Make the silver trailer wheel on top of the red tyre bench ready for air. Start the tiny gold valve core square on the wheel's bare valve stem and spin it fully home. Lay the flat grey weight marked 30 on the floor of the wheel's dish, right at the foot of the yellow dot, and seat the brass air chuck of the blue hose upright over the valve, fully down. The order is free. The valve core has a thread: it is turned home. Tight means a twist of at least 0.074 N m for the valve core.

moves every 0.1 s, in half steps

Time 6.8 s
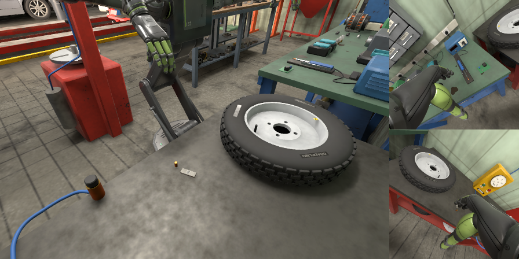C539 R472556409500600500573500432096t515488623i521606624m504606625r487607622l472604602e386508459 L608531534500600501427499568096t515512623i521394624m504394625r487393622l472396602e595519618

R500498500
Rm500498500
Ri498500500m500481499r500489501l500498501
Ri496500500m500456485r500458494l502476507
Ri495500500m502446462r502437467l506446496
Rm502460457r503451448l507440468
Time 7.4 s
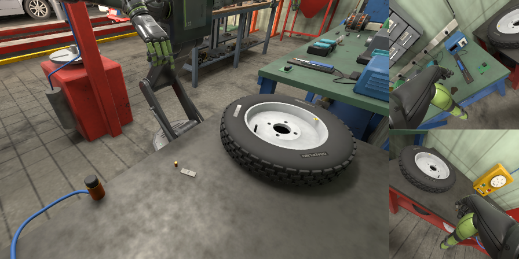C539 R472556409500600500573500432076t515488623i517605624m505552598r489549601l476561605e386508459 L608532534500600501427499568096t515512623i521394624m504394625r487393622l472396602e595519618

Ri498500500m502484470l505463455
Rl501490466
Rm500499494l500500486
Rm500499496r500500495l500501494
R501504501m500500497 L501502501
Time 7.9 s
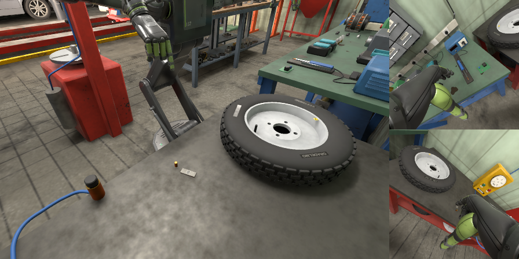C539 R472556409500600500573500432072t515488623i515606624m506543575r490540568l478539561e386508459 L608532534500600501427499568096t515512623i521394624m504394625r487393622l472396602e595519618

R501516501e500518500 L501516501e500518500
R500532500e500536500 L499532501e500536500
R499544501e499544501 L499544501e500546500
R499552501e499542501 L500552500e499546504
R500546500e500540500 L500546500e499542504
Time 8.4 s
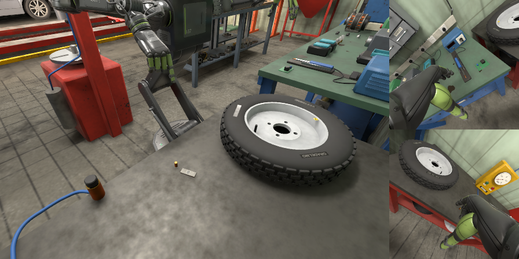C539 R472567409500600500573500432072t515488623i515606624m506544575r490540566l479539560e386516459 L608543534500600501427499568096t515512623i521394624m504394625r487393622l472396602e595528618

R501540499e500538500 L500540500e499540501
R500536500e500540500 L500536500e500540500
R500536500e500540500 L501538501e500540500
R501534501e500540500 L501536501e501538499
R501526501e500540500 L501528499e503536494
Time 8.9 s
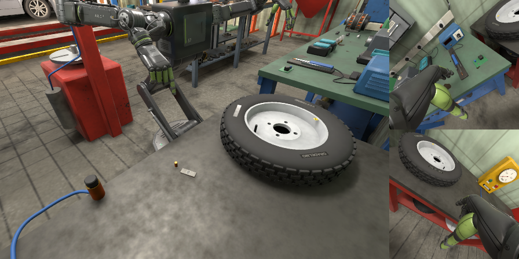C539 R472577410500600500573500432072t515488623i515606624m506544575r490540566l479539560e386527459 L608553535500600501427499568096t515512623i521394624m504394625r487393622l472396602e595539618

R500512500e500526500 L501512499e503522494
hold
hold
hold
hold
R509502476500508500500t500504501i500496501
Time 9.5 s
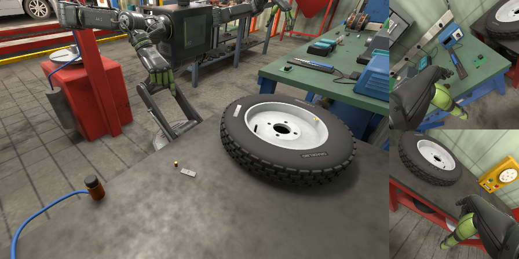C539 R472578409500600500573500432072t515488623i515606624m506544575r490540566l479539560e386530459 L608554534500600501427499568096t515512623i521394624m504394625r487393622l472396602e595542618

R517504447500516500500t500512501i500489501
R520506429500522500500t500512501i500487501
R520506423500524500500t500511499i500487495
R520506423500524500500t500510493i500487487
R522506424499524501500t500512486i501488484
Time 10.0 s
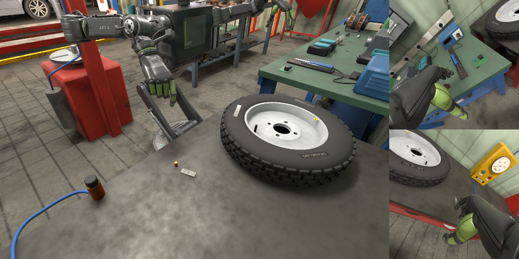C539 R477580391500600501559501419044t515505623i515584619m506544575r490540566l479539560e395540444 L608554534500600501427499568096t515512623i521394624m504394625r487393622l472396602e595542618

R522506424499524501500t501511484i501490488
R522504422497524500500t501511489i501490495
R520504423497524500500t501512495i501490499
R520508426499524501500t501510498i501495500
R522518430499526501500t500503499i500497500
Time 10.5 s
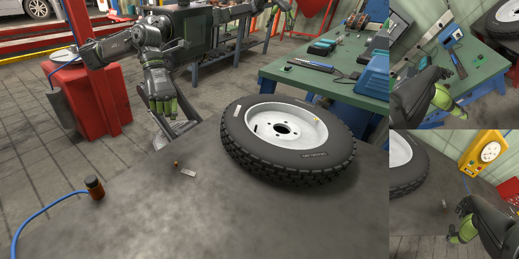C539 R482582370500600501539501408018t517524607i517569608m506544575r490540566l479539560e412559430 L608554534500600501427499568096t515512623i521394624m504394625r487393622l472396602e595542618

R521532437497526500500
R514550450497524500500
R510564463497522500500t500500501
R506570473497520500500t500502499i501496498m500500499r500501499l500500499
R504570479499518501500t500503500i500499500m500500499r500501500
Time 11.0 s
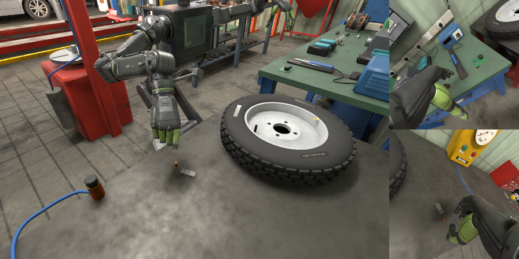C539 R486597357500600500517500402016t517524606i517567608m506544574r490540566l478539560e423568427 L608554534500600501427499568096t515512623i521394624m504394625r487393622l472396602e595542618

R504558484499516501500t500503499i500497499r500500499
R505544489499512499500t501501501i500502501m500500501r500500501l501500500e511514500
R503522494499508499500e504502498
hold
R499496501
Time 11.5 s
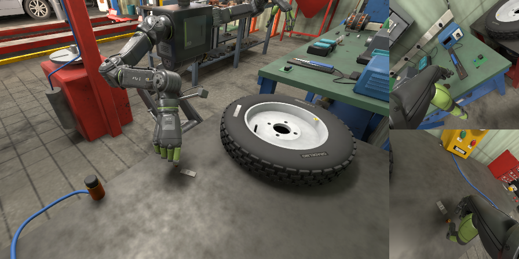C539 R487607353500600500508500400014t518526607i518568608m506544575r490540566l479539559e426571426 L608554534500600501427499568096t515512623i521394624m504394625r487393622l472396602e595542617

hold
hold
R499498501
R497496503
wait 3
R497512500
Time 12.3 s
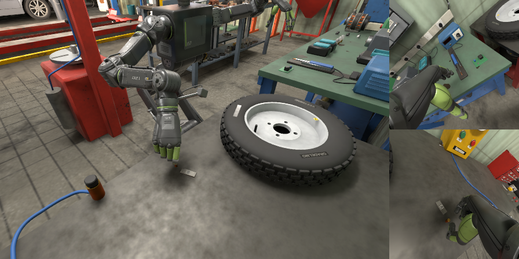C539 R487607354500600500508500400014t518526607i518568608m506544575r490540567l479539559e426571426 L608554534500600501427499568096t515512623i521394624m504394625r487393622l472396602e595542617

R494528497
R496534499
R499532501
R500524503
R499518501
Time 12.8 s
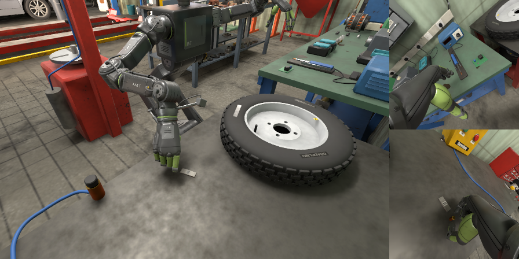C539 R486616353500600500508500400015t518526607i518568608m506544575r490540567l479539559e425573427 L608554534500600501427499568096t515512623i521394624m504394625r487393622l472396602e595542617

hold
hold
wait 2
Rt500505500i500495500
hold
Ri500495500
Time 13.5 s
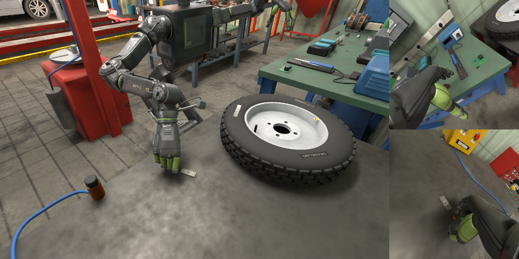C539 R486617353500600500508500400009t518530607i518564608m506544575r490540567l479539559e425573427 L608554534500600501427499568096t515512623i521394624m504394625r487393622l472396602e595542617

Ri501495500
Rt500501500i501495500
Rt500502500i501494500
Rt500503500i500494500
Rt500504499i500494499
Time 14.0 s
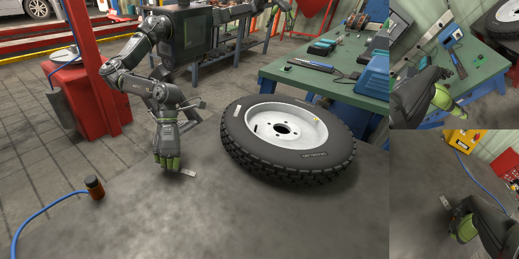C539 R486617353500600500508500400002t518533607i519557608m506544575r490540567l479539559e425573427 L608554534500600501427499568096t515512623i521394624m504394625r487393622l472396602e595542617

Ri501494499
Rt500500498i500498498m500500499r500500499
Rt501503498i501496497m500500497r500500497l500500498
Rt501506497i501495496
Rm500500497r500500497l501500497
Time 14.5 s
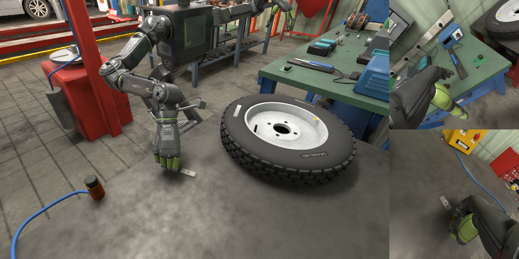C539 R486617353500600500508500400000t518534606i519554608m506544572r490540564l479539558e425573427 L608554534500600501427499568096t515512623i521394624m504394625r487393622l472396602e595542617

R500486503t500506497i501494497m500500497r500500497
R503474503m500500497r500500497l501500498
R507460504500498500500m500500497r500500497l500500498
R514452508500494500500m500500497r500500497l500500498
R530448515500484500500
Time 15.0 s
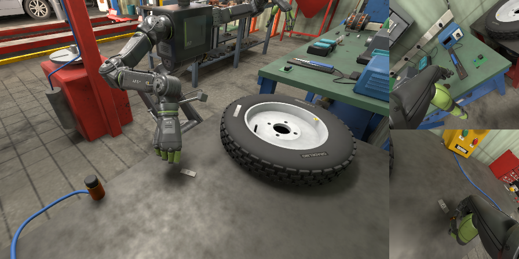C539 R488609354500600500510500400000t517535606i519555608m506544567r491540560l479539554e426572427 L608554534500600501427499568096t515512623i521394624m504394625r487393622l472396602e595542617

R547448523500472500500i501493497m500500497r500501497l500501498
R556448525500464500500
R557448526500464500500
R559448528500464500500m500501498r499501499l500501499
R562446528500462500500
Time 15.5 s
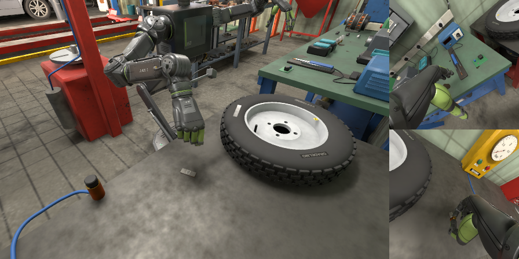C539 R502596360500600500540500408000t517535606i519554608m506544564r490541557l479540552e432570424 L608554534500600501427499568096t515512623i521394624m504394625r487393622l472396602e595542617

R560448526500462500500
R557450526501462499500r500501499l500501499
R556458528501464499500
R556468528500464500500
R553482525499462499500
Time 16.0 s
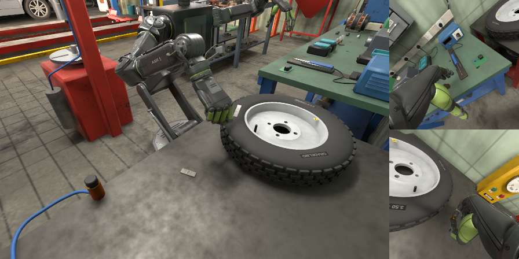C539 R519584367499600500569501428000t517535606i519554608m506545563r490542556l478542551e444567421 L608554534500600501427499568096t515512623i521394624m504394625r487393622l472396602e595542617

R552492524500462497500
R550496522501464499500
R550498522500464500500
R552498524500464500500
R552498524499462499500
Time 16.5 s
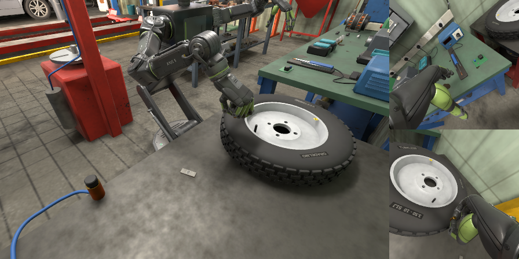C539 R533583373500600501590500456000t517535606i519554608m506545563r490542556l478542551e456566421 L608554534500600501427499568096t515512623i521394624m504394625r487393622l472396602e595542617

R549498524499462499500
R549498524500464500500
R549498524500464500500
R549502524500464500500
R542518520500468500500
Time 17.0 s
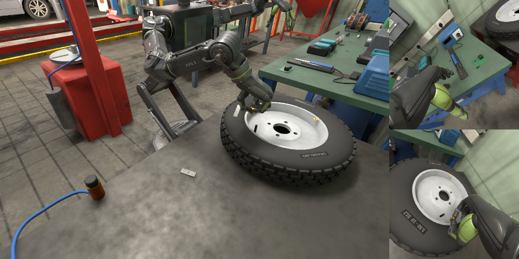C539 R548584379500600500600500490000t517535606i519554608m506545563r490542556l478542551e470563422 L608554534500600501427499568096t515512623i521394624m504394625r487393622l472396602e595542618

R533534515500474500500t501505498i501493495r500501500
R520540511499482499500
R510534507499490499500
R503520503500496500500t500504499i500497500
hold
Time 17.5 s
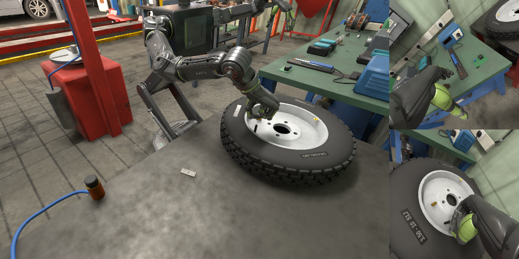C539 R553593381500600500600500505000t518538605i520550605m506545563r490543556l478542551e476565424 L608554534500600501427499568096t515512623i521394624m504394625r487393622l472396602e595542618

Rt500503501i500501502m500499511r500497510l501497509
Rt500504501
Ri500501501
Rt500501499i500499499
R497496503497504500500t500499499i500499499
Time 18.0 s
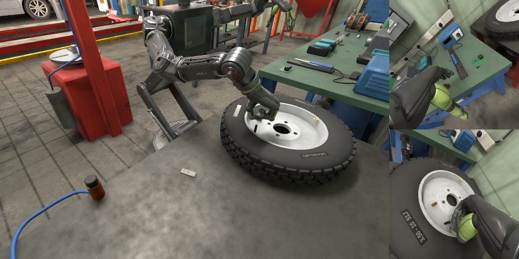C539 R553593381500600500600500505000t517540607i519552608m506544574r490540566l479539560e476565424 L608554534500600501427499568096t515512623i521394624m504394625r487393622l472396602e595542618

R500492506496516502500t500495500i499505500e479504496
R502490510492526503500t500490500i498512500e476506494
R500488511489530506500t500489500i498514500
R502488513487534505500
R503488511487536505500
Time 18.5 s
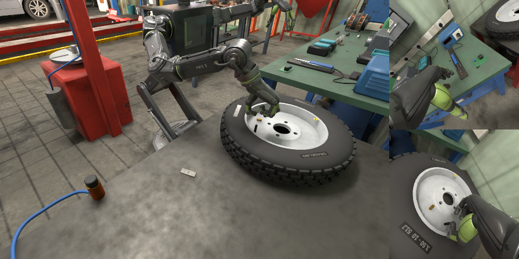C539 R554591383495600492598503482011t517528606i517565607m506544574r490540566l479539560e471566423 L608554534500600501427499568096t515512623i521394624m504394625r487393622l472396602e595542618

R505488513487534505500t500499500
R503488511489534506500
R503486511489534506500
R505486513487534505500
R503488514487534505500
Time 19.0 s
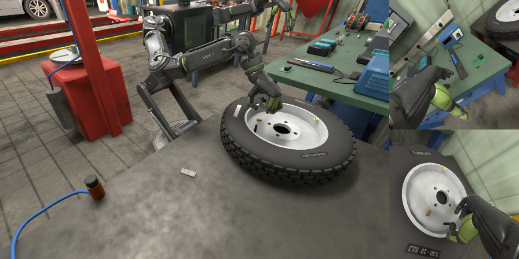C539 R555588386486598484587504451013t517527606i517567607m506544574r490540566l479539560e472566424 L608554534500600501427499568096t515512623i521394624m504394625r487393622l472396602e595542618

R502488513489534506500
R503488511489534506500
R505488513487534505500
R503492511487536505500
R503496511490536505500
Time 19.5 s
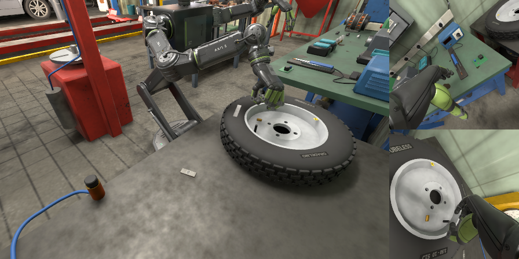C539 R556585389475595479566501425013t517527606i517567607m506544574r490540566l479539560e480564426 L608554534500600501427499568096t515512623i521394624m504394625r487393622l472396602e595542618

R502500510494536503500
R502506510499536501500
R499510510500536500500
R499512510500536500500
R499512510500536500500
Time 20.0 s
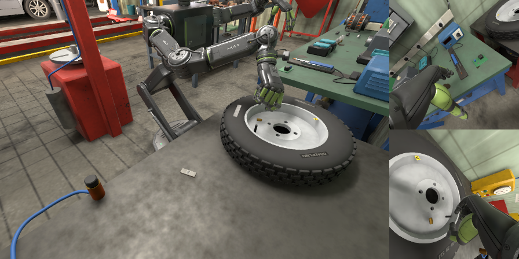C539 R557587392468594487537500407013t517527606i517567607m506544574r490540566l479539560e490563430 L608554534500600501427499568096t515512623i521394624m504394625r487393622l472396602e595542618

R499512510500536500500
R499510510500536500500
R499510510500536500500
R499510510500536500500
R499512510500536500500
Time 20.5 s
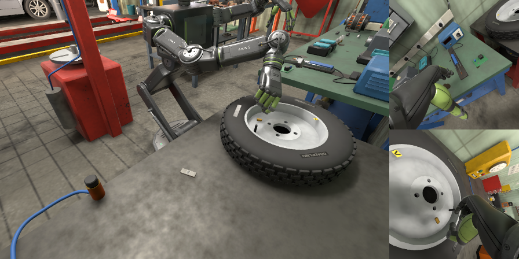C539 R557591395466594499503500400013t517527606i517567607m506544574r490540566l479539560e500562436 L608554534500600501427499568096t515512623i521394624m504394625r487393622l472396602e595542618

R499512510500536500500
R499510510500534500500
R499508507500530500500
R497506506500524500500
R497504506500514500500
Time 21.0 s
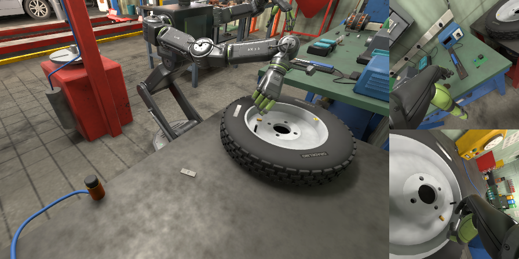C539 R558594397467594509473500404013t517527606i517567607m506544574r490540566l479539560e509558444 L608554534500600501427499568096t515512623i521394624m504394625r487393622l472396602e595542618

R497500503500506500500
hold
hold
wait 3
R496498499
hold
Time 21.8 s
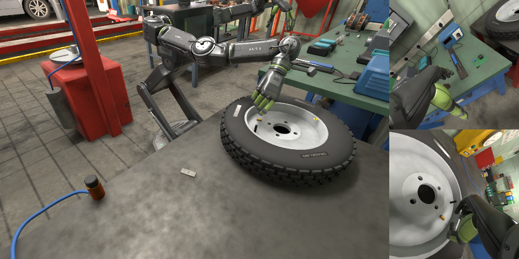C539 R558594398467594510471500404013t517527606i517567607m506544574r490540566l479539560e510558445 L608554534500600501427499568096t515512623i521394624m504394625r487393622l472396602e595542618

R496498499
hold
hold
R500512500500498500500
R504524501500494500500
R504530501
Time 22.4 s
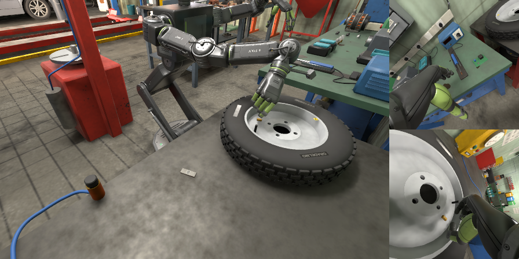C539 R558597397467594510472500404013t517527606i517567607m506544574r490540566l479539560e510559445 L608554534500600501427499568096t515512623i521394624m504394625r487393622l472396602e595542618

R501528501
R499524501500498500500
R497518500
R496514499
R497510500
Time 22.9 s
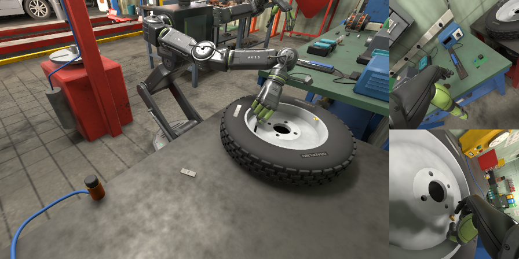C539 R559603397467594509474500403013t517527606i517567607m506544574r490540566l479539560e510562446 L608554534500600501427499568096t515512623i521394624m504394625r487393622l472396602e595542618

R497504500
hold
R496498502
hold
hold
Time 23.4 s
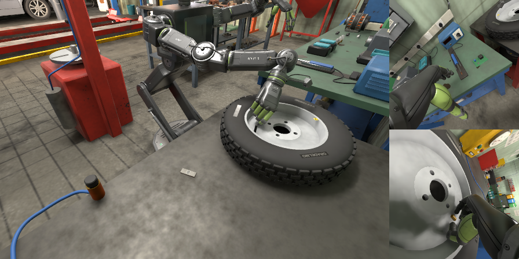C539 R559604398467594509474500403013t517527606i517567607m506544574r490540566l479539560e510563446 L608554534500600501427499568096t515512623i521394624m504394625r487393622l472396602e595542618

R496500499
R494500500
R496500502
hold
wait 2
Rt500505500i500495500
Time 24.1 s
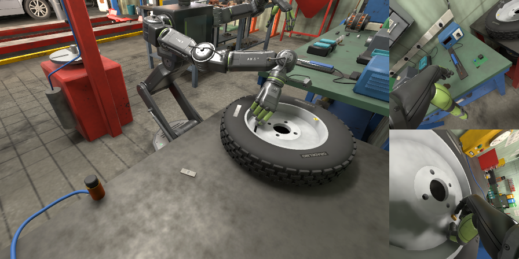C539 R559605398467594509474500403013t517527606i517566607m506544574r490540566l479539560e510563446 L608554534500600501427499568096t515512623i521394624m504394625r487393622l472396602e595542618

hold
Ri500495500
Rt500502500i500495500
Ri500495500
Rt500502500i500495500
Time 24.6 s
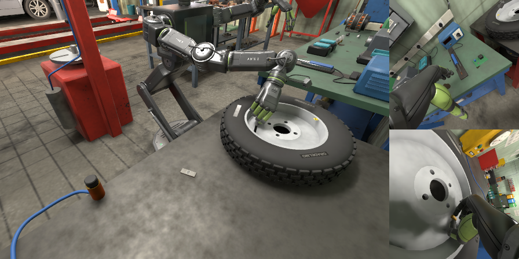C539 R559605398467594509474500403003t517533607i518558608m506544574r490540566l479539560e510563446 L608554534500600501427499568096t515512623i521394624m504394625r487393622l472396602e595542618

Rt500503500i500495500
Rt500503500i500495500
Rt500499500i500499500
Rt501501498i501498498m500500499r500500499l500500499
Rt501503497i501497497m500500497r500500497l500500497
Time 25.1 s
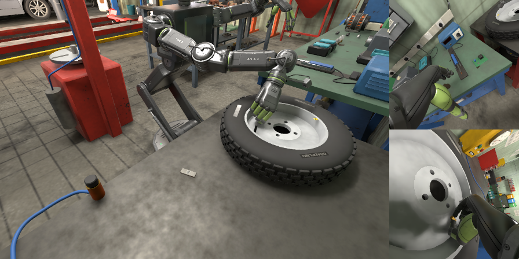C539 R559605398467594509474500403001t518534606i519555608m507544573r490540565l479539559e510563446 L608554534500600501427499568096t515512623i521394624m504394625r487393622l472396602e595542618

Rl501500497
R497494500t500504499i500496499m500500497r500500497
R497488500t500502499i500497499m500500497r500500497l501500497
R496480502m500500497
R496474502499502499500t500502499r500501498l500501499
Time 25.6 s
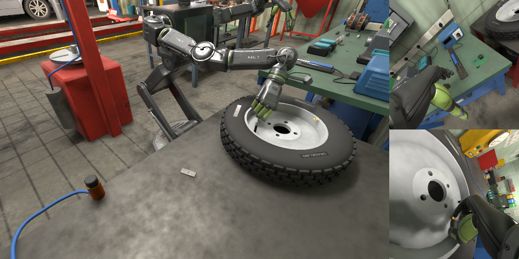C539 R559602398467594509474500403000t518534606i519555608m507544568r490540561l479539555e510562446 L608554534500600501427499568096t515512623i521394624m504394625r487393622l472396602e595542618

R496468499
R496460499500504500500
R490458496500504497500
R483456492498504493500e476480472
R470460483495504487500e447470445
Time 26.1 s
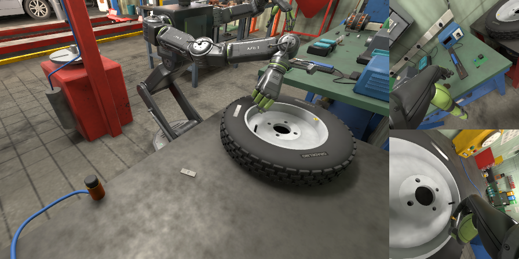C539 R557592396471595508471499404000t517534606i519555608m507544568r490541560l479540555e508558443 L608554534500600501427499568096t515512623i521394624m504394625r487393622l472396602e595542618

R455470477494504483500e426468430
R448480476495504482500e420486439
R440478471495504476500e409498442
R430472464492504471500e394502444
R420474460491506469500e384508451
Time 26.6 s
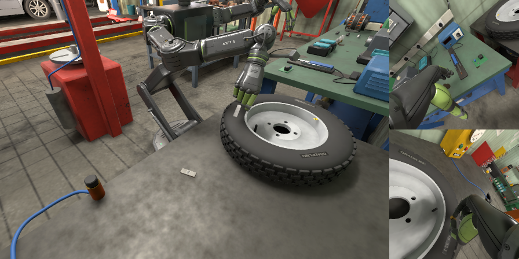C539 R542585388492600502467499406000t517534606i519555608m507544568r490541560l479540555e483554426 L608554534500600501427499568096t515512623i521394624m504394625r487393622l472396602e595542618

R417474457490506466500t500503499
R417484455489504468500m500500499r499501499l500501499
R417490455489504471500t501504498i501496498
R415498456489504473500m500500498r500501498l500501499
R418498456489504473500t501503499i501497499m500500499r500500499
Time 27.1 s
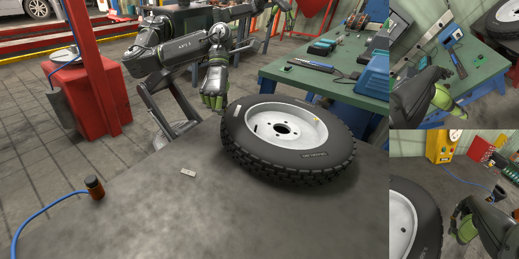C539 R520583376520598491463499407000t518534606i519555608m507544566r490542559l479541554e451559420 L608554534500600501427499568096t515512623i521394624m504394625r487393622l472396602e595542618

R418498456489504473500i500497499m500500501r500500501e390502509
R417500457489506473500t500503499l500499501e390502518
R418500459489506473500e397502524
R419500457489504473500
R419498457488504472500
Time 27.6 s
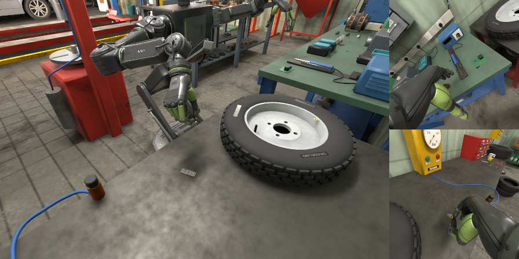C539 R499583363543588480458499409000t517534607i519555608m507544567r490542560l478540554e422559425 L608554534500600501427499568096t515512623i521394624m504394625r487393622l472396602e595542618

R418498459488504472500
R417498457489504473500
R419498457488504475500
R421498456487504476500
R422498457488504478500
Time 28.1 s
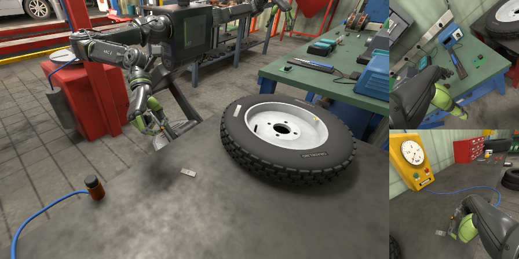C539 R477582351561572468455499411000t517534607i519555608m507544567r490542560l478540554e402550437 L608554534500600501427499568096t515512623i521394624m504394625r487393622l472396602e595542618

R421498459488504478500
R421498459487502476500
R422498457487502476500
R419498457488504478500
R422498457488504478500
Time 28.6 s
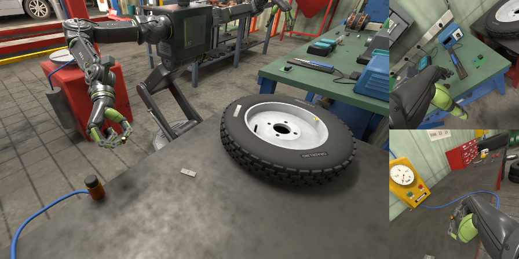C539 R456582339574554459452499412000t517534607i519555608m507544567r490542560l478540554e394543444 L608554534500600501427499568096t515512623i521394624m504394625r487393622l472396602e595542618

R422498457488504478500
R427498458489504479500
R431498463489504479500
R448504471491502483500
R468510481493502490500
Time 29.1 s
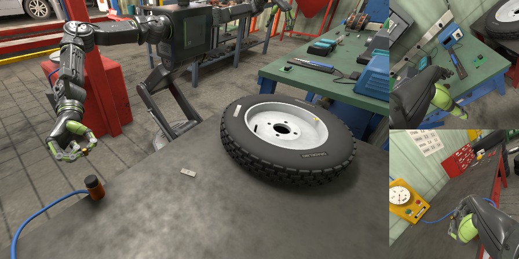C539 R438582329581535453450500414000t517534607i519555608m507544567r490542560l478540554e394545444 L608554534500600501427499568096t515512623i521394624m504394625r487393622l472396602e595542618

R487512491
hold
hold
R501496501
hold
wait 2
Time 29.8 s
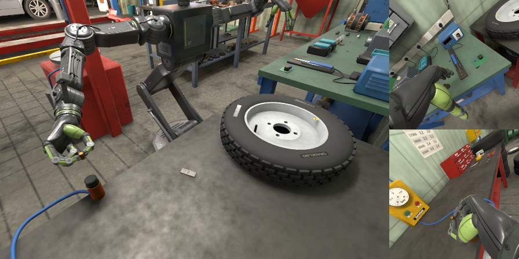C539 R437584328581534452449500414000t517534607i519555608m507544567r490542560l478540554e395547443 L608554534500600501427499568096t515512623i521394624m504394625r487393622l472396602e595542618

hold
R506498503
hold
hold
hold
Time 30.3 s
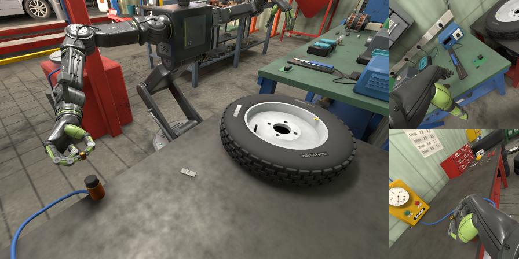C539 R437584329581534452449500414000t517534607i519555608m507544567r490542560l478540554e395547443 L608554534500600501427499568096t515512623i521394624m504394625r487393622l472396602e595542618

R500510500
R498524496
R498532493
R497534492
R498532493
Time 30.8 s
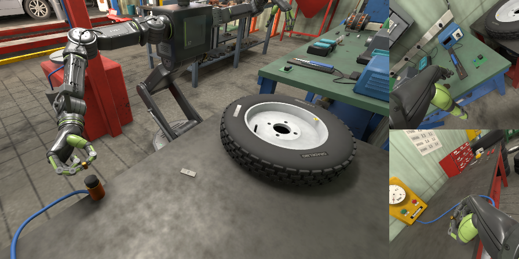C539 R436591327581534452449500414000t517534607i519555608m507544567r490542560l478540554e397550441 L608554534500600501427499568096t515512623i521394624m504394625r487393622l472396602e595542618

R498528496
R500520497
R500512500
R501508501
R501508501
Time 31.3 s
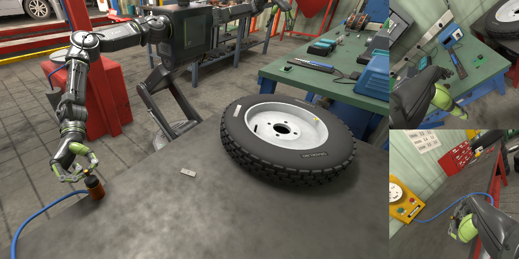C539 R436596326581534452449500414000t517534607i519555608m507544567r490542560l478540554e400552439 L608554534500600501427499568096t515512623i521394624m504394625r487393622l472396602e595542618

R501508501
R501506501
hold
R501498501
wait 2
R501500501
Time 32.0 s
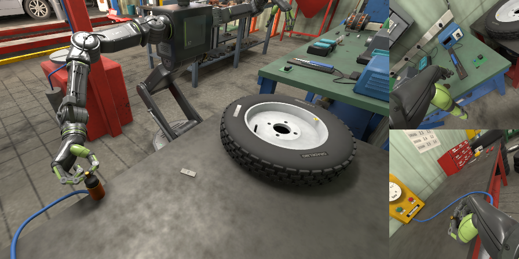C539 R436598326581534452449500414000t517534607i519555608m507544567r490542560l478540554e400552438 L608554534500600501427499568096t515512623i521394624m504394625r487393622l472396602e595542618

hold
R501500501
hold
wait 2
R500498503
R500500503
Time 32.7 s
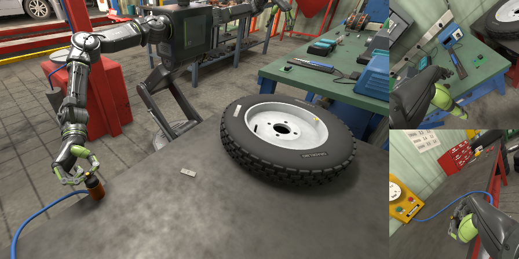C539 R436599326581534452449500414000t517534607i519555608m507544567r490542560l478540554e401553438 L608554534500600501427499568096t515512623i521394624m504394625r487393622l472396602e595542618

R501500501
hold
hold
hold
hold
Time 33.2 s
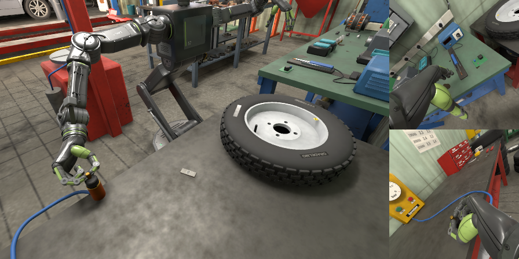C539 R436599326581534452449500414000t518534607i519555608m507544567r490542560l478540554e401553438 L608554534500600501427499568096t515512623i521394624m504394625r487393622l472396602e595542618

R501500501
R501502501
hold
hold
hold
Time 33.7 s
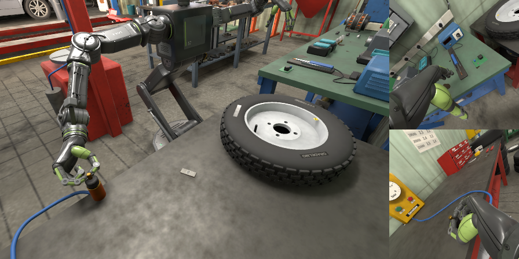C539 R436600326581534452449500414000t518535606i519554608m507544567r490542560l478540554e401553438 L608554534500600501427499568096t515512623i521394624m504394625r487393622l472396602e595542618

Rt500501500i500499499
R500496500t500499501i500501501
Rt500496501i500504501
Rt500494501i499506500
R501496501t499488500i498513500m500500502r500500502l500500501
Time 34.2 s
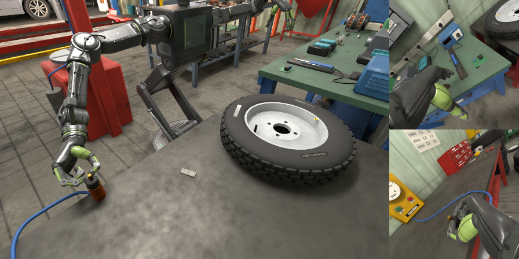C539 R436600326581535452449500414005t518531607i518558608m507544567r490542560l478540555e401553438 L608554534500600501427499568096t515512623i521394624m504394625r487393622l472396602e595542618

R500496503t499492499m500500504l501499502
R496494504t499497499i499507500m500500505r500500502l501499503
R493492507m500500504r500500502
R492492509r500500502l500500502
R489490509m500500502r500500502l500500502
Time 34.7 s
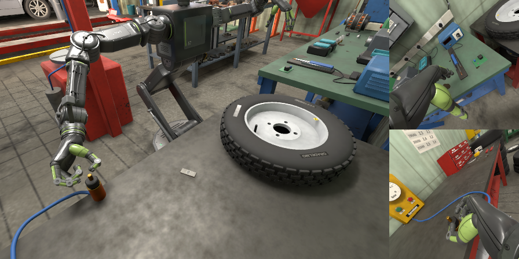C539 R435598327581534452449500414015t517526606i517568608m507544573r490541564l479539558e400552439 L608554534500600501427499568096t515512623i521394624m504394625r487393622l472396602e595542618

R488484507
R489474509r500499501
R489468509r500499501
R490468507501498501500
R496474504503494508500
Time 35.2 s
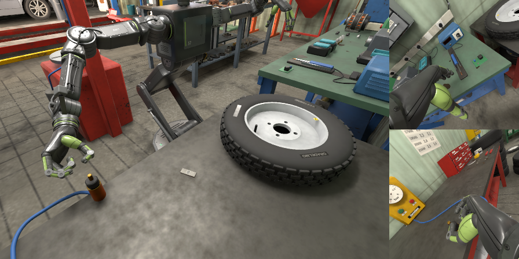C539 R431592329581536453450500413015t517526606i517568608m507544574r490540565l479539559e396549442 L608554534500600501427499568096t515512623i521394624m504394625r487393622l472396602e595542618

R500480503506490517500r500500501
R503482500508488521500
R504484498508488521500e514476491
R507486498506488520500e517474488
R507486498506490520500
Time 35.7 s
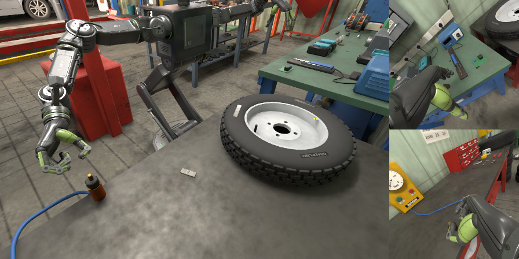C539 R432589329577553465460498408015t517526606i517568608m507544574r490540566l479539559e398543440 L608554534500600501427499568096t515512623i521394624m504394625r487393622l472396602e595542617

R507486498506490520500
R506484500506490517500
R507486498508488521500
R508482497509484528500
R513480498512482531500
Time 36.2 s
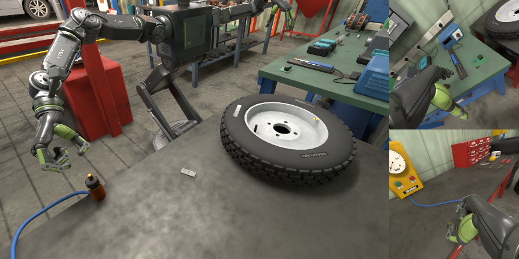C539 R433586328567571479472498404015t517526606i517568608m507544574r490540566l479539559e406534436 L608554534500600501427499568096t515512623i521394624m504394625r487393622l472396602e595542617

R513480498512482531500
R513486498508482532500e560470474
R510494498505482532500e557480477
R507500498502482532500
R507506498501482534500
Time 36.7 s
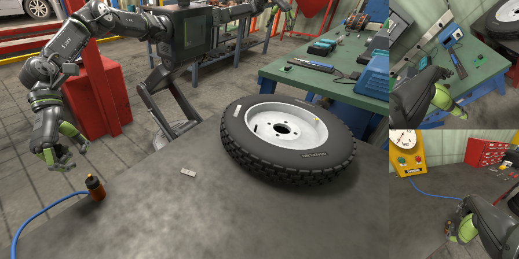C539 R435586328545589494489498401015t517526606i517568608m507544574r490540566l479539559e421527429 L608554534500600501427499568096t515512623i521394624m504394625r487393622l472396602e595542617

R507506498500482535500
R507506498498482534500
R507506498500482533500
R507506498500484533500
R506506500500484533500
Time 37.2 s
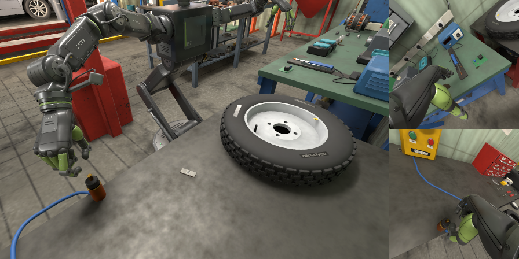C539 R435589327515599499507498400015t517526606i517568608m507544574r490540566l479539559e430527426 L608554534500600501427499568096t515512623i521394624m504394625r487393622l472396602e595542617

R506504500499486527500
R504504501499488521500
R504502501499492516500
R501500501500496508500
hold
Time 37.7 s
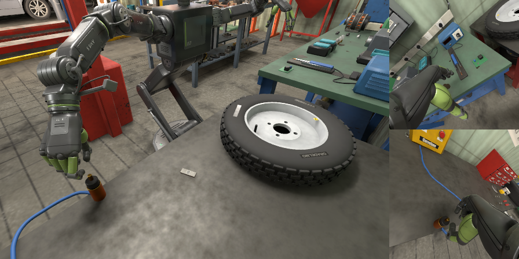C539 R436590327500600500515500401015t517526606i517568608m507544574r490540566l479539559e435527424 L608554534500600501427499568096t515512623i521394624m504394625r487393622l472396602e595542617

hold
R500496503500500500500
hold
hold
R500496503
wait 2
R500510500
R501526499
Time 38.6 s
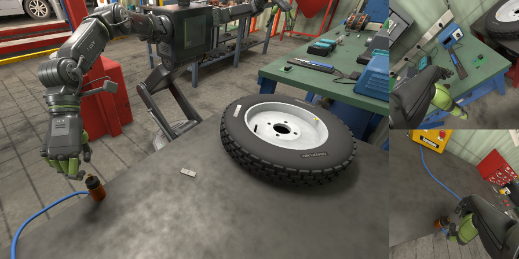C539 R436592327500600500515500401015t517526606i517568608m507544574r490540566l479539559e436528424 L608554534500600501427499568096t515512623i521394624m504394625r487393622l472396602e595542617

R501534499
R501532501
R501522501
R500514503
R500506503
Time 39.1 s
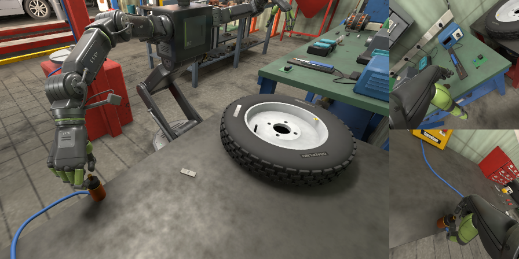C539 R436599327500600500515500401015t517526606i517568608m507544574r490540566l479539559e436532423 L608554534500600501427499568096t515512623i521394624m504394625r487393622l472396602e595542617

hold
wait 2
R499498501
R497500500
hold
hold
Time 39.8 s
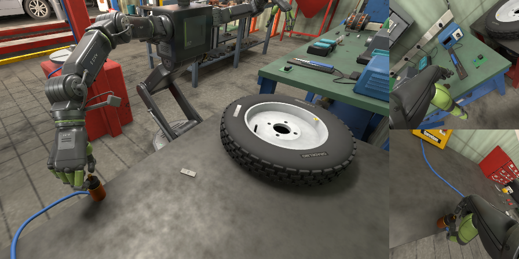C539 R436600326500600500515500401015t517526606i517568608m507544574r490540566l479539559e436533423 L608554534500600501427499568096t515512623i521394624m504394625r487393622l472396602e595542617

hold
Rt501505500i501495500
hold
Rt500504500i500495500
Ri501495500
Rt500501500i501495500
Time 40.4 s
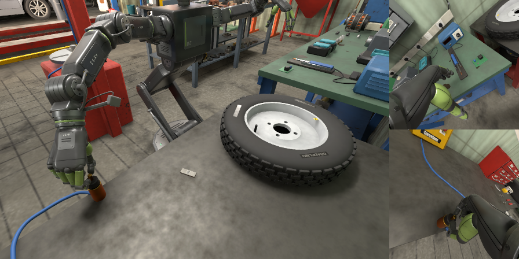C539 R436600326500600500515500401007t517531606i518562608m507544574r490540566l479539559e436533423 L608554534500600501427499568096t515512623i521394624m504394625r487393622l472396602e595542617

Rt500502500i501495500
Rt500503500i500495500
Rt500504500i500495500
Rt500504500i500495499
Rt500500499i500498498
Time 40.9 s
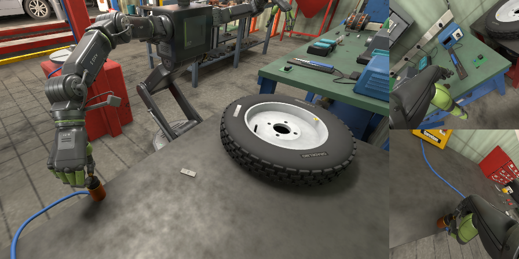C539 R436600326500600500515500401000t517534607i519555609m507544574r490540566l479539559e436533423 L608554534500600501427499568096t515512623i521394624m504394625r487393622l472396602e595542617

Rt501502498i501497497m500500498r500500498l500500499
Rt500505497i501494497m500500497r500500497l501500497
R501490501m500500497r500500497
R501480501t500501500i500499500m500500497r500500497l501501497
R506474503496498499500t500501501i500499501m500500497r500500497l500500498
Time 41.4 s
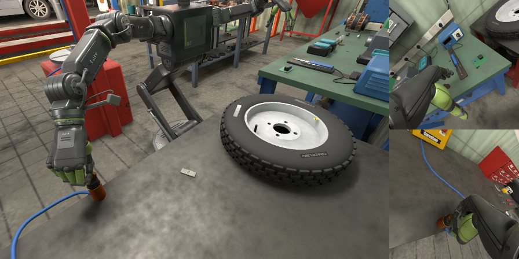C539 R436598326500600500515500401000t518538605i520550606m507544571r490540563l479539556e436533423 L608554534500600501427499568096t515512623i521394624m504394625r487393622l472396602e595542617

R514476508487496496500m500500497r500500497l500500498
R523478513480494492500t500502500i500498500m500500497r500501498l500501498
R533476517474494489500t501504499i501497499m500500497r500501498
R533478517474494489500t501505498i501496498m500500497r500501498l500501498
R520484511484496493500m500500497r500501498
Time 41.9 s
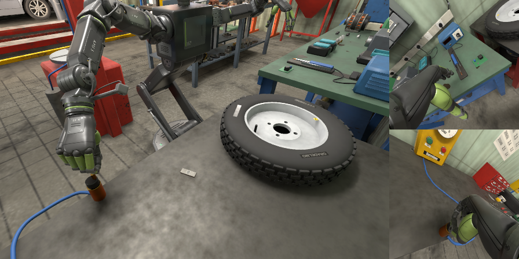C539 R443592328507598482519481404000t518539606i520550607m507544566r490541559l479541553e428520429 L608554534500600501427499568096t515512623i521394624m504394625r487393622l472396602e595542617

Rt500506498i500495497m500501498r500501498l500501498
Rt500504499i500497498m500501498r499501497l500501498
R501496501499500499500t500501499i500499499r499501498
R500488503490502496500t500497500i499504500m499500502r500500501l500499501
R500480503483506492500t500492501i499512501m500498504r500498506l501499503
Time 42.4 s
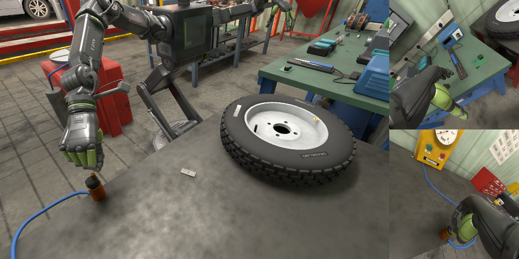C539 R444591328509597477519475405000t517538606i519551607m507545564r490542556l478541551e425519430 L608554534500600501427499568096t515512623i521394624m504394625r487393622l472396602e595542617

R500476503477508489500t500489502i498516501m500499509l501497506
R500474503473508485500t500490500i498513500l501498507
R500472503470508485500m499501506r500498503l500499505
R500472503471510487500r500499503
R501472501471510487500m500500502r500500502
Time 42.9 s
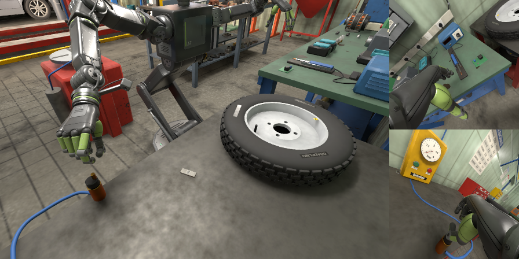C539 R444584327517586452507451413014t517526606i517568608m506544574r490539564l479539559e413521436 L608554534500600501427499568096t515512623i521394624m504394625r487393622l472396602e595542617

R501474501474508487500r500501502
R504482501487508496500
R504488501500510508500
R507492501513510518500
R507498501521510522500
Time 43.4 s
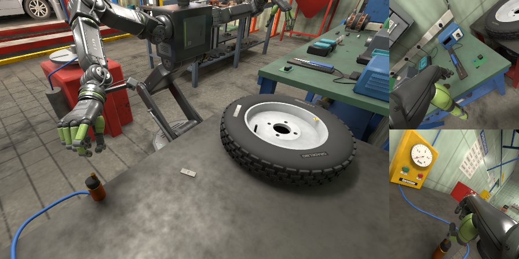C539 R444580327512583445501445417015t517526606i517568608m506544574r490540566l479539559e415518436 L608554534500600501427499568096t515512623i521394624m504394625r487393622l472396602e595542617

R507500501523512522500
R504502501523510522500
R499506499527506515500
R491512497530502506500
R484518496531500499500
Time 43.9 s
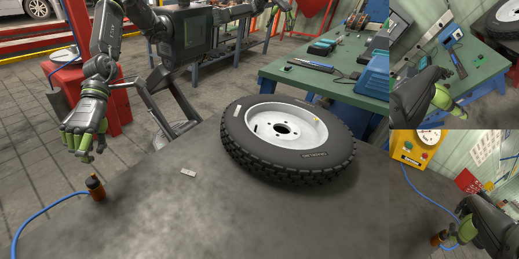C539 R443583327495594467502467406015t517526606i517568608m506544574r490540566l479539559e443508432 L608554534500600501427499568096t515512623i521394624m504394625r487393622l472396602e595542617

R481520496532498498500
R480522498532496498500
R482520499531498496500
R483518501528498496500
R487514502521498498500
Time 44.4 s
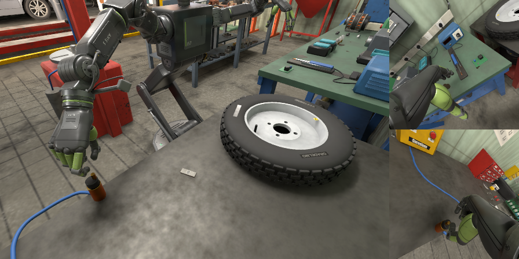C539 R439589327499600495503495400015t517526606i517568608m506544574r490540566l479539559e449521425 L608554534500600501427499568096t515512623i521394624m504394625r487393622l472396602e595542617

R493506502510500498500
hold
R500496503
hold
hold
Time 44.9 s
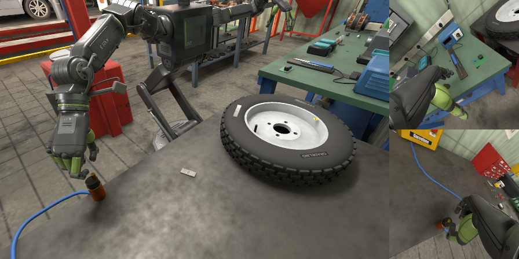C539 R438590327500600500503500400015t517526606i517568608m506544574r490540566l479539559e448524424 L608554534500600501427499568096t515512623i521394624m504394625r487393622l472396602e595542617

R496496502
R492494500497498500500
R486490498493496499500
R480488495490496496500
R473488494487496496500
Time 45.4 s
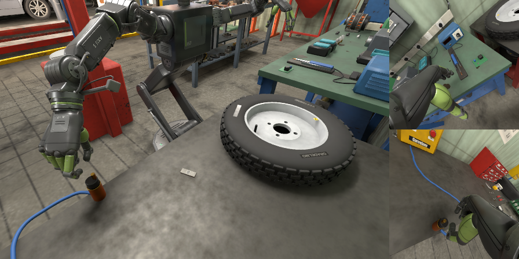C539 R435589326501600494506494400015t517526606i517568608m506544574r490540566l479539559e444523424 L608554534500600501427499568096t515512623i521394624m504394625r487393622l472396602e595542617

R469486492484494496500
R467484491480494495500e442492512
R466484490476494497500e434494515
R467486488473494497500
R471486490472494498500
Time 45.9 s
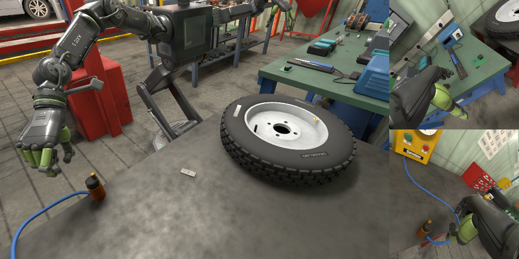C539 R426586322505596473511473404015t517526606i517568608m506544574r490540566l479539559e429522428 L608554534500600501427499568096t515512623i521394624m504394625r487393622l472396602e595542617

R477486489470496500500
R484482488469498498500
R491480486467500500500
R498476487466502501500
R508468488466504501500
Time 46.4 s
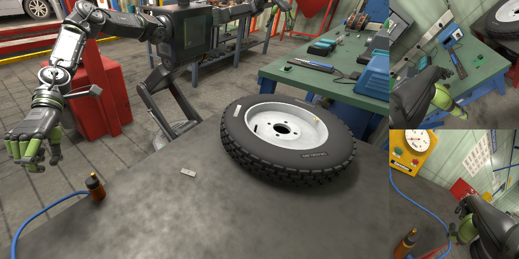C539 R423580317505584446512446417015t517526606i517568608m506544574r490540566l479539559e411529434 L608554534500600501427499568096t515512623i521394624m504394625r487393622l472396602e595542617

R515458490466508501500e447562519
R518450492469512501500e457572514
R513444495475520501500e469576512
R494450500486530500500e484572502
R471472511501536499500e494568500
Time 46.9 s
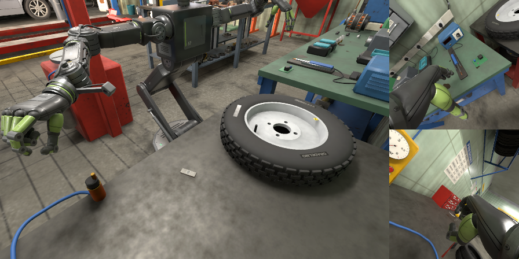C539 R424567315492571430498430429015t517526606i517568608m506544574r490540566l479539559e401547437 L608554534500600501427499568096t515512623i521394624m504394625r487393622l472396602e595542617

R460500522517536497500e500560500
R467516532528530496500e507558498
R480532542538520497500e513554495
R493538548542510496500e515550495
R506536555544500494500e518546495
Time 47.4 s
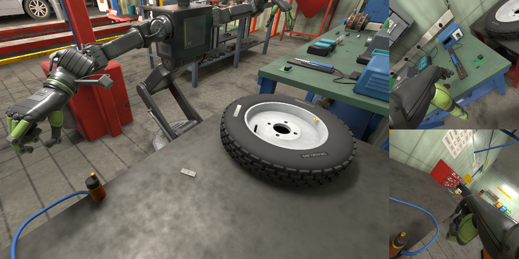C539 R418575326484589457480455413015t517526606i517568608m506544574r490540566l479539559e404562437 L608554534500600501427499568096t515512623i521394624m504394625r487393622l472396602e596542617

R517536557544492494500e521542495
R524530556541486494500e521534495
R529524554537480493500e521530495
R530518553532478492500e521526495
R530514547527478492500e518522495
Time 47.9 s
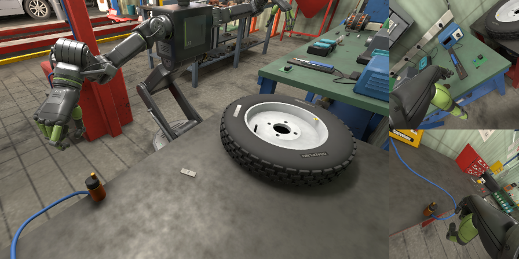C539 R425582341495599488493488401015t517526606i517568608m506544574r490540566l479539559e409572435 L608554534500600501427499568096t515512623i521394624m504394625r487393622l472396602e595542617

R525508540521478495500e517518497
R521504533515480495500e515514495
R518502525513484495500e511508497
R512502517508490497500e508506497
R505498510504496498500
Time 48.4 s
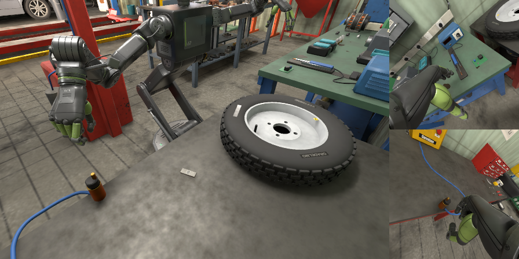C539 R430584348500600500507500400015t517526606i517568608m506544574r490540566l479539559e413576434 L608554534500600501427499568096t515512623i521394624m504394625r487393622l472396602e595542617

hold
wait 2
R501498501
hold
hold
R503500500
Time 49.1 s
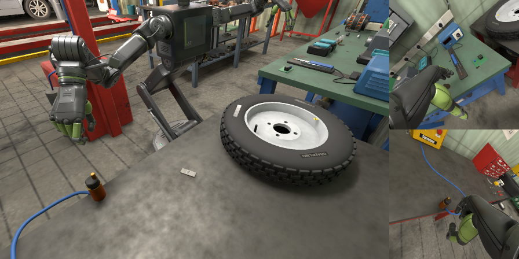C539 R430584349500600500508500400015t517526606i517568608m506544574r490540566l479539559e413576434 L608554534500600501427499568096t515512623i521394624m504394625r487393622l472396602e595542617

hold
hold
hold
R506498481
R514500459
R518500446
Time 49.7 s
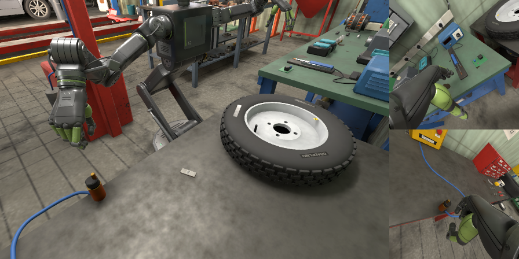C539 R432585344500600501508501400015t517526606i517568608m506544574r490540566l479539559e415573432 L608554534500600501427499568096t515512623i521394624m504394625r487393622l472396602e595542617

R518502440
R519512441
R520522447
R516526460
R511524474
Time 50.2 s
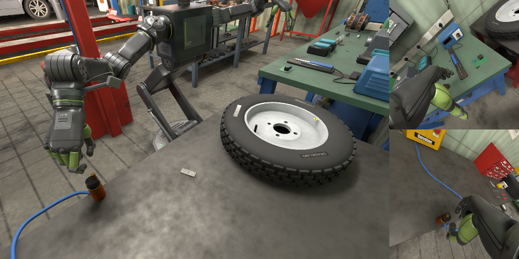C539 R436589329500600501507501400015t517526606i517568608m506544574r490540566l479539559e429565424 L608554534500600501427499568096t515512623i521394624m504394625r487393622l472396602e595542617

R505516489
hold
hold
hold
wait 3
R499494501
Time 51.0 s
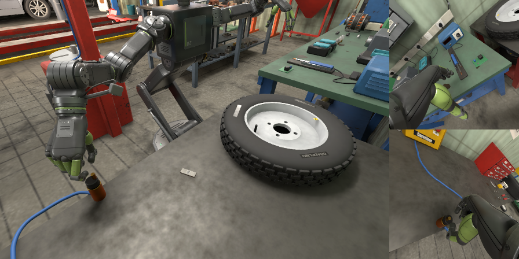C539 R437592327500600500507500400015t517526606i517568608m506544574r490540566l479539559e431565423 L608554534500600501427499568096t515512623i521394624m504394625r487393622l472396602e595542617

hold
hold
hold
R503510500
R506522497
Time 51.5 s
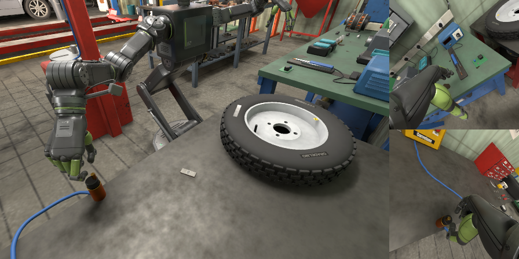C539 R437592327500600500507500400015t517526606i517568608m506544574r490540566l479539559e431565423 L608554534500600501427499568096t515512623i521394624m504394625r487393622l472396602e595542617

R504526498
R501522501
R500516503
R500510503
R500504503
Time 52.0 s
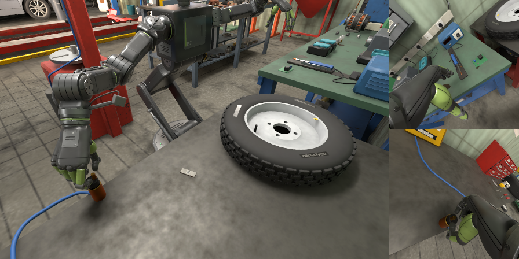C539 R437599327500600500507500400015t517526606i517568608m506544574r490540566l479539559e431567424 L608554534500600501427499568096t515512623i521394624m504394625r487393622l472396602e595542617

hold
hold
hold
Rt500505500i500495500
R501496501
Ri500495500
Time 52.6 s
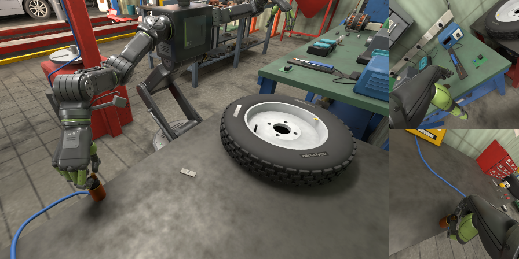C539 R438599327500600500507500400009t517530606i518564608m506544574r490540566l479539559e431568424 L608554534500600501427499568096t515512623i521394624m504394625r487393622l472396602e595542617

Ri500495500
Rt500501500i501495500
Rt500502500i501495500
Rt500503500i500495500
Rt500504500i500495500
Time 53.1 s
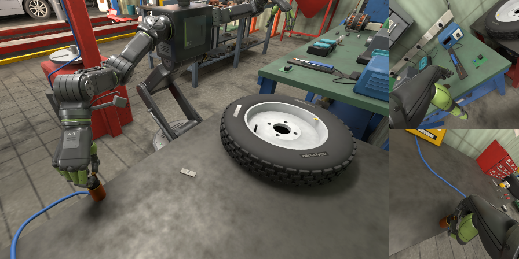C539 R438599327500600500507500400002t517533606i518557608m506544574r490540566l479539559e431568424 L608554534500600501427499568096t515512623i521394624m504394625r487393622l472396602e595542617

Rt500504500i500495500
Rt500500499i500499499
Rt501502498i501497497m500500497r500501498l500501498
Rr500500497l501500497
Rt501504498i501496498m500500497r500500497l501501497
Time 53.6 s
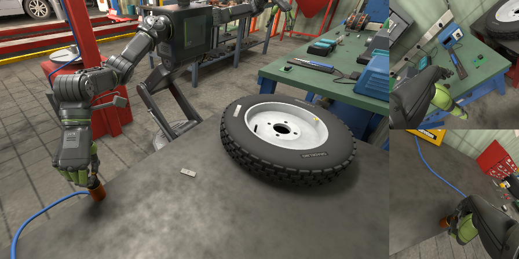C539 R438599327500600500507500400000t518535606i519555607m507544572r490540563l479539557e431568424 L608554534500600501427499568096t515512623i521394624m504394625r487393622l472396602e595542617

Rt500503499m500500497r500500497l501501498
Rm500500497r500500497l500500498
Rm500500497r500500497l500500498
hold
Rm500500497r500501498l500501498
hold
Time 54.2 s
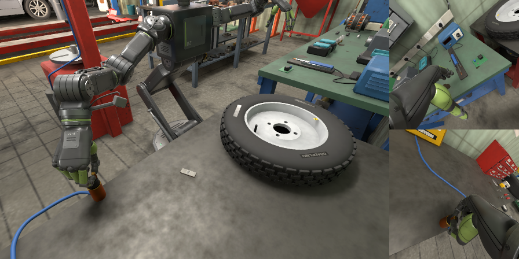C539 R438599327500600500507500400000t517535606i519555608m507544567r490540559l479540554e431568424 L608554534500600501427499568096t515512623i521394624m504394625r487393622l472396602e595542617

hold
R500486503500498500500m500501498r500501499
R502472504
R506458505500494500500
R514448508500486500500
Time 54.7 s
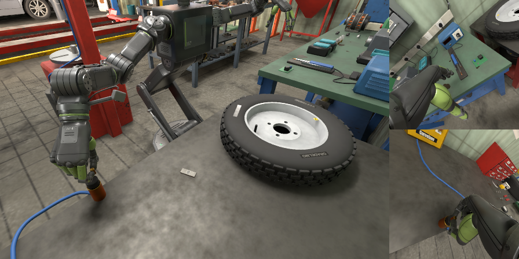C539 R438594327500600500510500400000t517535606i519555608m507545564r490542558l478541553e432565423 L608554534500600501427499568096t515512623i521394624m504394625r487393622l472396602e595542617

R529440516500478500500
R545438525500472500500
R562458533500470500500
R576482539500470500500
R585496541500470500500
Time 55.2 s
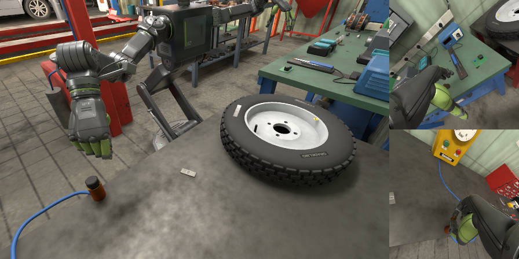C539 R452583334499600500534500406000t517535606i519555608m507545564r490542558l478541553e433565423 L608554534500600501427499568096t515512623i521394624m504394625r487393622l472396602e595542617

R586498543501470499500
R583498543501472499500
R583496543500472500500
R583498543500470500500
R583498543501470499500
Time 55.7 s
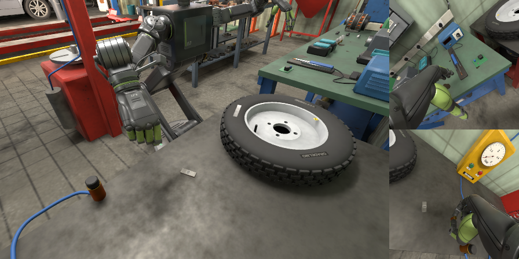C539 R476583344499600500559500419000t517535606i519555608m507545564r490542558l478541553e438572423 L608554534500600501427499568096t515512623i521394624m504394625r487393622l472396602e595542617

R583496543501472499500
R583496543501470499500
R582496541499470499500
R583498543499472499500
R582498541500472500500
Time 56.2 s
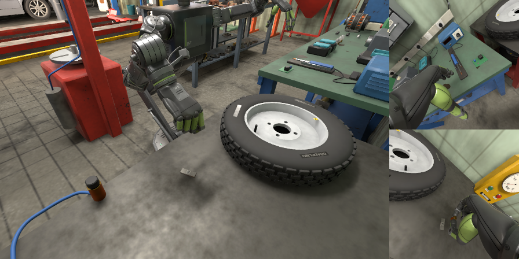C539 R499583355500600500579500438000t517535606i519555608m507545564r490542558l478541553e448575423 L608554534500600501427499568096t515512623i521394624m504394625r487393622l472396602e595542617

R582496541501470499500
R583496543501470499500
R582498541500472500500
R582498541500472500500
R583498543501470499500
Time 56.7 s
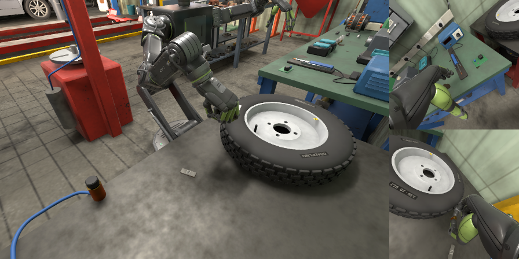C539 R522583366500600500593500462000t517535606i519555608m507545564r490542558l478541553e462574423 L608554534500600501427499568096t515512623i521394624m504394625r487393622l472396602e595542617

R581498543500472497500
R580496540499472499500
R582496541500470500500
R578502540500472500500
R565522533499472499500
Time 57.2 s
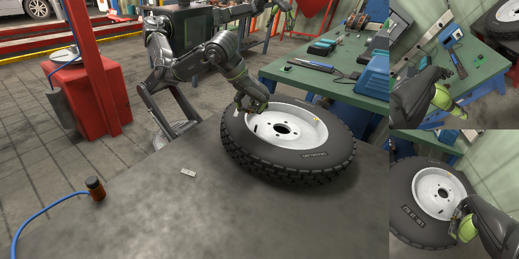C539 R545583377500600500599500489000t517535606i519555608m507545564r490542558l478541553e477569426 L608554534500600501427499568096t515512623i521394624m504394625r487393622l472396602e595542618

R546540524499474499500
R526544513500482500500
R510534507500488500500
R503518503
hold
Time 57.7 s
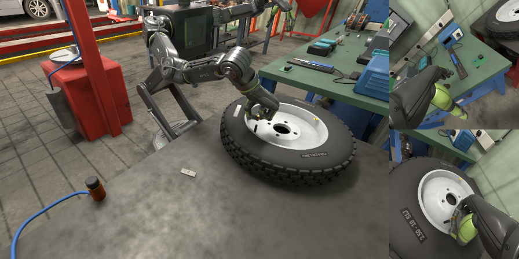C539 R553593380500600500600500505000t517535606i519555608m507545564r490542558l478541553e482570428 L608554534500600501427499568096t515512623i521394624m504394625r487393622l472396602e595542618

hold
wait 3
R494500500
hold
hold
hold
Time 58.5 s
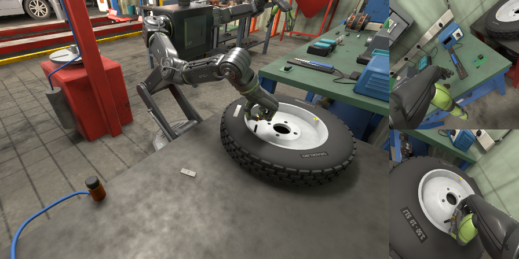C539 R552593380500600500600500505000t517535606i519555608m507545564r490542558l478541553e482570428 L608554534500600501427499568096t515512623i521394624m504394625r487393622l472396602e595542618

R497498500501500499500t502505498i501494497r499501499l500501499
R497500500500500497500m500500499
Rt502506498i501493497r500501498
R497502500499500499500t501506498l500500499
R497500500500500497500
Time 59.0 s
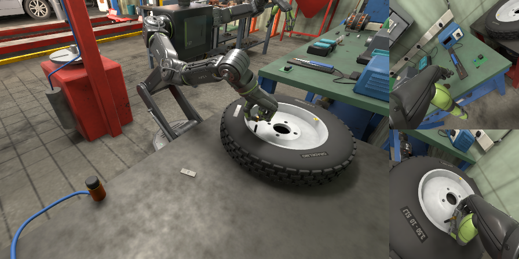C539 R552594380501600499600499505000t518535606i519554608m507545563r490543556l478542551e481571428 L608554534500600501427499568096t515512623i521394624m504394625r487393622l472396602e595542618

R499500501500500497500
R499500501
R497500500500500497500
R497500500498500496500
R497502500
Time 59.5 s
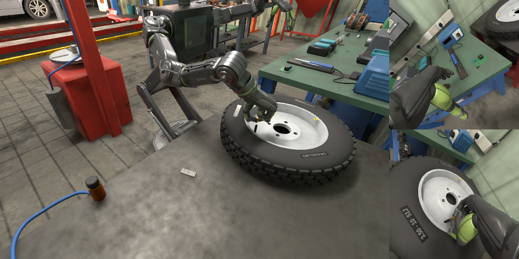C539 R552594380504600499600496505000t518535606i519554608m507545563r490543556l478542551e480573428 L608554534500600501427499568096t515512623i521394624m504394625r487393622l472396602e595542618

R499504501
R499504501
R499506501
R499506501
R499504501502500504500
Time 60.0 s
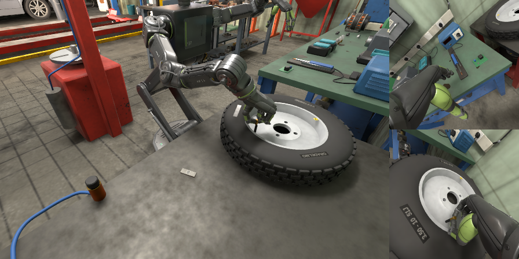C539 R552596380504600499600497505000t518535606i519554608m507545563r490543556l478542551e480574428 L608554534500600501427499568096t515512623i521394624m504394625r487393622l472396602e595542618

R499500501503502508500
R497496500502518507500
R496498499500536503500
R494498500500550500500
R494498500499558499500
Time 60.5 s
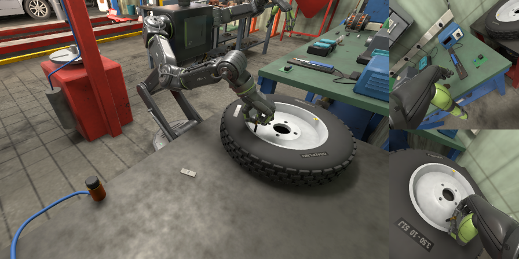C539 R552596380500600500597500475000t518535606i519554608m507545563r490543556l478542551e479577429 L608554534500600501427499568096t515512623i521394624m504394625r487393622l472396602e595542618

R497498500499560499500
R497498500500560500500
R497498500500560500500
R497498503500562500500
R497500503500562500500
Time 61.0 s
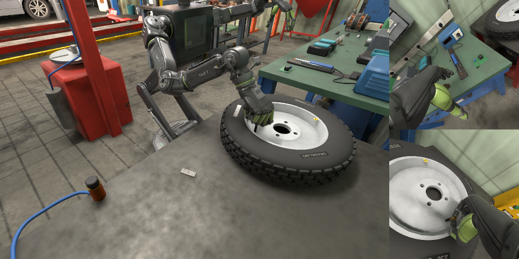C539 R552596380500600500568500426000t518535606i519554608m507545563r490543556l478542551e478584432 L608554534500600501427499568096t515512623i521394624m504394625r487393622l472396602e595542618

R497498500500562500500
R496498502500560500500
R496498502500560500500
R497498503500562500500
R497498503500562500500
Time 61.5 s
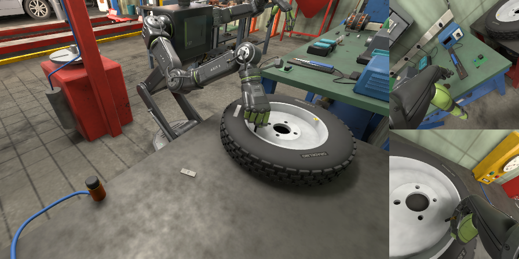C539 R551596380500600500516500401000t518535606i519554608m507545563r490543556l478542551e485584435 L608554534500600501427499568096t515512623i521394624m504394625r487393622l472396602e595542618

R497498503500560500500
R496498502500560500500
R497498503500560500500
R497498503499558501500
R497498503499554501500
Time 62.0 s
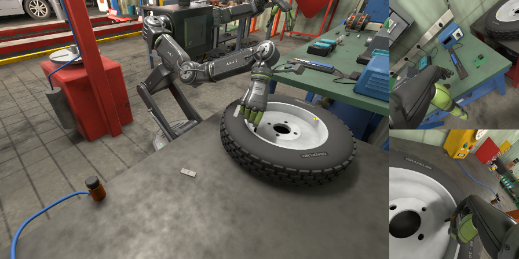C539 R551596381500600500461500408000t518535606i519554608m507545563r490543556l478542551e497577440 L608554534500600501427499568096t515512623i521394624m504394625r487393622l472396602e595542618

R497498503500544500500
R499498501500524500500
R497498500
R496498499500500500500
hold
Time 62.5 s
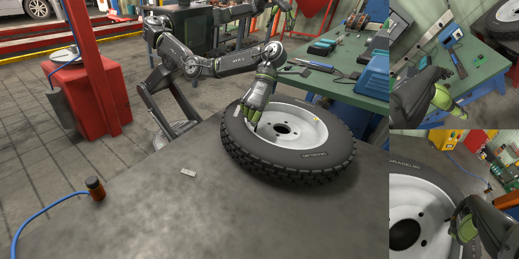C539 R551596381500600500447500415000t518535606i519554608m507545563r490543556l478542551e502572441 L608554534500600501427499568096t515512623i521394624m504394625r487393622l472396602e595542618

R497498500500498500500
R499498499500488500500
R499498499501474499500
R497496497501468499500e473520485
R497494497500468500500
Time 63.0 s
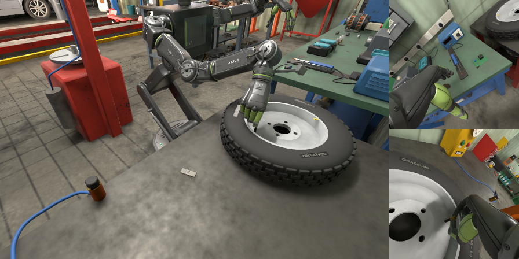C539 R551596381500600500464500407000t518535606i519554608m507545563r490543556l478542551e498576440 L608554534500600501427499568096t515512623i521394624m504394625r487393622l472396602e595542618

R499494499500464500500
R499496499500458500500
R498496496501456499500
R498496496501456499500
R498496496500454500500
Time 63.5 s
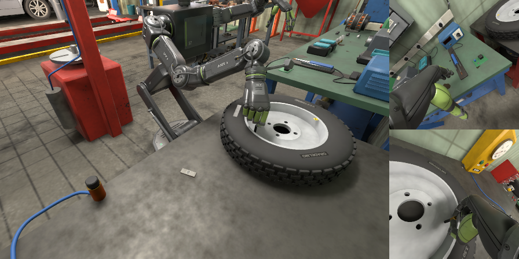C539 R551595380500600500503500400000t518535606i519554608m507545563r490543556l478542551e491581437 L608554534500600501427499568096t515512623i521394624m504394625r487393622l472396602e595542618

R499496499500454500500
R499494499501456499500
R500496497501454499500
R501498499501436499500
R501498499500420497500
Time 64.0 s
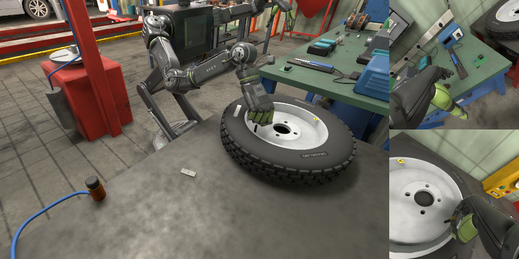C539 R552595380500600500553501415000t518535606i519554608m507545563r490543556l478542551e483583433 L608554534500600501427499568096t515512623i521394624m504394625r487393622l472396602e595542618

R500498500500412497500
R500498500500410500500
R501496501500410500500
R501496501501412499500
R501498501500420497500
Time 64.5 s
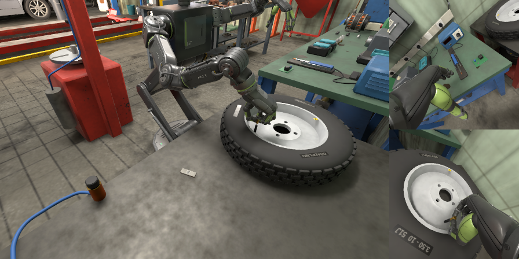C539 R553595379500600500598501481000t518535606i519554608m507545563r490543556l478542551e479577429 L608554534500600501427499568096t515512623i521394624m504394625r487393622l472396602e595542618

R502498504500434497500
R500498503499462499500
R499496501500486500500
R496498502500498500500
hold
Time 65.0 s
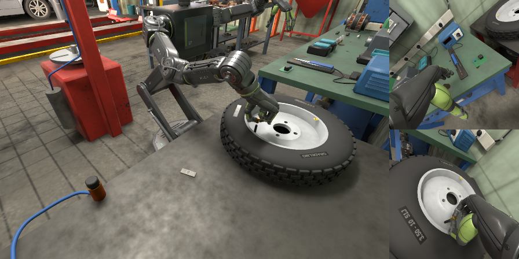C539 R553595380500600500600500505000t518535606i519554608m507545563r490543556l478542551e483570428 L608554534500600501427499568096t515512623i521394624m504394625r487393622l472396602e595542618

R497498500
hold
R499498501
R499500501499500499500
R497500500
R497500500500500497500
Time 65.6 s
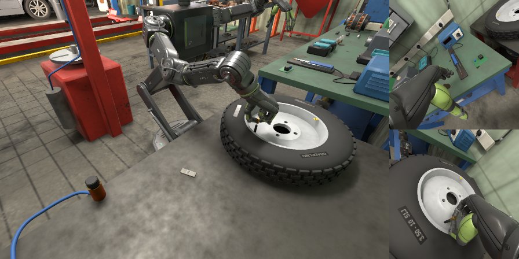C539 R553595380501600499600499505000t518535606i519554608m507545563r490543556l478542551e482571428 L608554534500600501427499568096t515512623i521394624m504394625r487393622l472396602e595542618

hold
R496500502500500497500
hold
R497498500500500497500
R497498500
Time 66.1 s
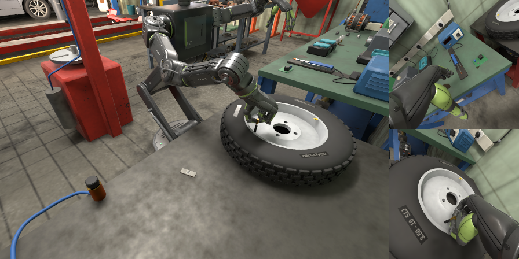C539 R553595380503600499600497505000t518535606i519554608m507545563r490543556l478542551e481572428 L608554534500600501427499568096t515512623i521394624m504394625r487393622l472396602e595542618

R497500500499500499500
R497500500499500499500
R497500500500500497500
R497500500500500497500
R497502500
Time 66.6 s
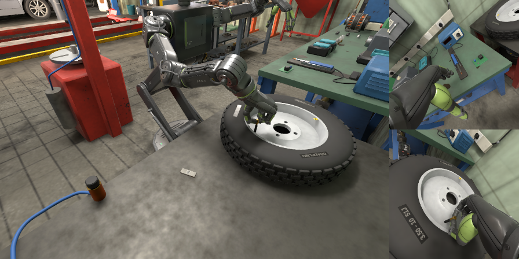C539 R553596380505600499600495505000t518535606i519554608m507545563r490543556l478542551e481573428 L608554534500600501427499568096t515512623i521394624m504394625r487393622l472396602e595542618

R499504501
R499504501
R499502501
hold
hold
hold
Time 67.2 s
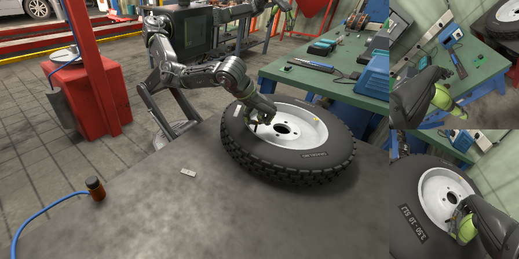C539 R553597380505600499600495505000t518535606i519554608m507545563r490543556l478542551e480574428 L608554534500600501427499568096t515512623i521394624m504394625r487393622l472396602e595542618

hold
R499500501
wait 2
R499500501499518499500
R500500500499538499500
R496500499500552500500
R496500499500558500500i501493495m500500499
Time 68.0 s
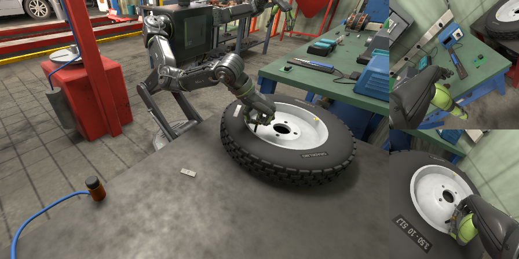C539 R553597380505600497598495482000t518535606i519554608m507545563r490543556l478542551e477580430 L608554534500600501427499568096t515512623i521394624m504394625r487393622l472396602e595542618

R496500499500562500500
R496500499500562500500
R497500500500562500500
R496500502500560500500
R496500502500562500500
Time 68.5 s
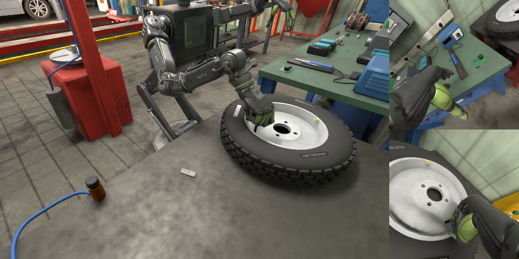C539 R552597379503600495572494431000t518535606i519555608m507545562r490543556l478542551e477587433 L608554534500600501427499568096t515512623i521394624m504394625r487393622l472396602e595542618

R496500502500562500500
R497500503500560500500
R497500503499562501500
R497500503499562501500
R496500502501562501500
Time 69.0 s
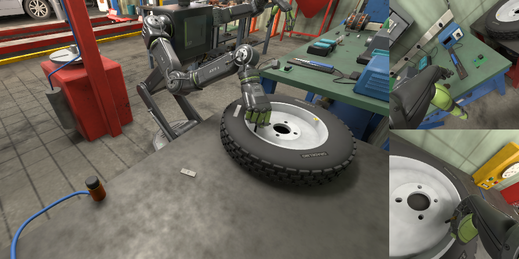C539 R552597380500600494522494403000t518535606i519555608m507545562r490543556l478542551e486586437 L608554534500600501427499568096t515512623i521394624m504394625r487393622l472396602e595542618

R496500502501562501500
R497500503500560500500e546468510
R497500503500560500500
R496500502500560500500
R497500503500554500500
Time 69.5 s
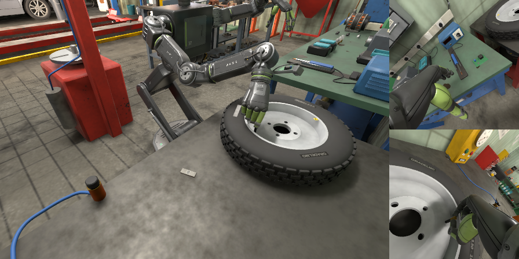C539 R551597380497600496465495406000t518535606i519555608m507545562r490543556l478542551e498578440 L608554534500600501427499568096t515512623i521394624m504394625r487393622l472396602e595542617

R497500503499544501500
R499500501499524501500
R497500500500508500500
hold
hold
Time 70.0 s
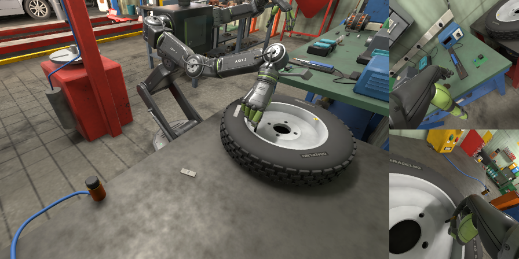C539 R551597381496600496446494416000t518535606i519555608m507545562r490543556l478542551e504572443 L608554534500600501427499568096t515512623i521394624m504394625r487393622l472396602e595542617

R497496500
R499494499
R499492499
R497492500
hold
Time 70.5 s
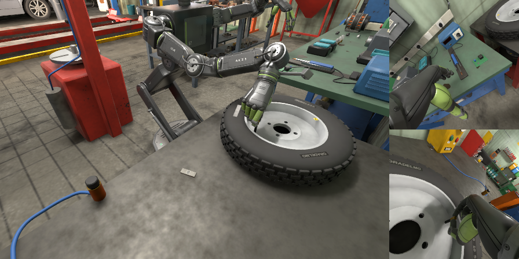C539 R551596381495600496447494416000t518535606i519555608m507545562r490543556l478542551e504571442 L608554534500600501427499568096t515512623i521394624m504394625r487393622l472396602e595542617

R497496500
hold
hold
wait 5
R496486499
R494474500
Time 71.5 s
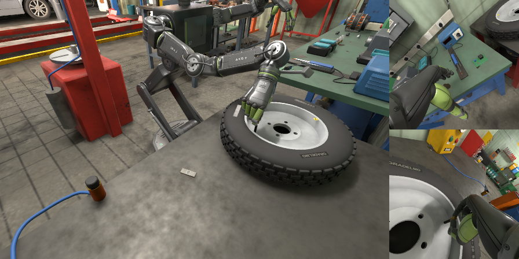C539 R551594380496600496447494416000t518535606i519555608m507545562r490543556l478542551e504571442 L608554534500600501427499568096t515512623i521394624m504394625r487393622l472396602e595542618

R489468495501496496500
R480470489501492493500
R461468480502488489500
R444466472502482483500
R428474463498480482500
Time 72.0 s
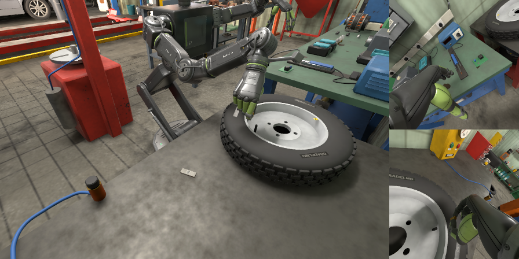C539 R542585376507600497457500410000t518535606i519555608m507545562r490543556l478542551e496574437 L608554534500600501427499568096t515512623i521394624m504394625r487393622l472396602e595542617

R417488457497478483500
R414496455497478483500
R412498453495480485500
R412498453495480485500e412528480
R412498453495480482500
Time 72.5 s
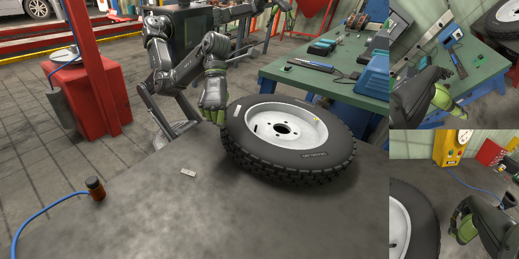C539 R519585363522597495476501403000t518535606i519555608m507545562r490543556l478542551e473585430 L608554534500600501427499568096t515512623i521394624m504394625r487393622l472396602e595542618

R414504455495480482500
R417512455497480483500
R421526456498480482500
R426542456498482479500
R428550457499484480500
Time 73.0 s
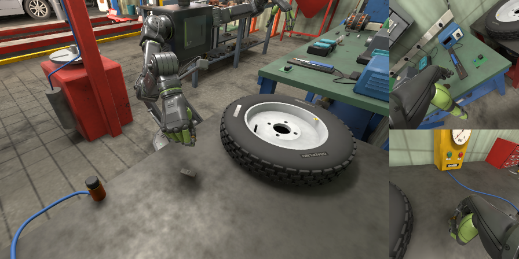C539 R498592351540592499494501400000t518535606i519555608m507545562r490543556l478542551e453591431 L608554534500600501427499568096t515512623i521394624m504394625r487393622l472396602e595542618

R428552457499484480500
R431552457499484480500
R432552458499484480500
R438546464499486480500
R448540471498490484500
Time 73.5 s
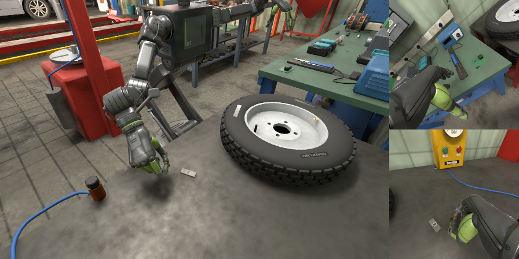C539 R481606340556583506509501400000t518535606i519555608m507545562r490543556l478542551e442592432 L608554534500600501427499568096t515512623i521394624m504394625r487393622l472396602e595542617

R467534480498492490500
R483530489
R491528497t500506498
R497526500500500500500
R499522501
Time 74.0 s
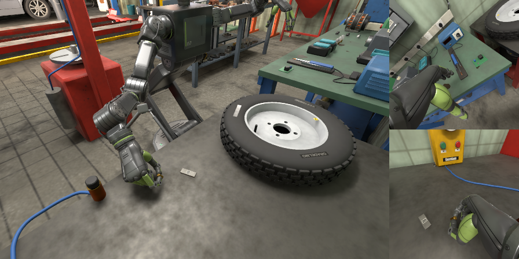C539 R477614338558581507512500401000t518534606i519554608m507545562r490543556l478542551e441592432 L608554534500600501427499568096t515512623i521394624m504394625r487393622l472396602e595542617

R500514503
R500512503
R501508501
hold
hold
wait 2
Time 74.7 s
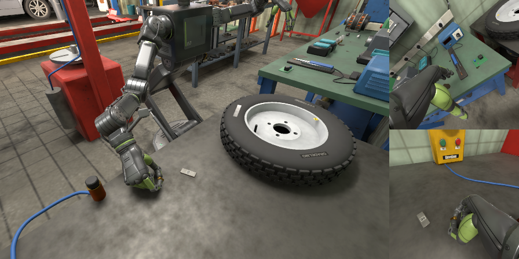C539 R477617338558581507512500401000t517535606i519555608m507545562r490543556l478542551e441592432 L608554534500600501427499568096t515512623i521394624m504394625r487393622l472396602e595542617

hold
R500496503
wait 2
R501498501
hold
Rt500505498i501495497
Rt500502499i500498499
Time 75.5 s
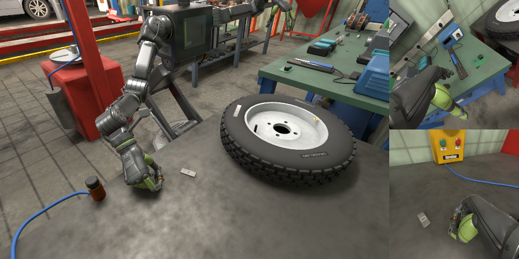C539 R478617338558581507512500401000t517535606i519555608m507545562r490543556l478542551e441593432 L608554534500600501427499568096t515512623i521394624m504394625r487393622l472396602e595542617

Rt500499500i500501500
Rt501496501i500503500
Rt500494501i499505499
Rt500490500i499512499m500499505r500498504l501499504
Rt500496500i499509500m500499506r500499504l500499503
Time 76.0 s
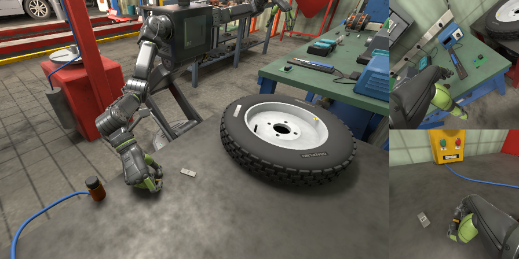C539 R478617338558581507512500401010t517528607i518562607m507544564r490542557l478541552e441593432 L608554534500600501427499568096t515512623i521394624m504394625r487393622l472396602e595542617

Rm500500506r500498507l501498505
Rt500502500m500500506l500500503
R500496503m500500506r500500503l500500503
Rr500500502l500500502
R499494501r500500502
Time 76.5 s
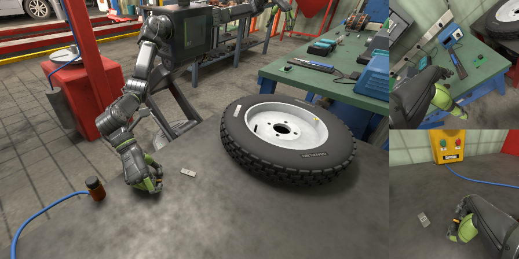C539 R478616338558581507512500401013t517527607i517567608m507544574r490541564l478540557e441593432 L608554534500600501427499568096t515512623i521394624m504394625r487393622l472396602e595542617

R499492501499500501500
R499490501499500510500r500500501l501500501
R500490503496500521500r500500501
R501486501495500531500
R500488503495500534500l500499501
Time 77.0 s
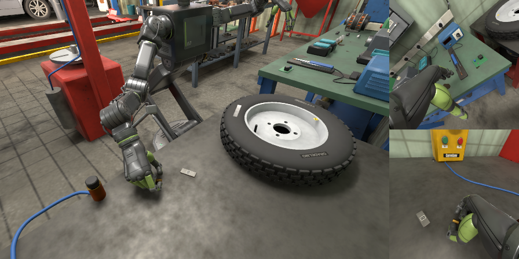C539 R477615338546589506512500401013t517527607i517567608m507544574r490540566l479540559e441592432 L608554534500600501427499568096t515512623i521394624m504394625r487393622l472396602e595542617

R499488501494500536500
R500492500496500537500
R501494501496500537500
R500494503496500537500
R500494503495500534500
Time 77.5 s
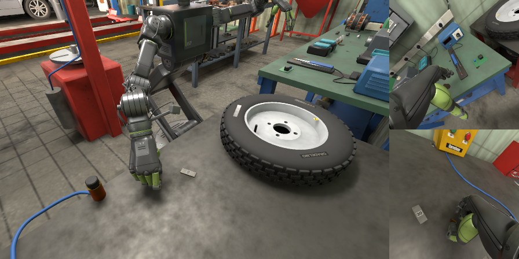C539 R476614338513599502512500401013t517527607i517567608m507544574r490540566l479539560e443588429 L608554534500600501427499568096t515512623i521394624m504394625r487393622l472396602e595542617

R500496500497500527500
R501498501498500514500
R500498503
R499498501499500501500
R499496501
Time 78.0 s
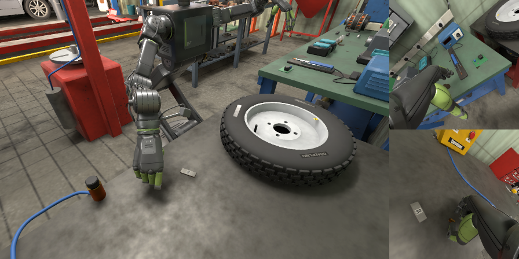C539 R476614338500600500512500401013t517527607i517567608m507544574r490540566l479539560e445587429 L608554534500600501427499568096t515512623i521394624m504394625r487393622l472396602e595542617

hold
R500496503501500501500
R500498503500500511500
R500498503498502523500
R500498503497502530500
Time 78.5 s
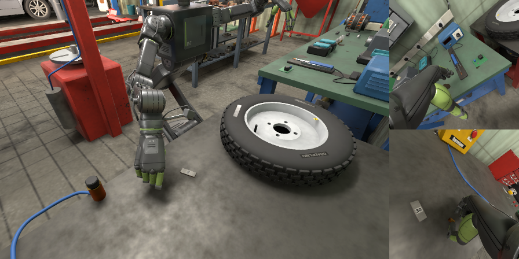C539 R476614338491600500511501401013t517527607i517567608m507544574r490540566l479539560e446587428 L608554534500600501427499568096t515512623i521394624m504394625r487393622l472396602e595542617

R500500503495502534500
R501500501496504537500
R500500503496504537500
R500498503496504537500
R500500503497504535500
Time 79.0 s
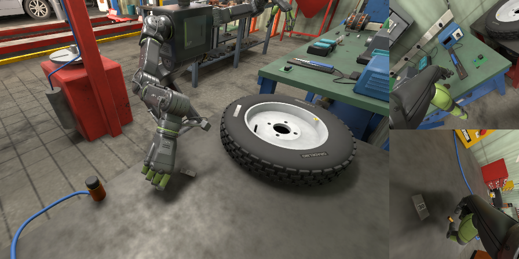C539 R474614338458591497508500400013t517527607i517567608m507544574r490540566l479539560e453584427 L608554534500600501427499568096t515512623i521394624m504394625r487393622l472396602e595542617

R500500503497502535500
R500500503497502535500
R500500503498502528500
R499502501496502521500
R499504501498502511500
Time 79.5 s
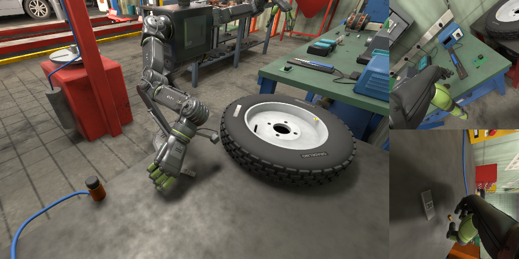C539 R474614338434575497505500400013t517527607i517567608m507544574r490540566l479539560e461582426 L608554534500600501427499568096t515512623i521394624m504394625r487393622l472396602e595542617

R499508501
R499508501
R499508501
R499504501
hold
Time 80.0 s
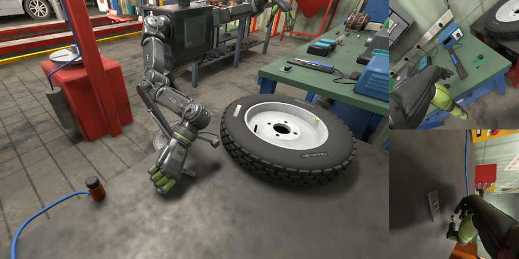C539 R474617338433574497505500400013t517527607i517567608m507544574r490540566l479539560e462583427 L608554534500600501427499568096t515512623i521394624m504394625r487393622l472396602e595542618

hold
R499500501t500505500i500495500
R499502501
Ri500495500
Ri501495500
Ri501495500
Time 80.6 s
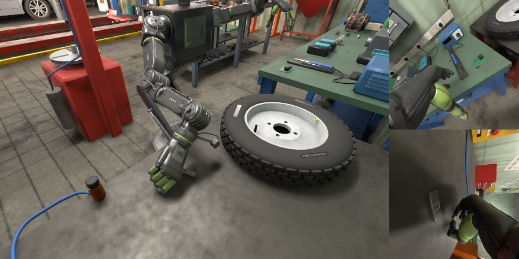C539 R474617338433574497505500400005t517532607i518561608m507544574r490540566l479539560e462583427 L608554534500600501427499568096t515512623i521394624m504394625r487393622l472396602e595542618

Rt501502500i501495500
Rt500503500i500495500
Rt500504500i500495501
Ri500498500
Rt501500499
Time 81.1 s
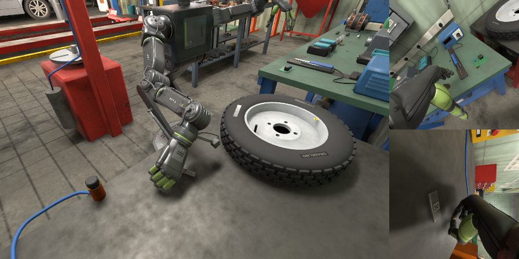C539 R474617338433574497505500400000t517535607i519556609m507544574r490540566l479539560e462583427 L608554534500600501427499568096t515512623i521394624m504394625r487393622l472396602e595542617

Rt501502497i501497497m500500497r500500497l501500498
hold
Rt501504498i501496498m500500497r500500497l501500497
R499494501t500504499m500500497r500500497
R499488501m500500497l500500497
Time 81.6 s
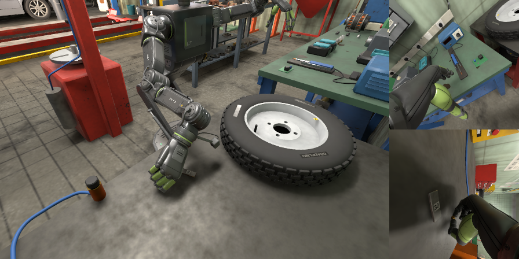C539 R474617338433574497505500400000t518535606i519555607m507544570r490540562l479539557e462583427 L608554534500600501427499568096t515512623i521394624m504394625r487393622l472396602e595542617

R497484500t500503499m500500497r500500497
R497482500500500497500t500502499i500497499m500500497l500501498
R499486501500500489500m500500499r499501499
R499492501502500480500l500501500
R497496503502500472500
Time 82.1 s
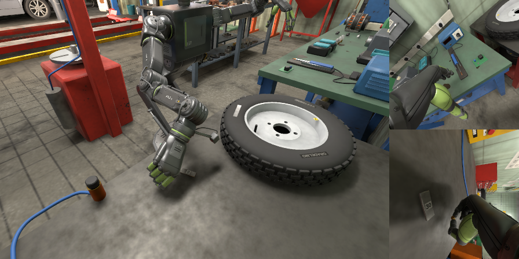C539 R474614338439579497505500400000t518534606i519555608m507544567r490541560l479540554e459583426 L608554534500600501427499568096t515512623i521394624m504394625r487393622l472396602e595542618

R499496501502500466500
R497496500502500466500
R497496500502500466500
R496496502503500465500
R496496502502500463500
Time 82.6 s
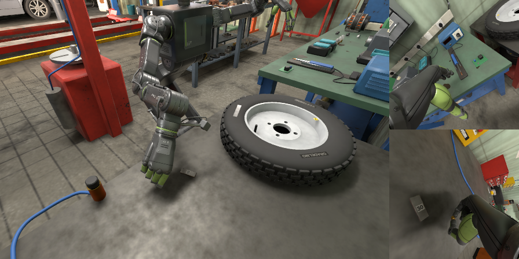C539 R474614338468595499505500400000t518534606i519555608m507544567r490541560l479540554e452585427 L608554534500600501427499568096t515512623i521394624m504394625r487393622l472396602e595542618

R499498501502500463500
R497498500503500465500
R497498500502500466500
R497498503502500466500
R497498503502500463500
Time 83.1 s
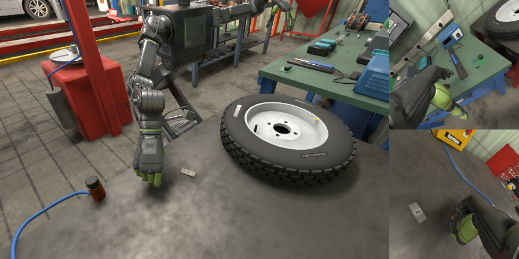C539 R475615338501600500505500400000t518534606i519555608m507544567r490541560l479540554e445588429 L608554534500600501427499568096t515512623i521394624m504394625r487393622l472396602e595542617

R499498501502500463500
R499500501502500466500
R499500501502500466500
R499500501503500465500
R499500501503500465500
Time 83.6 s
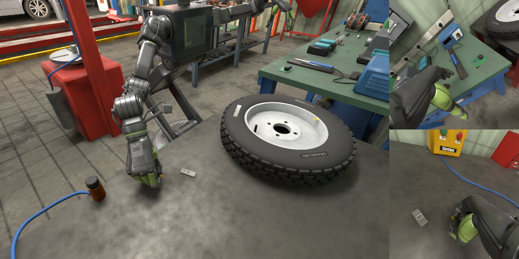C539 R476615338534594502505500400000t518534606i519555608m507544567r490541560l479540554e442592432 L608554534500600501427499568096t515512623i521394624m504394625r487393622l472396602e595542617

R499502501502500466500
R499502501500500465500
R499502501502500469500
R499500501501502476500
R500498503500502486500
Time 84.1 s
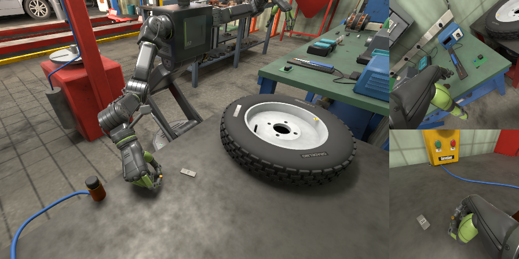C539 R477615338560580503505500400000t518534606i519555608m507544567r490541560l479540554e441595434 L608554534500600501427499568096t515512623i521394624m504394625r487393622l472396602e595542617

R500498503
hold
hold
R499502501501498499500
R499508501501498496500
hold
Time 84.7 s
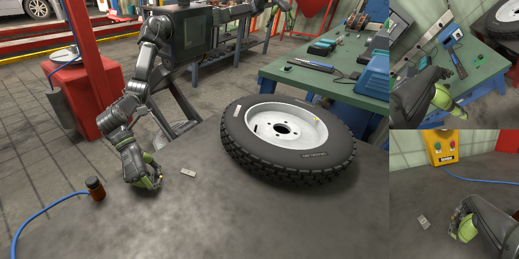C539 R477616338563578503505500400000t518534606i519555608m507544567r490541560l479540554e441596434 L608554534500600501427499568096t515512623i521394624m504394625r487393622l472396602e595542617

R500502503
hold
hold
hold
hold
hold
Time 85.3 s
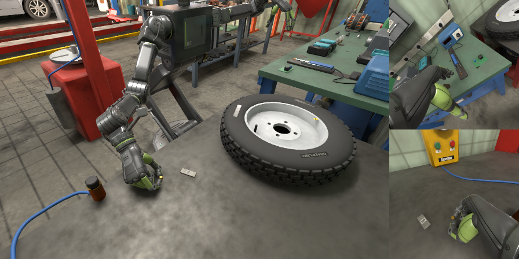C539 R477616338563577503505500400000t518534606i519555608m507544567r490541560l479540554e441596434 L608554534500600501427499568096t515512623i521394624m504394625r487393622l472396602e595542617

R501500501
hold
hold
hold
R500502500i501496498
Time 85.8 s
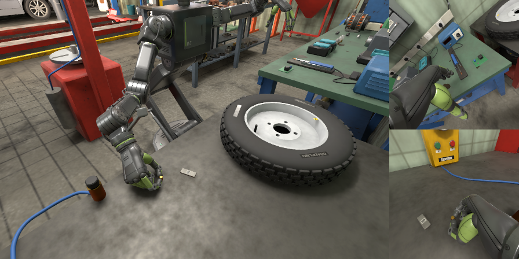C539 R477616338563578503505500400000t518534606i519555608m507544567r490541560l479540554e441596434 L608554534500600501427499568096t515512623i521394624m504394625r487393622l472396602e595542617

hold
Rt500503499i501496497m500500499r500501499l500501499
Rr500501498
R500502503m500501498l500501499
hold
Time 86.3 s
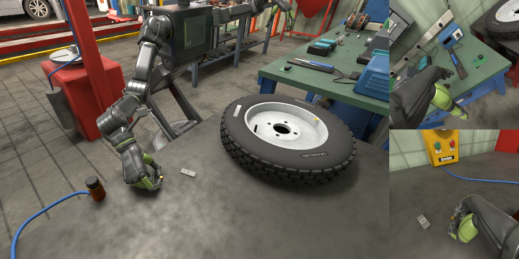C539 R477617338563578503505500400000t518534606i519555607m507544566r490542558l478541553e441596434 L608554534500600501427499568096t515512623i521394624m504394625r487393622l472396602e595542617

Rr500501499l500500499
Ri500497499
Rt500501500i500499500r500499500
Rt500499500i500501500r500499501l500500501
Rt500496501i500503500
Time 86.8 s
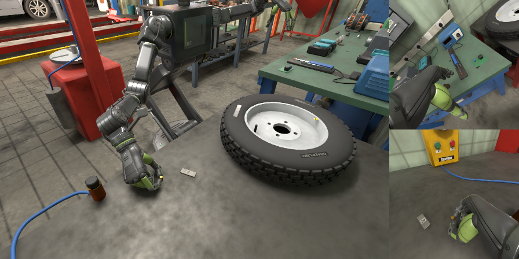C539 R477617338563578503505500400001t518534607i519555607m507545565r490541558l478541552e441596434 L608554534500600501427499568096t515512623i521394624m504394625r487393622l472396602e595542617

Rt500494501i500505500
Rt500492500i499511500m500499504r500500502l501499503
R500500500t500495499m500500506r500499504l501499505
R500500500500500497500t500498499i499506500m499500506r500499504l500500505
Rm499499505r500499505l500500505
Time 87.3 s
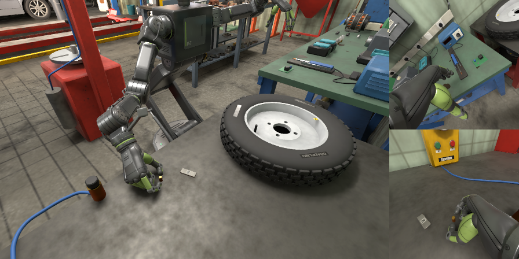C539 R477617338563578503505500400015t517526606i518566607m507544570r490541562l479540557e441596435 L608554534500600501427499568096t515512623i521394624m504394625r487393622l472396602e595542617

Rr500500502l500499505
R500502500501500501500r500500502
R500500500500496508500m500500501r500500501l500499504
R500498500499492516500l500500502
R500496500498490523500
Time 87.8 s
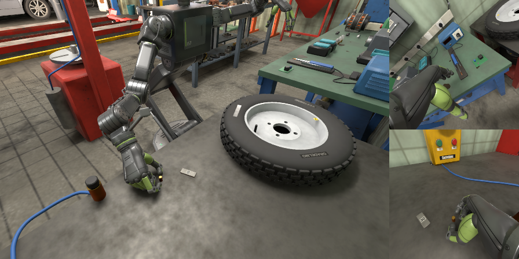C539 R477617338558581505508500400014t518526606i518567607m506543574r490540566l479539563e441595434 L608554534500600501427499568096t515512623i521394624m504394625r487393622l472396602e595542617

R500492500495488528500l500500499
R499490501495486528500l500500498
R500494503494484527500
R501496501492480523500l500500498
R501496501491476522500
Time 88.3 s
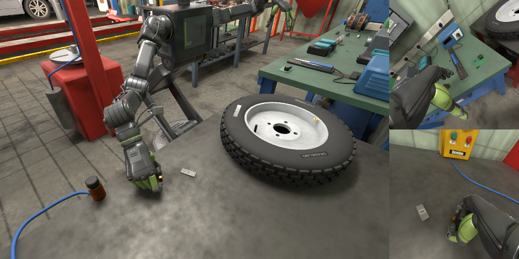C539 R477617338535594507522499402014t518526606i518567607m506543574r490540566l478539560e441590430 L608554534500600501427499568096t515512623i521394624m504394625r487393622l472396602e595542617

R501496501491474519500
R501496501491474519500
R500496503491474519500
R500498503492474520500
R502498504491474522500
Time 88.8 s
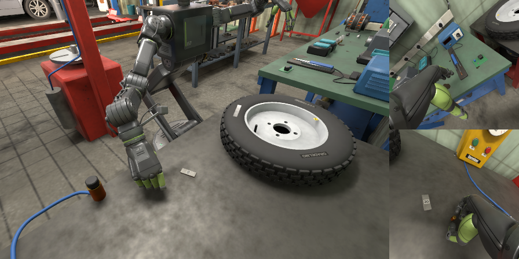C539 R476617338515599505546498411014t518526606i518567607m506543574r490540566l478539560e442586428 L608554534500600501427499568096t515512623i521394624m504394625r487393622l472396602e595542617

R502496504491474519500
R503496503491478516500
R501498501493482513500
R500498503496490507500
hold
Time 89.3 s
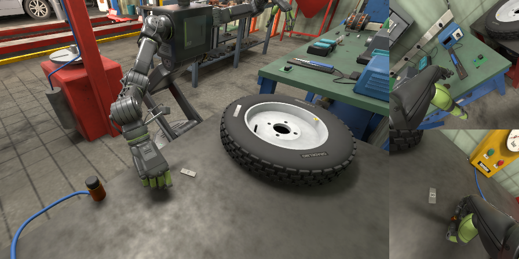C539 R476617338500600500561500421014t518526606i518567607m506543574r490540566l478539560e443584427 L608554534500600501427499568096t515512623i521394624m504394625r487393622l472396602e595542617

hold
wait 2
Rt500505500i500496500
hold
Ri500496500
Rt500502500i500495500
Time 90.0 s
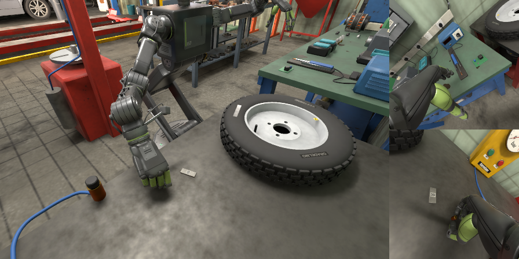C539 R476617338500600500561500421008t518530606i518564607m506543574r490540566l478539560e443584427 L608554534500600501427499568096t515512623i521394624m504394625r487393622l472396602e595542617

Rt500502500
Rt500502500i501495500
Rt500503500i501495500
Rt500503500i501495500
Rt500503500i500495500
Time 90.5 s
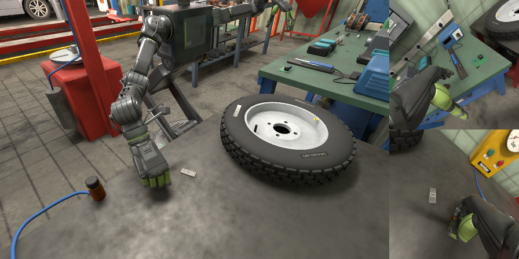C539 R476617338500600500561500421001t517534607i519557608m506543574r490540566l478539560e443584427 L608554534500600501427499568096t515512623i521394624m504394625r487393622l472396602e595542617

Rt500499500i500499500
Rt500501498i500498498m500500499r500500499l501501499
Rt501503498i501497498m500500497r500500497l501500497
R499496501t501504498i501496498l501500497
R499486501m500500497r500500497
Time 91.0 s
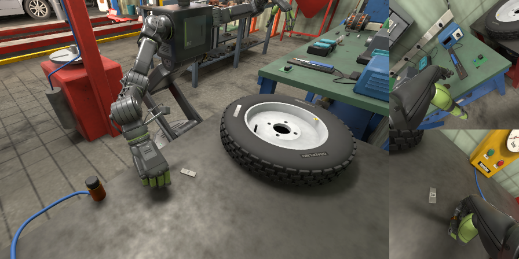C539 R476617338500600500561500421000t518534606i519555608m506543571r490540563l479539557e443584427 L608554534500600501427499568096t515512623i521394624m504394625r487393622l472396602e595542617

R501474501t500504499m500500497r500500497l501500497
R506462505m500500497
R513456509500498500500i500496498m500500497r500500497l500500498
R532452519500490500500
R549454530500482500500m500500497r500501498l500501499
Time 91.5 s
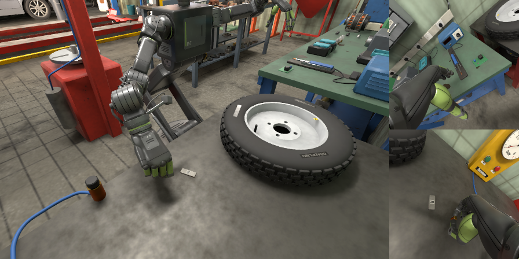C539 R480608340500600500564500423000t517535606i519555608m506543567r490540559l479539554e444582426 L608554534500600501427499568096t515512623i521394624m504394625r487393622l472396602e595542617

R563454538500478500500
R568454539500478500500
R568454539500478500500m500501499r499501499l500501499
R566454540501478499500
R568454542501476499500
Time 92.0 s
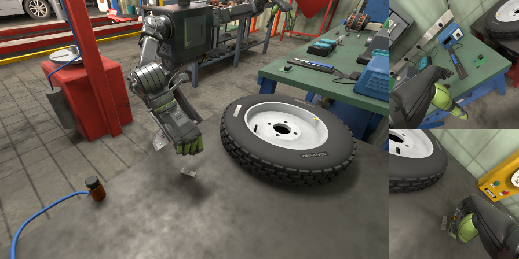C539 R498596350500600500578500438000t517535606i519555608m506544564r490541558l478541553e451580425 L608554534500600501427499568096t515512623i521394624m504394625r487393622l472396602e595542617

R568456539500476500500
R568456539500478500500
R568458539500478500500
R571466542500474500500
R574476544501472499500
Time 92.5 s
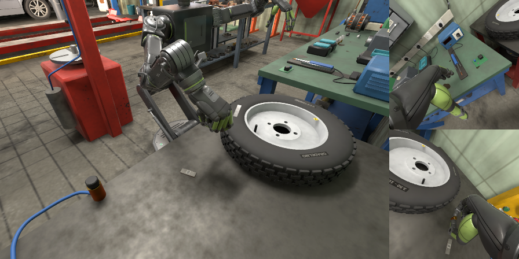C539 R517585360500600500590500457000t517535606i519555608m506544564r490541558l478541553e462575424 L608554534500600501427499568096t515512623i521394624m504394625r487393622l472396602e595542617

R575486543501472499500
R576492544500470500500
R576496544500470500500
R576498544501468499500
R576500544500468497500
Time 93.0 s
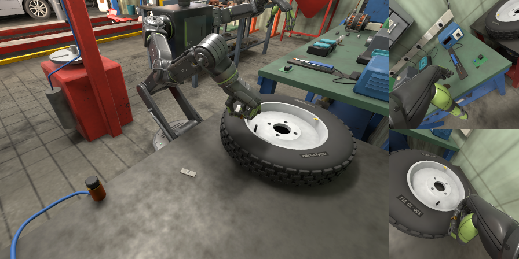C539 R539584372500600501599500484000t517535606i519555608m506544564r490541558l478541553e476570425 L608554534500600501427499568096t515512623i521394624m504394625r487393622l472396602e595542617

R571506542499470499500
R555524532500478500500
R536540523500484500500
R520544514500490500500
R510536507500494500500
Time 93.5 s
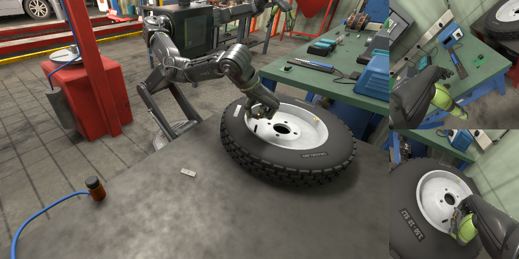C539 R553592380500600500600500504000t517535606i519555608m506544564r490541558l478541553e485569429 L608554534500600501427499568096t515512623i521394624m504394625r487393622l472396602e595542618

R503518503
R499504501
hold
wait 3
R496498499
hold
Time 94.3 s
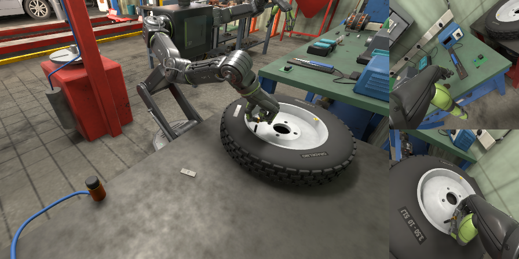C539 R553594380499600500600501505000t517535606i519555608m506544564r490541558l478541553e485570429 L608554534500600501427499568096t515512623i521394624m504394625r487393622l472396602e595542618

hold
hold
R496498502500500497500t500505498i501494497r500501499l500501499
Rm500501499
Rt501506498i501493497r500501499
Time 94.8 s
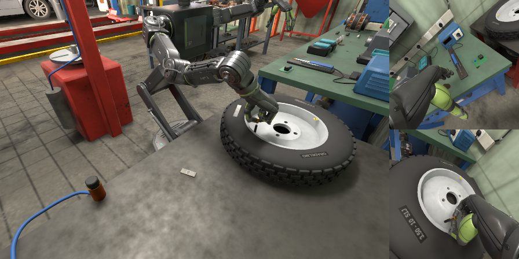C539 R553594380501600500600499505000t517535606i519555608m506545564r490542557l478542552e484571429 L608554534500600501427499568096t515512623i521394624m504394625r487393622l472396602e595542618

R499498501500500497500i501493496r500501499l500500499
R499500501
R499500501500500497500
hold
R496498502500500497500
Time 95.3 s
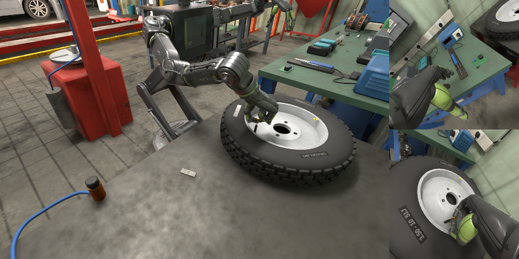C539 R553594380503600500600497505000t517535606i519555608m506545563r490543556l478542551e484572429 L608554534500600501427499568096t515512623i521394624m504394625r487393622l472396602e595542618

R496500502
hold
R499500501500500497500
hold
R497498500500500497500
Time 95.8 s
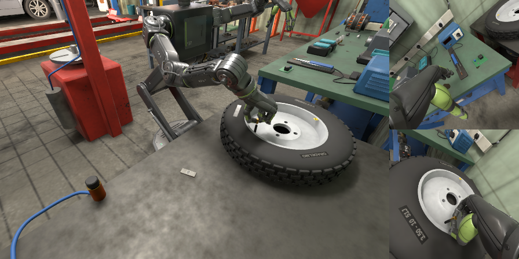C539 R553595380505600500600495505000t517535606i519555608m506545563r490543556l478542551e483574429 L608554534500600501427499568096t515512623i521394624m504394625r487393622l472396602e595542618

R497498500
R497502500
R499506501
R499508501
R499506501
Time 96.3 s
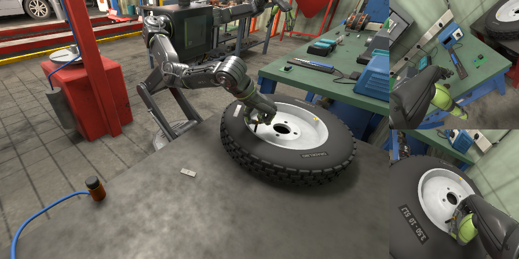C539 R553596380505600500600495505000t517535606i519555608m506545563r490543556l478542551e482575429 L608554534500600501427499568096t515512623i521394624m504394625r487393622l472396602e595542618

R496502502500500506500
R496502502500504511500
R496502502500518508500
R496502502500534503500
R494502500500550503500
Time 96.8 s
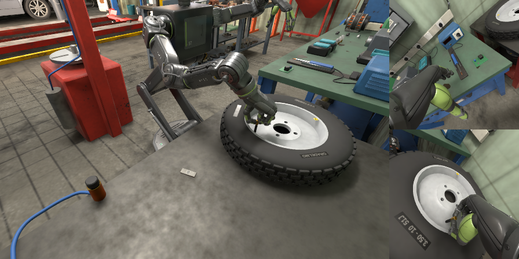C539 R553596380500600500599500487000t517535607i519555608m506545563r490543556l478542551e482576430 L608554534500600501427499568096t515512623i521394624m504394625r487393622l472396602e595542618

R494502500500560503500
R494504500500562500500
R494504500500562500500
R494502500500562500500
R494502500500562500500
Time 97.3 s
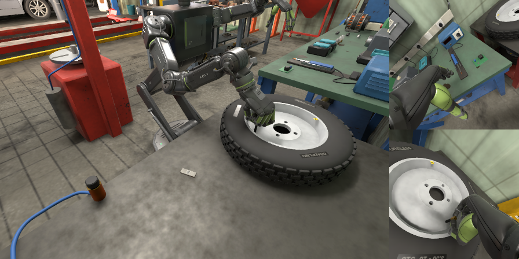C539 R552596380501600500576499435000t517535607i519555608m506545563r490543556l478542551e480585433 L608554534500600501427499568096t515512623i521394624m504394625r487393622l472396602e595542618

R496502502501562501500
R496504502500562503500
R496502502499562501500
R496502502500562500500
R496502502501562501500
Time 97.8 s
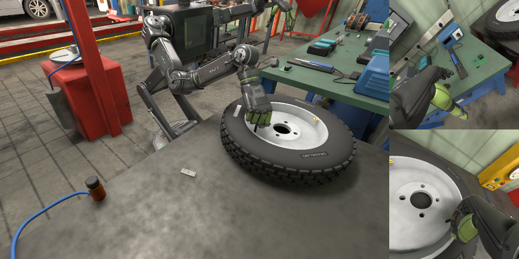C539 R552597380501600500528500404000t517535607i519555607m506545563r490543556l478542551e486586437 L608554534500600501427499568096t515512623i521394624m504394625r487393622l472396602e595542617

R496502502501562501500
R496502502500562500500
R497502503499562501500
R497502503500562503500
R497502503501562501500
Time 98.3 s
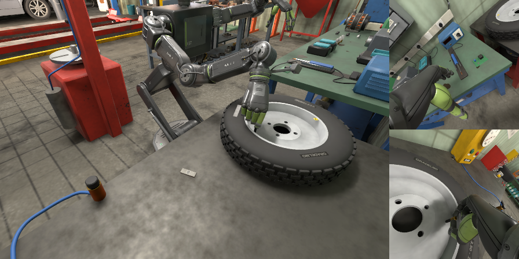C539 R551597380500600500471500404000t517534607i519555607m506545563r490543556l478542551e497580441 L608554534500600501427499568096t515512623i521394624m504394625r487393622l472396602e595542617

R497502503500554500500
R497502503500544500500
R497502503500526500500
hold
R497502500501502501500
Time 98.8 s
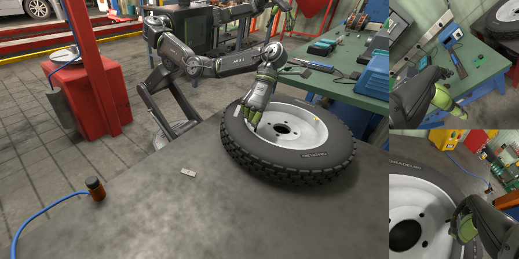C539 R551597381500600500447500415000t517534606i519555607m506545563r490543556l478542551e504573443 L608554534500600501427499568096t515512623i521394624m504394625r487393622l472396602e595542617

hold
hold
R497500500
R497498500
R497494500
hold
R497494500
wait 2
Rt501504498i501497498
Rt500500499i500499500
Rt500498500i500502500
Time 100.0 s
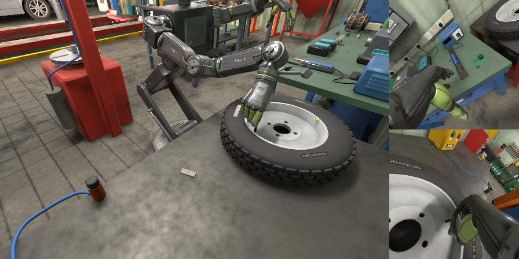C539 R551596381499600500447500415001t517534607i519555608m506545563r490543556l478542551e504572443 L608554534500600501427499568096t515512623i521394624m504394625r487393622l472396602e595542618

Rt500496500i499504500
Rt500493500i499510499m500499503r500499502l500499501
Rm500499506r500498504l500500503
Rt500499500i499505500m500498507r500499503l500499504
Ri500501500m500500506r500499506l502497504
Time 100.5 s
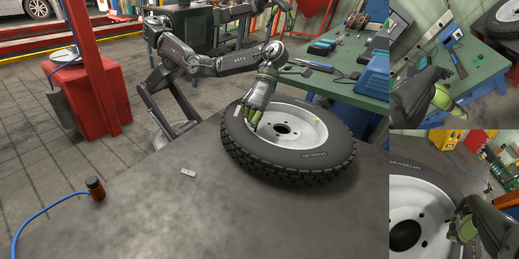C539 R551596381500600500447500415012t517527607i517565608m506544569r490541559l478541554e504572443 L608554534500600501427499568096t515512623i521394624m504394625r487393622l472396602e595542618

R497498500500484500500m500500505l501498505
R497498500500456500500t500501500r500499505
R497500500501428499500r500500502l500500503e447558480
R499500499501410499500m500500501r500500502
R497498497501402499500
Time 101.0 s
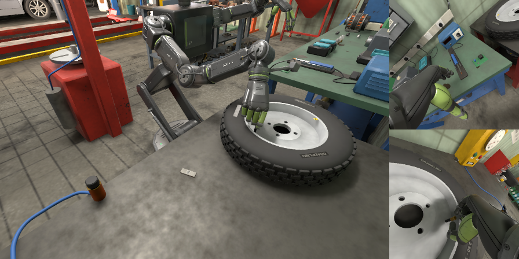C539 R551596380499600500493500400010t517529607i518565608m506543574r490540565l478539559e494582440 L608554534500600501427499568096t515512623i521394624m504394625r487393622l472396602e595542617

R499498499501400499500
R500498500501398499500e440514474
R500498500501398499500
R499498499500406497500
R499498499500418497500
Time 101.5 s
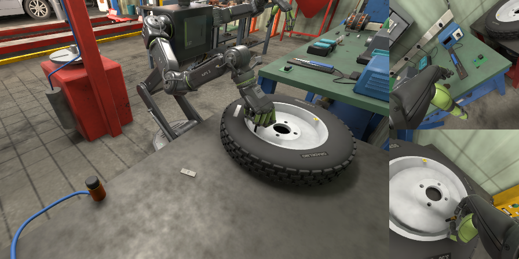C539 R552596380499600500576500435010t517529607i518565608m506543574r490540566l478539560e481585433 L608554534500600501427499568096t515512623i521394624m504394625r487393622l472396602e595542618

R499498499501442499500
R499496499501474499500
hold
hold
hold
Rt500505499i500495500
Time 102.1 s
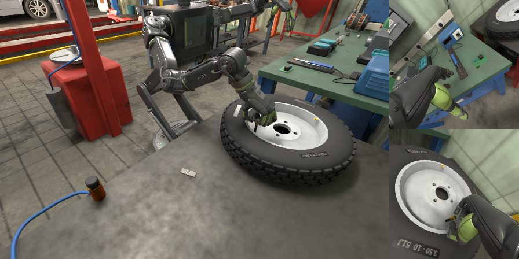C539 R552596380500600500590500457010t517529607i518565608m506543574r490540566l478539560e480583432 L608554534500600501427499568096t515512623i521394624m504394625r487393622l472396602e595542618

hold
Rt500504500i500495500
Ri501495500
Rt500501500i501495500
Rt500502500i501495500
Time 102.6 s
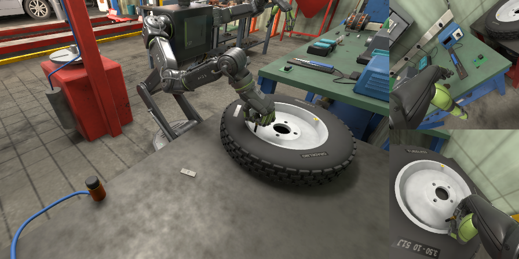C539 R552596380500600500590500457002t517534607i519558608m506543574r490540566l478539560e480583432 L608554534500600501427499568096t515512623i521394624m504394625r487393622l472396602e595542618

Rt500503500i500500499
Rt500503500
Rt500501498i500496498r500500499l501500499
Rt501504496i501491496m500500497r500500497l501501498
Rt501507495i502489495l501500497
Rm500500497r500500497l501500497
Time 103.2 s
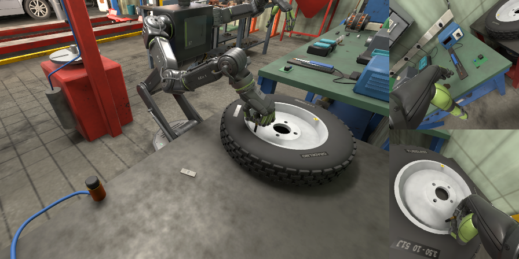C539 R552596380500600500590500456000t518536605i519556608m506543571r490540563l479539557e480583432 L608554534500600501427499568096t515512623i521394624m504394625r487393622l472396602e595542618

R496498502500508500500i502490495m500500497r500500497
R496498502500526500500m500500497r500500497l501500497
R497498503500544500500m500500497r500500497
R496500504500556500500m500500497r500500497l500500498
R496500504500560500500
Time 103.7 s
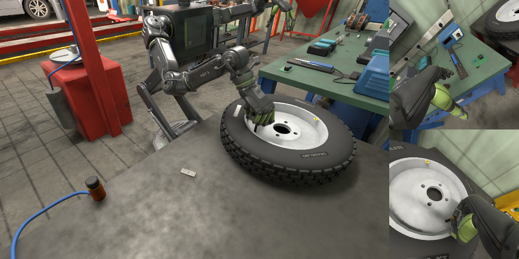C539 R552596380500600500570500428000t517536605i519556608m506544567r490540559l479539553e480585433 L608554534500600501427499568096t515512623i521394624m504394625r487393622l472396602e595542618

R496500504500562500500m500500497r500501498l500501498
R496500504501562501500
R497500506501564501500
R499500504499564501500m500501498r499501499l500501499
R499500504499562501500
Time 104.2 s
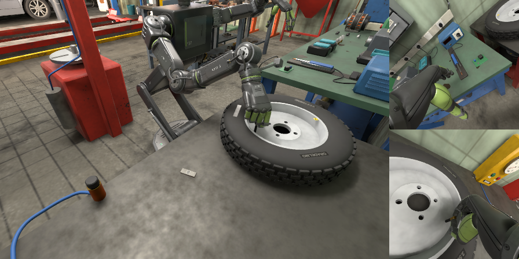C539 R552596380500600500519500402000t517536605i519556608m506544563r490541557l479541552e488586437 L608554534500600501427499568096t515512623i521394624m504394625r487393622l472396602e595542618

R499500504500562500500
R500500506500564500500r500501499l500501499
R500500506501562501500
R500500506501562501500
R500500506500558500500
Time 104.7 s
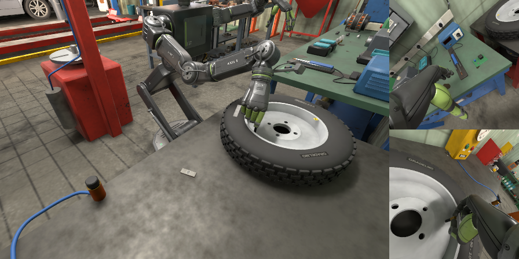C539 R551596381500600500462500407000t517536605i519556608m506545563r490542556l478542551e499578441 L608554534500600501427499568096t515512623i521394624m504394625r487393622l472396602e595542618

R500500506500550500500
R500498506500536500500
hold
R500500503500504500500
hold
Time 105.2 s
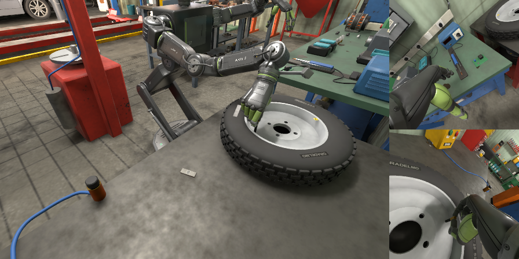C539 R551596381500600500443500418000t517536605i519556608m506545563r490542556l478542551e505571443 L608554534500600501427499568096t515512623i521394624m504394625r487393622l472396602e595542618

hold
Rt501504498i501495497
Rt500499500i500499500
R502498504t500498500i500502500
Rt500496501i500504500
Rt500493501i499508499m500499503r500499502l500499501
Rt500496500i499508499m500499506r500497503l500498505
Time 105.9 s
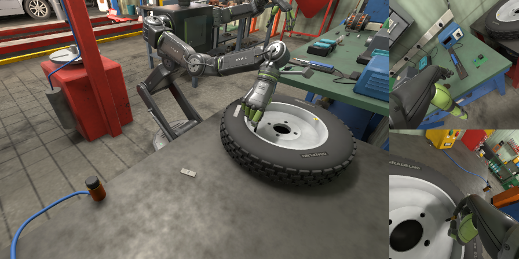C539 R552596381500600500444500417007t517531606i519561608m506544563r490542557l478541551e505571444 L608554534500600501427499568096t515512623i521394624m504394625r487393622l472396602e595542618

Rt500498500i499505500m500500506r500499506l500499504
Ri499501500m500500506r500499504l501498504
R496498499500484500500i500499500m500500505r500500503l501499504
R497500497500454500500m500500504r500500502l501499504
R496500496501426499500r500500502
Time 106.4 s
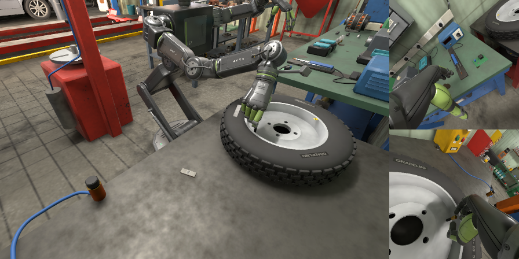C539 R552596381500600500458500409010t517529606i518565607m506544573r490540563l479539558e502576443 L608554534500600501427499568096t515512623i521394624m504394625r487393622l472396602e595542617

R496498496501408499500r500500502e431558474
R496498496500400500500m500500501r500500502
R497500497500396500500r500500502
R499498499501394499500
R499498499501394499500
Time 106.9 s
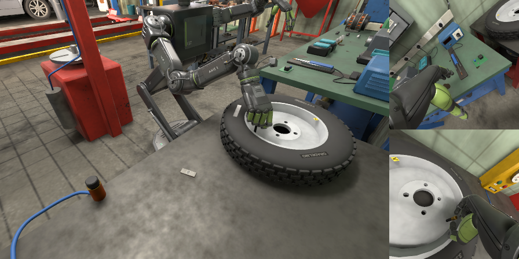C539 R552596381499600500547501412010t517529606i518565607m506544574r490540566l479539559e485587436 L608554534500600501427499568096t515512623i521394624m504394625r487393622l472396602e595542618

R498498496501394499500
R498498496503396497500
R500496497503402497500
R500496500501414499500
R500496500500440497500
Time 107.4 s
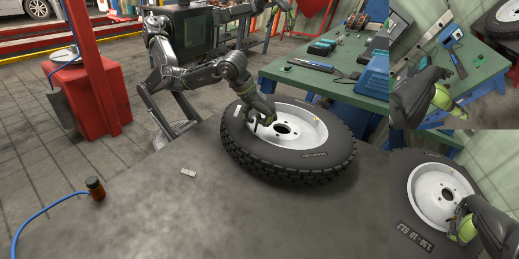C539 R552596380499600500599501485010t517529606i518565607m506544574r490540566l479539559e481577430 L608554534500600501427499568096t515512623i521394624m504394625r487393622l472396602e595542618

R499498501500472497500
hold
hold
R497498500
Rt500505500i500495500
hold
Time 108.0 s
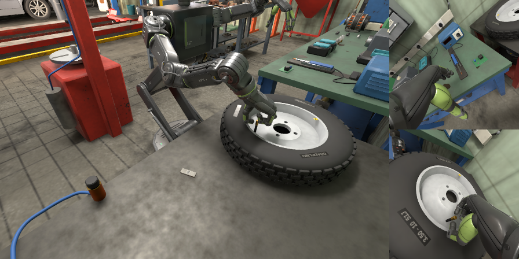C539 R552596380500600500600500497009t517530606i518564607m506544574r490540566l479539559e482575430 L608554534500600501427499568096t515512623i521394624m504394625r487393622l472396602e595542618

Ri500495500
Ri500495500
Rt500501500i500495500
Rt500502500i500495500
Rt500503500i500501500
Rt500499500i500499499
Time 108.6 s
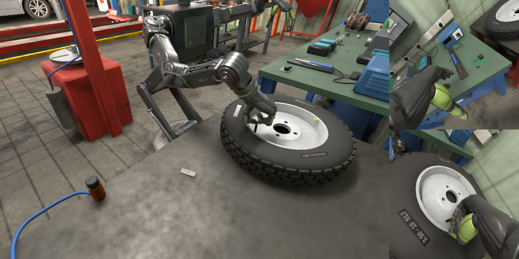C539 R552596380500600500600500497000t517535607i518557608m506544574r490540566l479539559e482575430 L608554534500600501427499568096t515512623i521394624m504394625r487393622l472396602e595542618

Rt501507496i502491495m500500498r500500499l500501499
Rt502514491i503483490m500500497r500500497l500500498
Rt503518488i504481487m500500497l501500497
Rt503520487i504480485m500500497r500500497l501501497
R496498502500510500500m500500497r500500497l501501497
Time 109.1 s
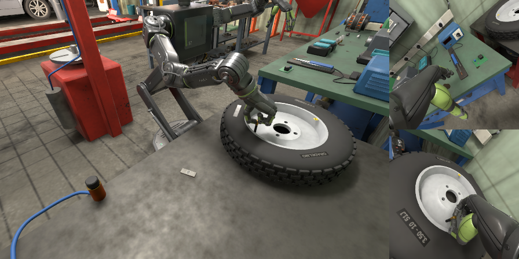C539 R552596380500600500600500497000t518536605i519557608m506544571r490540563l479539556e482575429 L608554534500600501427499568096t515512623i521394624m504394625r487393622l472396602e595542618

R496498502500526500500m500500497r500500497
R496498502500544500500t502519487m500500497r500500497l500500498
R496498502500556500500m500500497r500500497l500500498
R496498502500560500500
R496496502501562501500m500500497r500501498l500501498
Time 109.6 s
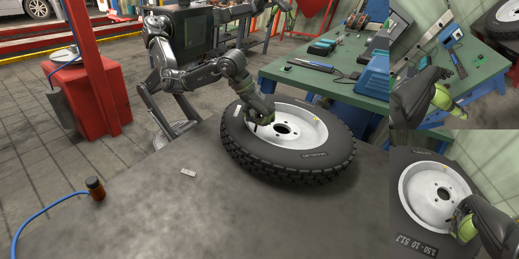C539 R552596380501600500590499457000t518537606i519557608m507544566r490540558l479540553e479583432 L608554534500600501427499568096t515512623i521394624m504394625r487393622l472396602e595542618

R496496502501562501500
R496496502499562501500t502517489i504481486m500501498
R496496502499562501500t502513492i503484489m500501498r499501499l500501499
R496496502500564500500t503509495i502488493m500501498r499501498
R496496502500562500500t504507496i502489494
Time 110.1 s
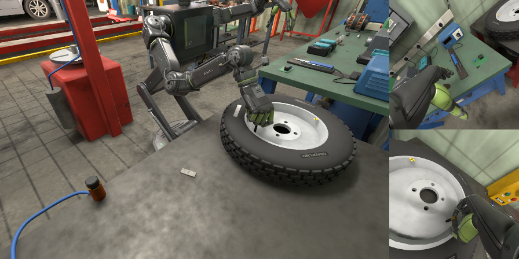C539 R552596380500600500551500414000t515537606i520556608m507545562r490541556l478542551e483586435 L608554534500600501427499568096t515512623i521394624m504394625r487393622l472396602e595542618

R496496502500562500500r500502499
R497498503500562500500t503510494i499488492
R499496504500562500500t504512493i498487491m500500501
R499496504501558501500t504514492i498486489
R499496504501550501500t505516490i501483487
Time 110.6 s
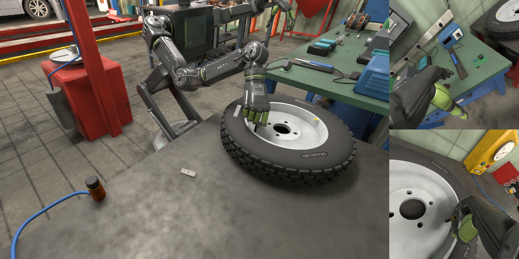C539 R551596380500600500496500400000t515536606i520556608m507545563r490543556l478542551e493583439 L608554534500600501427499568096t515512623i521394624m504394625r487393622l472396602e595542618

R499496504500536500500t506518488i503482486
Rt507520487i503480485
Rt508520487
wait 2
Rt504511494i502489493
Rt499500500i500499500
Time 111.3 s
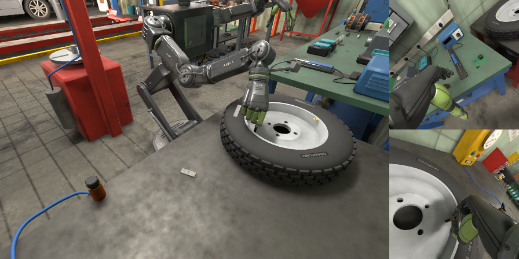C539 R551596381500600500480500402000t514536606i519556608m507545563r490543556l478542551e496581440 L608554534500600501427499568096t515512623i521394624m504394625r487393622l472396602e595542618

Rt500498500i501502500
Rt500495500i500505500
Rt501491501i499509499m500499503r500499502l500499501
R500500500500500500500t502494501i498508499m500499507r500498506l501498505
Rt502498500i499504500m500498507r500499504l500499504
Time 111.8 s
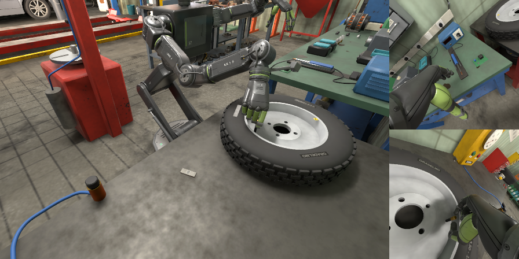C539 R552596381500600500480500402011t515529607i518565608m507544566r490542558l478540552e497580441 L608554534500600501427499568096t515512623i521394624m504394625r487393622l472396602e595542618

Rt502501499m500500506r500497504l501498504
R496498499500486500500i500499500m500500505r500498504l500499504
R496498499500460500500t501500500l501499504
R496498499501436499500
R497498497501420499500r500501502
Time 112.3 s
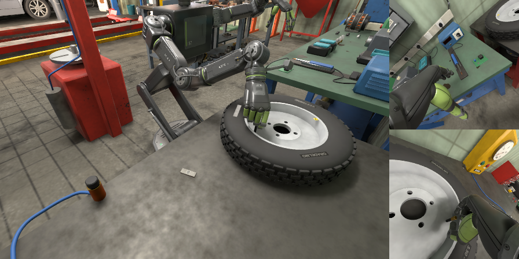C539 R552596381500600500507500400010t517529606i518565608m507543574r490539564l479539559e491584439 L608554534500600501427499568096t515512623i521394624m504394625r487393622l472396602e595542618

R497498497501412499500
R499498499500410500500
R499498499500416500500
R499498499501426499500r500500501
R499498499500448497500
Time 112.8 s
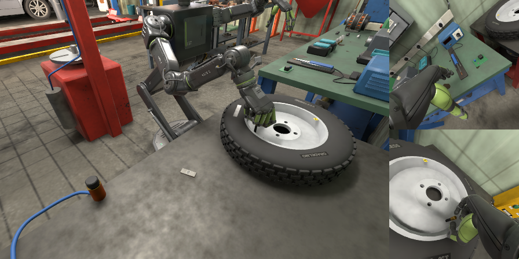C539 R552596380499600500576501434010t517529606i518565608m507543574r490540566l479539559e481585434 L608554534500600501427499568096t515512623i521394624m504394625r487393622l472396602e595542618

R497498500500476497500
hold
R497498500
hold
Rt500505500i500495500
hold
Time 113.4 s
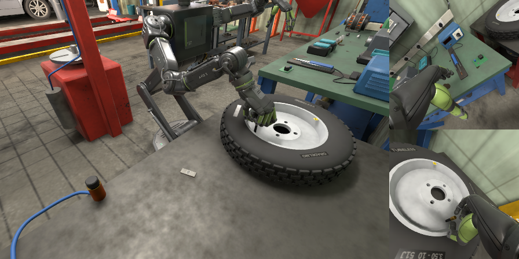C539 R552596380500600500582500443008t517530606i518564608m507543574r490540566l479539559e480585433 L608554534500600501427499568096t515512623i521394624m504394625r487393622l472396602e595542618

Ri500495500
Ri501495500
Rt500501500i500495500
Rt501502500i501495500
Rt500503500i500500499
Rt500499500i500498499
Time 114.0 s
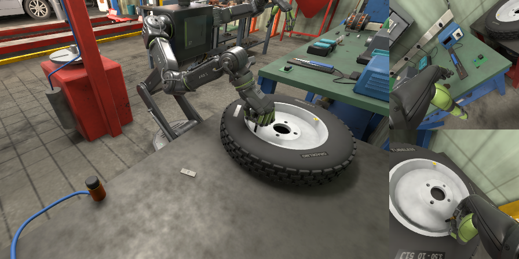C539 R552596380500600500582500443000t517536607i518558608m507543574r490540566l479539559e480585433 L608554534500600501427499568096t515512623i521394624m504394625r487393622l472396602e595542618

Rt501507496i502491495m500500499r500500498l500501499
Rt502515490i504483489m500500497r500500497l500500498
Rt503520486i505479484r500500497l501500497
Rt503519487m500500497r500500497l501500497
R497498503500510500500t503518489i505480487m500500497r500500497
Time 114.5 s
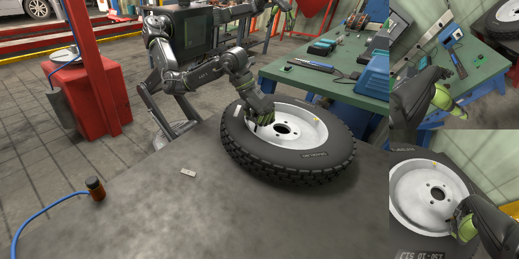C539 R552596380501600500582500442000t517537606i518557608m507544570r490540562l479539556e480585433 L608554534500600501427499568096t515512623i521394624m504394625r487393622l472396602e595542618

R497498503500526500500t503520487i505478484m500500497r500500497l500500498e500502500
R496498502501540501500m500500497r500500497l500500498
R496500502501550501500m500500497l500501498
R496500502499556501500m500500497r500501497l500501498
R496500502499558501500
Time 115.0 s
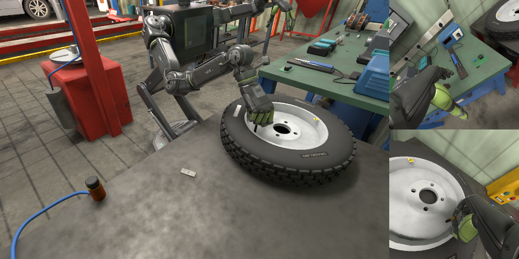C539 R552596380500600500551500414000t514537606i519556609m507544565r491540558l479540553e483586435 L608554534500600501427499568096t515512623i521394624m504394625r487393622l472396602e595542618

R494500503500558500500t507520486m500501497l500501499
R494500503500556500500r499501499l500501499
R497500503501556501500
R497500503501558501500
R497500503500554500500r500502499l500501499
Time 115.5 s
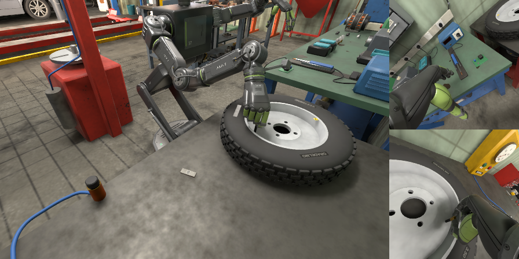C539 R551596380501600500499500400000t513537606i519556608m507545563r490541557l478541551e491584438 L608554534500600501427499568096t515512623i521394624m504394625r487393622l472396602e595542618

R499500504500546500500
R499500504501532501500
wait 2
R500500503500500500500t507516490i503483489
Rt503506497i501494497
Rt500499500i500501500
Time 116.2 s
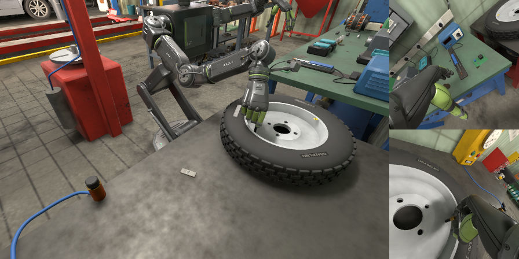C539 R551596381500600500480500402000t513537606i519556608m507545563r490543556l478542551e496581440 L608554534500600501427499568096t515512623i521394624m504394625r487393622l472396602e595542618

Rt500496500i500503500
Rt500494501i500505500
Rt502491502i499509499m500499505r500498503l500498504
Rt503496500i498508499m500498507r500498506l500499503
Rt504498500i499504500m500499508r500498506l501498506
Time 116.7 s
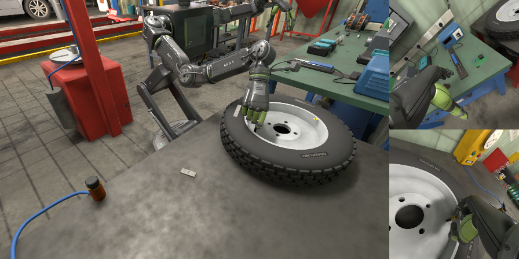C539 R552596381500600500480500402011t515529607i518565608m507543567r490541559l478541553e496581440 L608554535500600501427499568096t515512623i521394624m504394625r487393622l472396602e595542618

R496498499500496500500i499500500m499500506r500500502l500500503
R496498499500476500500t501500500i500498500r500500502l500500503
R497498497500450500500m500501502r500500502l500500502
R497498497500430500500
R497498497501420499500m500500501r500500502
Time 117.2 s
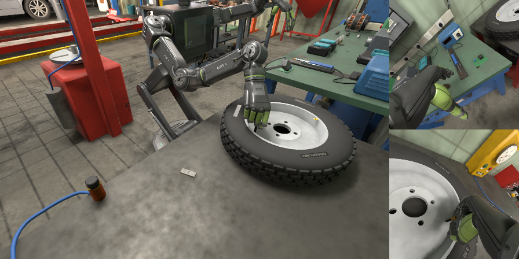C539 R552596381499600500514500401010t517529607i518565608m506544573r490541564l478540558e490585438 L608554534500600501427499568096t515512623i521394624m504394625r487393622l472396602e595542618

R497498497501416499500r500500502l501500501
R497498497501416499500
R497498497501426499500l500499501
R499498499500440500500l500499501
R500496500499464499500
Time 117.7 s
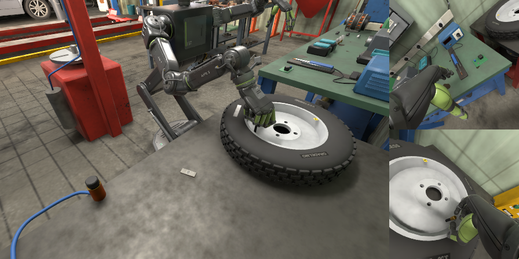C539 R552596380499600500575501434010t517529607i518565608m506543574r490541566l478539559e481585434 L608554534500600501427499568096t515512623i521394624m504394625r487393622l472396602e595542618

R497498500
hold
hold
hold
R499498501
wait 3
Rt501505500i501495500
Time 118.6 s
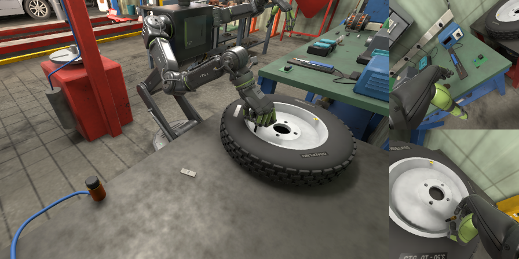C539 R552596380500600500578500438010t517529607i518565608m506543574r490541566l479539560e480585433 L608554534500600501427499568096t515512623i521394624m504394625r487393622l472396602e595542618

hold
Ri500495500
Rt500502500i500495500
Ri501495500
Rt500502500i501495500
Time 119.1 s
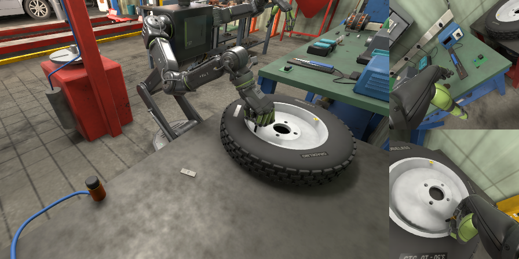C539 R552596380500600500578500438001t518535607i519557609m506543574r490541566l479539560e480585433 L608554534500600501427499568096t515512623i521394624m504394625r487393622l472396602e595542618

Rt500503500i500500499
Rt500499499i500498499
Rt501507495i502491494m500500499r500500499l500500499
Rt502515490i504483489m500500497r500500497l501500497
Rt503520487i505478484
Ri504479485m500500497r500500497l501501497
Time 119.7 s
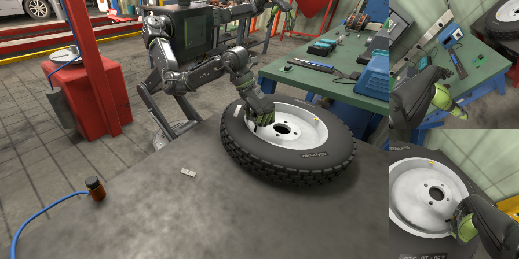C539 R552596380500600500578500438000t517536605i518556608m506543571r490540563l479539557e480585433 L608554534500600501427499568096t515512623i521394624m504394625r487393622l472396602e595542618

R496496502500508500500t503520487i505478484m500500497r500500497l501500497
R494498503500524500500m500500497l500500498
R494498503500538500500m500500497r500500497l500500498
R494498503501548501500
R494498503501554501500m500500497r500501497l500501498
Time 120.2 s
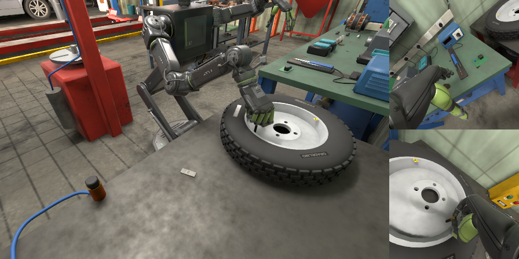C539 R552596380500600500556500417000t515537606i519557609m506543567r490540559l479540554e482587435 L608554534500600501427499568096t515512623i521394624m504394625r487393622l472396602e595542618

R494498503500556500500
R494498503500556500500m500500497l500501498
R493498504500554503500t507520487i505478483m500501498r499501499
R493498504500554503500
R496498504500556500500
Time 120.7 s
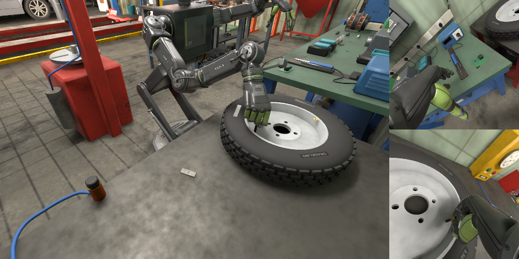C539 R552596381500600500509500400000t514537606i519556609m506544563r490542557l478541551e490585438 L608554534500600501427499568096t515512623i521394624m504394625r487393622l472396602e595542618

R495498506500552500500t508519487m500501499r500501499l500501499e531478508
R497498506500544503500
R497498506500532503500
R499498504500516500500
hold
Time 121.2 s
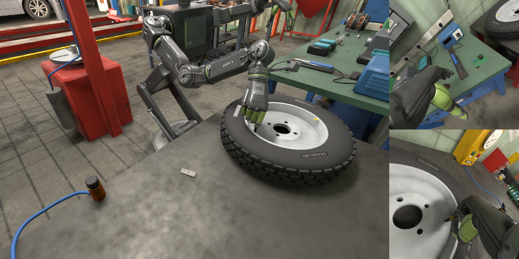C539 R551596381500600500480500402000t515537606i519556608m506545562r490543556l478542551e496581440 L608554534500600501427499568096t515512623i521394624m504394625r487393622l472396602e595542618

hold
Rt506515490i504483488
Rt502506497i501494497
Rt500499500i500501500
Rt500496500i500503500
R502498504t500494501i499505500
Rt501491502i499508499m500499505r500500503l500498504
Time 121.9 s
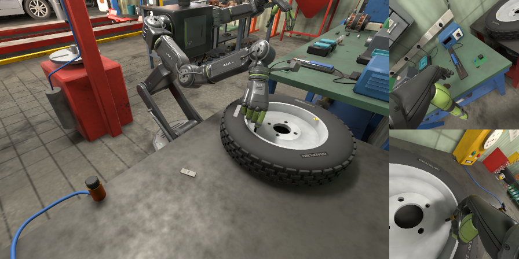C539 R552596381500600500480500402004t514534606i518560609m506545562r490543556l478542551e496581440 L608554534500600501427499568096t515512623i521394624m504394625r487393622l472396602e595542618

Rt502495500i499508498m500498507r500499504l500499503
Ri499504499m500499508r500498507l501498505
R496498499500496500500t502501499i500500501m500500506r500499504l501499503
R496498499500470500500i500498500m500500504r500501503
R497500497500438500500m500500503r500500502l500500502
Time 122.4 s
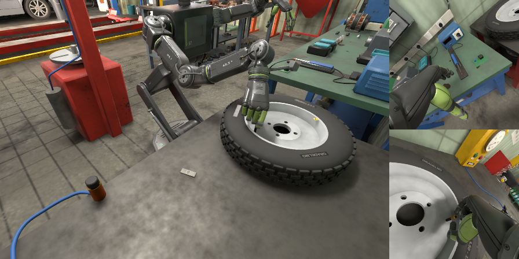C539 R552596381500600500489500401010t517529606i517566608m506543572r490541563l479539556e494582440 L608554534500600501427499568096t515512623i521394624m504394625r487393622l472396602e595542617

R498500496501414499500r500500502
R497498497501402499500l500500502
R499498499501408499500r500500502
R499498499500424497500r500499501l501500502
R499498499500456497500r500499501
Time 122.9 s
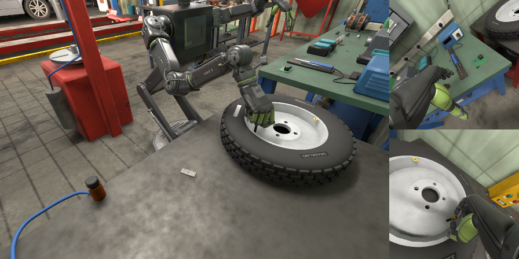C539 R552596381500600500564500423009t517530606i518565607m506543574r490541566l478539559e482587435 L608554534500600501427499568096t515512623i521394624m504394625r487393622l472396602e595542618

hold
R499498501500498500500
hold
R497498500
Rt500505500i500495500
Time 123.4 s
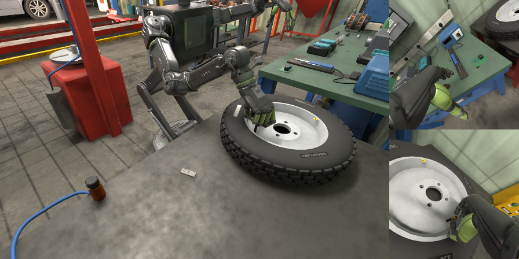C539 R552596381500600500569500428009t517530606i518565607m506543574r490540566l479539560e481586434 L608554534500600501427499568096t515512623i521394624m504394625r487393622l472396602e595542618

R499498499
R500498497i500495500
R500498497i500495500
Ri500495500
Rt500496500i500495500
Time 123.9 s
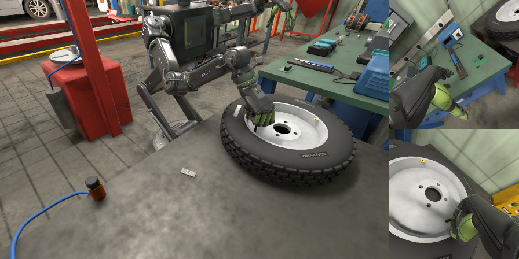C539 R552596380500600500569500428001t517534606i518557608m506543574r490540566l479539560e481586434 L608554534500600501427499568096t515512623i521394624m504394625r487393622l472396602e595542618

R497498500500502500500i501495500
R497498500500514500500t501508496i502493495m500500499r500500499l500500499
R499498501500528500500t502518492i503486490m500500497r500500497l500500497
R497498503500538500500t503523487i504481484
R497498503500544500500t503520489i504482486m500500497r500500497l501500497
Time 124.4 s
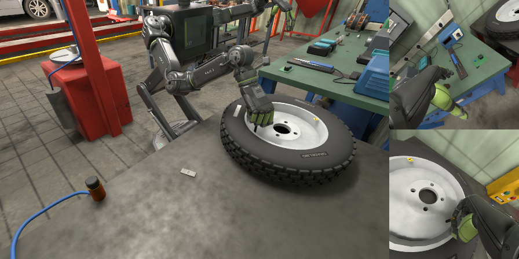C539 R552596380500600500551500414000t516536606i519556608m506543571r490540563l479539557e483586435 L608554534500600501427499568096t515512623i521394624m504394625r487393622l472396602e595542617

R497498500500548500500t504520487i504480484m500500497r500500497
R497498500500548500500m500500497r500500497l501501498
R494498500500542500500t506516490i504483487m500500497r500500497l500500498
R496498499500532500500t505512493i502487491m500500497r500500497l500500498
R497498500500518500500t505509495i502489493m500500497l500500498
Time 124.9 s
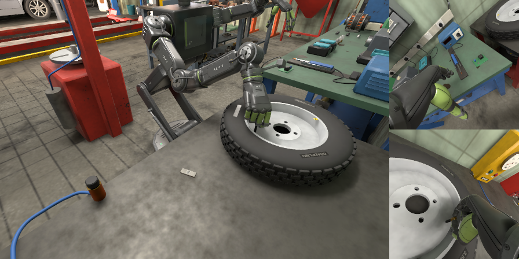C539 R552596380500600500516500401000t515535606i520555608m506544566r490540559l479540554e489585438 L608554534500600501427499568096t515512623i521394624m504394625r487393622l472396602e595542617

Rt506512493i502488491m500500497r500501497l500501498
Rt505514492i502487490m500500497l500501498
R497498500t505515491i503485489m500501498
R497498500501502501500t505518489i504483487r499501499l500501499
R497498500501512501500t506520487i505481485r499502499
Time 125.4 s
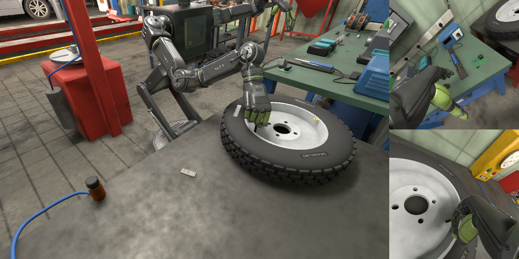C539 R552596380500600500514500401000t515535605i519555608m506544563r490541556l478541551e490585438 L608554534500600501427499568096t515512623i521394624m504394625r487393622l472396602e595542617

R497498500500520500500t506521486i505480484
R499498501500526500500
R499498501500532500500r500501500
R497498500500534500500
R496498502500534500500
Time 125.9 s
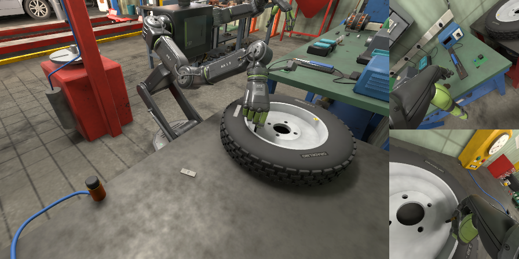C539 R552596380500600500487500401000t514536606i519555608m506545563r490543556l478541551e495582440 L608554534500600501427499568096t515512623i521394624m504394625r487393622l472396602e595542617

R497498500500532500500
R497500500501526501500
hold
R497500500500504500500
hold
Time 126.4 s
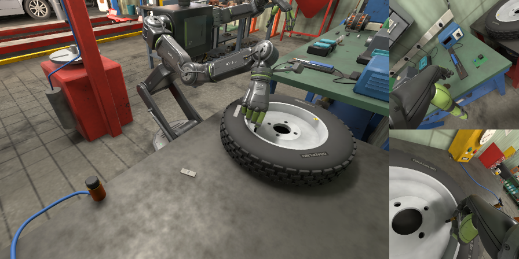C539 R552596380500600500472500404000t514536606i519555608m506545563r490543556l478541551e499579441 L608554534500600501427499568096t515512623i521394624m504394625r487393622l472396602e595542617

hold
R499500501500510500500t509521485
R499500501500518500500
R499500501501522501500
R500500500501524501500
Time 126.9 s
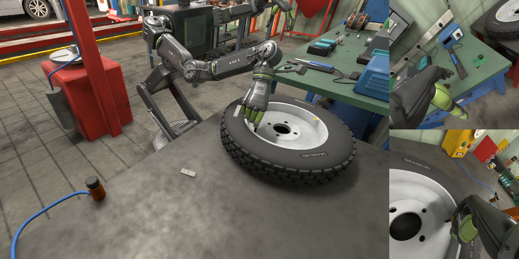C539 R551596381500600500460500408000t514536606i519555608m506545563r490543556l478541551e501577442 L608554534500600501427499568096t515512623i521394624m504394625r487393622l472396602e595542617

R500500500500524500500
R500500500500520500500
R501500499500512500500t509522485i505481485
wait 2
Rt507517489i504485490
Rt502506497i501494497
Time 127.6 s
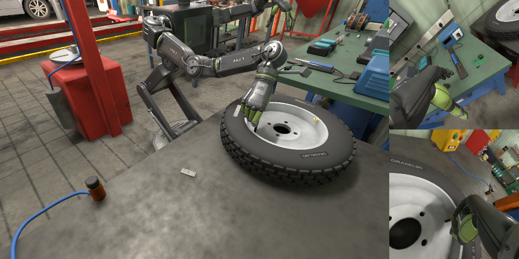C539 R551596381500600500449500414000t514536606i519555608m506545563r490543556l478541551e504573443 L608554535500600501427499568096t515512623i521394624m504394625r487393622l472396602e595542617

Rt500499500i500501500
R501500499t500496500i500503500
Rt500494500i499505500
Rt502489501i498513500m500499505r500498503l500500503
Rt503492502m500500506r500498506l500499503
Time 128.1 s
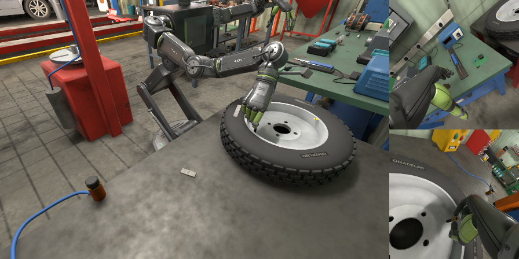C539 R552597381500600500450500414009t514529606i518562608m506544564r490542557l478541552e504572443 L608554534499600501427499568096t515512623i521394624m504394625r487393622l472396602e595542617

Rt502497501i499507500m500500506r500499504l501498506
R494494500t502500500i500501500m500500506r500500502l500499503
R496482499t501501499m500499505r500500502l500500503
R496466499l500500502
R489458495498498496500r500500502
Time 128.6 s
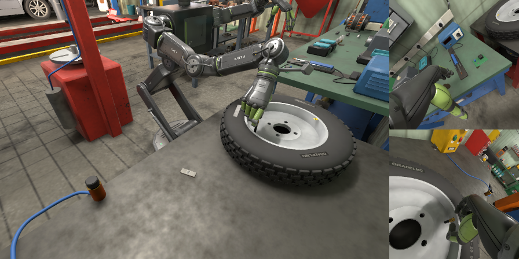C539 R552593380500600500450500414015t517526606i517568608m506543573r490541562l478540558e504571443 L608554534500600501427499568096t515512623i521394624m504394625r487393622l472396602e595542617

R474456487497498494500r500500502
R453464477497496492500r500500502l501500501e461514472
R435472467495496487500r500500502
R421486459494494486500
R415496456494494486500r500499501l500499501
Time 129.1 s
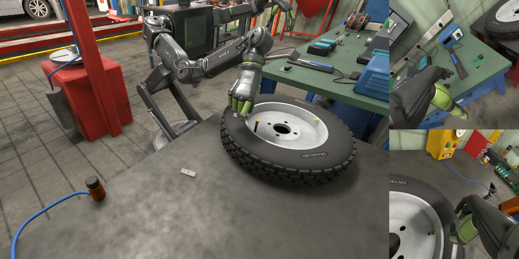C539 R539585373509600496453501412015t517526606i517568608m506543574r490541565l479540559e493576436 L608554534500600501427499568096t515512623i521394624m504394625r487393622l472396602e595542617

R414502455493494488500
R414502455493494488500
R414504455494494486500m500500501
R414504455494494486500
R418514456495494487500
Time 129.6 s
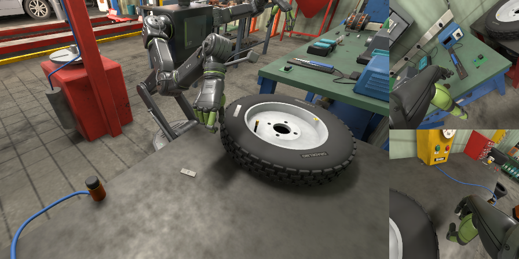C539 R516586361522597490458500409015t517526606i517568608m506543574r490540566l478539560e473586431 L608554534500600501427499568096t515512623i521394624m504394625r487393622l472396602e595542618

R422526457494494489500
R432548464495496490500e435534505
R445564471497498492500
R455568475497498494500
R461564477
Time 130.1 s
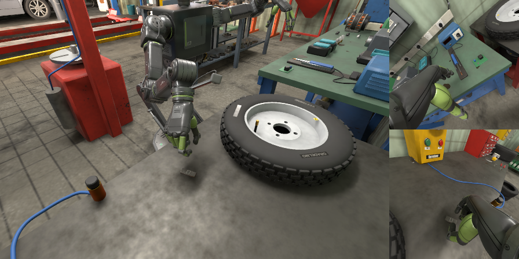C539 R499599351530595488462500408015t517526606i517568608m506543574r490540566l478539560e458595433 L608554534500600501427499568096t515512623i521394624m504394625r487393622l472396602e595542617

R470552483499500499500
R478538488498500496500
R487518493
R494504500
hold
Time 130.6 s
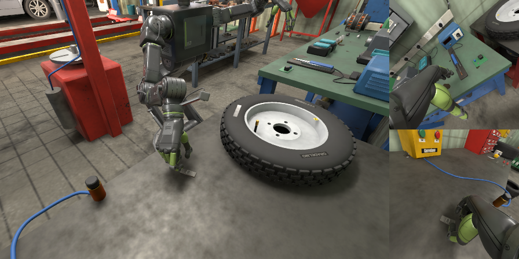C539 R494608348532594487462500407015t517526606i517568608m506543574r490540566l478539560e453599436 L608554534500600501427499568096t515512623i521394624m504394625r487393622l472396602e595542617

R500498503
hold
hold
hold
R501498501
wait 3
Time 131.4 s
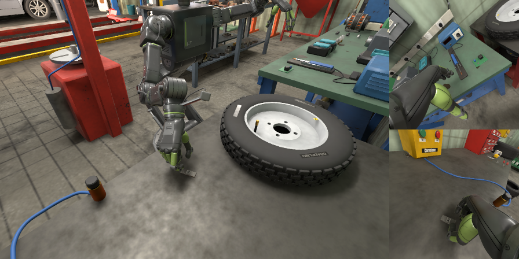C539 R495609348532594487462500407015t517526606i517568608m506543574r490540566l478539560e454599436 L608554534500600501427499568096t515512623i521394624m504394625r487393622l472396602e595542617

R496512499500498500500t500498500i500502500
R494528497
R494534497
R499530499
R499524501
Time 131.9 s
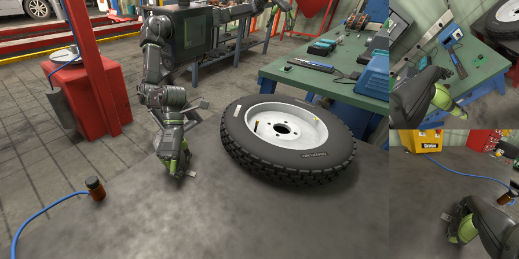C539 R494615347532594488463501407018t517524606i517570608m506543574r490540566l478539560e453601438 L608554534500600501427499568096t515512623i521394624m504394625r487393622l472396602e595542617

R499518501
R499508501
hold
hold
R497502500
R497506500
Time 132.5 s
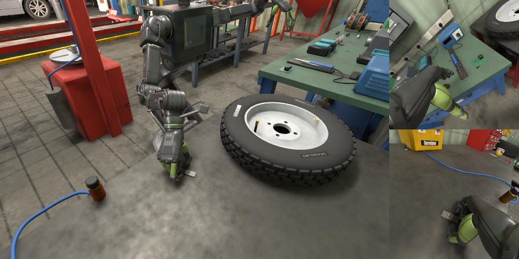C539 R494618347532594487463500407018t517524606i517570608m506543574r490540566l478539560e453602438 L608554534500600501427499568096t515512623i521394624m504394625r487393622l472396602e595542617

hold
Ri499500500
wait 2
Rt500505501i500496501
hold
Rt500504500i501495500
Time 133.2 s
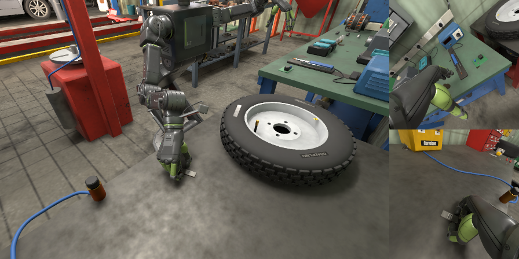C539 R494618347532594487463500407013t518527607i517567608m506543574r490540566l478539560e452602438 L608554534500600501427499568096t515512623i521394624m504394625r487393622l472396602e595542617

Rt500502500i501495500
Rt500502500i501495500
Rt499498500i500495500
Rt499497500i500495500
Ri500495500
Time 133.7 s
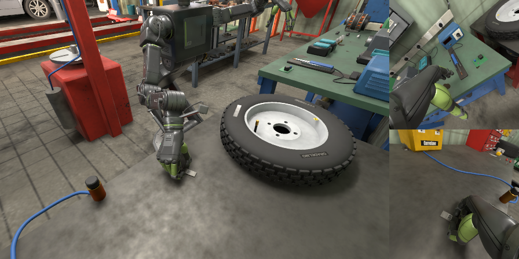C539 R494618347532594487463500407009t518528606i518560607m506543574r490540566l478539560e452602438 L608554534500600501427499568096t515512623i521394624m504394625r487393622l472396602e595542617

R499504501i500496501
Ri500500501
Rt500502500i500499499m500500499l500500499
Rt500504499i500498498m500500497r500501498l501501498
R500500503r500500497l501500497
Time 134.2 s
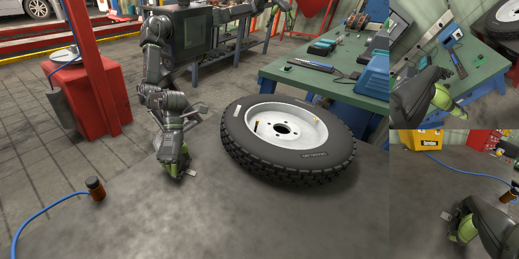C539 R494618347532594487463500407008t518528606i518558607m507543572r490541565l479539558e452602438 L608554534500600501427499568096t515512623i521394624m504394625r487393622l472396602e595542617

R499492501t500504499i501495498m500500497r500500497l501500497
R500480500m500500497r500500497
R504468501m500500497r500500497l500500498
R513458507t499501499i501496498m500500497r500500497l500500498
R523448513499496501500m500500497r500501498l500501498
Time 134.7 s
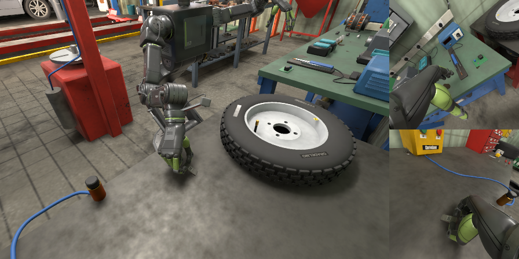C539 R496611348532594488463500407007t518529607i519559608m507543568r490540560l479539555e454600437 L608554534500600501427499568096t515512623i521394624m504394625r487393622l472396602e595542617

R536438520500494500500m500501498
R547432525500494500500
R555430529500492500500
R556428531500490500500
R560432532500490500500
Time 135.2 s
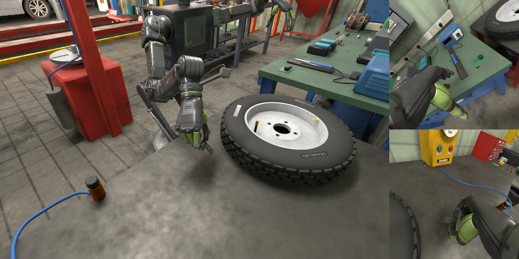C539 R510593355532594490470500405008t517529607i519558608m507544566r490541559l479540554e463594433 L608554534500600501427499568096t515512623i521394624m504394625r487393622l472396602e596542617

R566440532500490500500e541468489
R573456533500490500500
R580474534501488499500
R585490533501486499500
R586496531500486500500
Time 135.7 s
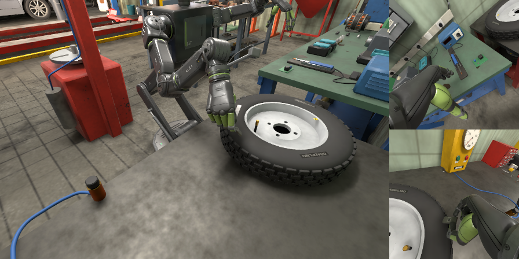C539 R532586364533594494481500402008t517529607i519558608m507544566r490541559l479540554e475588433 L608554534500600501427499568096t515512623i521394624m504394625r487393622l472396602e595542617

R586498534499486499500
R586498534499488499500
R585498533500488500500
R586498534500488500500
R587498533500486497500
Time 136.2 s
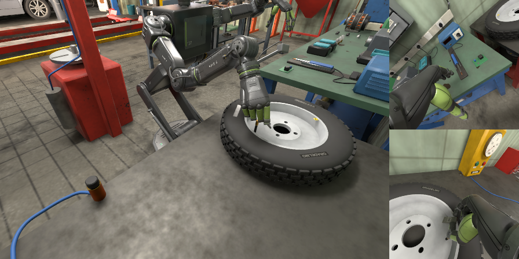C539 R557586373534594498493500400008t517529607i519558608m507544566r490541559l479540554e489583437 L608554534500600501427499568096t515512623i521394624m504394625r487393622l472396602e595542618

R585498533500486497500
R583498531500488500500i500496498
R585498533500488500500
R586498534499488499500t500502498
R585498533499488499500i501495498r500501499l500501499
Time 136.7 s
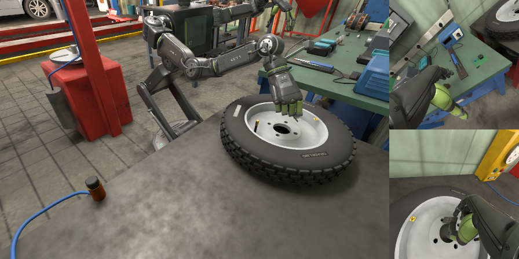C539 R581586381534594502505500400008t517529607i518559608m507544566r490541559l479540554e503574443 L608554534500600501427499568096t515512623i521394624m504394625r487393622l472396602e595542618

R579506530500488500500t500503498m500500499
R567522528500488500500t500504498i501494497m500501498r500501498l500501498
R552532521500488497500i501493496m500501497
R536534514500492497500t500504497i501492496r499501498e513480509
R520524508499496499500e506484503
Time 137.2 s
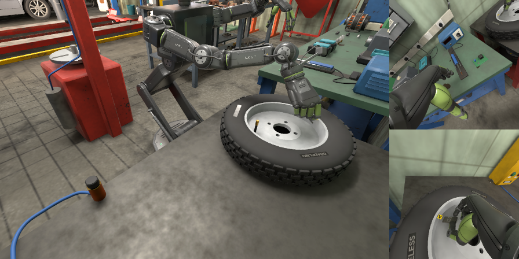C539 R597593387533594505515500401007t518530607i518559609m507545563r490543557l478541552e511564448 L608554534500600501427499568096t515512623i521394624m504394625r487393622l472396602e595542617

Ri501493496
Rt499503497l500501499
R494498500501500499500t499501498i501495497
Rt499500498i501496498m500499501r500500501l501500501
Ri501495497m500499502r500499502l501499502
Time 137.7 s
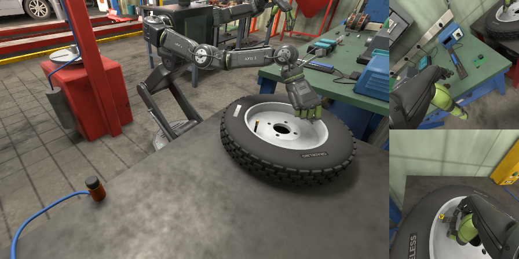C539 R597594387534594505515500401008t518529606i518559609m507545564r490543557l478542552e511564448 L608554534500600501427499568096t515512623i521394624m504394625r487393622l472396602e595542618

Rm500499503
Rt499501499
hold
hold
R503506500
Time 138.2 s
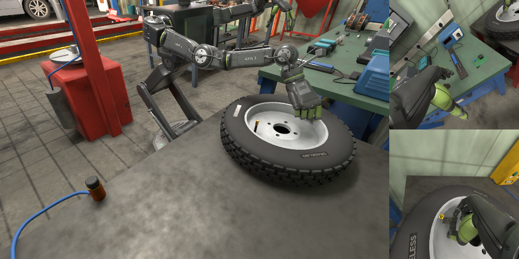C539 R597594387534594505515500401008t517529606i518559608m507544566r490542558l478541553e511564448 L608554534500600501427499568096t515512623i521394624m504394625r487393622l472396602e595542618

R508516500
R506516500
R500514500
R494512497
R490512499
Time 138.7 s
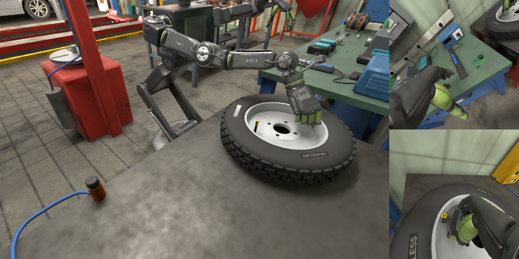C539 R599599387534594505515500401008t517529606i518559608m507544566r490542558l478541553e513562449 L608554534500600501427499568096t515512623i521394624m504394625r487393622l472396602e595542618

R487512499
R487514499e491516489
R490512499
R493512499
R496512502
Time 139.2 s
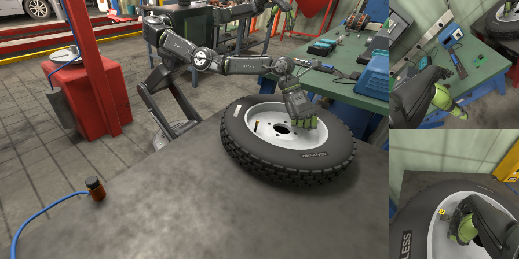C539 R597603387534594505515500401008t517529606i518559608m507544566r490542558l478541553e510567448 L608554534500600501427499568096t515512623i521394624m504394625r487393622l472396602e595542618

R497510500
R499508501
R499508501
hold
Rr500500501l500499501
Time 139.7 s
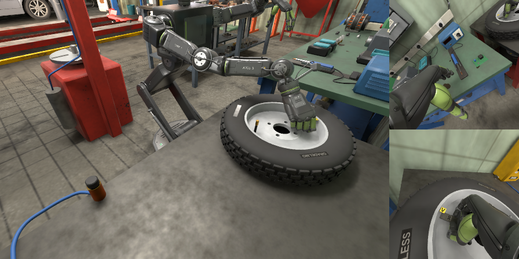C539 R597605387534594505515500401008t517528606i518558608m507544566r490542559l478541553e511567448 L608554534500600501427499568096t515512623i521394624m504394625r487393622l472396602e595542618

Rt500502499i501495498
Rt500503499i501494498m500501499r500500499l501500500
Ri501495498l500501499
Rt500501499i500498499m500500499r500500499
Rt500498500i500501500m500499501r500500501l500500501
Rt499496499i499503499r500500501l500499501
Rt499494500i499506500
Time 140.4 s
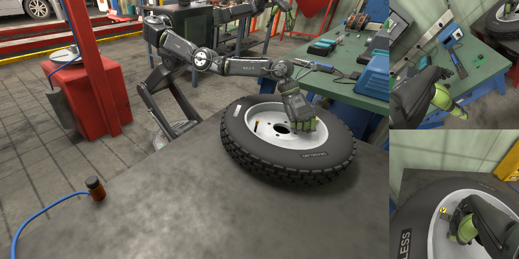C539 R597605387534594505515500401010t517527606i518560608m507544566r490542559l478540554e511567448 L608554534500600501427499568096t515512623i521394624m504394625r487393622l472396602e595542618

Rt499493501i499511500m500500504r500499503l500500502
Rt499494501i499509500m500500506r500498503
Rt499495500m500500506r500498503
R497496500t500501500i500500499m500500504r500500505l501499505
R497484500i500496499r500500503l501499504
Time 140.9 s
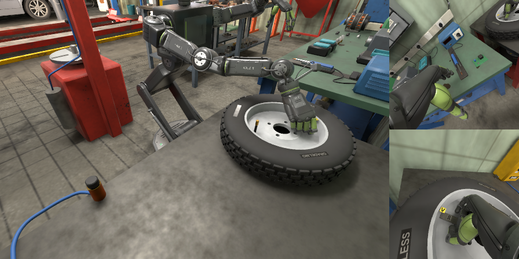C539 R597605387534594506515500401020t517521606i517569607m507543573r490540565l478540558e511567448 L608554534500600501427499568096t515512623i521394624m504394625r487393622l472396602e595542618

R494466500t500505499i500495499m500500497r500501499l501499500
R491450497500500503500t500504499i500496499r500500497l501500497
R486442495500502506500t501502500i500502501m500500501r500500502l500500501
R476428494497504509500r500500502l500500502
R463422487498506511500t500500501r500500502
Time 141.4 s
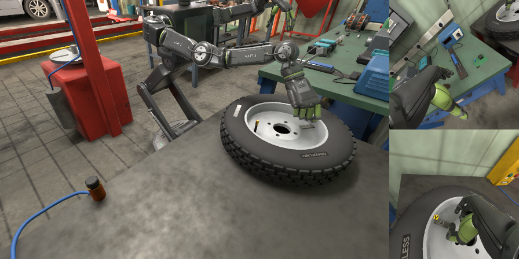C539 R593590385529596504513500401015t518525606i517568608m507543573r490540565l479539559e511562447 L608554534500600501427499568096t515512623i521394624m504394625r487393622l472396602e595542618

R443432479499508513500r500500501l500500501
R423450471499510513500
R411474466499510513500
R405490463500512511500
R403498463502512513500
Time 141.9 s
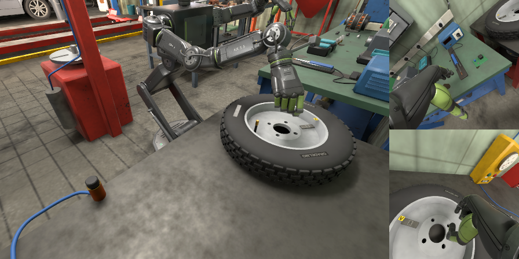C539 R571581377518598501503500400015t517526607i517569608m507543574r490540566l478539560e502564439 L608554534500600501427499568096t515512623i521394624m504394625r487393622l472396602e595542618

R404498465502510513500
R405496463500510511500
R405496463499512513500e451512470
R405496463499512513500e450508472
R405496463500512511500
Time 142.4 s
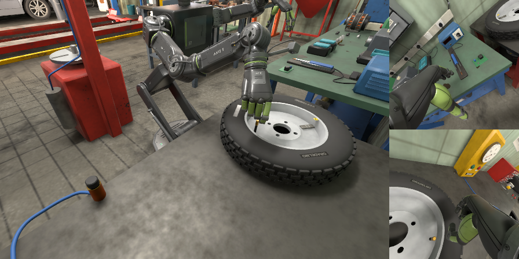C539 R545581367507600499493500400015t517526607i517569608m507543574r490540566l478539560e489569431 L608554534500600501427499568096t515512623i521394624m504394625r487393622l472396602e595542618

R403498463502514507500
R403500463502516504500
R404498462501516501500
R404500465501516501500
R403498463499516501500
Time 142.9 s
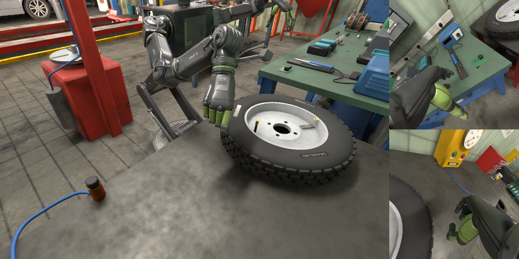C539 R519581357504600500478501402015t517526607i517569608m507543574r490540566l478539560e474572426 L608554534500600501427499568096t515512623i521394624m504394625r487393622l472396602e595542618

R403500463500516503500
R405498463501516501500
R404500465501518501500
R404500465500518503500
R405498463499516501500e452490490
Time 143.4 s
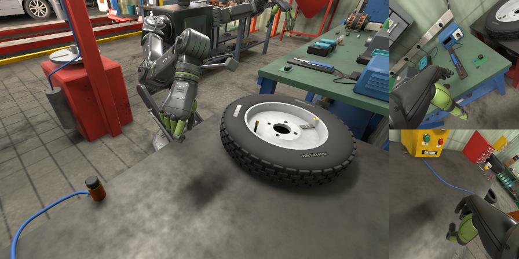C539 R493581347502600500463501407015t517526607i517569608m507543574r490540566l478539560e461572423 L608554534500600501427499568096t515512623i521394624m504394625r487393622l472396602e595542618

R405498463500516500500e453486492
R404500465501516501500
R404500465500516503500
R404498465499516501500
R406498466499518501500
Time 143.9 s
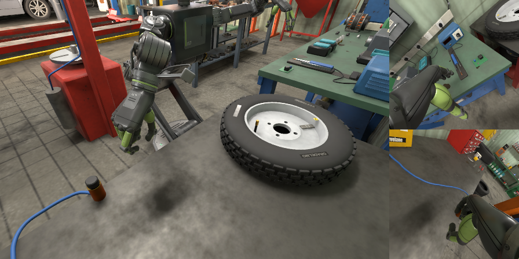C539 R466582337502600500449501414015t517526607i517569608m507543574r490540566l478539560e450568421 L608554534500600501427499568096t515512623i521394624m504394625r487393622l472396602e595542618

R407498465500518503500
R407500465500516503500
R408506466499516501500
R418520470499514501500
R430532475499512501500
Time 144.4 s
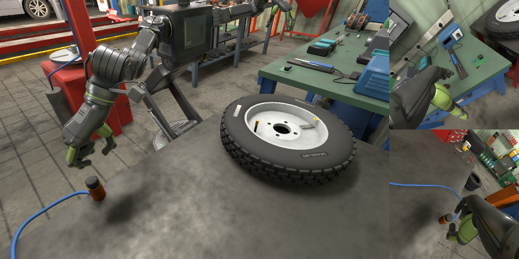C539 R442585328500600501437501423015t517526607i517569608m507543574r490540566l478539560e446559420 L608554534500600501427499568096t515512623i521394624m504394625r487393622l472396602e595542618

R448534482499508501500
R464528488500506500500
R483514495
hold
hold
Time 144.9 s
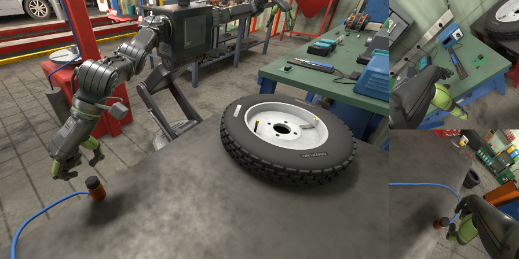C539 R436591326500600501434501425015t517526607i517569608m507543574r490540566l478539560e446556420 L608554534500600501427499568096t515512623i521394624m504394625r487393622l472396602e595542617

hold
hold
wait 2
R502496504
hold
hold
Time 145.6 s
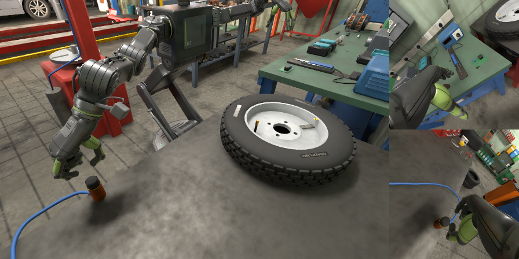C539 R436591326500600501434501425015t517526607i517569608m507543574r490540566l478539560e446557420 L608554534500600501427499568096t515512623i521394624m504394625r487393622l472396602e595542617

hold
Rt500499501i500501502m500500501
Rt501494508i499509510m499501510
Rt502485516i501522517m498513534
Rt500473515i503531513m499543547
Rt497470508i506525505m501557537
Rt499480501i506512499m502548515
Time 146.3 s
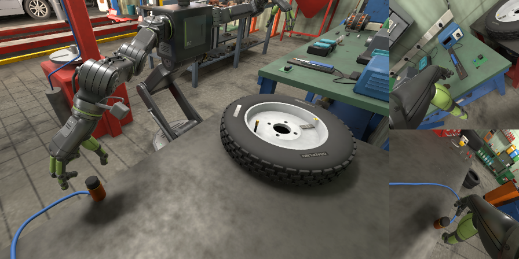C539 R436591326500600501434501425078t517499624i520602625m505582624r490540566l478539560e446556420 L608554534500600501427499568096t515512623i521394624m504394625r487393622l472396602e595542617

Rt498491499i504504499m501520501
Rt499496499m500509499
Rm500504500
hold
R501502501t499514501i500490501m500488500
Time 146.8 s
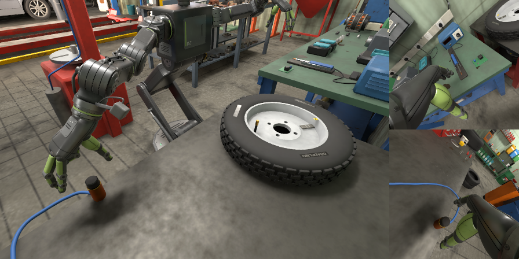C539 R436591326500600501434501425096t515488623i524606624m506606625r490540566l478539560e446556420 L608554534500600501427499568096t515512623i521394624m504394625r487393622l472396602e595542617

R504516501t500517501i500488501m500488500
R504528501t500514501i500487500m500488500
R501534501t500512500i500489500m500488500
R500536503t500507500i500488500m500488500
R500532503t500506500i500490500m500489500
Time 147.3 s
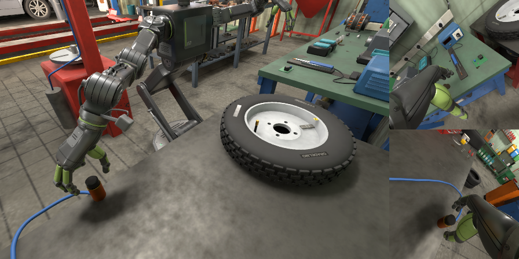C539 R437599326500600501434501425061t515510625i524585626m506586625r490540566l478539560e446561420 L608554534500600501427499568096t515512623i521394624m504394625r487393622l472396602e595542617

R499526501t500504500i500495500m500495500
R499520501t500502500i500499500m500499500
R500512503t500506500i500498500m500498500r500500498l501500499
R500504503t499500500i500499500m500499500r500501500l501500500
Rt500504500i500496500m500496500r500500499l500500499
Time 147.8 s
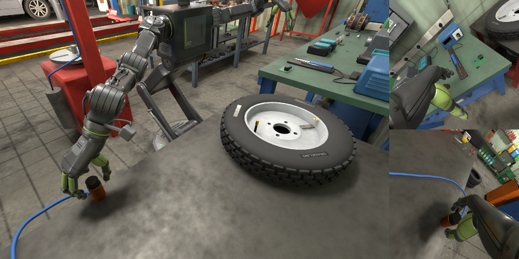C539 R437604326500600501434501425049t515515625i524579625m506580625r490540565l479539559e446563420 L608554534500600501427499568096t515512623i521394624m504394625r487393622l472396602e595542617

Rt500499500i500500499m500499500r500500501l500500501
Ri500501500
Rt500504500i500495500m500495500
Ri500495501
Rt500505500i500495500m500495500
Rt500505500i500495500m500495500
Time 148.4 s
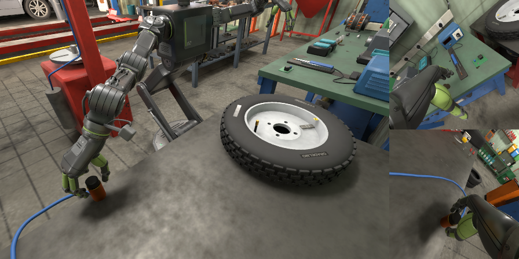C539 R437604326500600501434501425039t515519625i524574626m506573625r490540566l479539560e446563420 L608554534500600501427499568096t515512623i521394624m504394625r487393622l472396602e595542617

Rt500504500i500494500m500495500
Rt500504500i500495500m500495500
Rt500505500i500494500m500495500
Rt500505500i500494500m500494500
Rt501512497i499494498m500494498r500500499l500500499
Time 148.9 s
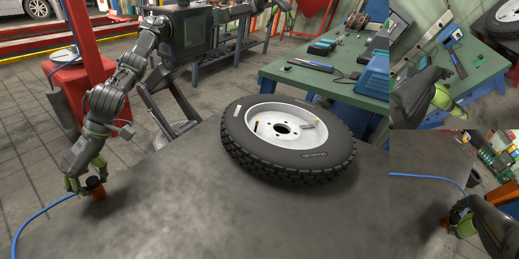C539 R437604326500600501434501425028t515523625i524567626m506567626r490540566l479539560e446563420 L608554534500600501427499568096t515512623i521394624m504394625r487393622l472396602e595542617

Rt503529490i498487495m500487494r500500497l500500497
Rt505543480i497480492m499481490
Rt505542480i497479492m499480490r500500497l501500497
R500492503t505543480i497477492m499478490r500500497
R500480503499498501500r500500497l501501498
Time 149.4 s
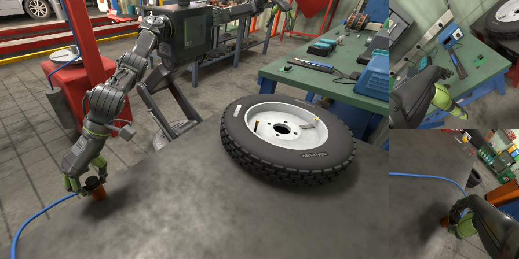C539 R437604326500600501434501425025t516527624i524566625m506566625r490540562l479539556e446563420 L608554534500600501427499568096t515512623i521394624m504394625r487393622l472396602e595542617

R504464504499494501500r500500497l500501498
R510450507499486499500i495477491r500500497l500500498
R514436511499476499500l500500498
R517424514500470500500r500501498l500501498
R520414514500466500500
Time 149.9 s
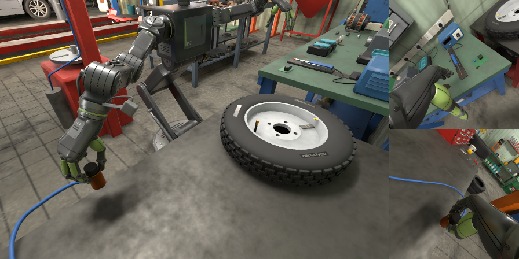C539 R440590327500600500447500415025t516526624i524566626m505566625r490540558l479540553e441564421 L608554534500600501427499568096t515512623i521394624m504394625r487393622l472396602e595542618

R526414513500464500500
R529420516500464500500t504542480m500479490r500501499l500501498
R540436521500464500500e490488502
R550458528499464499500
R562478533500464500500t502542480r499501499
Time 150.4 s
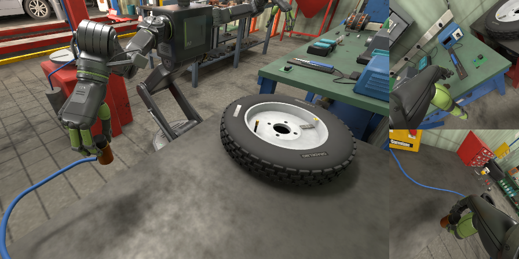C539 R450573332499600500478500402024t517526624i523567626m504565625r490542557l478542551e439560421 L608554534500600501427499568096t515512623i521394624m504394625r487393622l472396602e596542617

R568490536501462499500
R573496536501462499500
R572496537499462499500
R572496537499462499500
R572496537501464499500
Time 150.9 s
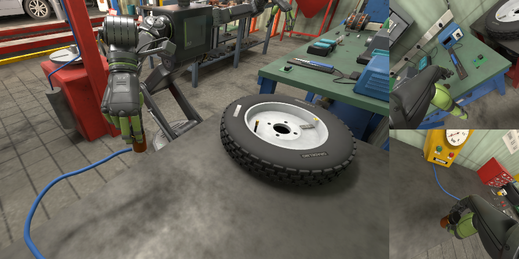C539 R469572341499600500513500401024t518526624i523567626m504565625r490542556l478542550e440567422 L608554534500600501427499568096t515512623i521394624m504394625r487393622l472396602e596542617

R572496537501464499500t499542480r500501500
R572496537499462499500
R570496536499462499500
R572496537501462499500
R572494537501462499500
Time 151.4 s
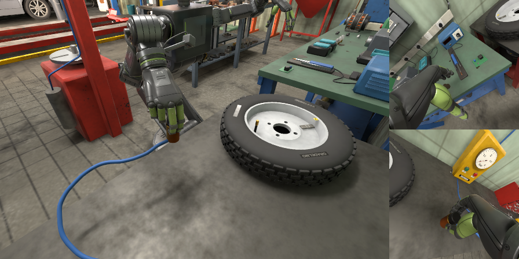C539 R489573350499600500546501411024t519526624i523567626m504564625r490543556l478542550e446569422 L608554534500600501427499568096t515512623i521394624m504394625r487393622l472396602e596542617

R572494537499462499500t497542480m501481491
R570496536499462499500
R570496536500462500500
R572496537501462499500t496542480
R571496539500462497500
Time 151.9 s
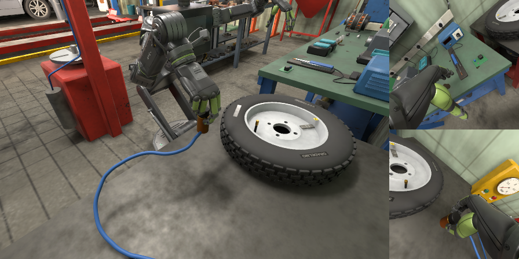C539 R509572360499600501573501432024t519526624i523567626m504564625r490543556l478542550e455570422 L608554534500600501427499568096t515512623i521394624m504394625r487393622l472396602e596542617

R569496537499462499500
R570496536499462499500t495542480
R572496537501460499500
R570496536501460499500
R569496535499462499500
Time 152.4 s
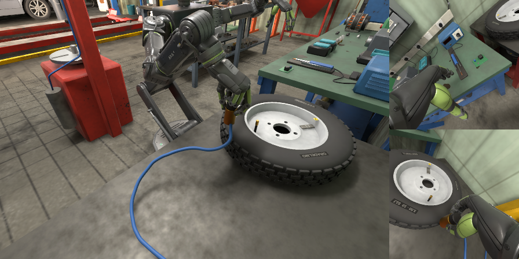C539 R529572369499600501592501462024t517526624i523567626m504565626r490543556l478542550e468567422 L608554534500600501427499568096t515512623i521394624m504394625r487393622l472396602e595542617

R569496537499462499500
R569496537499462499500t496542480m501479490
R568496536499464499500
R562500533500466497500
R552506527500468497500
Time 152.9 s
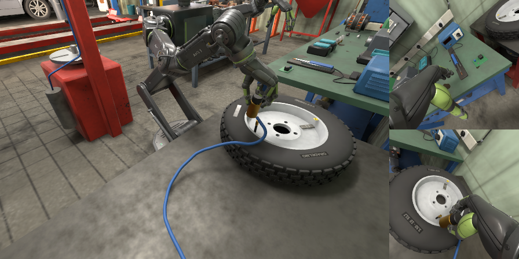C539 R548573379499600501600501494025t512527624i524566626m506567627r490543556l478542550e481560425 L608554534500600501427499568096t515512623i521394624m504394625r487393622l472396602e595542617

R532516516499476499500
R512520508499484499500t502540481m499476487
R502512504500492497500
hold
hold
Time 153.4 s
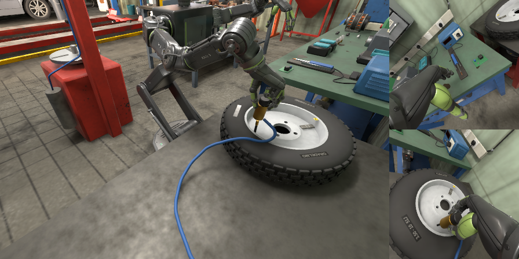C539 R553576381500600500600500506024t511527624i523566625m503567626r490543556l478542550e485559427 L608554534500600501427499568096t515512623i521394624m504394625r487393622l472396602e595542617

R497498500
Rt504540481
R496500502497498497500
R497502503497498494500
R497502503497498494500
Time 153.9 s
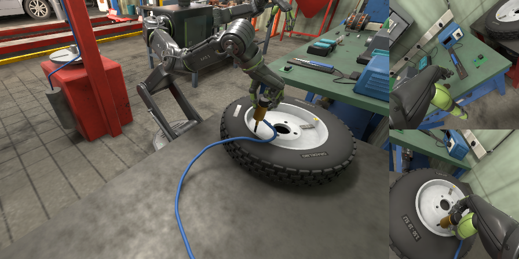C539 R553577381502600499600498506024t511527624i524566625m503567626r490543556l478542550e484561427 L608554534500600501427499568096t515512623i521394624m504394625r487393622l472396602e595542617

R496502502496498496500
R494502503496498496500
R496502504497498494500m502475487
R496502504497500494500
R497504503t504540482m505475486
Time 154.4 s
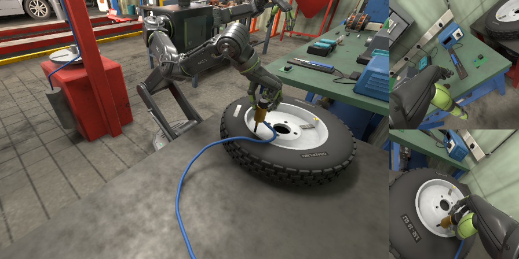C539 R552578381506600495600495507022t512528624i523565625m498566626r490543556l478542550e481566427 L608554534500600501427499568096t515512623i521394624m504394625r487393622l472396602e595542617

R497510500499498499500t504539482m507474485
R497514500499498499500
R497518500
R496530502t501540481m501475487
R497544500
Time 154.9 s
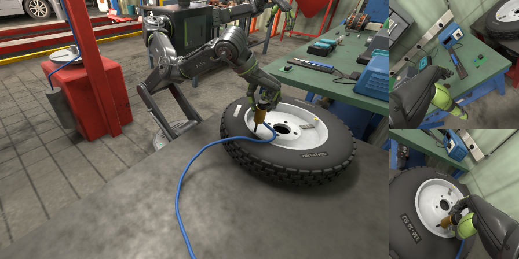C539 R553580382508599493599493507024t512527624i524563625m505568626r490543556l478542550e480569427 L608554535500600501427499568096t515512623i521394624m504394625r487393622l472396602e595542617

R496554499
R496554496t506539482i498487495m503471485
R494554495t511538482i498488495m504474489
R491558495
R493562493
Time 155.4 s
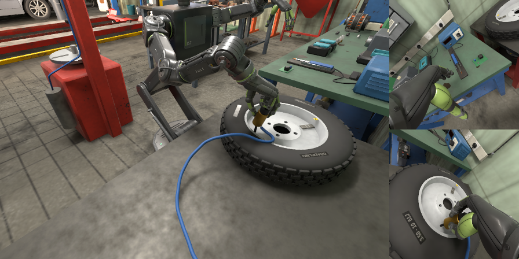C539 R552588383507600494599494508014t517534622i523556623m504571626r490543556l478542550e479574428 L608554535500600500427500568096t515512623i521394624m504394625r487393622l472396602e596542617

R497530489t502533484i498488495m501473488
R497526489t502533483
R497524486t498529484i498488495m499472488
Rt497520489i498486494m498479491
Ri498485494
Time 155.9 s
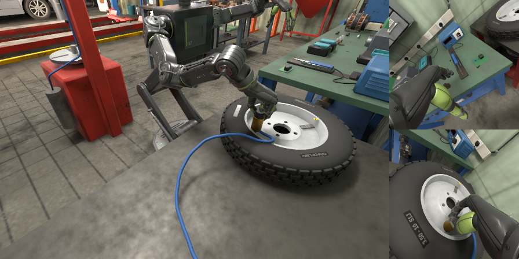C539 R554591383507600494599493508000t525550617i522555623m511560624r490543556l478542550e479575428 L608554535500600501427499568096t515512623i521394624m504394625r487393622l472396602e596542617

Rt496521488i498484493m494480491
Rt496521488i498482492m494479490
R488510486i497480491m494479490 L497498497
Rt496521487i494479491m495480490
Rt496521487i494478490
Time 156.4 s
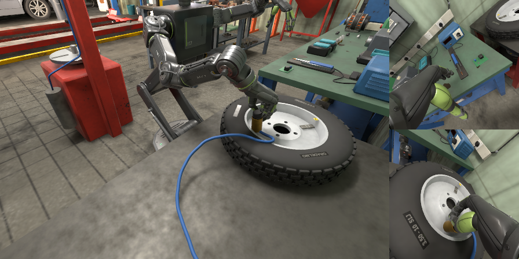C539 R554591384508600495599493509000t524553617i520558625m508556624r490543556l478542550e479575428 L608554535500600501427499568096t515512623i521394624m504394625r487393622l472396602e596542617

Ri499476490
R483508484500504503500t498520487i497477490m498481489
R484506491502504504500t496513492i497481492m499486492r500499501l500499501
R486504498504504507500t493492503i500498498m500502499r500500503l501498505
R490500505506504508500t491470507i500513500m500517501r500498508l501497507
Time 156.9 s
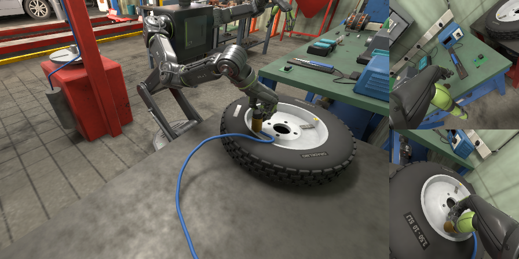C539 R554591384506600496600494508000t524551618i525558625m506558624r490543558l478541552e479575428 L608554534500600501427499568096t515512623i521394624m504394625r487393622l472396602e596542617

R493498510506502508500t491465507i500516500m501519501r500499504l500499505
R498494514504500507500t489462505i500515500m500517501r500499502l500500502 L497498500
R505490518504500507500t491475500i499508500m500507500r500500502l500500502
R508478518t498494500m500501500
R503466511501500501500t501504500m500499500r500500502 L499498504
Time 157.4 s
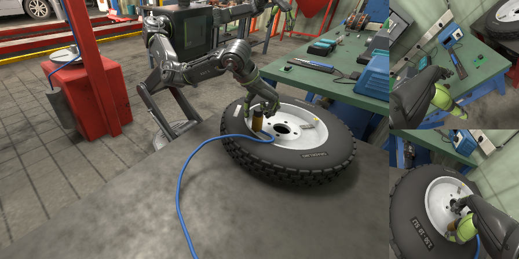C539 R554589388500600500600500507052t513509624i524576625m507577625r490541564l478539558e482573429 L608554534500600501427499568096t515512623i521394624m504394625r487393622l472396602e595542617

R499458504t502508500r500500502l501500501
R496456499r500499501l501500501
R494460497r500499501
R496464499r500499501
R497476500
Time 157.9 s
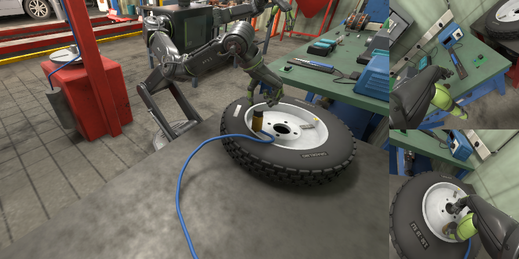C539 R554578388500600500600500506044t514517624i524576625m506576625r490540566l479539559e484566428 L608554534500600501427499568096t515512623i521394624m504394625r487393622l472396602e595542617

R499488501
hold
hold
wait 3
R494500500
hold
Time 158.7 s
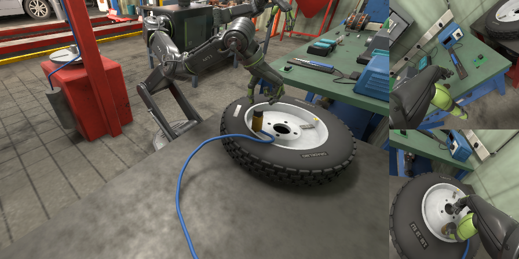C539 R554577388500600500600500506044t514517624i524576625m506576625r490540566l479539559e484566428 L608554534500600501427499568096t515512623i521394624m504394625r487393622l472396602e595542617

hold
R497498500
hold
R497498497500504500500t501496500i500504500m500504500
R496498493500514500500
R495500487500522500500
R495500482500530500500t500499500
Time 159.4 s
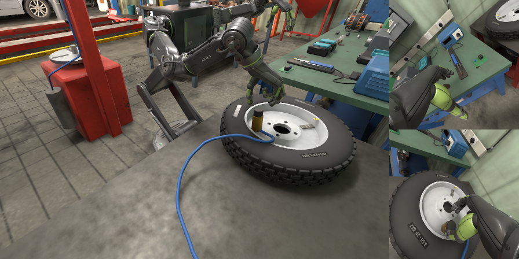C539 R553578386500600500600500497051t515514624i524580625m507580625r490540566l479539559e483567427 L608554534500600501427499568096t515512623i521394624m504394625r487393622l472396602e595542617

R495498479500534500500
R494498480500534500500
R492502482500534500500
R495506487499534499500
R497510494499534499500
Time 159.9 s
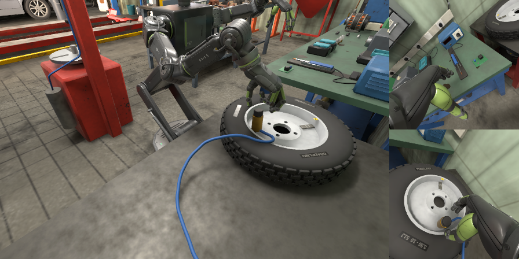C539 R552578381500600500594500465052t515513624i524580625m507580625r490540566l479539559e481570427 L608554534500600501427499568096t515512623i521394624m504394625r487393622l472396602e595542617

R497514497500536500500
R497518500500536500500
R499518501500534500500
R497518503500534500500
R497518503500534500500
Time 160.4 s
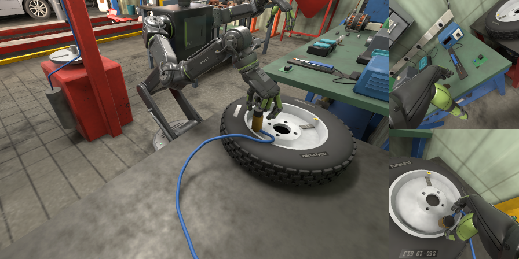C539 R552583381500600500577500437052t515513624i524580625m507580625r490540566l479539559e480576429 L608554534500600501427499568096t515512623i521394624m504394625r487393622l472396602e595542617

R499516501500532500500
R497512500500524500500
R497510500500518500500
R497508500500514500500
R499508501499512501500
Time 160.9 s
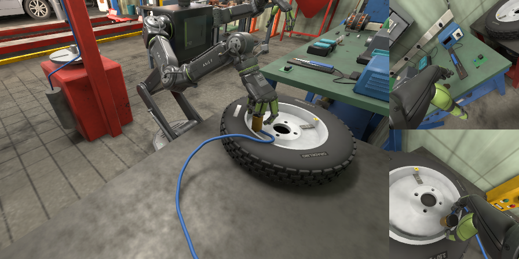C539 R552587381500600500561500421052t515513624i524580625m507580625r490540566l479539559e481580431 L608554534500600501427499568096t515512623i521394624m504394625r487393622l472396602e595542617

R499508501499512501500e499502501
R499508501500510500500
R496508499500510500500
R497506500500510500500
R499502501
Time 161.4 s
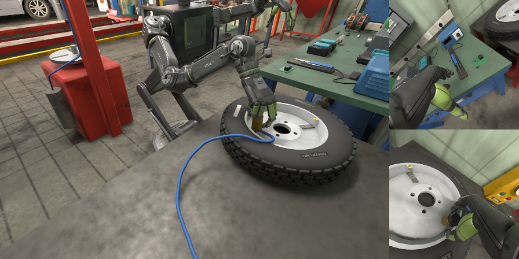C539 R552590381500600500553500415052t515513624i524580625m507580625r490540566l479539559e481580431 L608554534500600501427499568096t515512623i521394624m504394625r487393622l472396602e595542617

hold
hold
Rt500503500i500498500m500498500
Rt500505500i500495500m500495500
Rt500505500i500495500
Rt500504500i500495500m500495500
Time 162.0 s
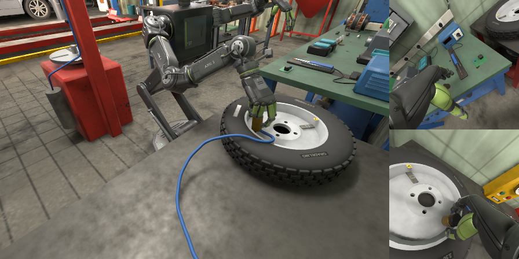C539 R552590381500600500553500415044t515517624i524576625m506576625r490540566l479539559e481581431 L608554534500600501427499568096t515512623i521394624m504394625r487393622l472396602e595542617

Rt500504500i500495500m500495500
Ri500495500m500495500
Rt500503500i500495500m500495500
Rt500504500i500495500m500495500
R497498500t500499500i500495500m500495500
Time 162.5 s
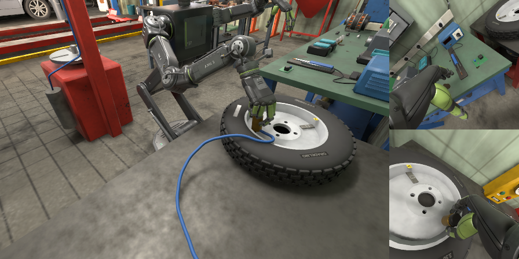C539 R552590381500600500553500415032t515521624i524568625m506569625r490540566l479539559e481581431 L608554534500600501427499568096t515512623i521394624m504394625r487393622l472396602e595542617

Ri500495500m500495500
Ri500500499m500495500
Rt500503500i500498500m500499500
Rt501521495i498490497m499492496r500500498l500500499
Rt503533490i498483495m499486493r500500497l500500497
Ri498483494r500500497l501500497
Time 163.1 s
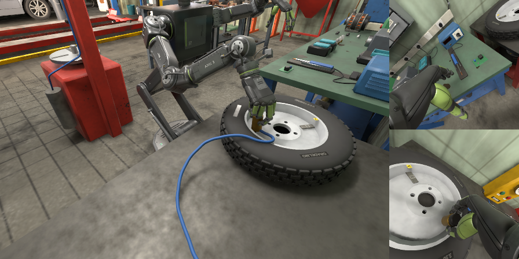C539 R552590381500600500553500415027t515523624i524565625m506565625r490540564l479539558e481581431 L608554534500600501427499568096t515512623i521394624m504394625r487393622l472396602e595542617

R497490500t503531490i498482494m500484493r500500497
R497478500r500500497l501501497
R497466500r500500497
R494462500t503532489i496483494r500500497l500500498
R494462500t503537486i495481493m498483492r500501497l500500498
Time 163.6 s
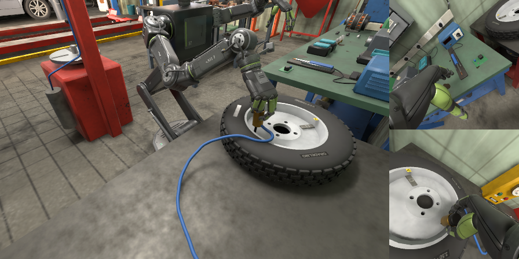C539 R552584381500600500553500415026t517523624i525565625m507564625r490540560l479540554e482577430 L608554534500600501427499568096t515512623i521394624m504394625r487393622l472396602e595542617

R497462500t503540483i495478492m498481491l500500498
R500464500501496499500t502542481i496476490m499480490r500501498l500501498
R500470500501490499500t500541482
R501480501500480500500t498540482i498474489m500481490r500501499l500501499
R504490501499470499500t497540482l500501499
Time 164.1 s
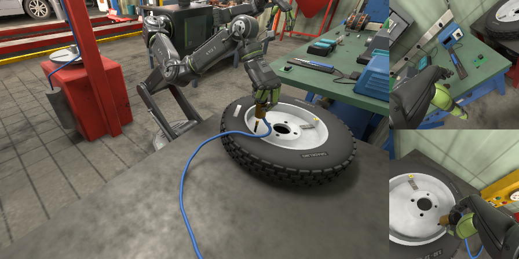C539 R552577381500600501559501419025t521524624i523566626m507563625r490541557l479541552e484572429 L608554534500600501427499568096t515512623i521394624m504394625r487393622l472396602e595542617

R507496501499464499500
R507496501499462499500t497541482i496475490r499501499
R509494503499462499500
R509494503500462500500
R507496504501462499500t497541482
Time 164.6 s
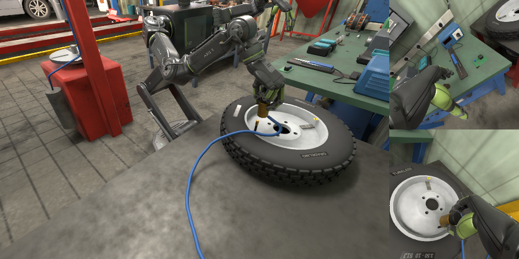C539 R555577381499600500583501444025t520524624i524566626m507563625r490542556l478541551e483570428 L608554534500600501427499568096t515512623i521394624m504394625r487393622l472396602e595542617

R507496504500464497500
R509496503499462499500
R509496503500462500500t496540482r500501500
R509496503501462499500
R509496505500462497500
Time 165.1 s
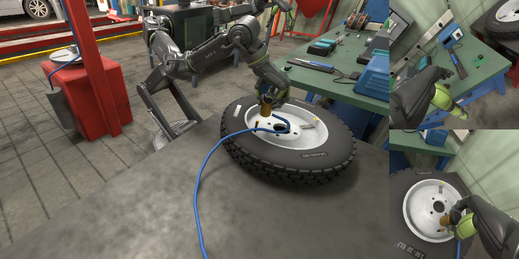C539 R558576382500600501597501475025t517524624i524566626m507564625r490543556l478541551e486565428 L608554534500600501427499568096t515512623i521394624m504394625r487393622l472396602e595542617

R509496505499464499500
R507498504499464499500
R509496503499462499500
R509498503500462500500
R507496504500468500500
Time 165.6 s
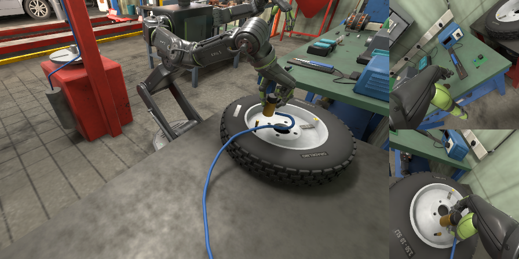C539 R561577383500600500600500509025t515525624i524565626m507564625r490543556l478541551e491553430 L608554534500600501427499568096t515512623i521394624m504394625r487393622l472396602e595542617

R506496503500478497500
R503496503500484497500e522422521
R499498504499488499500e519432521
hold
hold
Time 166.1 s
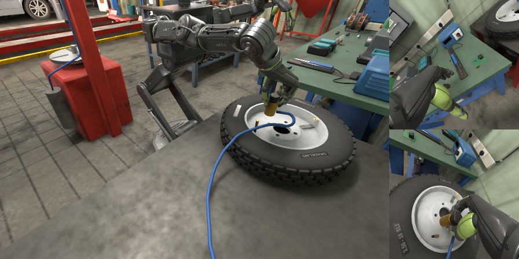C539 R562576383500600500597500522025t515525624i524565626m507564625r490543556l478541551e496538434 L608554534500600501427499568096t515512623i521394624m504394625r487393622l472396602e595542617

hold
R490498496499500499500e485546483
R481498496496500499500e472578471
R473502497493500499500e468570476
R469502498492498500500 Le500500500
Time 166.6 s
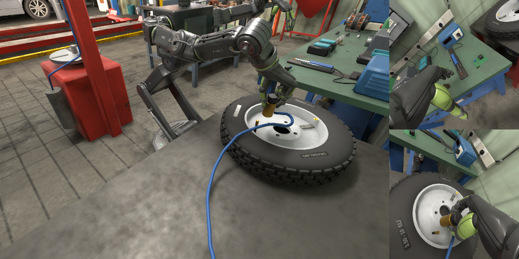C539 R560577382500600496598501522025t513525624i524565626m507565625r490543556l478541551e491550430 L608554534500600501427499568096t515512623i521394624m504394625r487393622l472396602e596543617

R465502497490500499500
R467496497490500496500t504539483
R470506497494498500500
R483498498494498500500
hold
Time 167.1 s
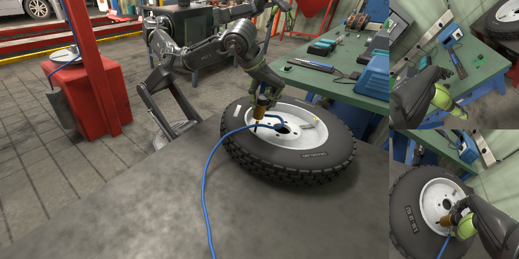C539 R552578381500599489597503522025t512525623i524565626m507565625r490543556l478541551e483560426 L608554534500600501427499568096t515512623i521394624m504394625r487393622l472396602e595542618

R499498501500500500500
Rt505540483m498478489
hold
R500500503
R502506504
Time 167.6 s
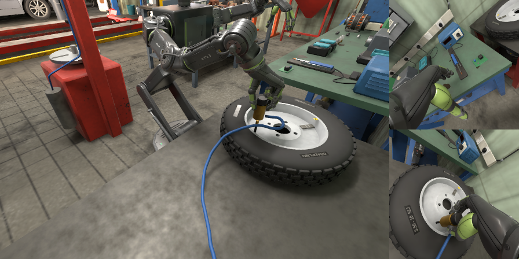C539 R552578381500599489598503522025t513525624i523565626m503564625r490543556l478541551e483560426 L608554534500600501427499568096t515512623i521394624m504394625r487393622l472396602e595542618

R500512503
R500514500
R497518500
R497522500
R497524500
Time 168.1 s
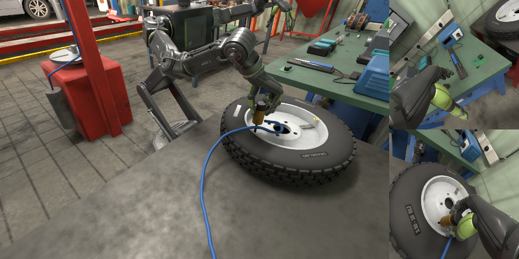C539 R553583381500599489598503522025t514525624i523565626m503564625r490543556l478541551e482564426 L608554534500600501427499568096t515512623i521394624m504394625r487393622l472396602e595542618

R499526501t504540483i497475489
R499526501
R499524501
R497518500
R497512500
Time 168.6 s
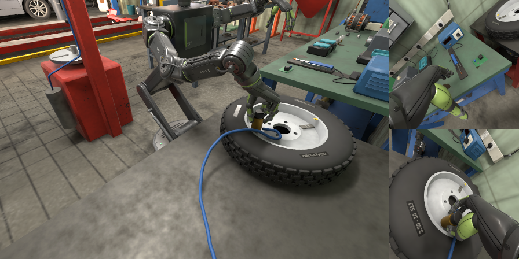C539 R553591381500599489598503522023t514525624i526563625m503563625r490543556l478541551e481568427 L608554534500600501427499568096t515512623i521394624m504394625r487393622l472396602e595542618

R499508501
R499506501
R497502500
R497500500
hold
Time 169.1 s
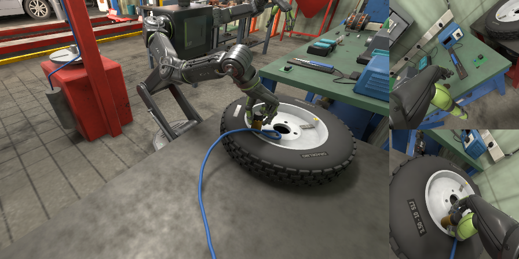C539 R553592381500599489598503522023t514525624i526563625m503563625r490543556l478541551e481569427 L608554534500600501427499568096t515512623i521394624m504394625r487393622l472396602e595542618

hold
R500496500t503533488i495481492m502482491
Rt501513497i497493498m501493497
R499496501t500499500i500501500m500501500
Rt499498500i500503500m499503500
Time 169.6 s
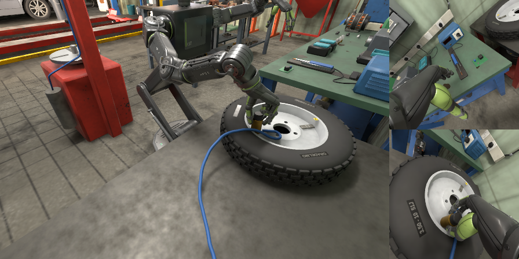C539 R553592381500599489598503522027t515522624i527565625m503564625r490543556l478541551e481569427 L608554534500600501427499568096t515512623i521394624m504394625r487393622l472396602e595542618

Rt498496499i501504500m499505500
Rt499491500i500511500m501512500r500500503l501498502
Rt500494500i498512500m502510500r500498506l500498505
Rt501498501i497507500m503506500r500499504l500499504
Ri498501500r500497504l500501504
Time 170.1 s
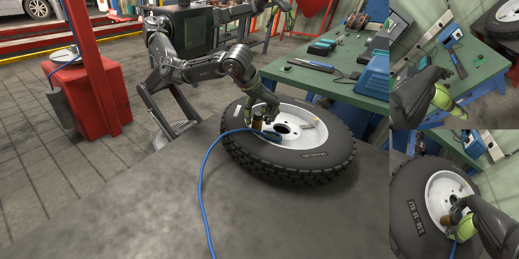C539 R553592381500599489597503522046t514516624i525577625m505576625r490542561l478540555e481569427 L608554534500600501427499568096t515512623i521394624m504394625r487393622l472396602e595542618

Ri499499500r500498504l501500504
R497496500t501501500l501499504
R497482500m501501500r500500502
R499466501r500501501
R499456501
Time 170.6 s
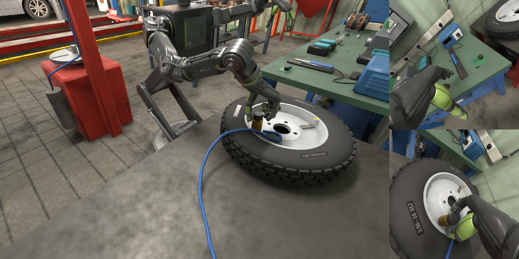C539 R553588381500599489597503522045t515517624i524577625m506577625r490540565l479539559e481567427 L608554534500600501427499568096t515512623i521394624m504394625r487393622l472396602e595542618

R497452500500502500500
R489454500503506500500
R479458499503510500500
R463458496504518498500
R452458493507528498500
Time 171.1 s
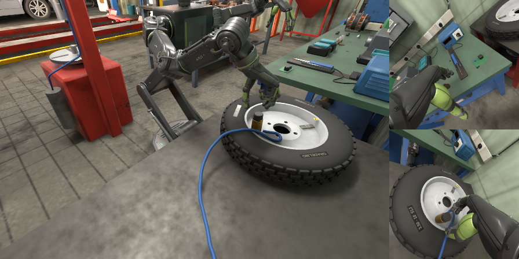C539 R547576381499600492599501511045t515517624i524577625m506577625r490540566l479539560e480563425 L608554534500600501427499568096t515512623i521394624m504394625r487393622l472396602e595542618

R442456492507532498500
R439454492507532498500
R442456492507532498500
R449462493507528498500
R460470496507522498500
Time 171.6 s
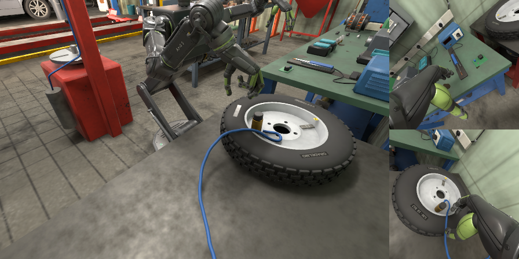C539 R533565379500600498598500483045t515517624i524577625m506577625r490540566l479539560e469564422 L608554534500600501427499568096t515512623i521394624m504394625r487393622l472396602e595542618

R469478498506516500500
R484486499503508500500
R494494500
R499498501
hold
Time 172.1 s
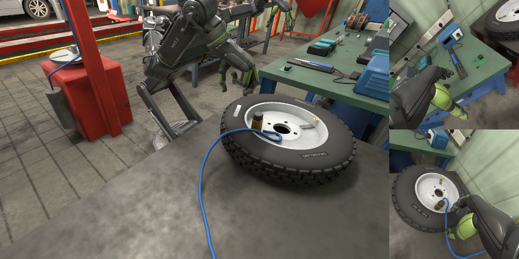C539 R530563379500600500597500477045t515517624i524577625m506577625r490540566l479539560e467563422 L608554534500600501427499568096t515512623i521394624m504394625r487393622l472396602e595542617

hold
hold
hold
hold
hold
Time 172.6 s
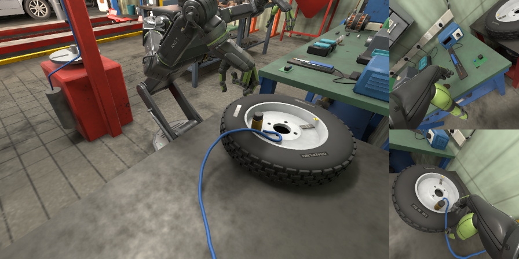C539 R530563379500600500597500477045t515517624i524577625m506577625r490540566l479539560e467563422 L608554534500600501427499568096t515512623i521394624m504394625r487393622l472396602e595542617

done
